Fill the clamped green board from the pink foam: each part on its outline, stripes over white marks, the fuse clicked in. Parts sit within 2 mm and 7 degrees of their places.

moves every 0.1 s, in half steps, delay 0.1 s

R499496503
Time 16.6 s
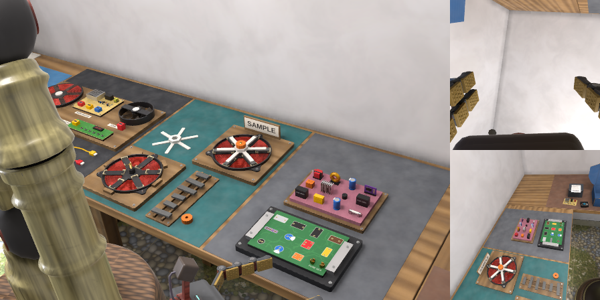C534 R508658388591513540458521588132e429548386

R499498510498496501500
R501500523496490500500
R504504550491478501500
R505508578485464503500
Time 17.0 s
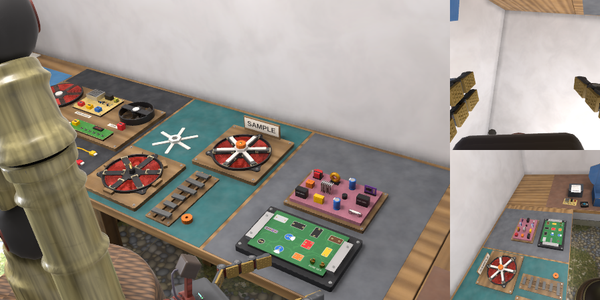C534 R508658391589514544454523586132e429548387

R502512599478452502500
R496514612473444503500
R487514613471440502500
R480514608471438500500
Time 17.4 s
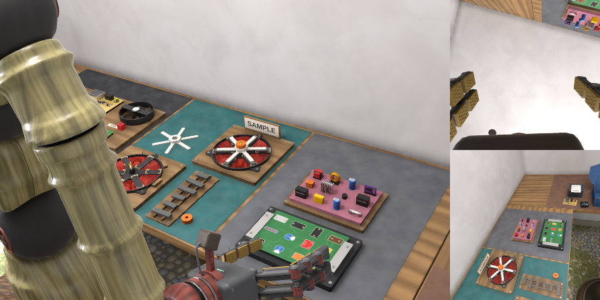C534 R509661412568525569427533560132e433547391

R472514599469438496500
R468516590469438496500
R466516579470438494500
R465516571470438491500
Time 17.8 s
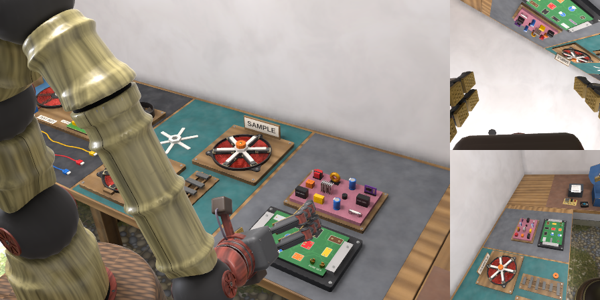C534 R503665431534541585411543515132e436545400

R465516563469438489500
R467514555470438486500
R470514546471440485500
R475514538471440485500
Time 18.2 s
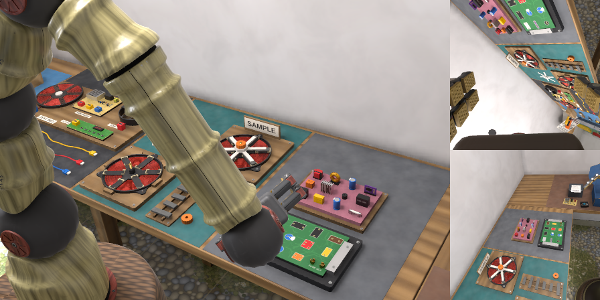C534 R497669444501558582420549466132e439544408

R480514532472440482500
R485514529473440480500
R493514526476440477500
R500514526476440477500
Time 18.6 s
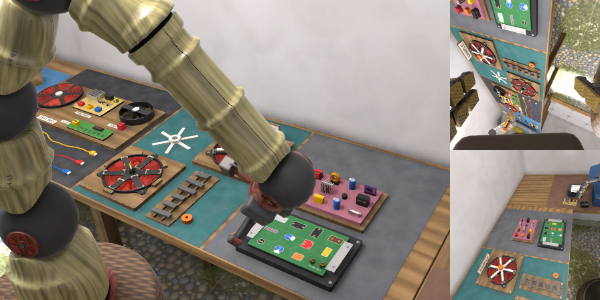C534 R493673450477574563450547427132e440543415

R509514525478440476500
R515514526478440474500
R520514530480442473500
R526512536482442471500
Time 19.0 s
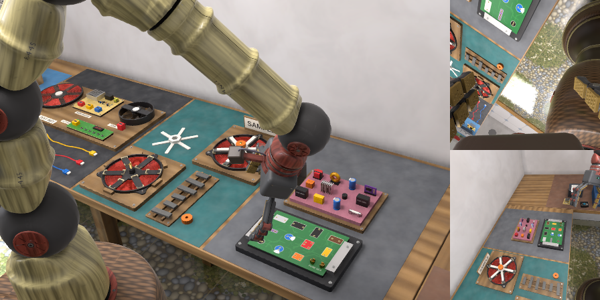C534 R497677457469589534501536407132e442543425

R532512541483440470500
R536514548485440469500
R540514558487442468500
R541512567488442467500
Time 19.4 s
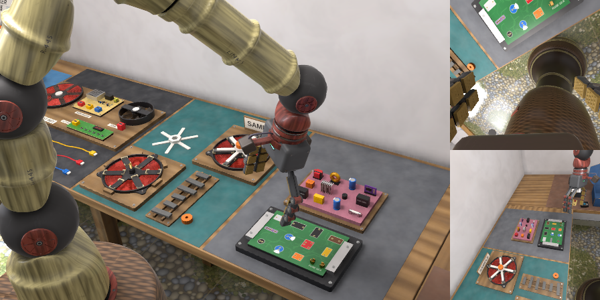C534 R504680465477596514542523412132e443544431

R537510571489444469500
R531510570491450472500
R523506557495462477500
R515502538497474485500
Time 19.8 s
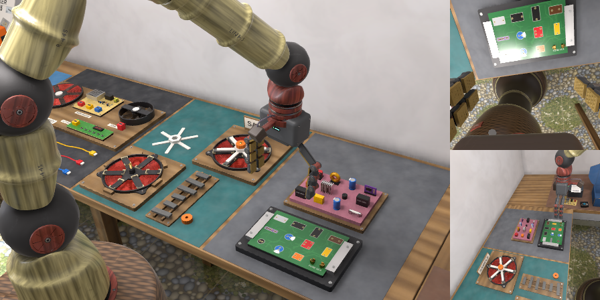C534 R512683480495600500575504434132e444546440

R505500518500488493500
R500500504502496496500
hold
hold
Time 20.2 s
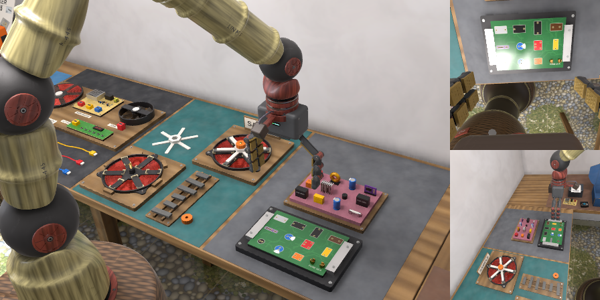C534 R513684484500600500581500441132e444546443

R497496499
hold
R497496499
R495494496
hold
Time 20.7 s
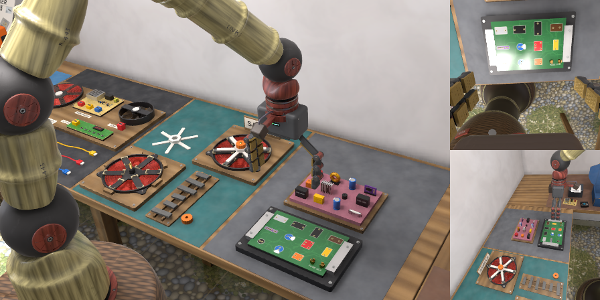C534 R513683484500600500581500441132e444546443

hold
hold
R501498502500502500460
R513502508500514500460
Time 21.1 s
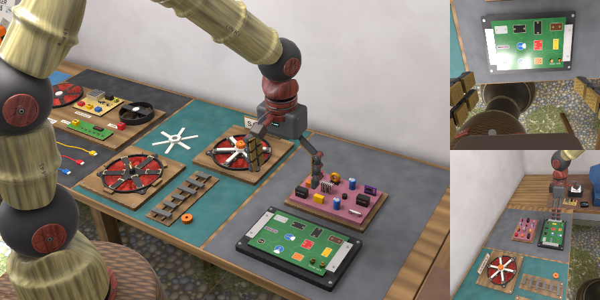C534 R513683484500600500581500441132e443546443

R529510519500532500460
R560524537500558500500
R585538554500576500460
R602554565500586500460
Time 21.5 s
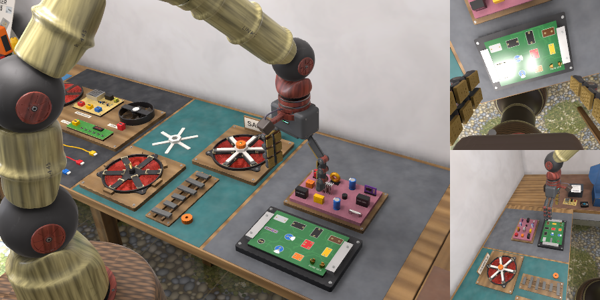C534 R522687490500600499560500420120e450550447

R606566567502590499460
R606578567502590499460
R604586568502590499460
R603584567502590496460
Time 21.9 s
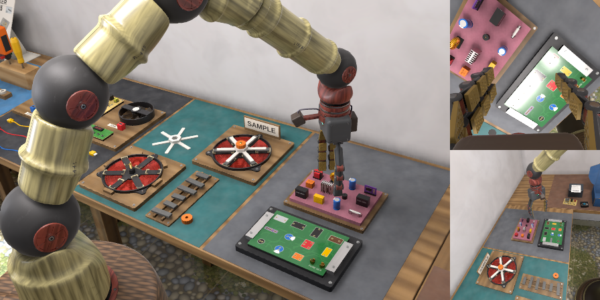C534 R544702504498600499500499400084e471566459

R595576562502586496460
R571560547502568496460
R546546530502546496467
R520526513502524496500
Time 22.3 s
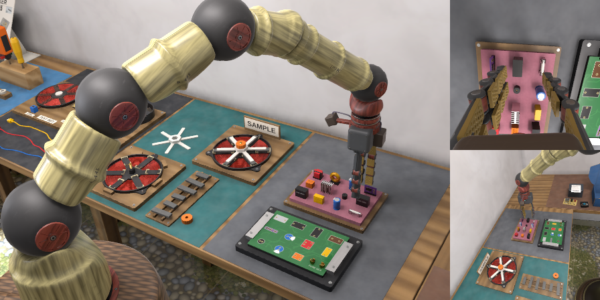C534 R563720516498600499445498417043e488591470

R504512502
R497502499
hold
hold
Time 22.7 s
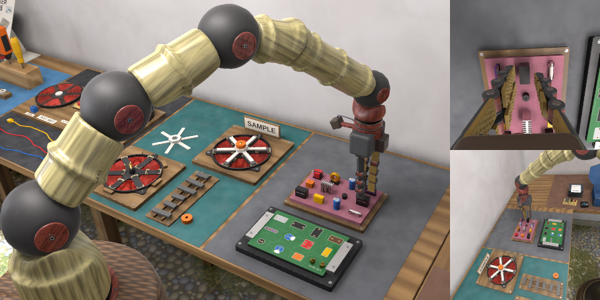C534 R564722517499600499442499419028e489593471

hold
R497504499
R496512498
R496522498
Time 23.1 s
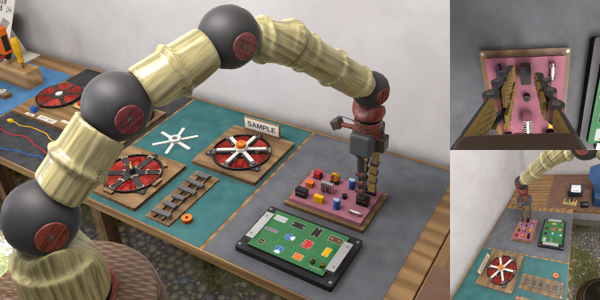C534 R564723517500600499442499419028e489593471

R499524498
R499520498
R499512498
hold
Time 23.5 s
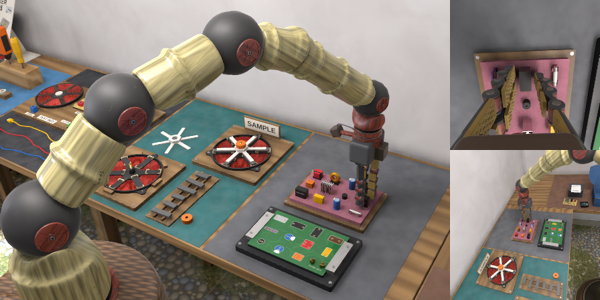C534 R564728517499600499442499419028e490597472

R496498498
hold
hold
R497496499500500500482
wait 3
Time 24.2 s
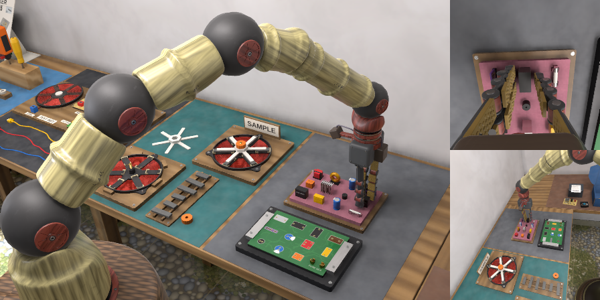C534 R564729517499600499442499419028e491597472

hold
hold
hold
hold
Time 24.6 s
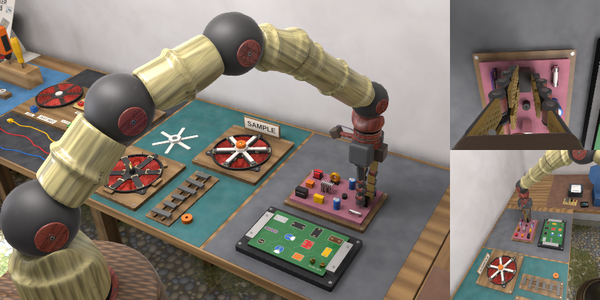C534 R564729517499600499442499419017e490597472

R499492498
R499480498
R496466498500498500500
R487452492500486500500
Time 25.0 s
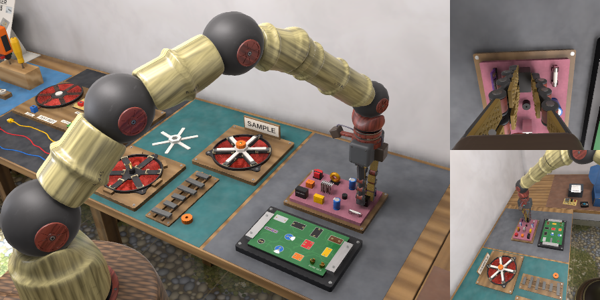C534 R564728517499600499442499419016e490597472

R475448483500468500500
R459452470500442500500
R441464457500422500500
R432478451498412501500
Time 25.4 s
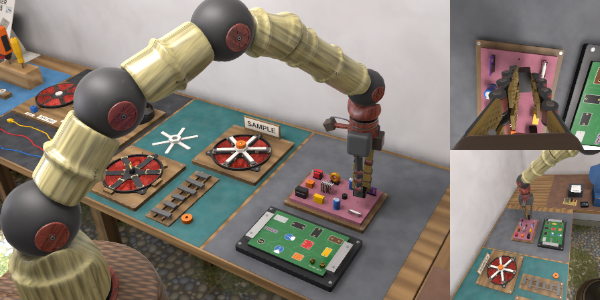C534 R560718514500600500462500408016e486587469

R430488447498410501500
R430496447498410501500
R429502449498410501500
R431506449498410501500
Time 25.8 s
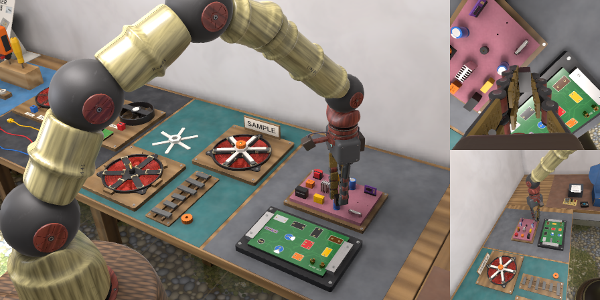C534 R544716502500600500532500405016e476574462

R435512451498414501500
R450520463498430501500
R468526476498452501500
R485526488500476500500
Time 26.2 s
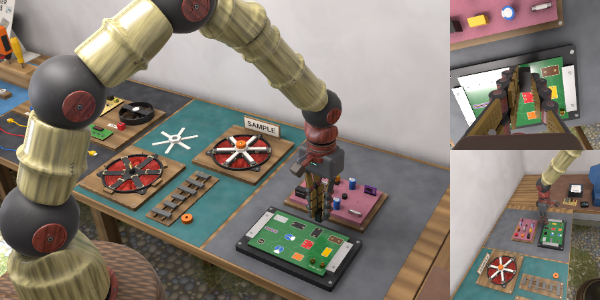C534 R532720494500600499577500436016e473571459

R495522496500492500500
R497514499
R497506499
hold
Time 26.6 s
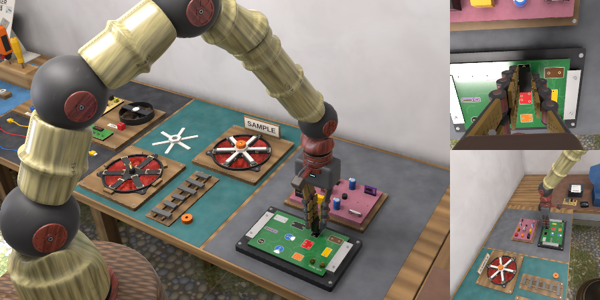C534 R531724493499600499581500442016e474573460

hold
hold
hold
R497498499
R496500498
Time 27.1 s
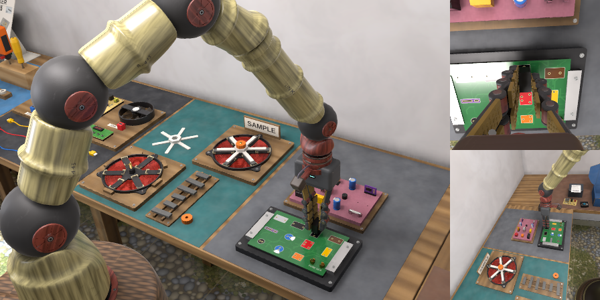C534 R531725493500600499581500441016e474573460

R496504498
R496506498
R497508499
R499510498
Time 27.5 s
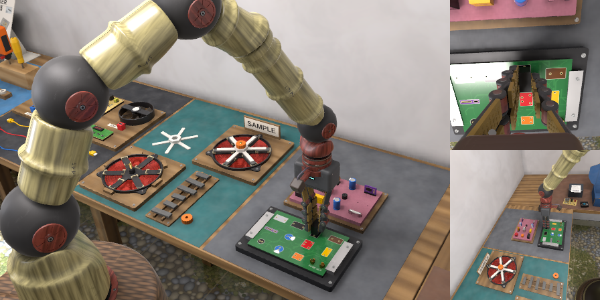C534 R531726493499600499581500441016e475574460

R499506498
hold
hold
R497500499500498500510
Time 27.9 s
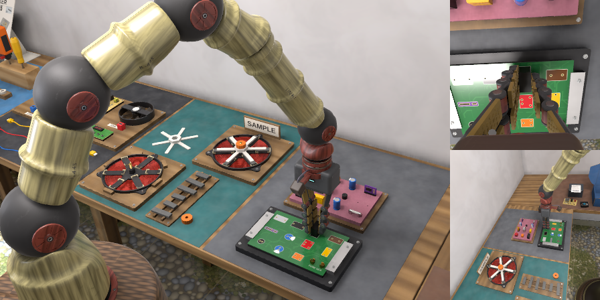C534 R531727493499600499581500441016e475575460

R497500499500498500509
hold
hold
hold
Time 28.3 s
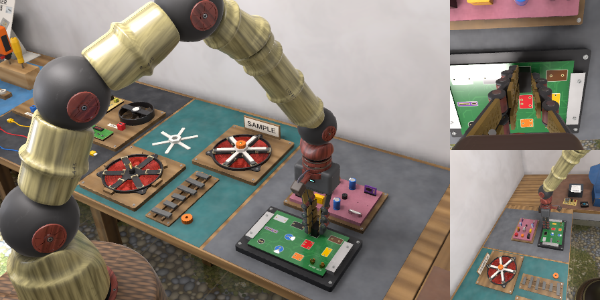C534 R531728493499600499582500442019e475575461

hold
R498488497
R498478497
R499466498502502499500
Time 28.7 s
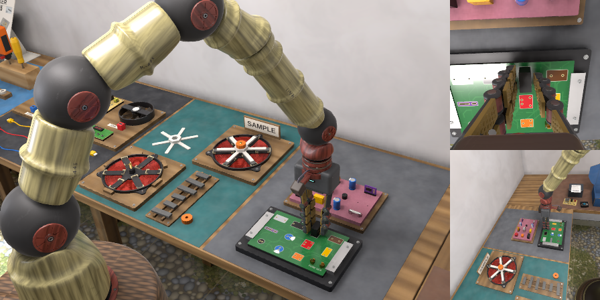C534 R531727493499600499582500442025e475575460

R497456499
R503454512500514500500
R511458531500534500500
R520470556500558500500
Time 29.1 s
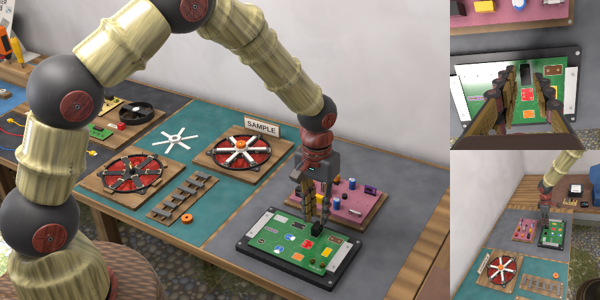C534 R532719494500600500577500436025e472570459

R531478580500576500500
R536486596500588500500
R537492602500592500500
R536498600500592500500
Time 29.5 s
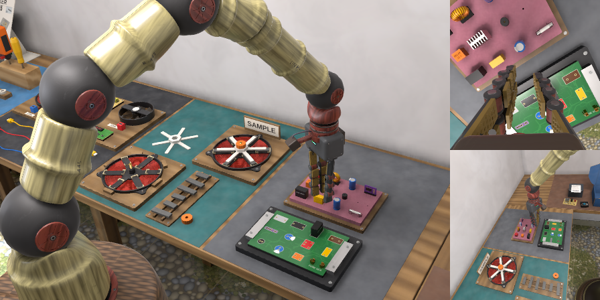C534 R539716512500600499532499405025e474574466

R538502599502590499500
R538508595503590498500
R533516588503586498500
R526518569502572499500
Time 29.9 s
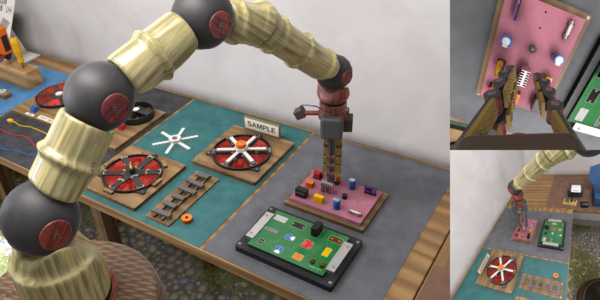C534 R547717532499600498468498405025e479586477

R514514543502546499500
R505506518503524498500
R500498504
R499494498502502499500
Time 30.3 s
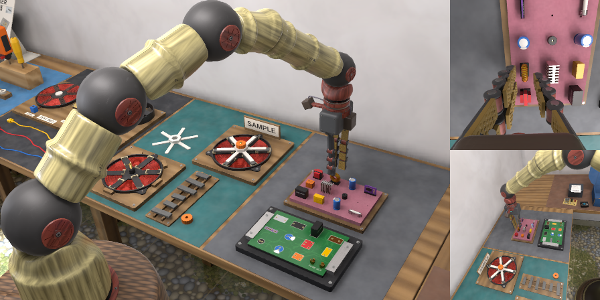C534 R550721541499600499442499419025e481595483

hold
hold
R499506498500500500496
R498514497
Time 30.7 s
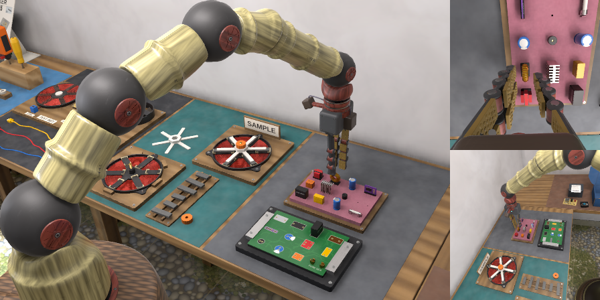C534 R550721541500600499442499419025e481595483

R498526497
R498528497
R499522498
R499512498
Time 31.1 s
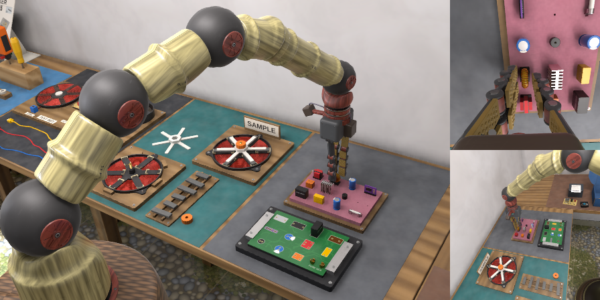C534 R551727540499600499442499419021e483598484

hold
R496498498
hold
hold
R497498499500500500486
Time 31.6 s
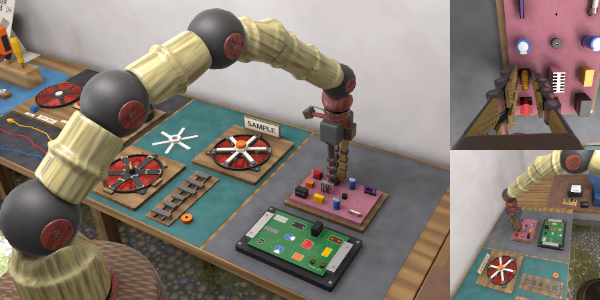C534 R550728540499600499442499419021e483600484

hold
R499496498
hold
hold
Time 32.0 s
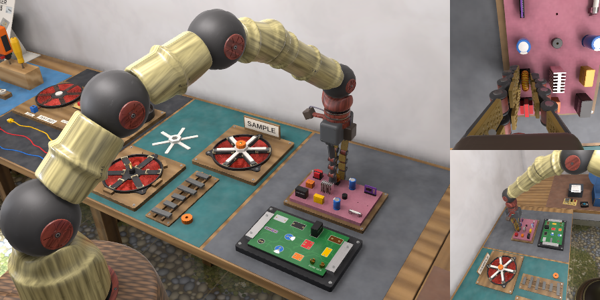C534 R551728541499600499442499419011e483600484

hold
hold
hold
R496494498
R496482498
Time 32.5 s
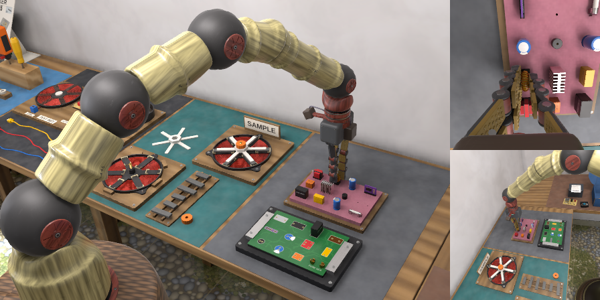C534 R551728540499600499442499419010e483600484

R496466498
R497446495
R495438484
R491440456
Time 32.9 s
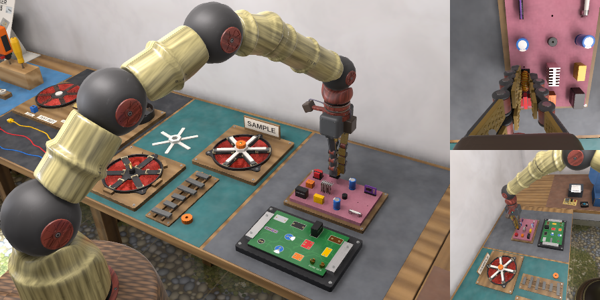C534 R550721540500600499442499419010e482596483

R486454423
R483468392
R478480374
R475490366
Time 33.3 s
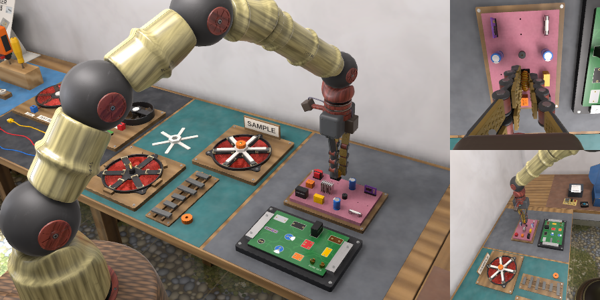C534 R547713520500600500442500419010e478580470

R475500366
R478510371
R479520380
R483530408
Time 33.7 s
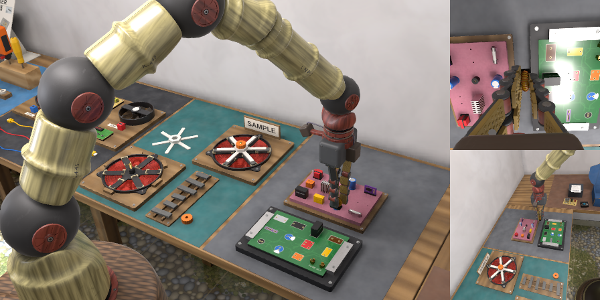C534 R543715493499600500442500419010e476572457

R490536440
R493536471
R497530492
R497518499
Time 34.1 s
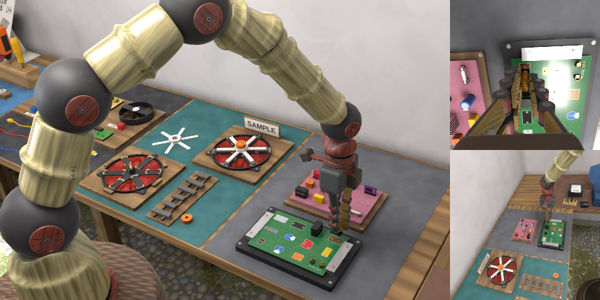C534 R542722485499600499442499419010e478574455

R497510499
hold
hold
hold
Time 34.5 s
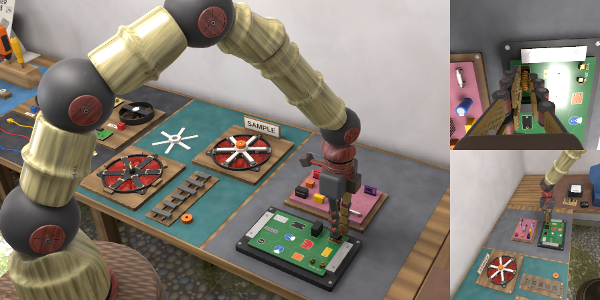C534 R542724485499600499442499419010e479576455

Re509496506
hold
hold
R497498499
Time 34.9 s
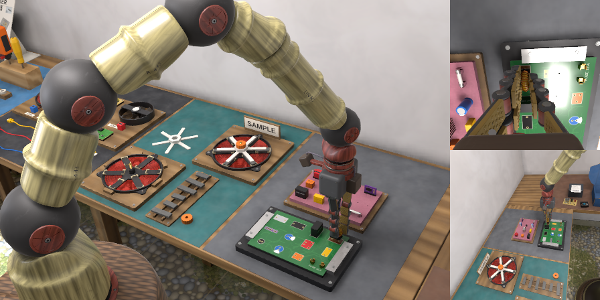C534 R542724485499600499442499419010e479575456

R496500500
R496502500
R497504499
R499508498
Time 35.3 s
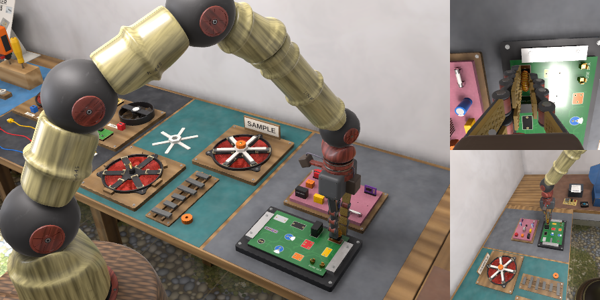C534 R541725486499600499442499419010e480576456

R498510497
hold
hold
R497498499502500499510
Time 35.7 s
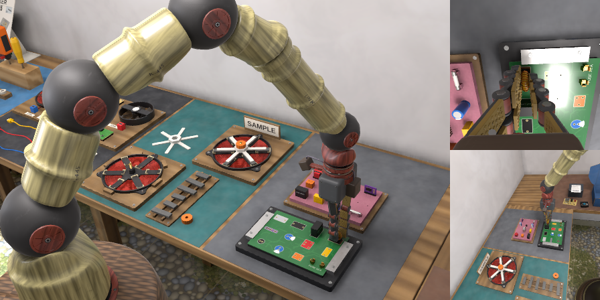C534 R541727485499600499442499419010e480577456

R497498499500500500509
hold
hold
hold
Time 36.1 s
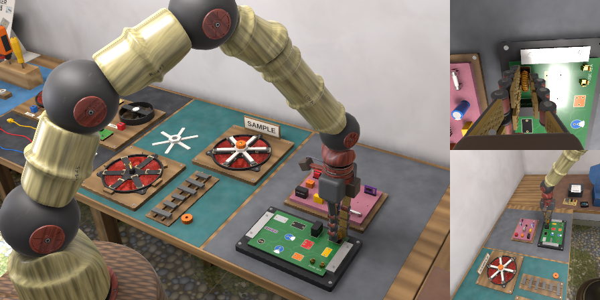C534 R541727485499600499442498419015e480577456

hold
R499494498
R499480498
R499464498
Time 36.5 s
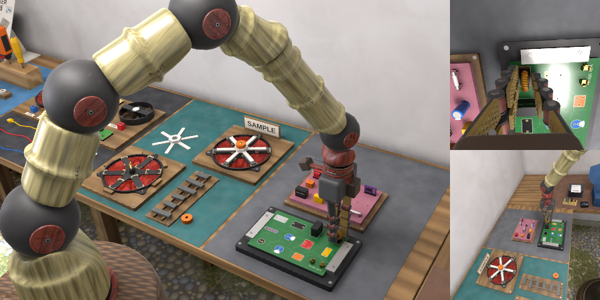C534 R541726485499600499442499419019e480576456

R497444499
R499434503
R510436520
R525446539
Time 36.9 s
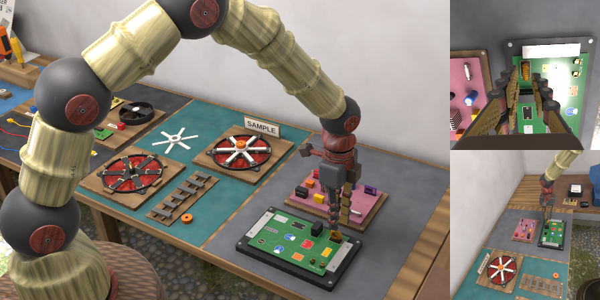C534 R542716486499600499442499419019e477571454

R543462563500500500500
R558474579
R564486587
R563496590
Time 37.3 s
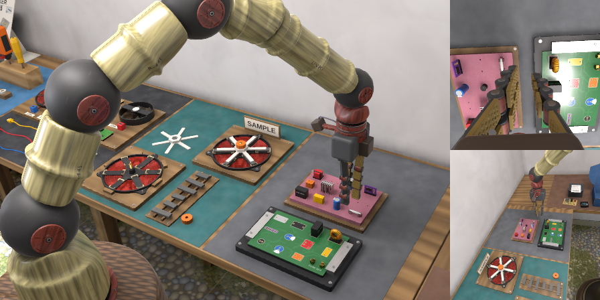C534 R554709502499600499442498419019e480576462

R563512590
R561528587
R554548577
R543558563
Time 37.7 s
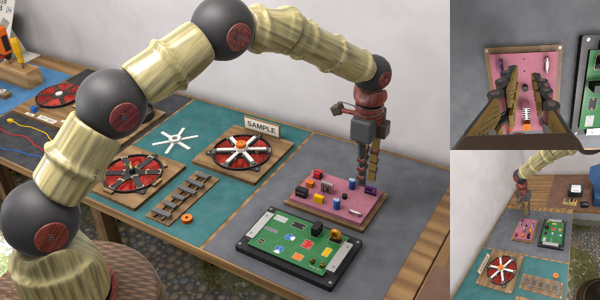C534 R565714519499600498442498419019e487589470

R527548538
R510530515
R501508502
hold
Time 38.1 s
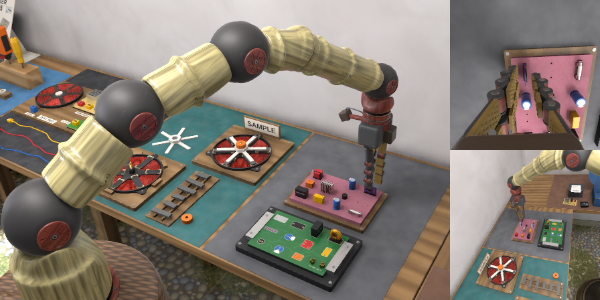C534 R571723526499600499442498419019e492603476

hold
hold
R500504500500500500497
R499510498
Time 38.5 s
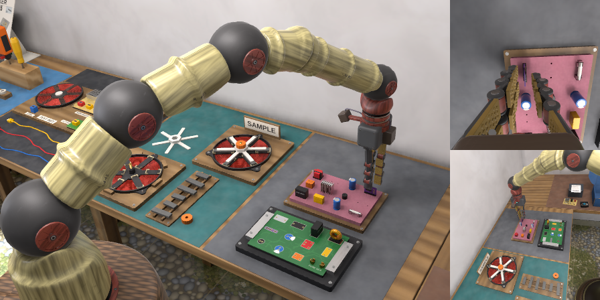C534 R571724526499600499442499419019e493604476

R498516497
R496518498
R497516499
R497510499
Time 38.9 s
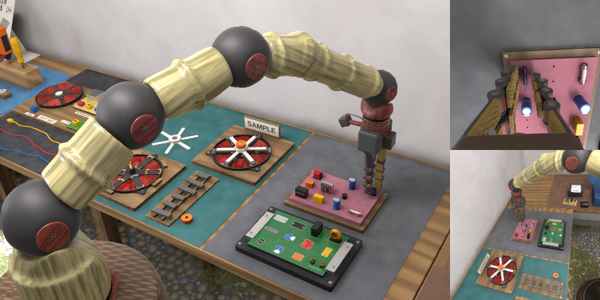C534 R571728526499600499442499419019e493606476

hold
hold
hold
hold
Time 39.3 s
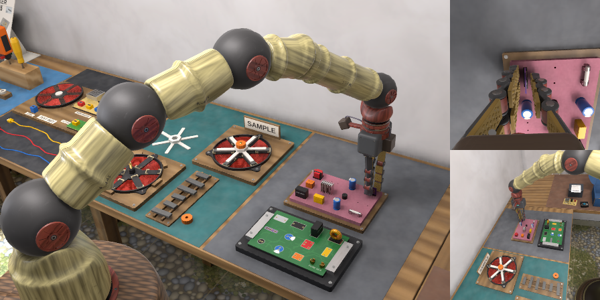C534 R571729526499600499442499419016e494607477

hold
hold
R498496497500500500484
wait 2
R497496499
hold
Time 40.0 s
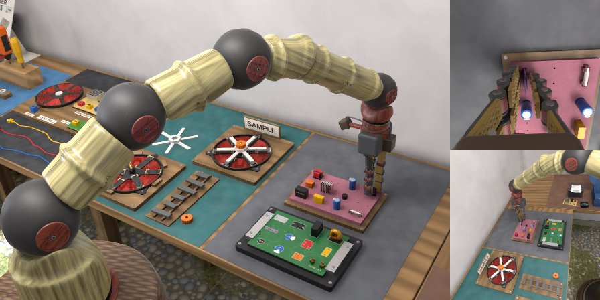C534 R571729526499600499442499419013e494607476

hold
hold
hold
hold
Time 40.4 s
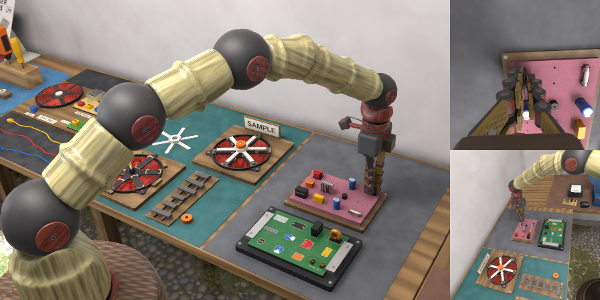C534 R571729526499600499442498419003e494607476

hold
R497488499
R497478499
R497464499
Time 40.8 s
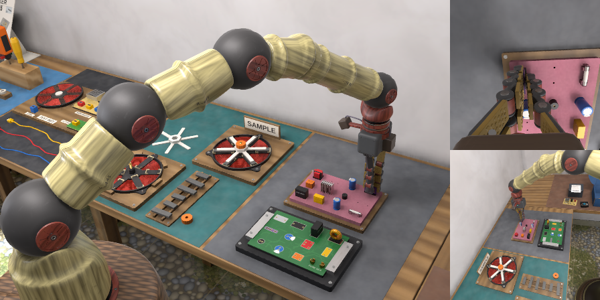C534 R571728526499600499442498419003e494607476

R496450498
R483446492
R460450483
R431462471
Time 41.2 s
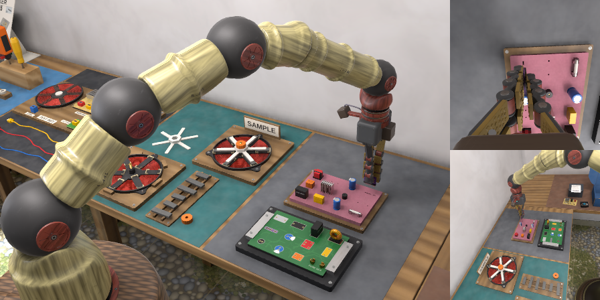C534 R568718525500600499442499419003e490597474

R405470459
R387480451
R381490449
R381496449
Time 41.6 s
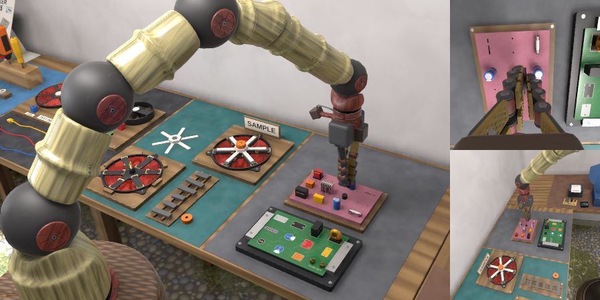C534 R549714517500600499442500419003e481583470

R384498449
R384500449
R382506450
R386514452
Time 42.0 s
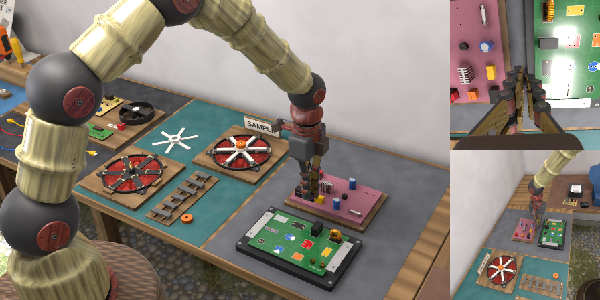C534 R522715505500600499442499419003e465567463

R395524456
R418532465
R449536476
R476530489500500500500
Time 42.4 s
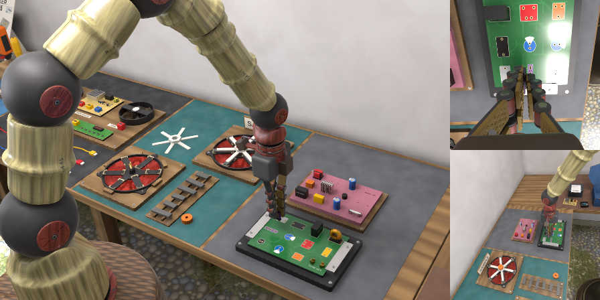C534 R506720499500600499442499419003e459564462

R490520495
R496508498
hold
hold
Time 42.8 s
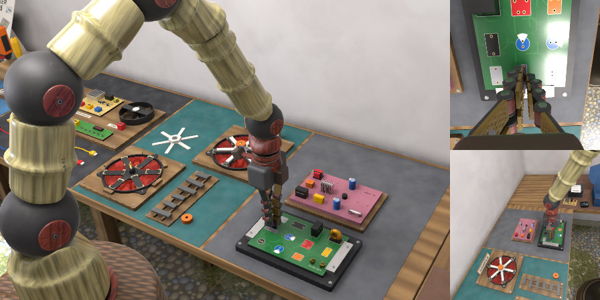C534 R504725498500600499442499419003e460566463

hold
hold
R498498501
R498500501
R497502499
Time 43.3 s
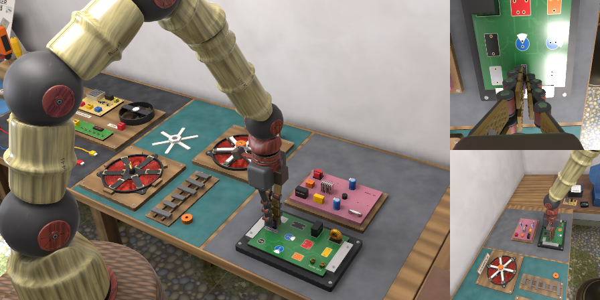C534 R504725498500600499442499419003e460566463

R497506499
R497508499
R499510498
hold
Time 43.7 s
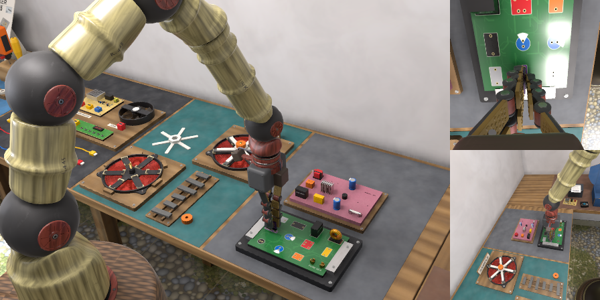C534 R504726498500600499442499419003e461568464

R497502499
hold
hold
R497496499500500500521
hold
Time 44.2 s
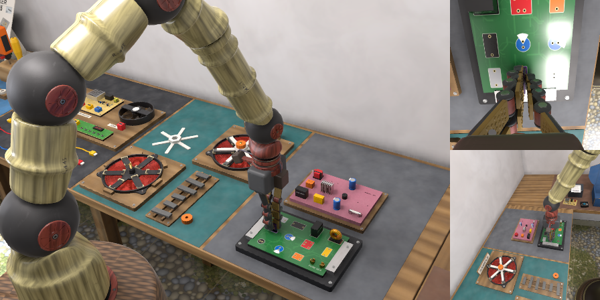C534 R504727498500600499442499419003e461568464

hold
hold
hold
hold
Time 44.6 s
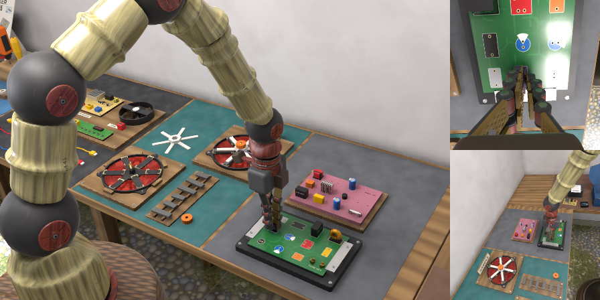C534 R504727498500600499442499419006e461568464

hold
hold
hold
R499484498
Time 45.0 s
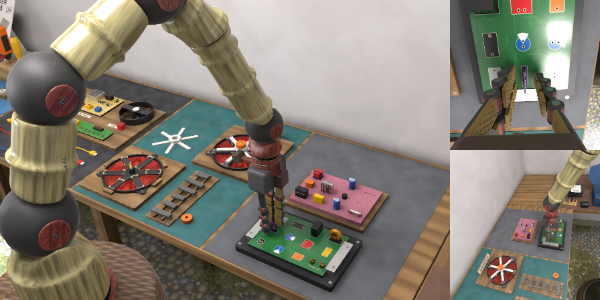C534 R504727498500600499442499419027e461568464

R499468498
R501450502
R504442509
R522444534
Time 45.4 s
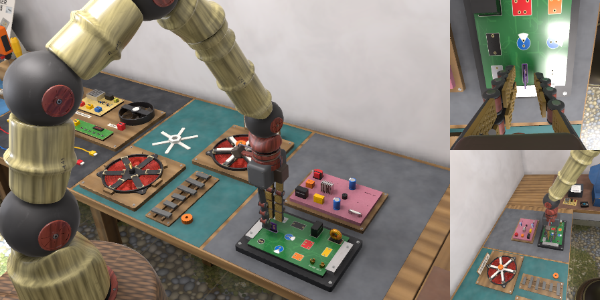C534 R504722498500600499442499419027e459565462

R542458561
R563482586
R572502601
R571524599
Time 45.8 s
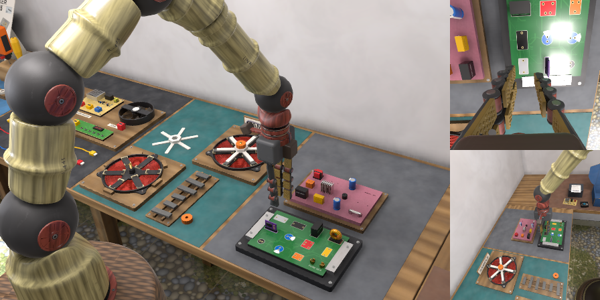C534 R512714510500600499442499419027e460565466

R561538587
R541536557
R521524532
R507508510
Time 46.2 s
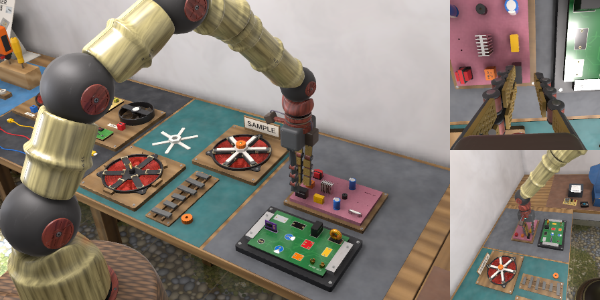C534 R526721528499600498442497419027e469579477

hold
hold
R497498499
hold
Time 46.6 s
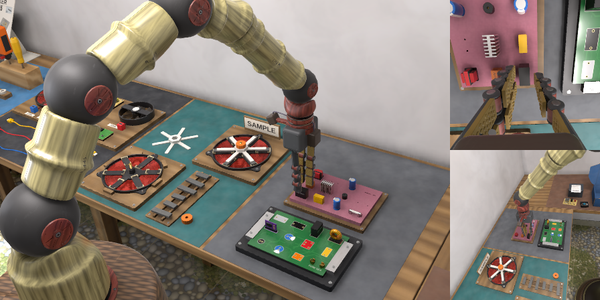C534 R527723529500600499442499419027e470580478

R498498501
hold
hold
hold
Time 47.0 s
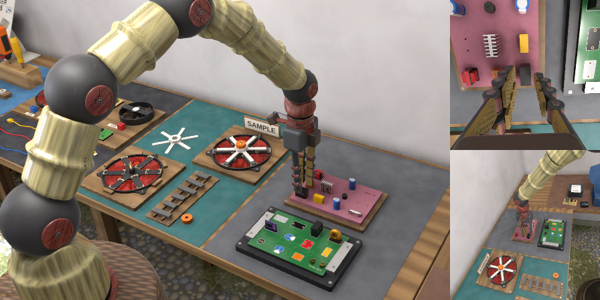C534 R527723529500600499442499419027e470581478

R496502498
R496508498
R498516497
R499518498
R499514498
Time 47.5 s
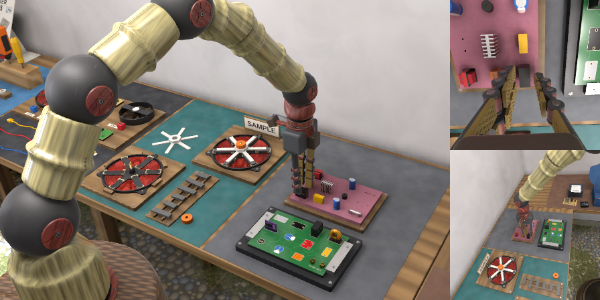C534 R527725529500600499442499419027e471582479

R497506499
R497500499
hold
hold
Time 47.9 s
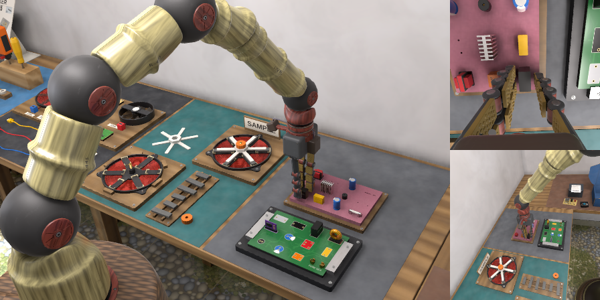C534 R527728529500600499442499419027e471583480

hold
hold
R498496497
R498494497
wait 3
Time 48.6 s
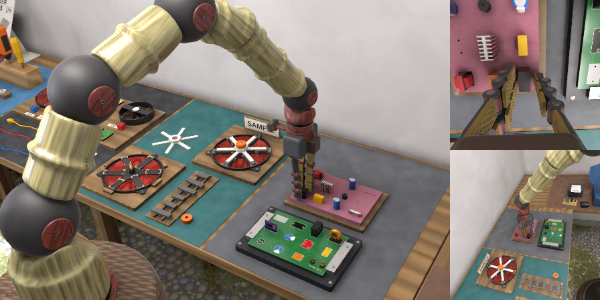C534 R527728529500600499442499419027e471583479

R499496498500500500483
hold
hold
hold
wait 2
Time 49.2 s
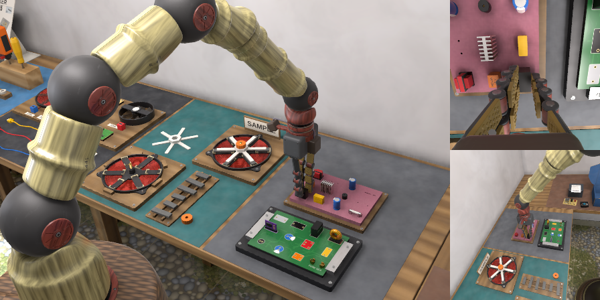C534 R527728529500600499442499419017e472583479

hold
hold
R497494499
R496478498
R497458495
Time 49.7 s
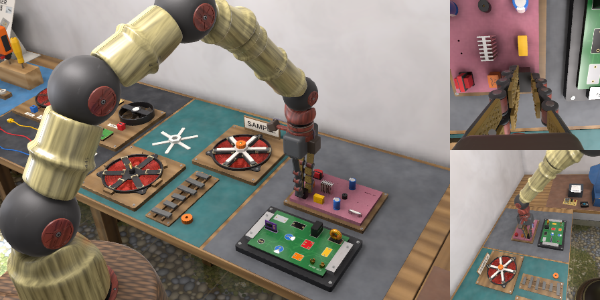C534 R527728529500600499442499419016e471583479

R495440482
R489436462
R485448429
R479470402
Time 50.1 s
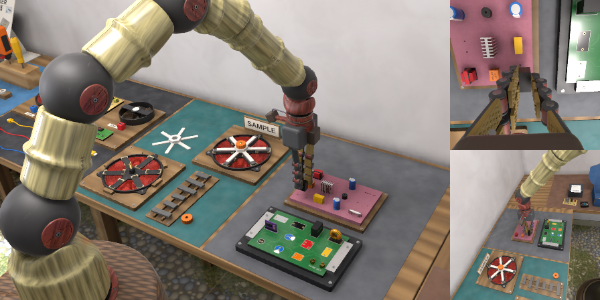C534 R526718526500600499442499419016e468576475

R479500390
R480524399
R485538429
R489540462
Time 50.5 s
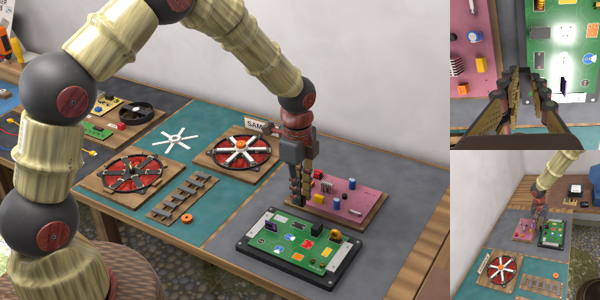C534 R522717505500600500442500419016e466568464

R496528486
R497516495
R499502498
hold
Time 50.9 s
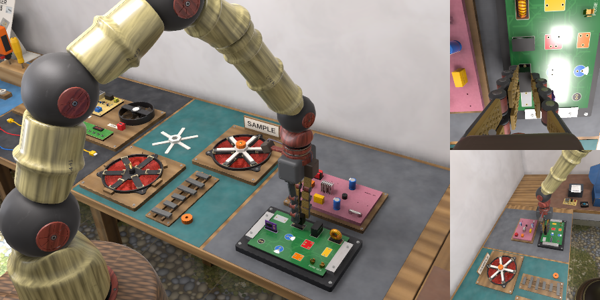C534 R521724500499600499442499419016e468571463

R497496499
hold
hold
hold
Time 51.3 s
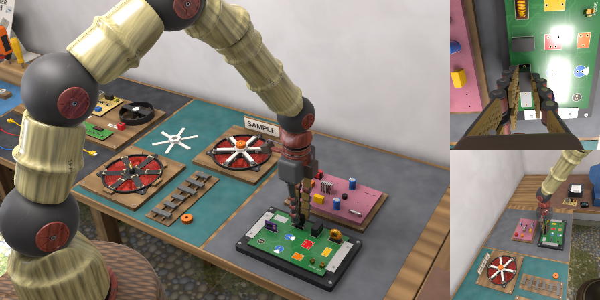C534 R521724500500600499442499419016e468571463

R499498498
R498500497500498500500
R498504497
R499508498
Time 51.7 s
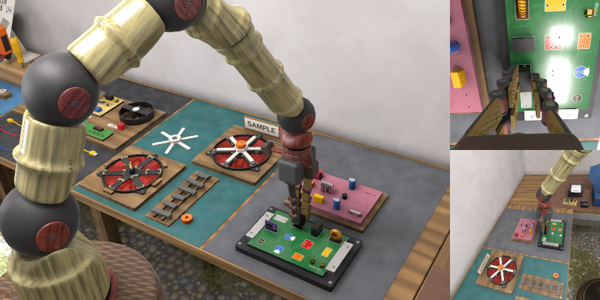C534 R521725500499600499442499418016e469572464

R499510498
R499510498
hold
hold
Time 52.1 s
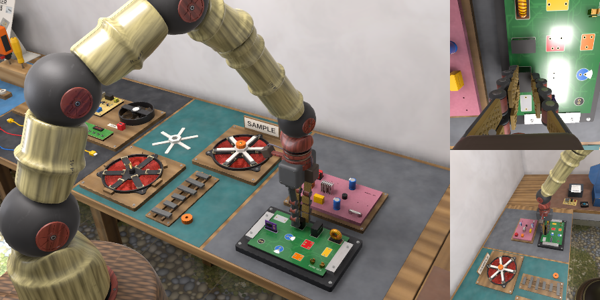C534 R521727500499600499442499418016e469573464

R499500498502500499514
hold
hold
hold
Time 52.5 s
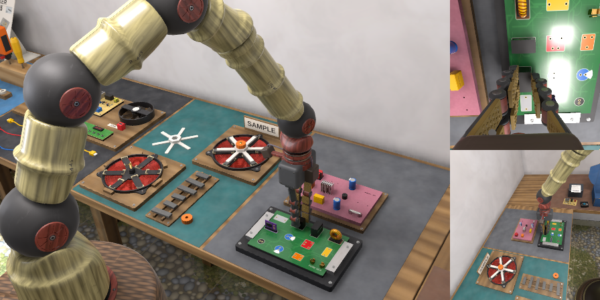C534 R521727500499600499442499418016e470573464

hold
hold
R496496498
hold
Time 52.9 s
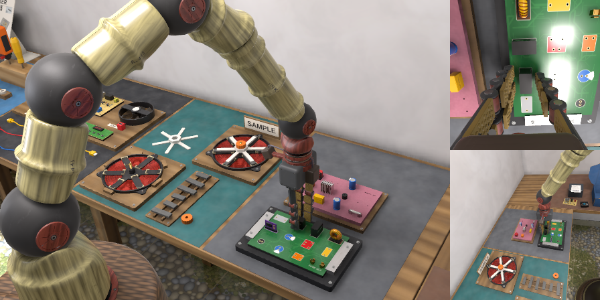C534 R521727500500600499442499418030e470573464

R496494498
R497480499
R498464501
R500448504
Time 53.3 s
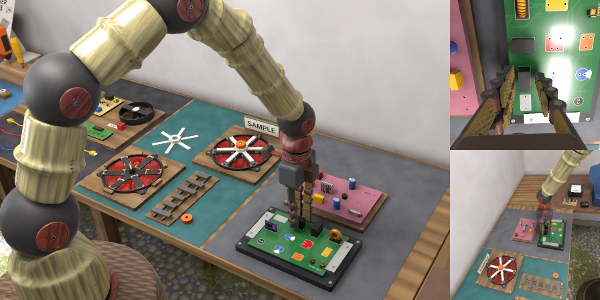C534 R521725500500600499442499418030e469572464

R502440511
R512444537
R525456567
R537472598
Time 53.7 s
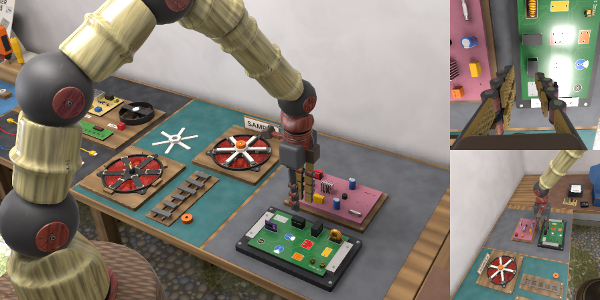C534 R524714507500600500442500418030e466568464

R545482614
R547500620500502500500
R546516618
R540536610
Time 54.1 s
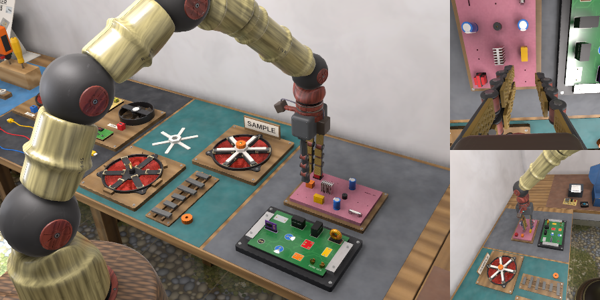C534 R534714532499600498442498419030e472580478

R537548598
R525544567
R514528536
R504510509
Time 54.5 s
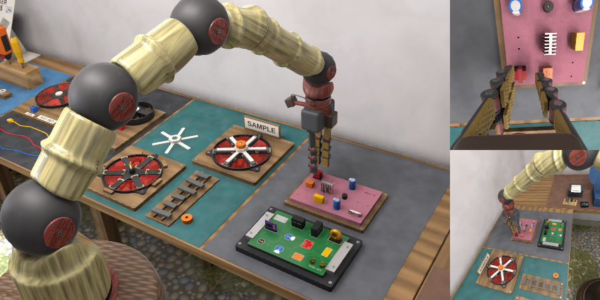C534 R540723547499600498442498419030e476593486

Re511510510
hold
hold
R498504501
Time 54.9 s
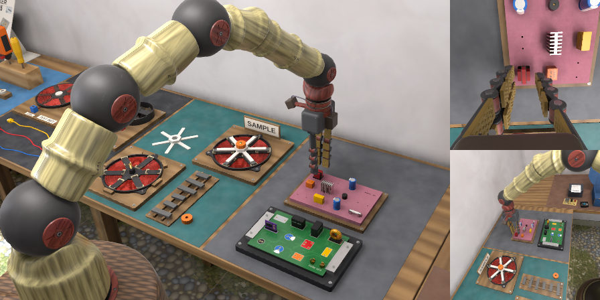C534 R540724547500600499442499419030e477594487

R498510501
R497518499
R499520498
R498518497
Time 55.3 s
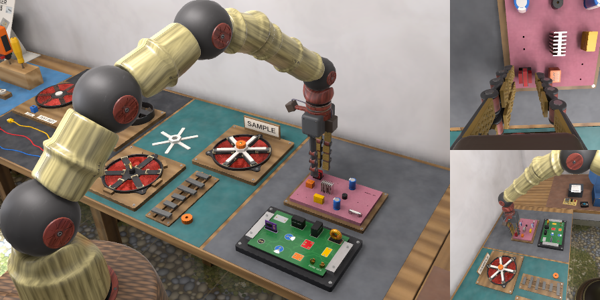C534 R540727548500600499442499419030e478597488

R498510497
R497502499
hold
hold
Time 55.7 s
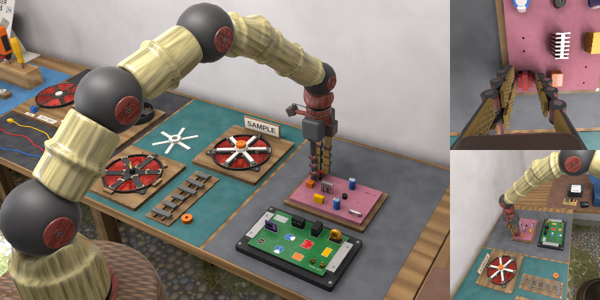C534 R540729548500600499442499419030e478598489

hold
R498496497500500500483
hold
hold
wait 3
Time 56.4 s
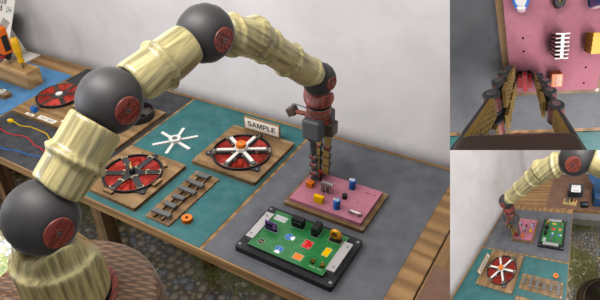C534 R540729548500600499442499419020e478598489

hold
hold
R497488499500500500493
R497472499500500500504
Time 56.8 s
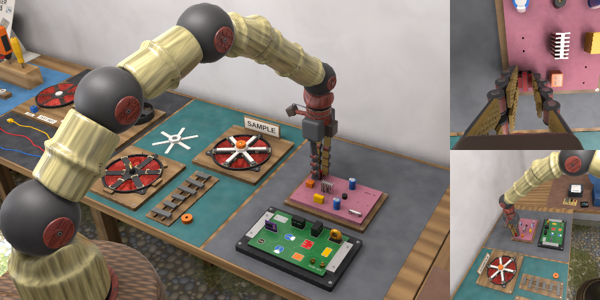C534 R540729548500600499442499419019e478598489

R496454493500496500500
R494438483500488500500
R487438458500468500500
R480446425500444500500
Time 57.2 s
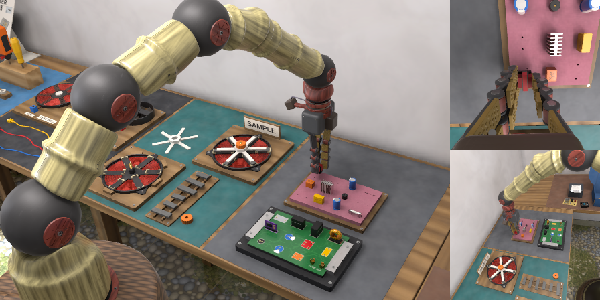C534 R540720546500600499447499415019e475589485

R473464391498426501500
R470474376498418501500
R467486369498414501500
R465494368498414501500
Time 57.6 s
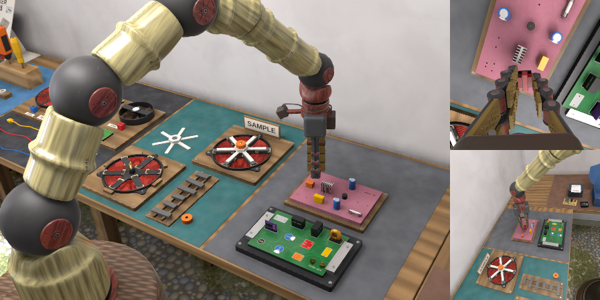C534 R535714527500600500489500401019e472578474

R465500368498414501500
R466506367497414499500
R470512376497416499500
R472520394497422499500
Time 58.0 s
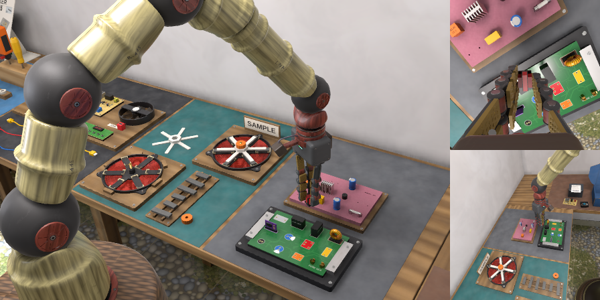C534 R529714500500600500549500413019e468567460

R480526425498442501500
R489532457498466501500
R496534483497486499500
R498530497
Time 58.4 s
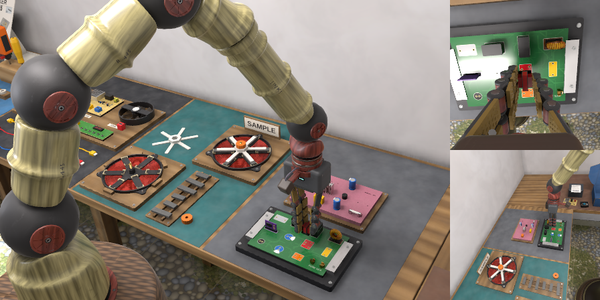C534 R524719484499600500580501441019e469566453

R497518499
R496508498
R498504497
hold
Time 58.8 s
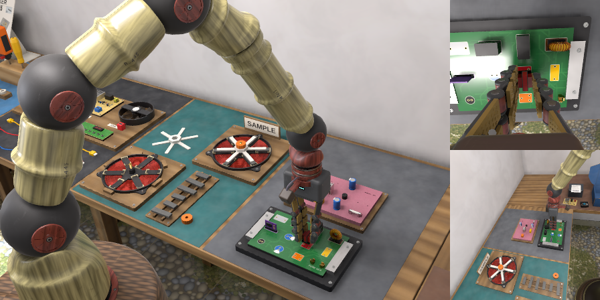C534 R524725483500600499582500442019e471569455

hold
hold
R497496499
hold
R497498502
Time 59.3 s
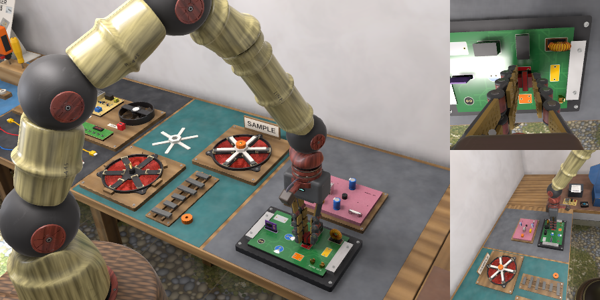C534 R524725483500600499581500442019e471569455

R497502502
R498506501
R499510498
R499510498
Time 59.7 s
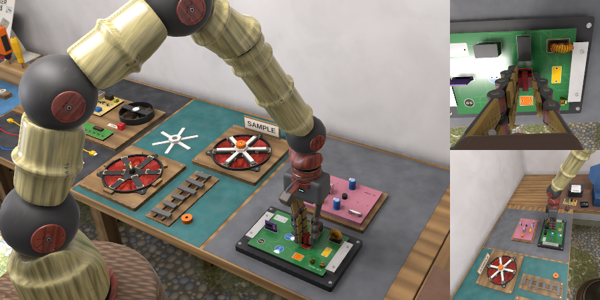C534 R524727484500600499581500442019e471570455

R496508498
hold
hold
R497500499500500500510
R497500499500500500509
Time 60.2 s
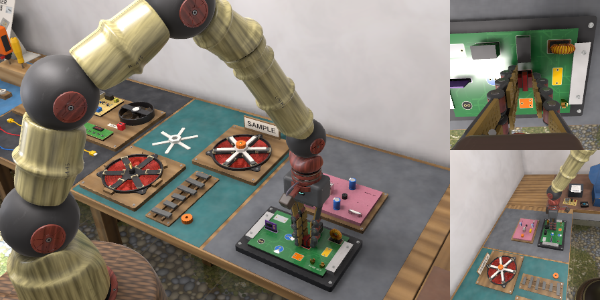C534 R524728484500600499581500442019e472571456

hold
hold
hold
hold
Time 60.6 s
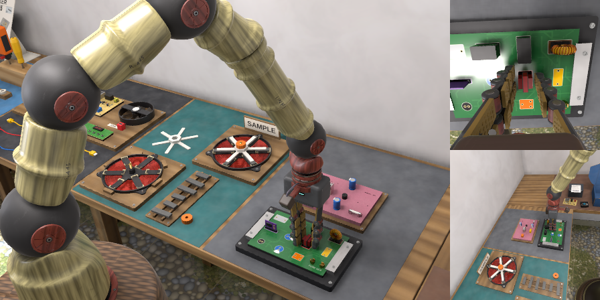C534 R524729484500600499581500442028e473572456

R498486497
R498472497
R499454498
R498442501500502500500
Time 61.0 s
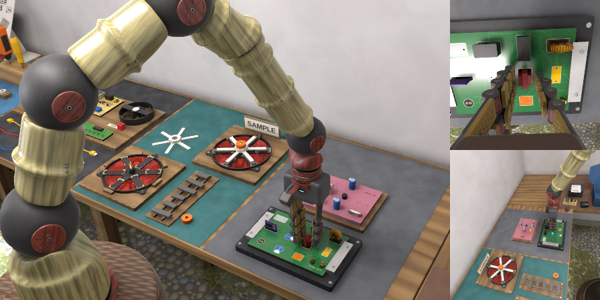C534 R524724483500600499581500442028e470569455

R506440513500514500500
R521446532500534500500
R543458558501558502500
R562470584501578502500
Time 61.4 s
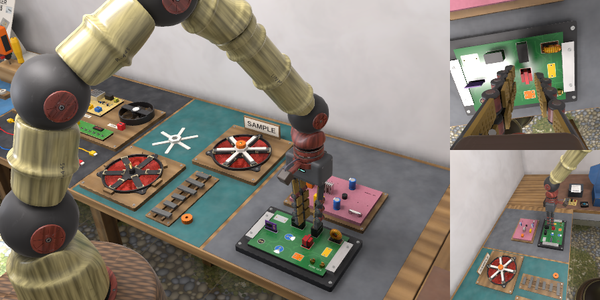C534 R529713490500600499566500425028e468566456

R571482599500588500500
R575490604500590500500
R573500605502590499500
R574508602502592499500
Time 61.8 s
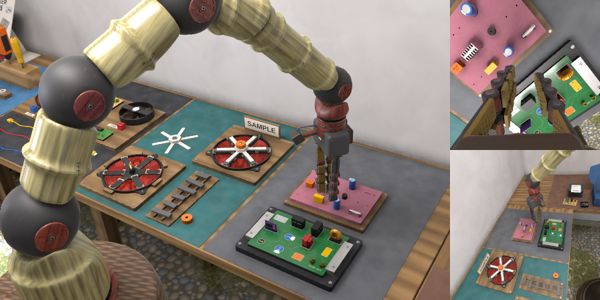C534 R543712509499600498516499401028e474573464

R569524599501590497500
R567538592502586496500
R551542572502570496500
R531530544503546498500
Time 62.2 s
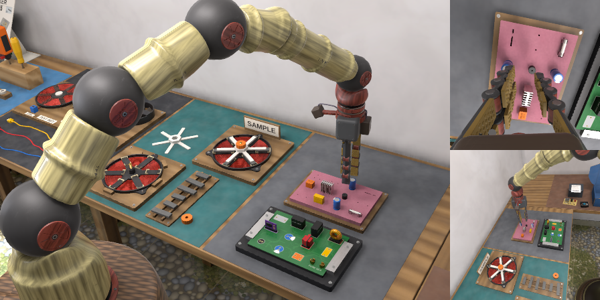C534 R559720531499600498451498413028e486595478

R514514517503524498500
R502502503
hold
hold
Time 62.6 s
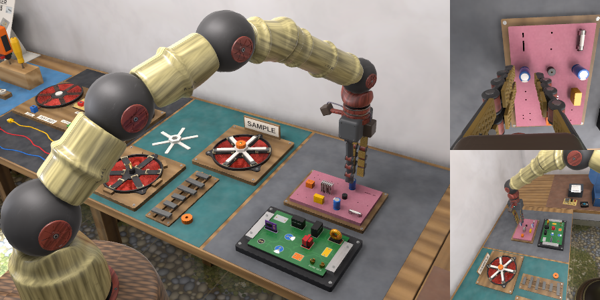C534 R561722533499600499442499419028e487599479

hold
hold
R499504498500502500500
R498510497
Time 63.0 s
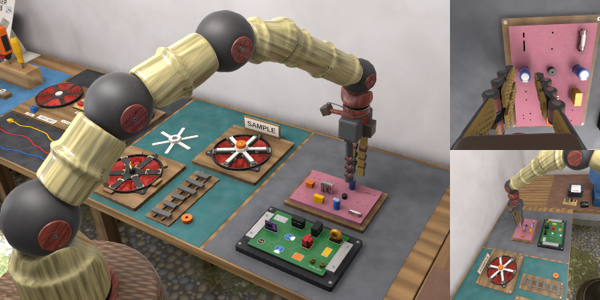C534 R561722533500600499442499418028e487599479

R498520497
R497522499
R496518498
R496510498
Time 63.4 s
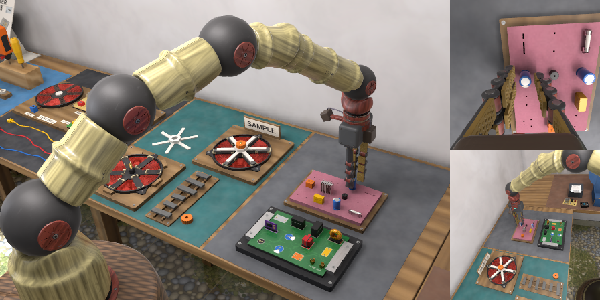C534 R561727533499600499441499419028e488602480

R498502497
hold
hold
R497496499
R497496499500500500482
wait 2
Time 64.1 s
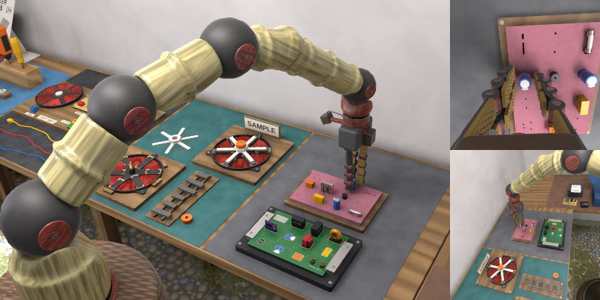C534 R561728533499600499441499419028e488603480

hold
hold
hold
hold
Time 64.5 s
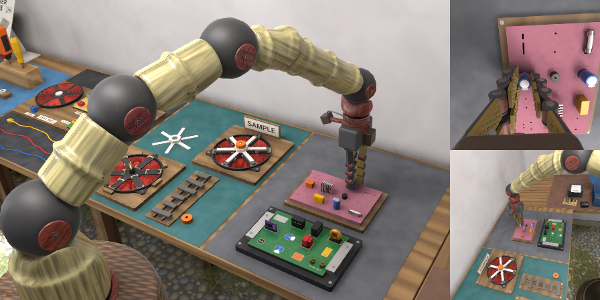C534 R561728533499600499441499419016e488603480

hold
R497492499
R497478499
R496458498499498498500
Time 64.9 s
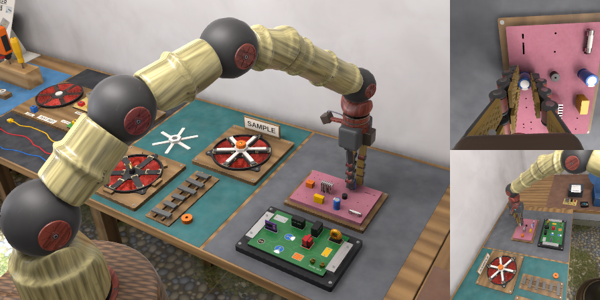C534 R561728533499600499441499419016e488603480

R490440492500486500500
R482434483500468500500
R471442474500442500500
R460458464500422500500
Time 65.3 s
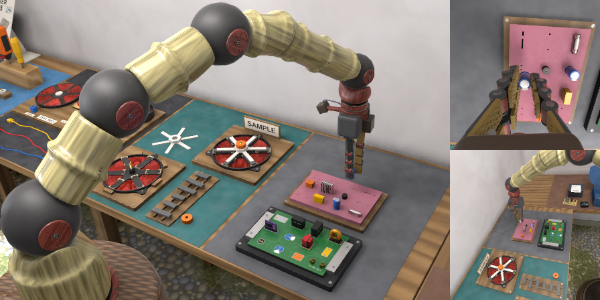C534 R559717531500600499455499411016e485595478

R453474457498412501500
R452486455498410501500
R449494454498408501500
R449496454498408501500
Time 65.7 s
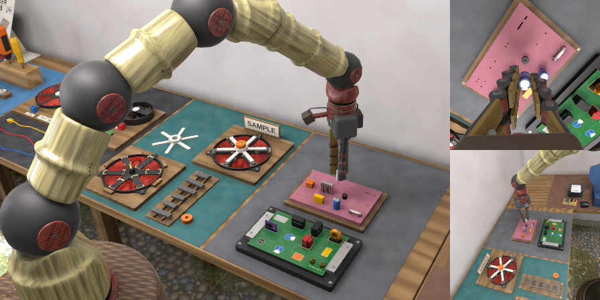C534 R549713523500600499516499401016e479583473

R449494454500408500500
R449494454498408501500
R449496454498408501500
R452496455498408501500
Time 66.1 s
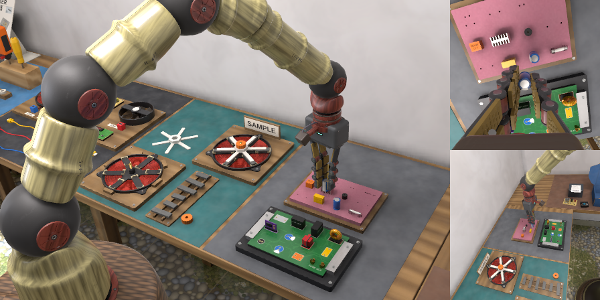C534 R538712512500600499579500438016e472573467

R450498456501408502500
R450496456500408500500
R449496454498408501500
R451496453498408501500
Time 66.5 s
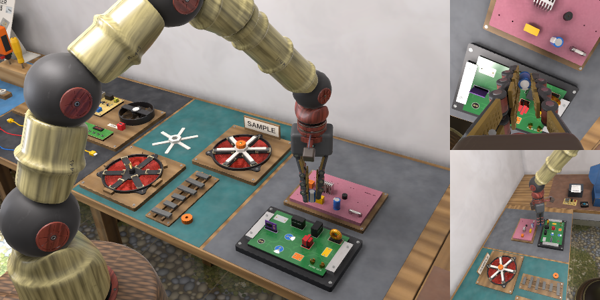C534 R529712505500600500600500491016e468569463

R451502453498408501500
R452510455500410500500
R454522458500412500500
R457532463500418500500
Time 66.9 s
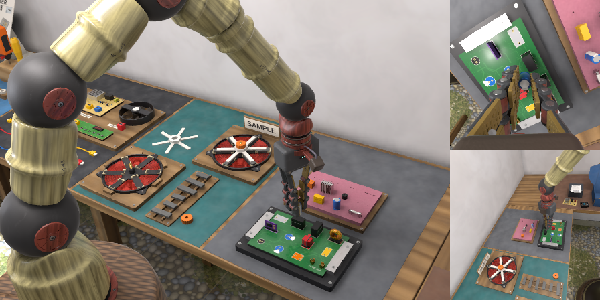C534 R519714495499600500585501553016e463564458

R469538475500440500500
R483538485500466500500
R494530494500484500500
R496518498
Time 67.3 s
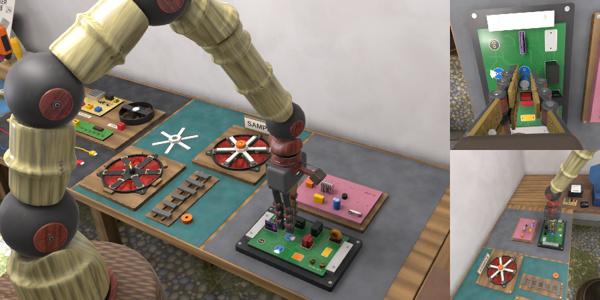C534 R514723491499600500558501581016e464567458

hold
hold
hold
hold
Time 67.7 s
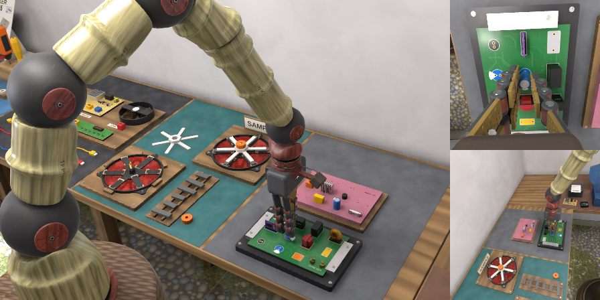C534 R514724491499600500558501581016e465567458

R499500498500502500500
R500502500500504500500
R499504498
R499506498
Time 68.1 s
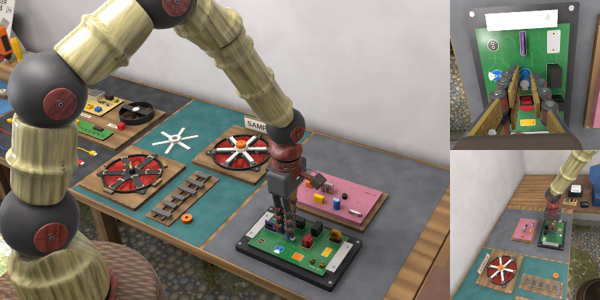C534 R514725491499600500559501580016e465568459

R497510499
R497510499
R497506499
R499500498
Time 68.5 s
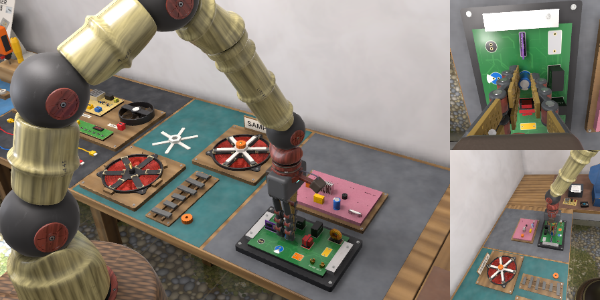C534 R514727491499600500559501580016e466569459

hold
hold
R499500498500500500511
hold
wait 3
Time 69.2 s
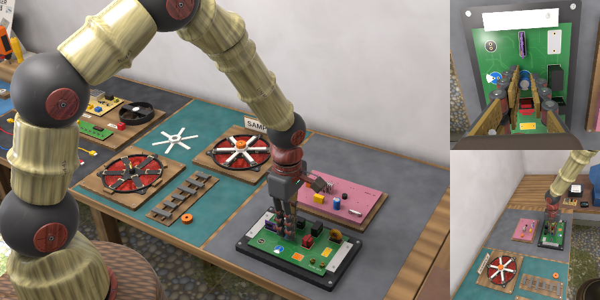C534 R514727491499600500560501580016e467570459

hold
hold
hold
R496486498
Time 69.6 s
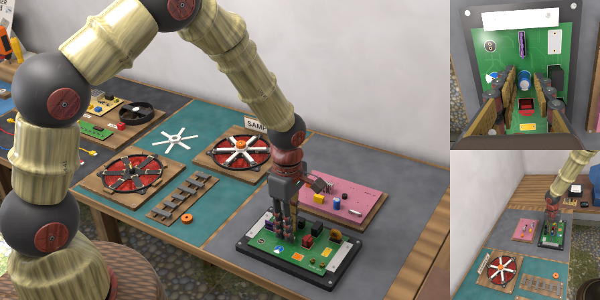C534 R514727491499600500560501580027e467570459

R497470499
R498448501
R502432503
R513432520
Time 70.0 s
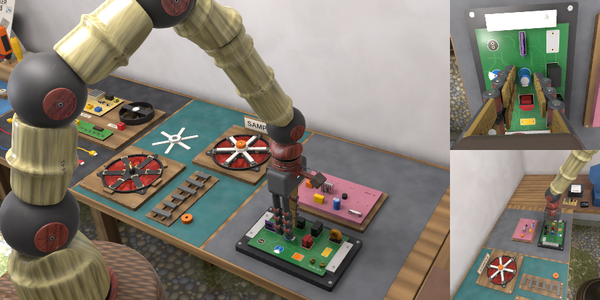C534 R514722491499600500560501580027e464566458

R531442544
R550458570
R565472589500498500500
R571490599
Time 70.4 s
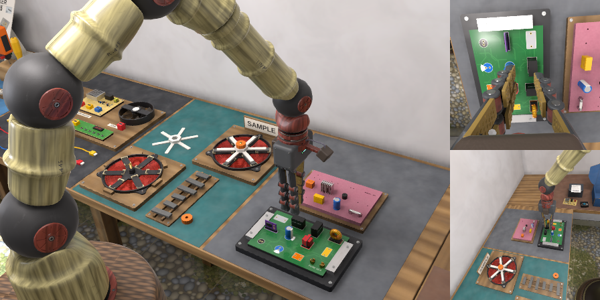C534 R521711499499600500560501580027e462564459

R572506604
R569528596
R565546589
R549552568
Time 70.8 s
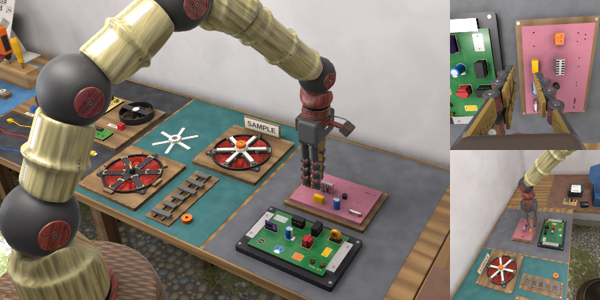C534 R536712520499600499559502581027e472576471

R530540543
R512520518
hold
R497496499
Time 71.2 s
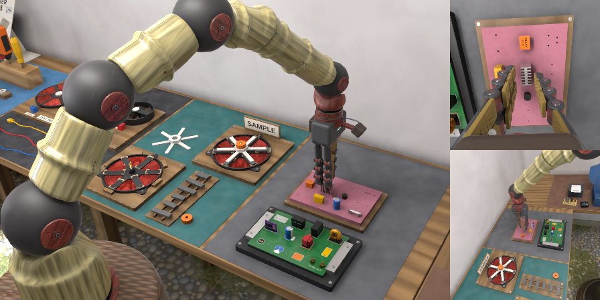C534 R544722531499600499559502581027e478588478

hold
hold
hold
R499502498500498500500
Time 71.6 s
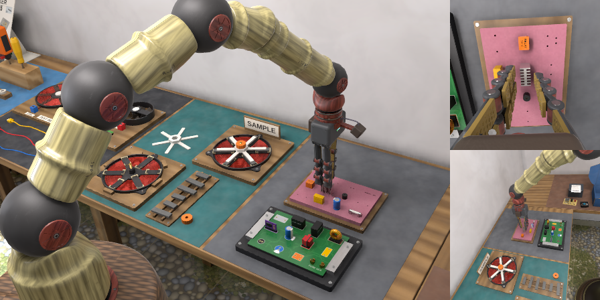C534 R544722531499600500559501581027e478588478

R499508498
R499518498
R499520498
R498518497
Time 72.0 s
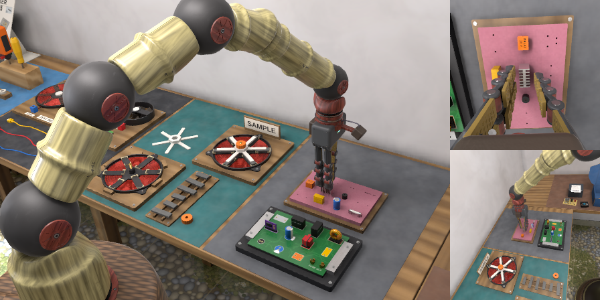C534 R544724531499600499558501581027e479590479

R499508498
R496502498
hold
hold
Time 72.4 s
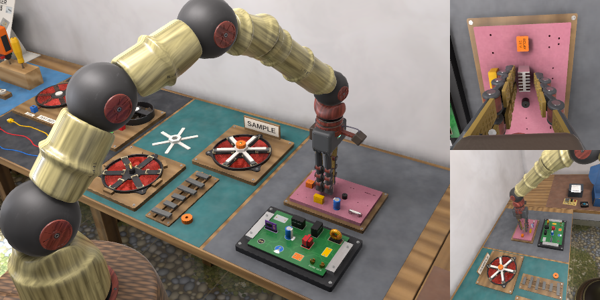C534 R544727531499600499558501581027e480592479

hold
R499496498500500500483
hold
hold
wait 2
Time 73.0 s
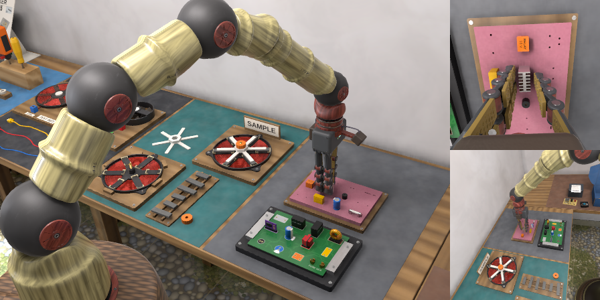C534 R544727531499600499558501581026e480592479

hold
hold
hold
hold
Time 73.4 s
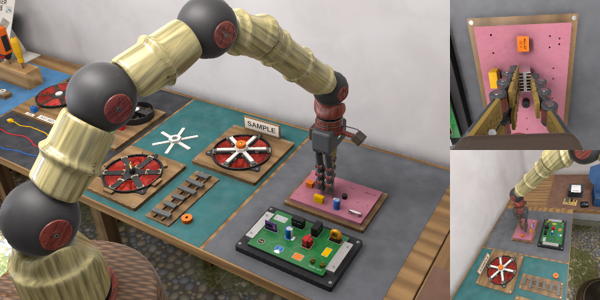C534 R544727531499600499558501581015e480592479

R497496499500500500494
R497486499
R497470499
R494450494
R485434488
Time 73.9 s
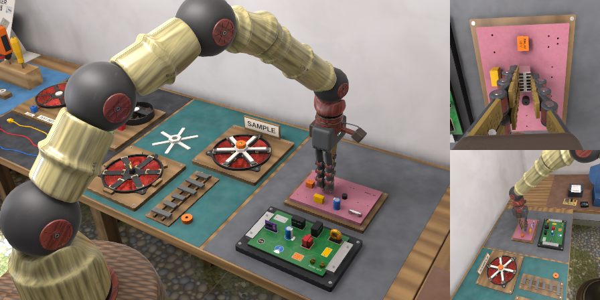C534 R544722531499600499558501581015e478588478

R465432475
R438442456
R414464437
R400484427
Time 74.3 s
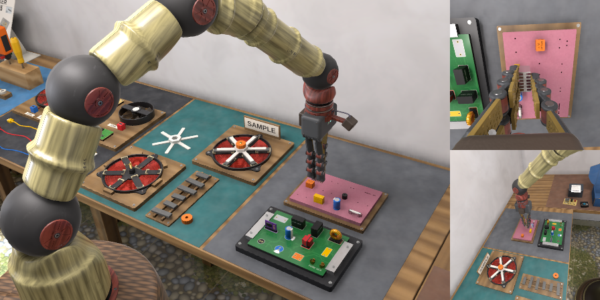C534 R533711523500600500558500581015e469574471

R397508426
R405532431498500501500
R426544445
R454546466
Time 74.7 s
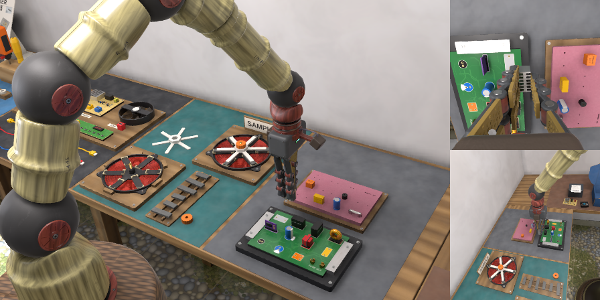C534 R515715510500600500558500581015e462567466

R477538484
R490528492
R496512498
hold
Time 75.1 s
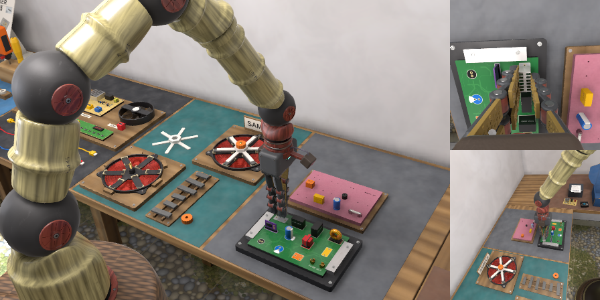C534 R511723507499600499558501581015e462569466

hold
R499496498
hold
hold
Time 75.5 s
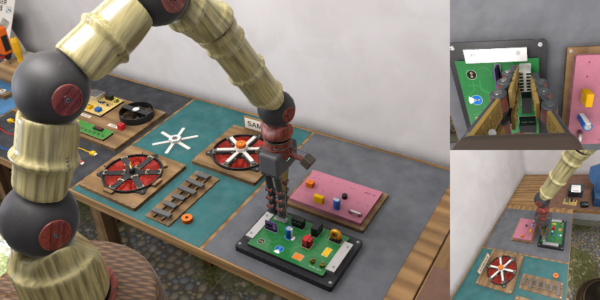C534 R511723507499600499558501581015e463570467

Re515498512
R499500498
R500504500
R499508498
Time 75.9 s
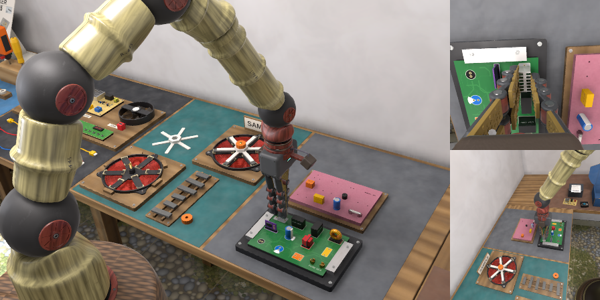C534 R511724507499600499558501581015e463569467

R497508499
R496508498
R497506499
hold
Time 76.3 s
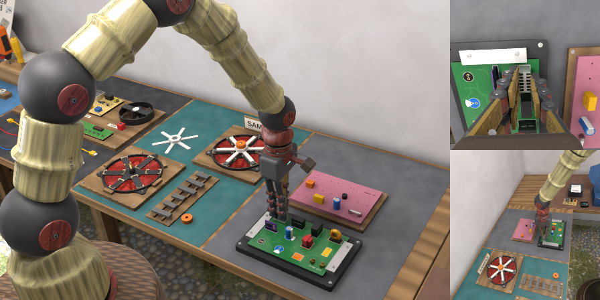C534 R511726507499600499558501581015e464571468

hold
R499502498500500500511
hold
hold
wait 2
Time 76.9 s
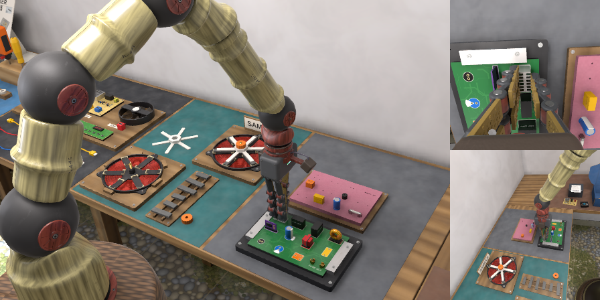C534 R511726507499600499558501581017e464571468

hold
hold
hold
R496488498
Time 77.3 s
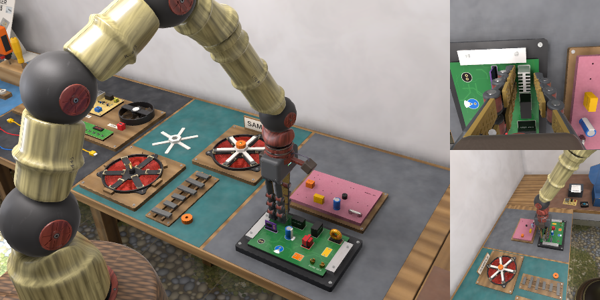C534 R511727507499600499558501581026e465571468

R497480499
R497468499
R497458499
R504454507
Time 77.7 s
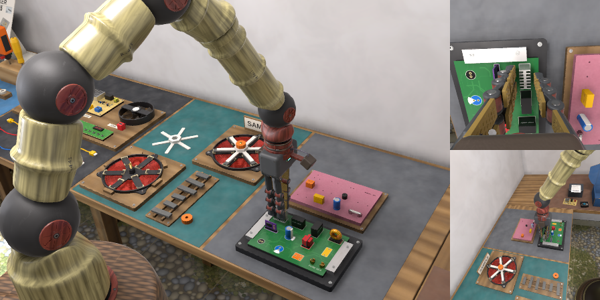C534 R511722507499600499558501581026e463569467

R513460520
R532470546
R553478575
R568494597
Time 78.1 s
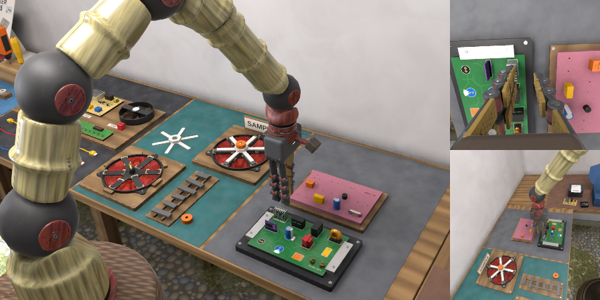C534 R518715516499600499558501581026e464569469

R572512604
R564530592
R551538572
R529536545
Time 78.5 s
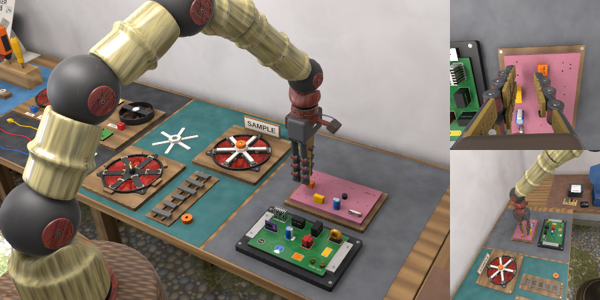C534 R532721536498600498558503581026e472584481

R513524520
R502512503
hold
hold
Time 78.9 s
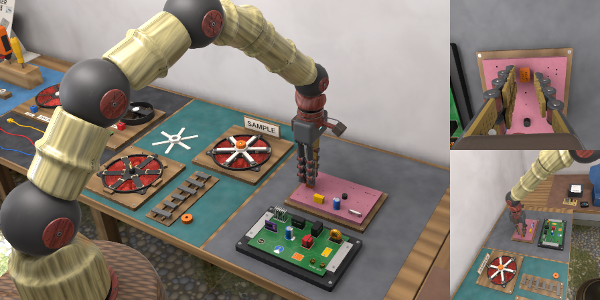C534 R534725538499600499558502581026e474588483

hold
R497502499
R497506499
R497512499
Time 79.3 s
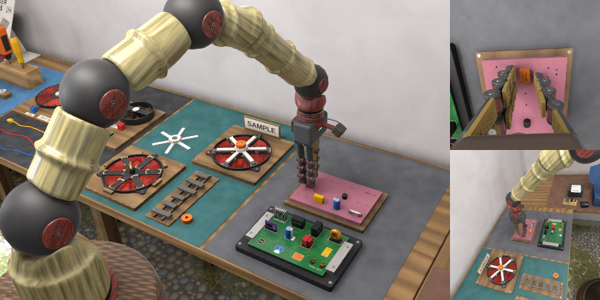C534 R534726538499600499558501581026e474589483

R499512498
R499510498
R499504498
R497500499
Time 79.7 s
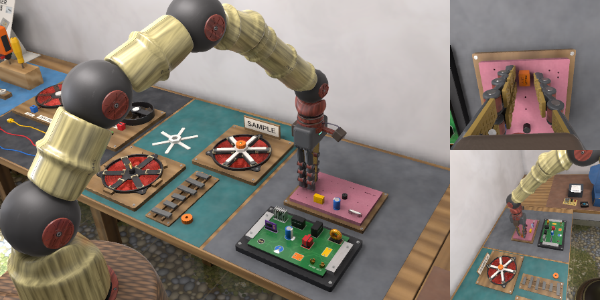C534 R534729539499600499558501581026e475590484

hold
hold
hold
R499496498500500500483
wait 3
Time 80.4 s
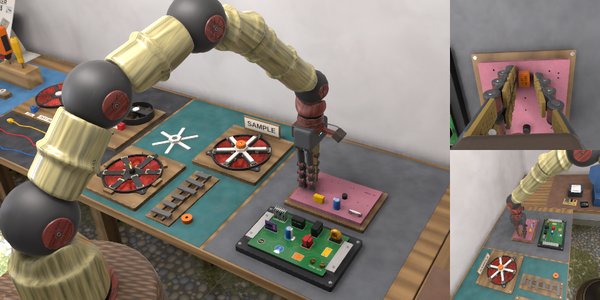C534 R534729539499600499558501581026e475591484

hold
hold
hold
R497496499
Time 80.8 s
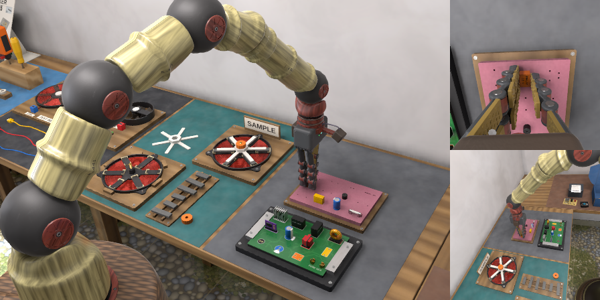C534 R534729538499600499558501581016e475591484

hold
hold
R499488498502500499504
R499474498
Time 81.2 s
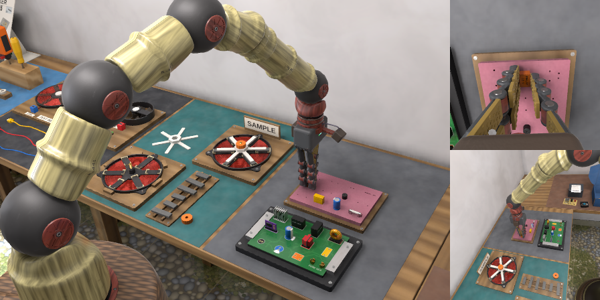C534 R534729539499600499558501581015e475590484

R496458493500508500500
R493448485500522500500
R489450469500544500500
R486458452500568500500
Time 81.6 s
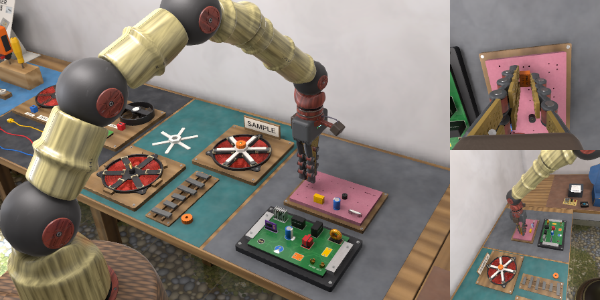C534 R533720536500600500570500571015e472583480

R481472438498584501500
R481484434498590501500
R483492433498592501500
R483494433498592501500
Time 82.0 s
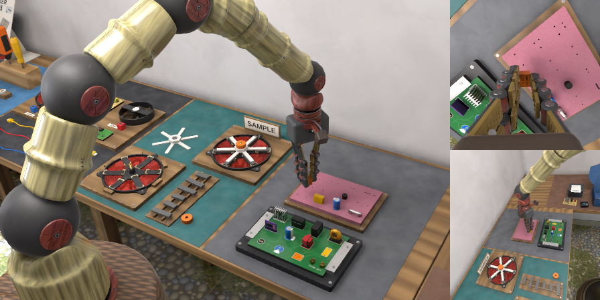C534 R530716524500600500597500524015e470577475

R481496431500592500500
R480496429500592500500
R480496432500592500500
R480496432498592501500
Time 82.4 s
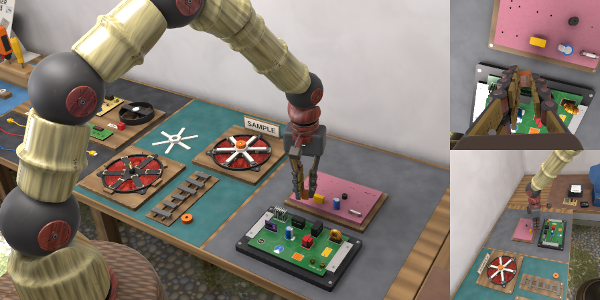C534 R526716509500600500588500452015e468570465

R481496434498590501500
R481496431500590500500
R481496431500592500500
R481496431500592500500
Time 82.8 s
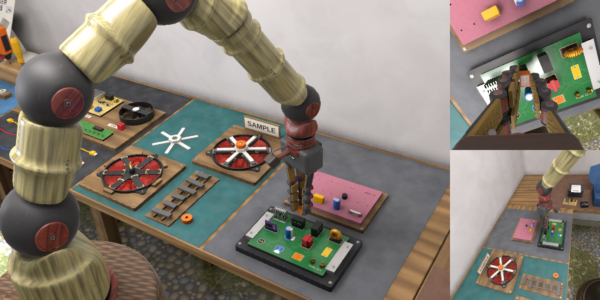C534 R523716497500600500548500412015e466567460

R481498431498592501500
R483500433498592501500
R482506435500590500500
R482512440500586500500
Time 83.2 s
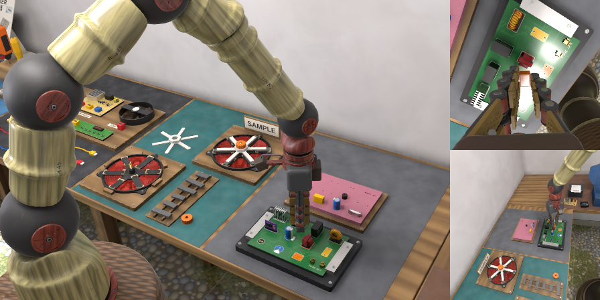C534 R519717481500600500476500403015e464563451

R486518452500570500500
R490522470498546501500
R496524486498524501500
R497522495
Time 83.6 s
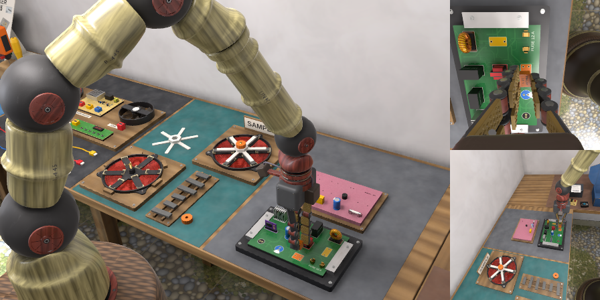C534 R517721474499600499443499418015e465564449

R499514498
R497508499501500497500
R497502499
hold
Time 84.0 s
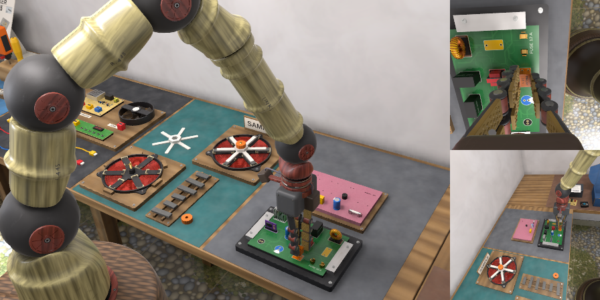C534 R518724474500600499442499419015e467566450

hold
hold
R499500498
R497502499
R497506499
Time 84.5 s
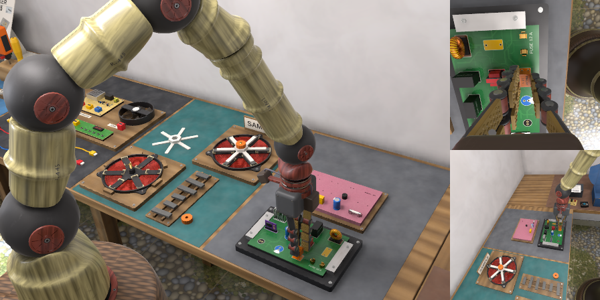C534 R518725474500600499442499419015e467566450

R497508499
R498510497
R498510497
hold
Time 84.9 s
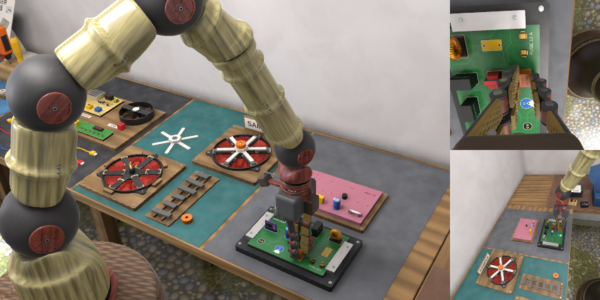C534 R517727474500600499442499419015e469568451

R499500498
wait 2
R497500499500498500510
R497500499500498500509
R499500498500500500500
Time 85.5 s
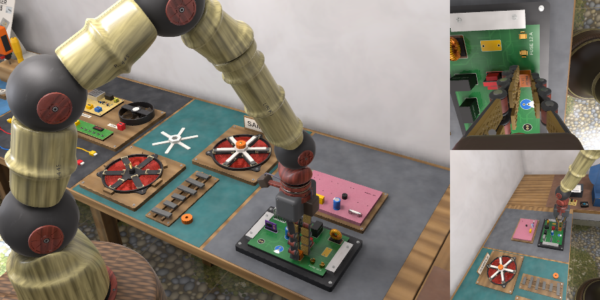C534 R517728474499600499442499419015e469568451

hold
hold
hold
R496496498
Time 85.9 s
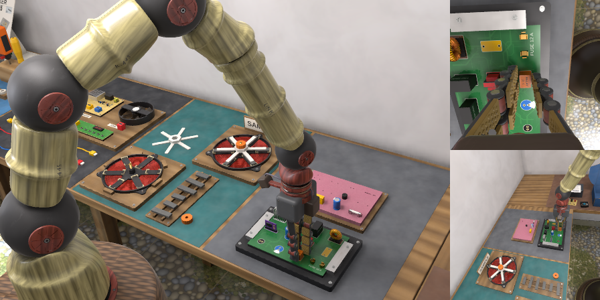C534 R518728474499600499442499419023e469568451

hold
R496490498
R497478499
R498462501
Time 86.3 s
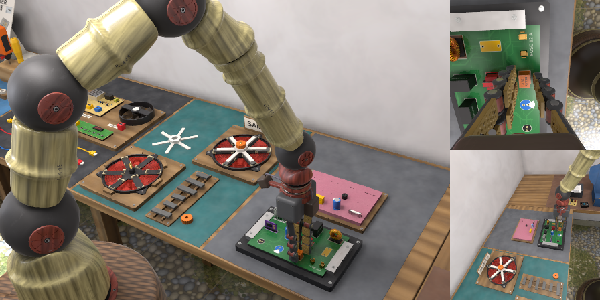C534 R517727474499600499442499419024e468567450

R500452504
R513452520
R532460546
R553470571
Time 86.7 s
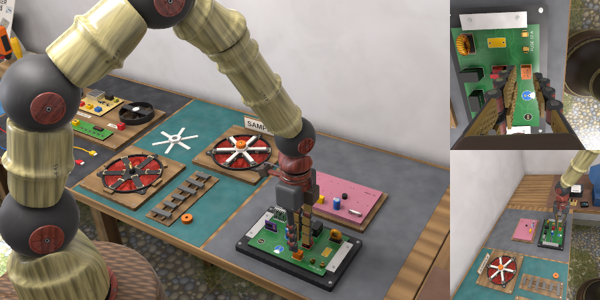C534 R518720476500600499442499419024e465564450

R565480589
R571490599
R574500602
R569510599
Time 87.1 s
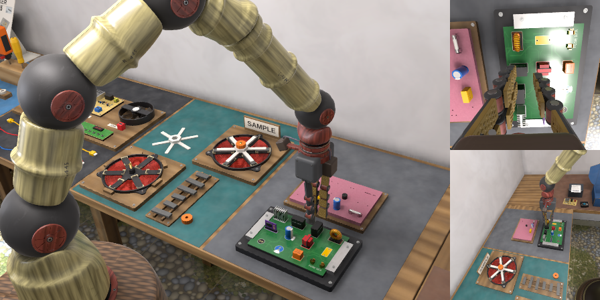C534 R532716493499600499442498419024e470569458

R563520590
R549522568
R530516543
R512506518
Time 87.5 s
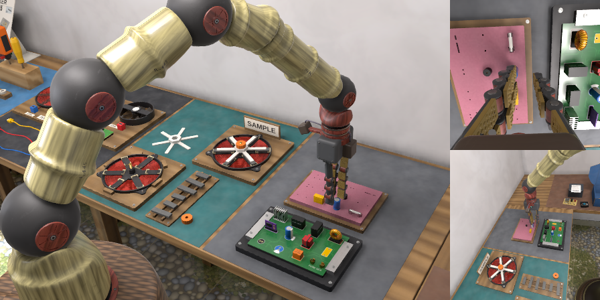C534 R545720512499600498442498419024e479582468

R502498503
R499496498
hold
hold
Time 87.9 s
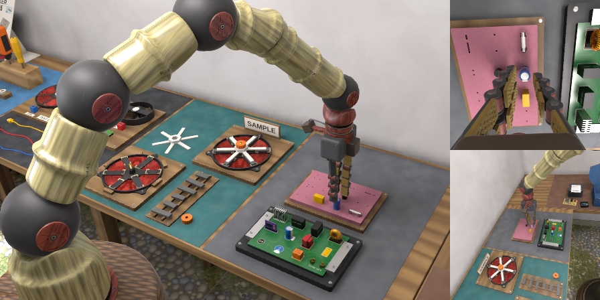C534 R547722515499600499442499419024e480584470

hold
R499502498
R499510498
R498520497
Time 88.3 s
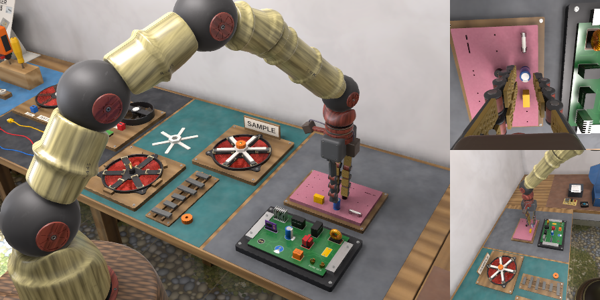C534 R547722515499600499442499419024e480584470

R499524498
R497520499
R497510499
hold
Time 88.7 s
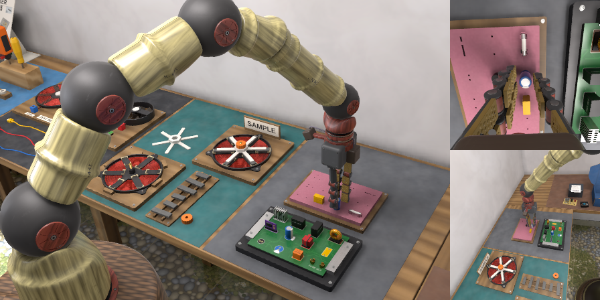C534 R547728515499600499442499419024e482587471

R498498497
Re507500507
hold
R497496499
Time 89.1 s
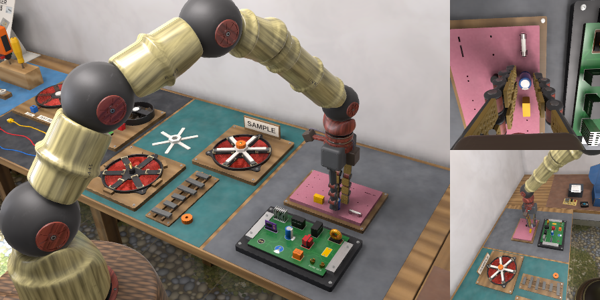C534 R547728514499600499442499419024e482587471

R497496499500502500486
hold
hold
hold
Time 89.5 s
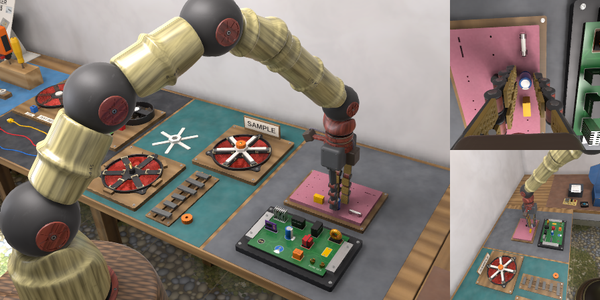C534 R547728515499600499441499419024e482587471

hold
hold
hold
hold
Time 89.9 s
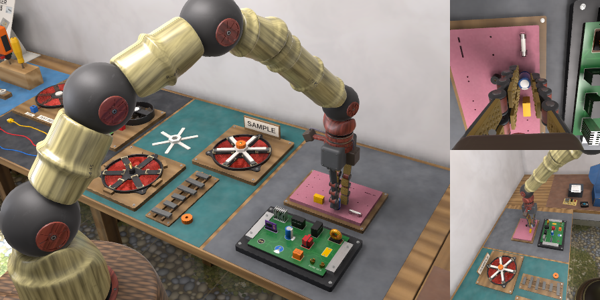C534 R547728515499600499441499419016e482587471

R497494499
R497478499
R496458498500498500500
R490438492500490500500
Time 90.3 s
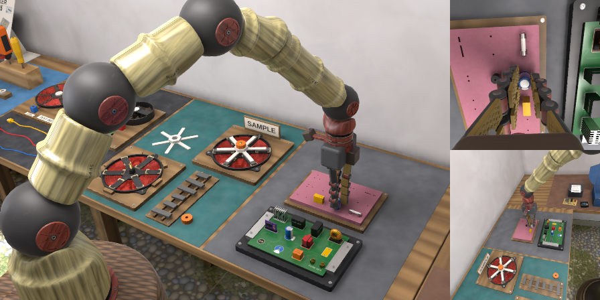C534 R547727515499600499441499419016e482586471

R480430484500480500500
R462436467500454500500
R441450450500430500500
R423470436500416500500
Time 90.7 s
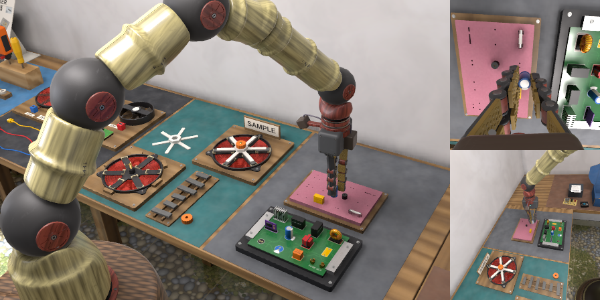C534 R544714512500600499456500410016e476576467

R415482431498412501500
R413492428498410501500
R416500428498408501500
R416510428498408501500
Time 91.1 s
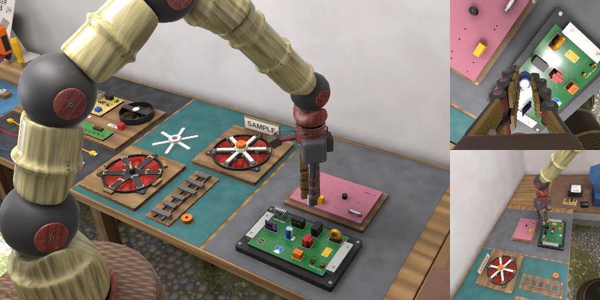C534 R525710496500600500524500403016e463562456

R418520432498410501500
R433532444498422501500
R449540459498438501500
R473542477498464501500
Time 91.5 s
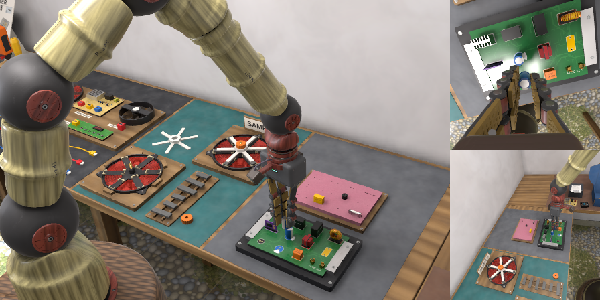C534 R510716483500600500574500433016e459560452

R489538490498486501500
R496526498
R499512498
R499502498
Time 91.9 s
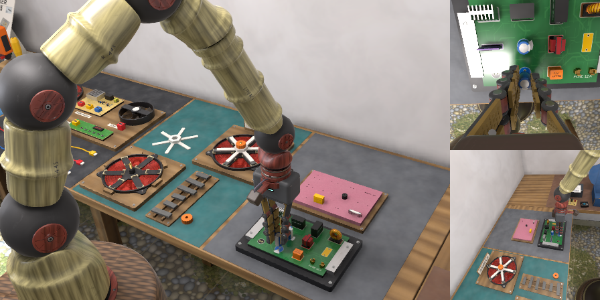C534 R508723482499600499581501442016e462563454

R496498498502500499500
hold
hold
R499498498
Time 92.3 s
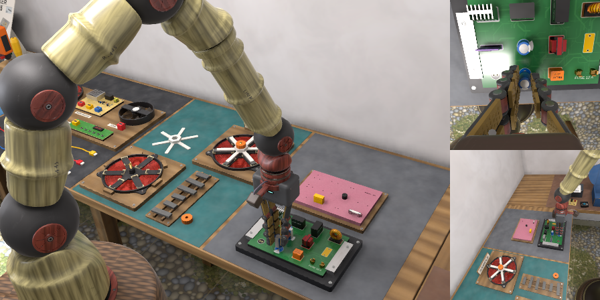C534 R507724481499600500581501442016e462564454

R499502498
R499504498
R499508498
R499510498
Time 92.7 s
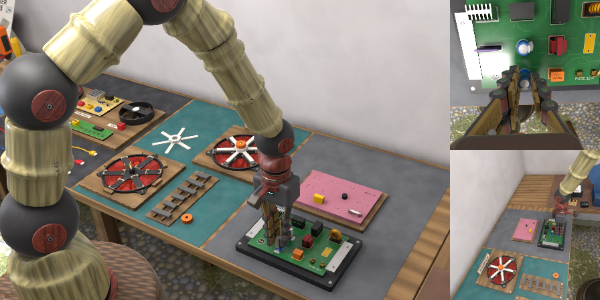C534 R508725482499600500581501442016e463565454

R496510498
R497504499
R497500499
hold
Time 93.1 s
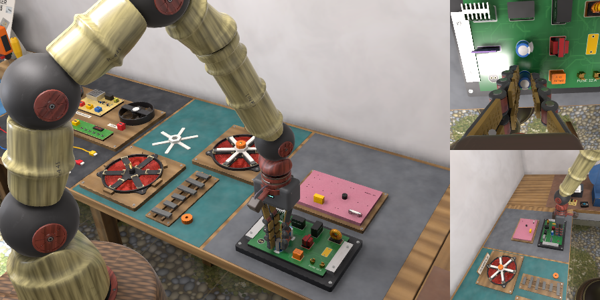C534 R508727481499600500581501442016e464565455

hold
R497500499500500500510
R497500499500500500509
hold
hold
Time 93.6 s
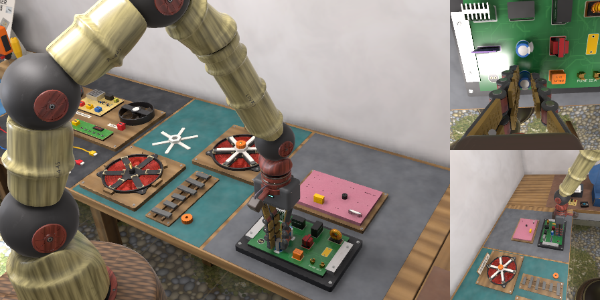C534 R508727482499600500581501442017e464566455

hold
R498496497
R498490497
R496478498
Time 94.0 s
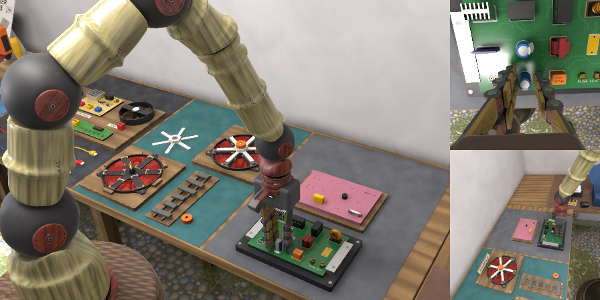C534 R508727481499600500581501442025e464566455

R497464499
R497454499
R506450506500492500500
R519454519500478500500
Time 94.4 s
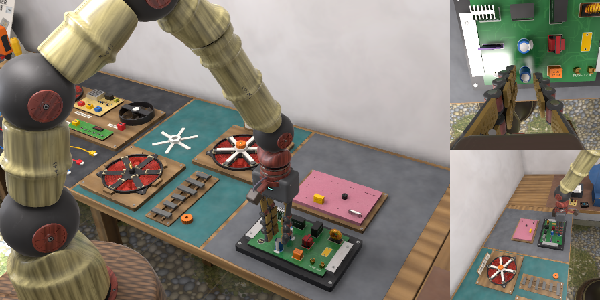C534 R507720481499600500582501442025e461562453

R541464538500454500500
R566474562500430500500
R587482579500416500500
R594490587499410498500
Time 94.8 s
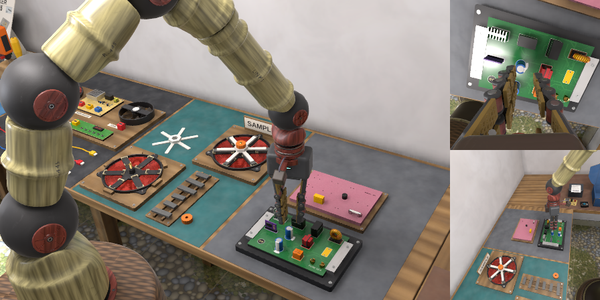C534 R518713491499600500597501476025e461562455

R595496588501410497500
R594500589502410499500
R593510588502410499500
R590526584502410499500
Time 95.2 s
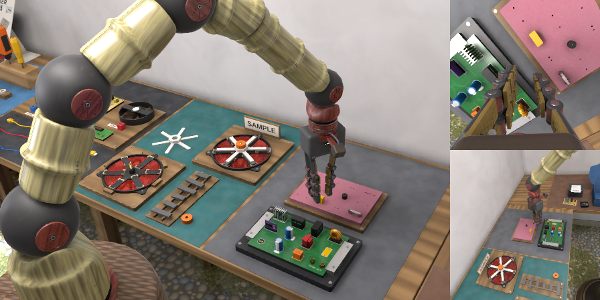C534 R539714510498600499592502540025e472573465

R576538570503422498500
R553546549503442498500
R529538526502464496500
R508524509502484496500
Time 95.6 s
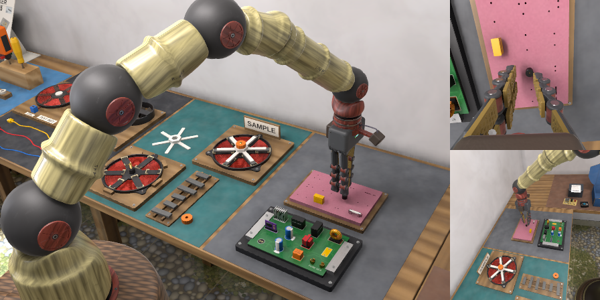C534 R553723523498600499561502579025e483589474

R498510501
hold
R498500497
hold
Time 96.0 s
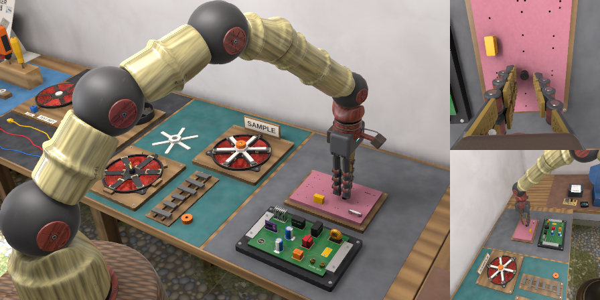C534 R554726524499600499558501581025e485593475

hold
hold
R497498499
R497504499
R496510498
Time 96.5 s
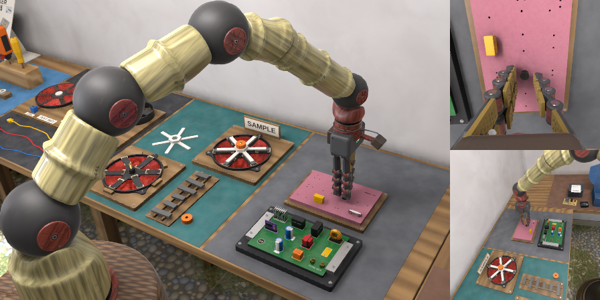C534 R554726524500600500558501581025e485593475

R496512498
R499510498
R499506498
hold
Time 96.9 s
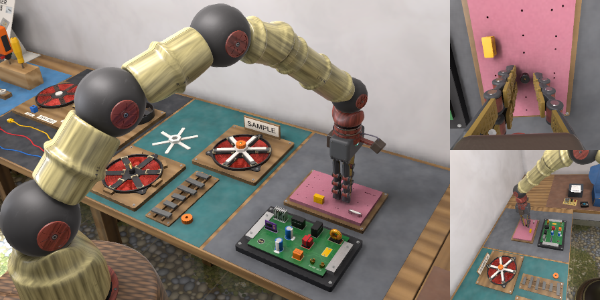C534 R554729524499600499558501581025e485595476

hold
hold
hold
R497496499500500500483
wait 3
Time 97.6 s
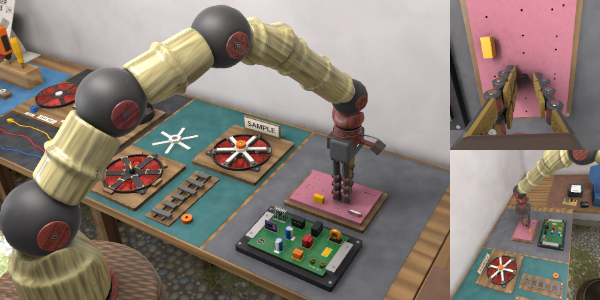C534 R554730524499600499558501581025e486595476

hold
hold
hold
hold
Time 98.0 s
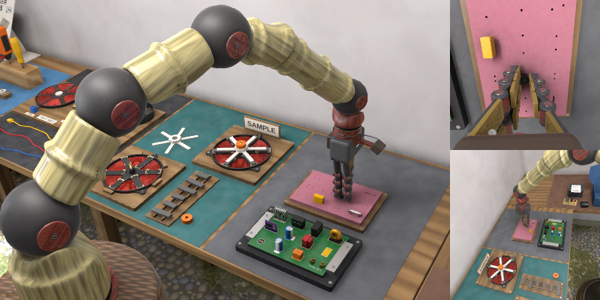C534 R554730524499600499558501581012e485595476

R499492498
R499478498
R495462496
R481446489
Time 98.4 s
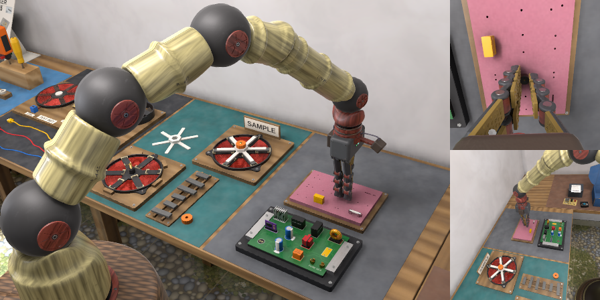C534 R554727524500600500558501581011e485594476

R461442477
R433446460
R407460441
R391476430
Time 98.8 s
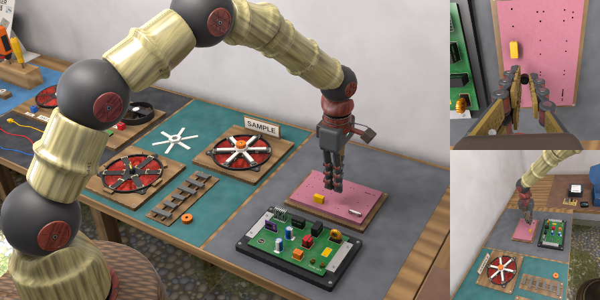C534 R542716516500600500558500581011e475578469

R386488426
R384498427
R384500427
R385504429
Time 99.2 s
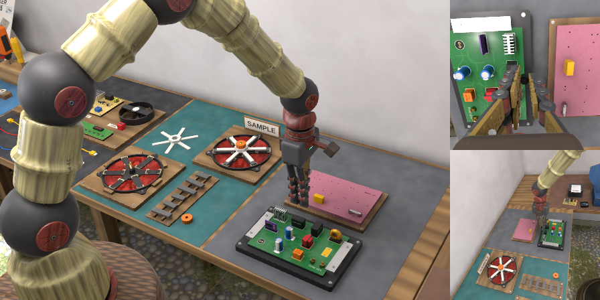C534 R521715503500600500558500581011e466568463

R391510430
R408516443
R432522458
R463526476
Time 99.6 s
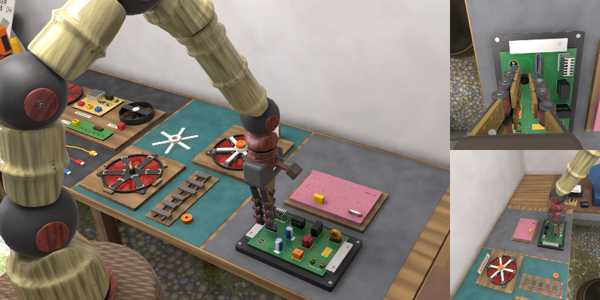C534 R501718490500600500558500581011e455560456

R486528490
R499524498
R499518498
R496510498
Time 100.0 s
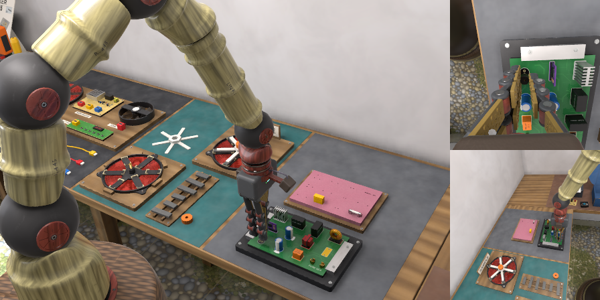C534 R498724489499600499558501581011e456562458

R496506498
hold
hold
hold
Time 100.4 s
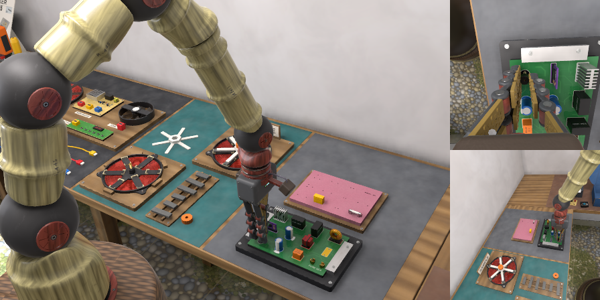C534 R498725489499600500558501581011e457564458

hold
R497498499
R496500500
R496504500
R497506499
R499510498
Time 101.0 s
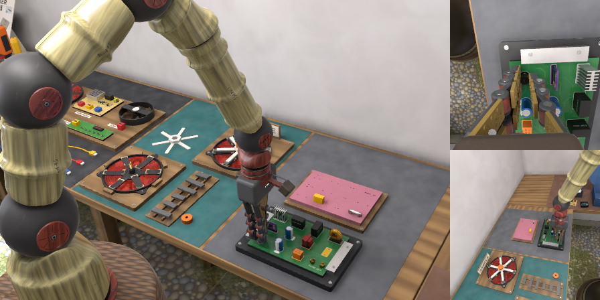C534 R497727489499600499558501581011e458565459

R499510498
hold
hold
R499500498500500500511
hold
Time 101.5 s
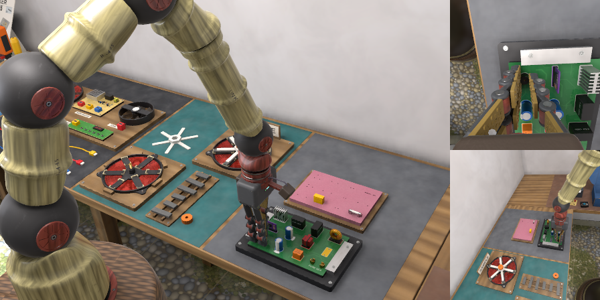C534 R497728489499600500558501581011e459566460

hold
hold
hold
hold
R497496499
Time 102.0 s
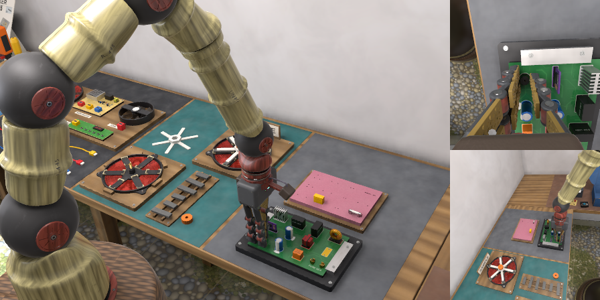C534 R497729489499600499558501581018e459566460

hold
R497492499
R499478498
R499460498
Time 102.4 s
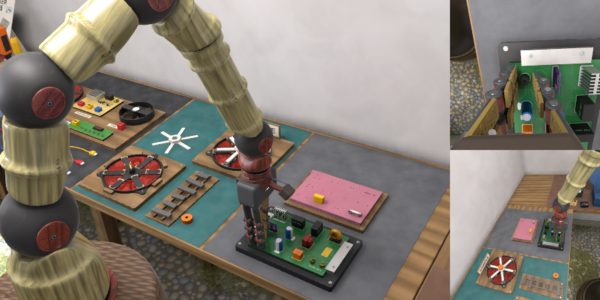C534 R497728489499600499558501581023e459566460

R501440502
R506432506
R529436526
R555448548
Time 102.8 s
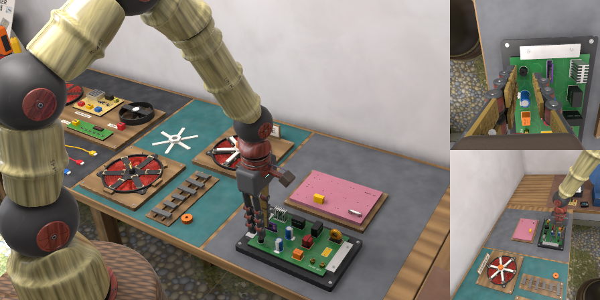C534 R498718489500600500558501581023e454560456

R580464568
R593480578
R601500582
R598518582
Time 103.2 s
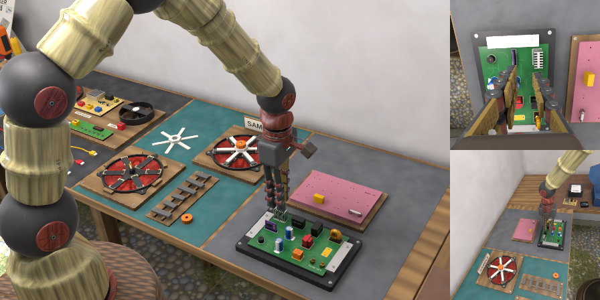C534 R513711502499600499558501581023e459562460

R592540576
R580554568
R555550545
R528532525
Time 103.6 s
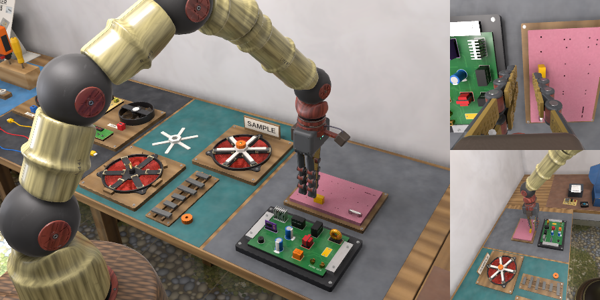C534 R535720520498600498558502581023e475581473

R509510506
R499500498
hold
hold
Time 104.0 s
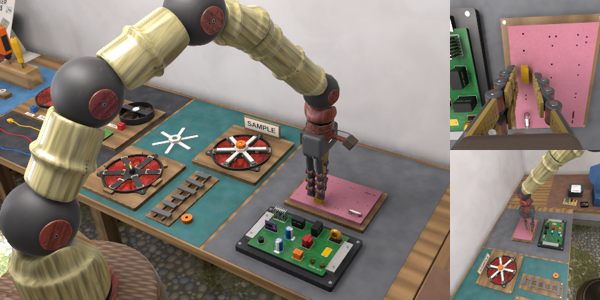C534 R537723522499600499558501581023e476583474

hold
hold
R499502498
R497508499
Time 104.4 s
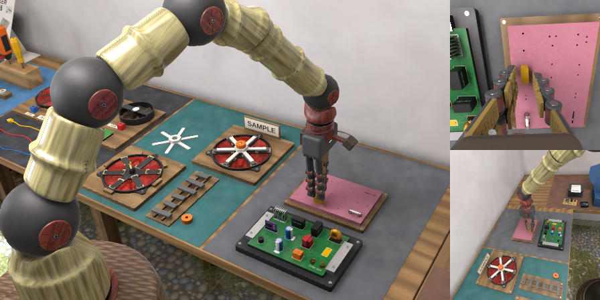C534 R537724522499600499558501581023e476583474

R497516499
R497518499
R499516498
R499510498
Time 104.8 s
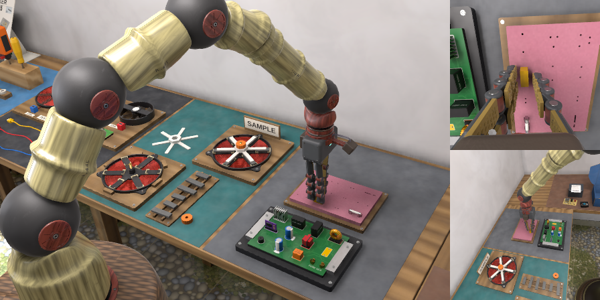C534 R537727522499600499558501581023e477585475

hold
hold
hold
R496496498500500500485
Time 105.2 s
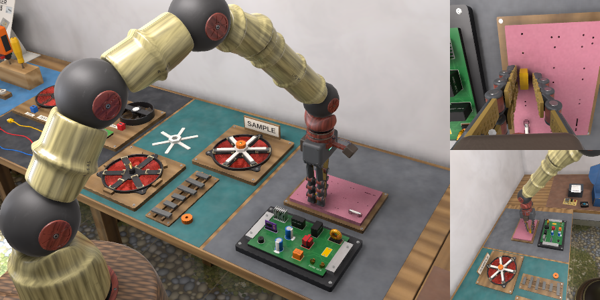C534 R537729522499600499558501581023e477586475

hold
hold
hold
hold
hold
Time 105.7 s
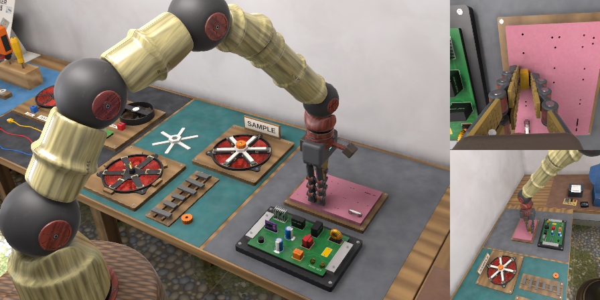C534 R537729522499600499558501581012e477586475

hold
R499496498500500500496
R499486498
R497470499
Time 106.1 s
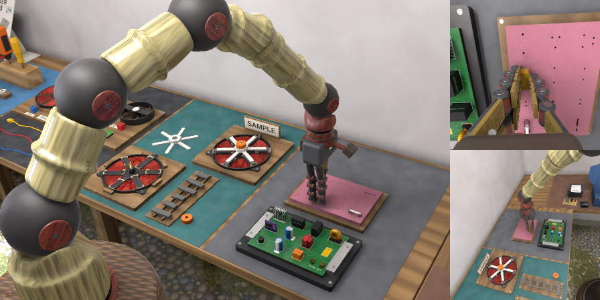C534 R537729522499600499558501581011e477586475

R497450495502504499500
R497434488500512500500
R497432469500532500500
R495442444500558500500
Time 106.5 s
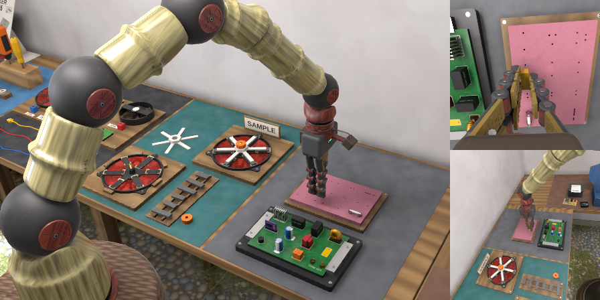C534 R537718520500600500563500578011e473578471

R493462419500578500500
R491476406498588501500
R491488401498590501500
R492494400498590501500
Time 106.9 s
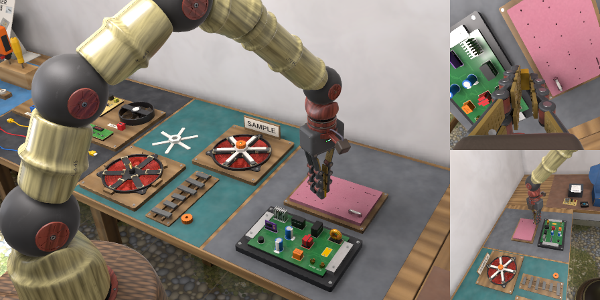C534 R536712506500600500592500539011e471571463

R494500402498590501500
R492508403500592500500
R491516413500584500500
R493524431498570501500
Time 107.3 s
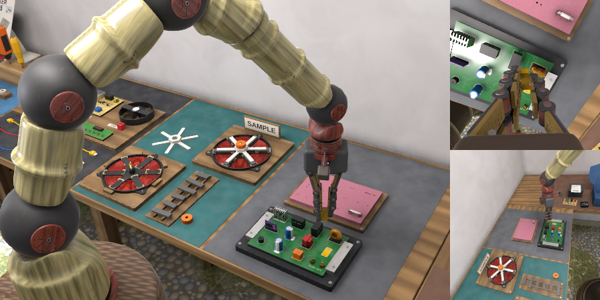C534 R535713484500600501595501468011e470566451

R495532456498548501500
R497538481497524499500
R498534494499508498500
R499526498
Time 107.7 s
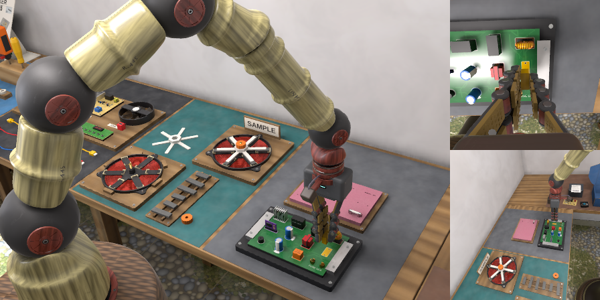C534 R534719476499600500582501442011e473569449

R496518498
R496510498
R497504499
hold
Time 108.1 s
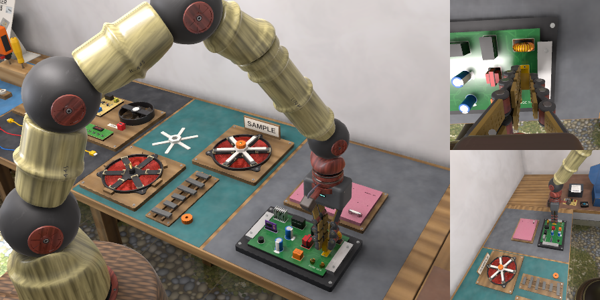C534 R534724476499600500581500442011e475571450

hold
R499496498
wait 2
R499500498
R499502498
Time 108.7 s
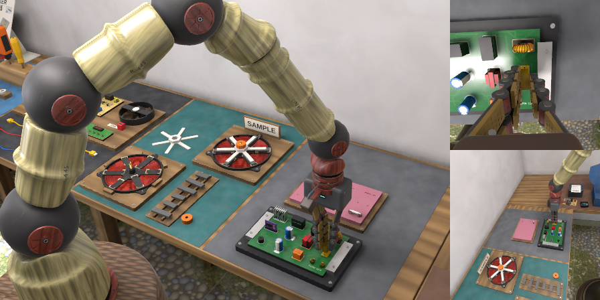C534 R534725476500600500581500442011e475572450

R497506499
R497508499
R497512499
R499508498
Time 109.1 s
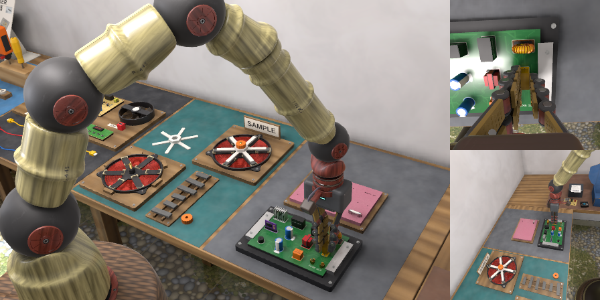C534 R534727476499600500581500442011e476573451

hold
hold
R499500498500498500521
hold
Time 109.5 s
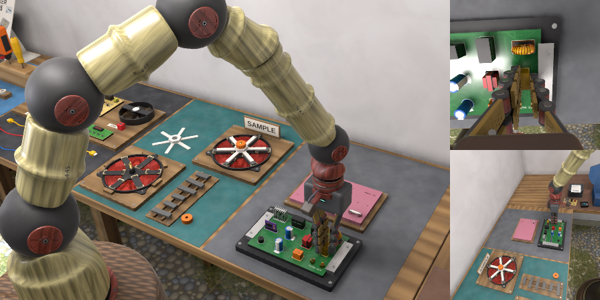C534 R534728476499600500581500442011e477574451

hold
hold
hold
hold
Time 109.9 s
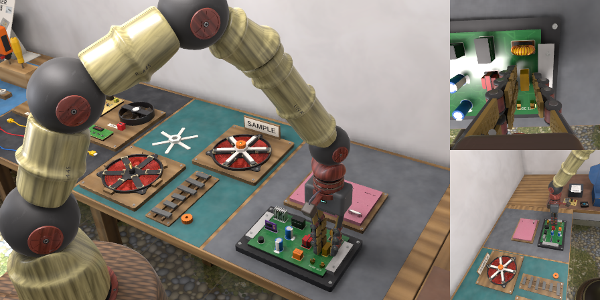C534 R535728476499600500582500442026e477574451

hold
hold
R497488499
R497474499
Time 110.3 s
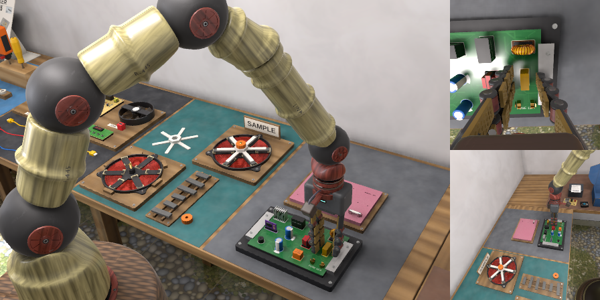C534 R534728476499600500582500442032e477574451

R497454499
R496440498
R502434506
R512442518
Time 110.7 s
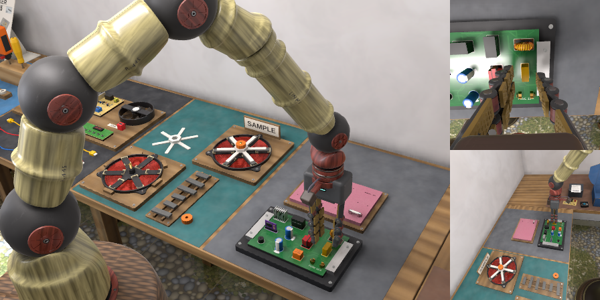C534 R535717476500600500582500442032e472567449

R531456544
R550474570
R564498592
R571526599
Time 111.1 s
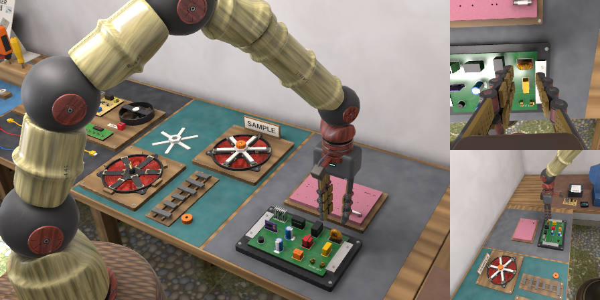C534 R543711487499600499582500442032e473568452

R566546595
R558556582
R540550558
R518536529
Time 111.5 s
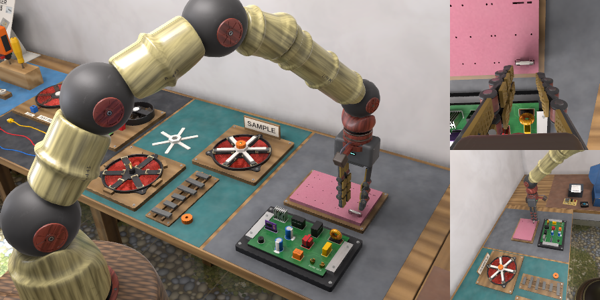C534 R557723507498600498582500442032e486588466

R505516508
hold
R499498498
Re509500506
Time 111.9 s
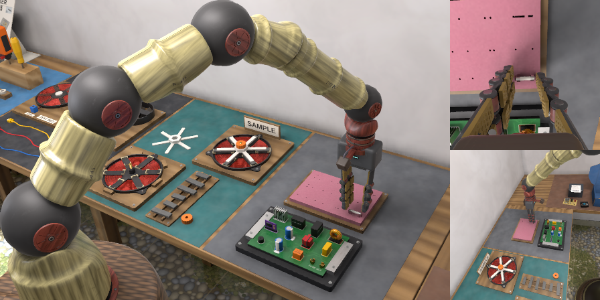C534 R558725508499600499582500442032e487590467

hold
hold
hold
R496496498500502500500
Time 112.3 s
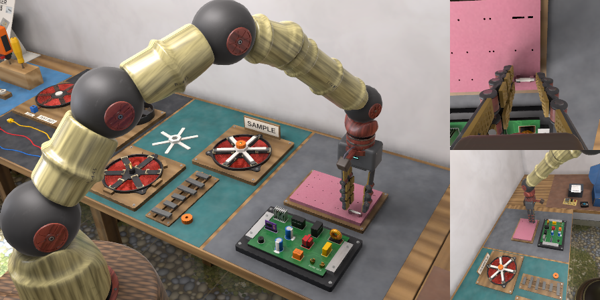C534 R558726509499600499582500442032e487589467

R498498497501502502500
R499504498
R499508498
R496516498
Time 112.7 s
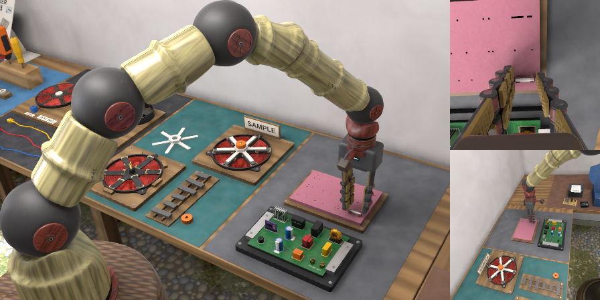C534 R558727508499600500581501441032e488590467

R496518498
R496512498
hold
hold
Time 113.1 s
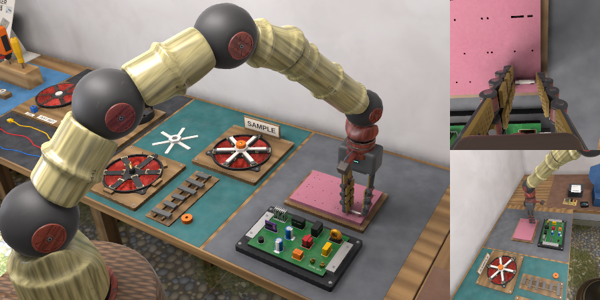C534 R558728508499600500581501442032e488592468

R496512498500500500490
R496512498500500500490
R496512498500500500490
hold
hold
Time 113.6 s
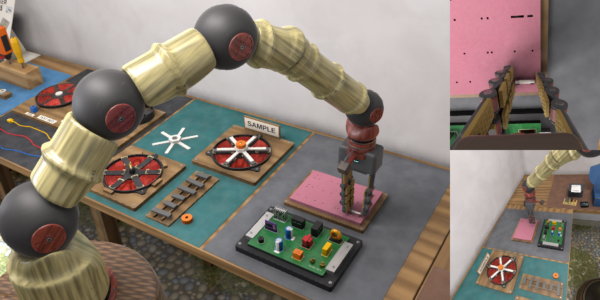C534 R558728508498600500581501442033e489592468

R496512498500500500490
R496512498500500500490
hold
hold
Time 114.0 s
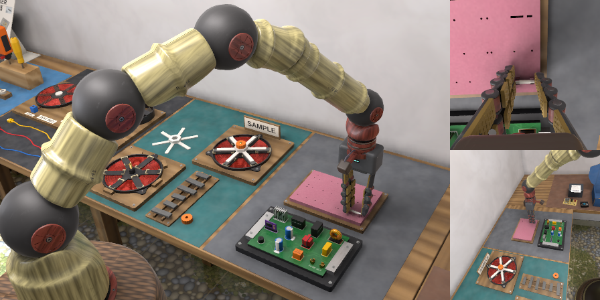C534 R558728508498600499581501441029e489592468

hold
hold
hold
R496492498
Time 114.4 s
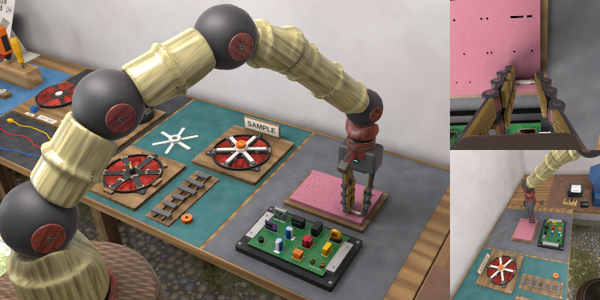C534 R558728508499600499581501441028e489592468

R494470494
R486450483
R473442465
R451452439
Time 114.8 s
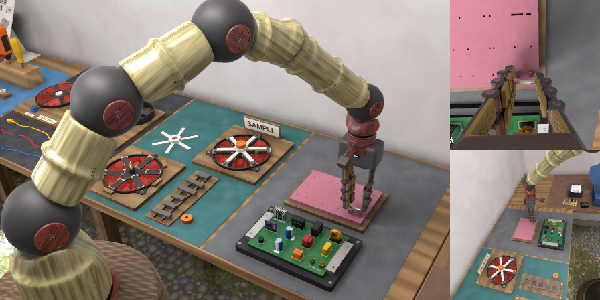C534 R557723507498600500581501441028e487588466

R437466417
R429480401499500498500
R425492396
R424502397
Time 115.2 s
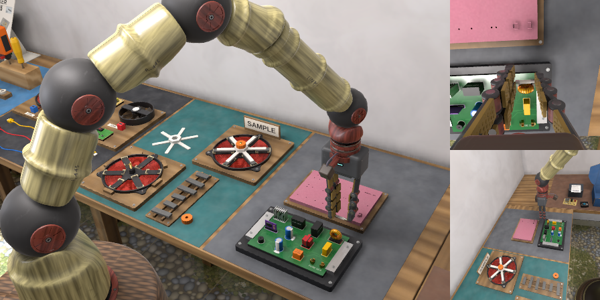C534 R544717489500600501581500442028e478574457

R427510402
R439518418
R455522438
R474522467
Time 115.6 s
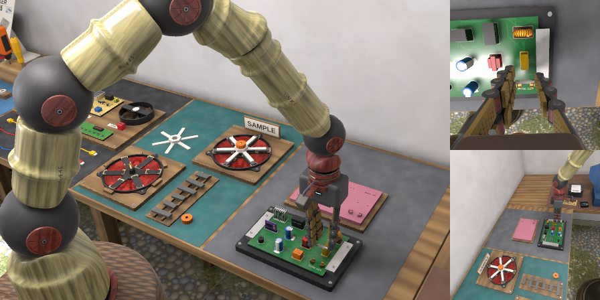C534 R530720470500600500581501442028e471566446

R490520488
R496512498
R499506498
hold
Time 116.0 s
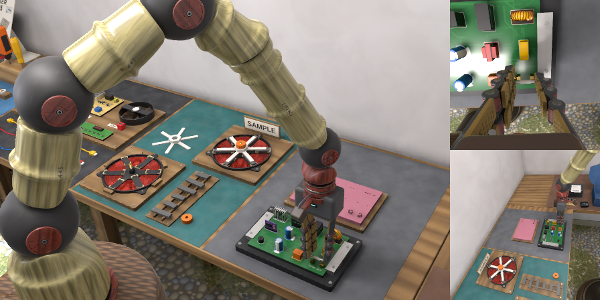C534 R528724468499600500581501442028e473568446

hold
R497496499
hold
hold
hold
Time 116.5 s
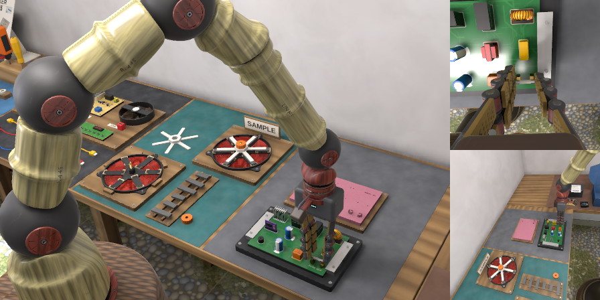C534 R528724468499600500581501442028e473568446

R499498498
R497502499
R498504501
R497508499
R499510498
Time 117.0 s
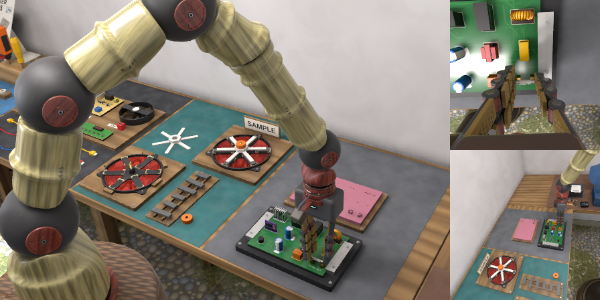C534 R529725468499600500581501442028e474569447

R498512497
R499514498
R499518498
R497518499
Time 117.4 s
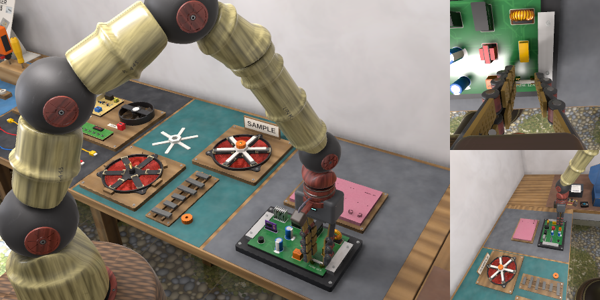C534 R528726468499600500581501442028e474570447

R497516499
R497504499
R497496499
R497494499
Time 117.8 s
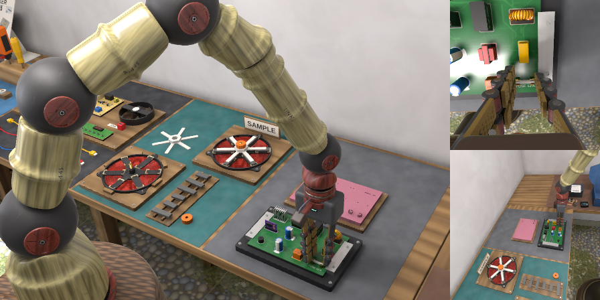C534 R529727468499600499581501442028e475570447

hold
hold
R497494499502500499510
R497494499500500500507
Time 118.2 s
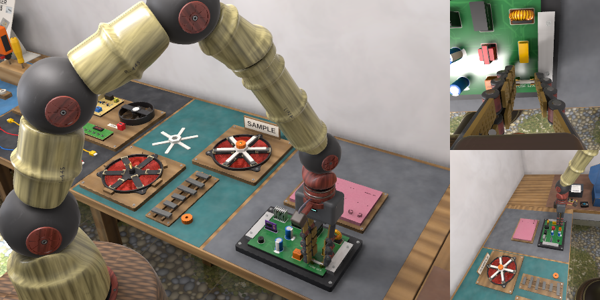C534 R529727468499600500581501442028e474570447

hold
hold
hold
hold
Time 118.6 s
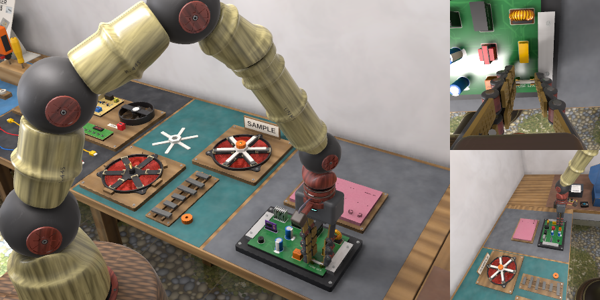C534 R529727468499600499581500442031e474570447

R498496497
R499492498
R499484498
R497472499
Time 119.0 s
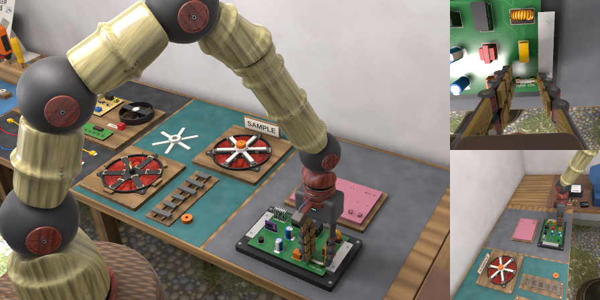C534 R529726468499600499581501442035e474569447

R497460499
R497448499
R497436509
R494426528
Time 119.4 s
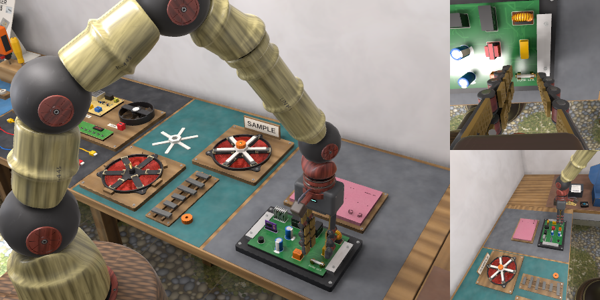C534 R528719468499600500581500442035e470565445

R491420549
R488418563
R489422564500500500500
R491430556
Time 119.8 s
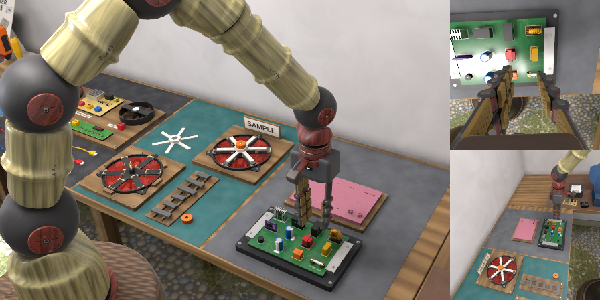C534 R527704477499600499581500442035e462558446

R492442539
R495454522
R495468508
R498478501
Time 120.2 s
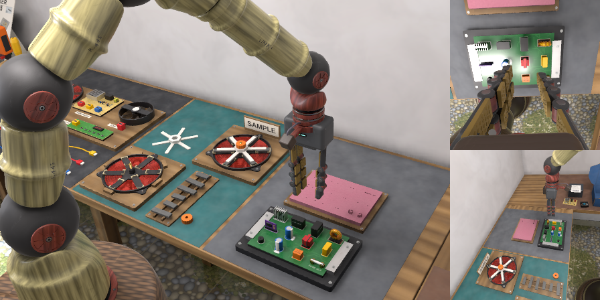C534 R526691487500600499581500442035e455553448

R497486499
R497492499
hold
hold
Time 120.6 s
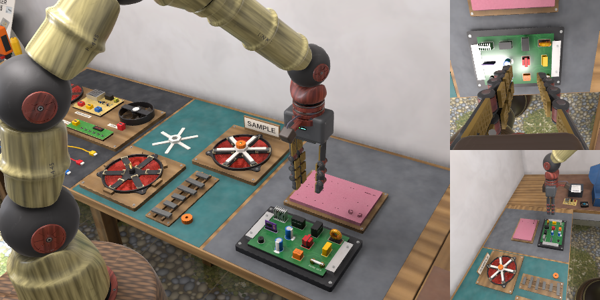C534 R526689487499600499581500442035e455553447

hold
hold
hold
hold
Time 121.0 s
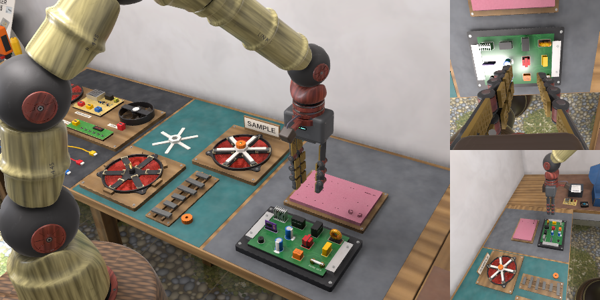C534 R526689487499600499581500442035e455553447

hold
hold
hold
hold
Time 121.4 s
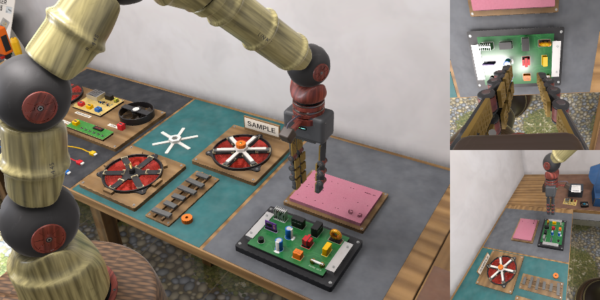C534 R526689487499600499581500442035e455553447

done
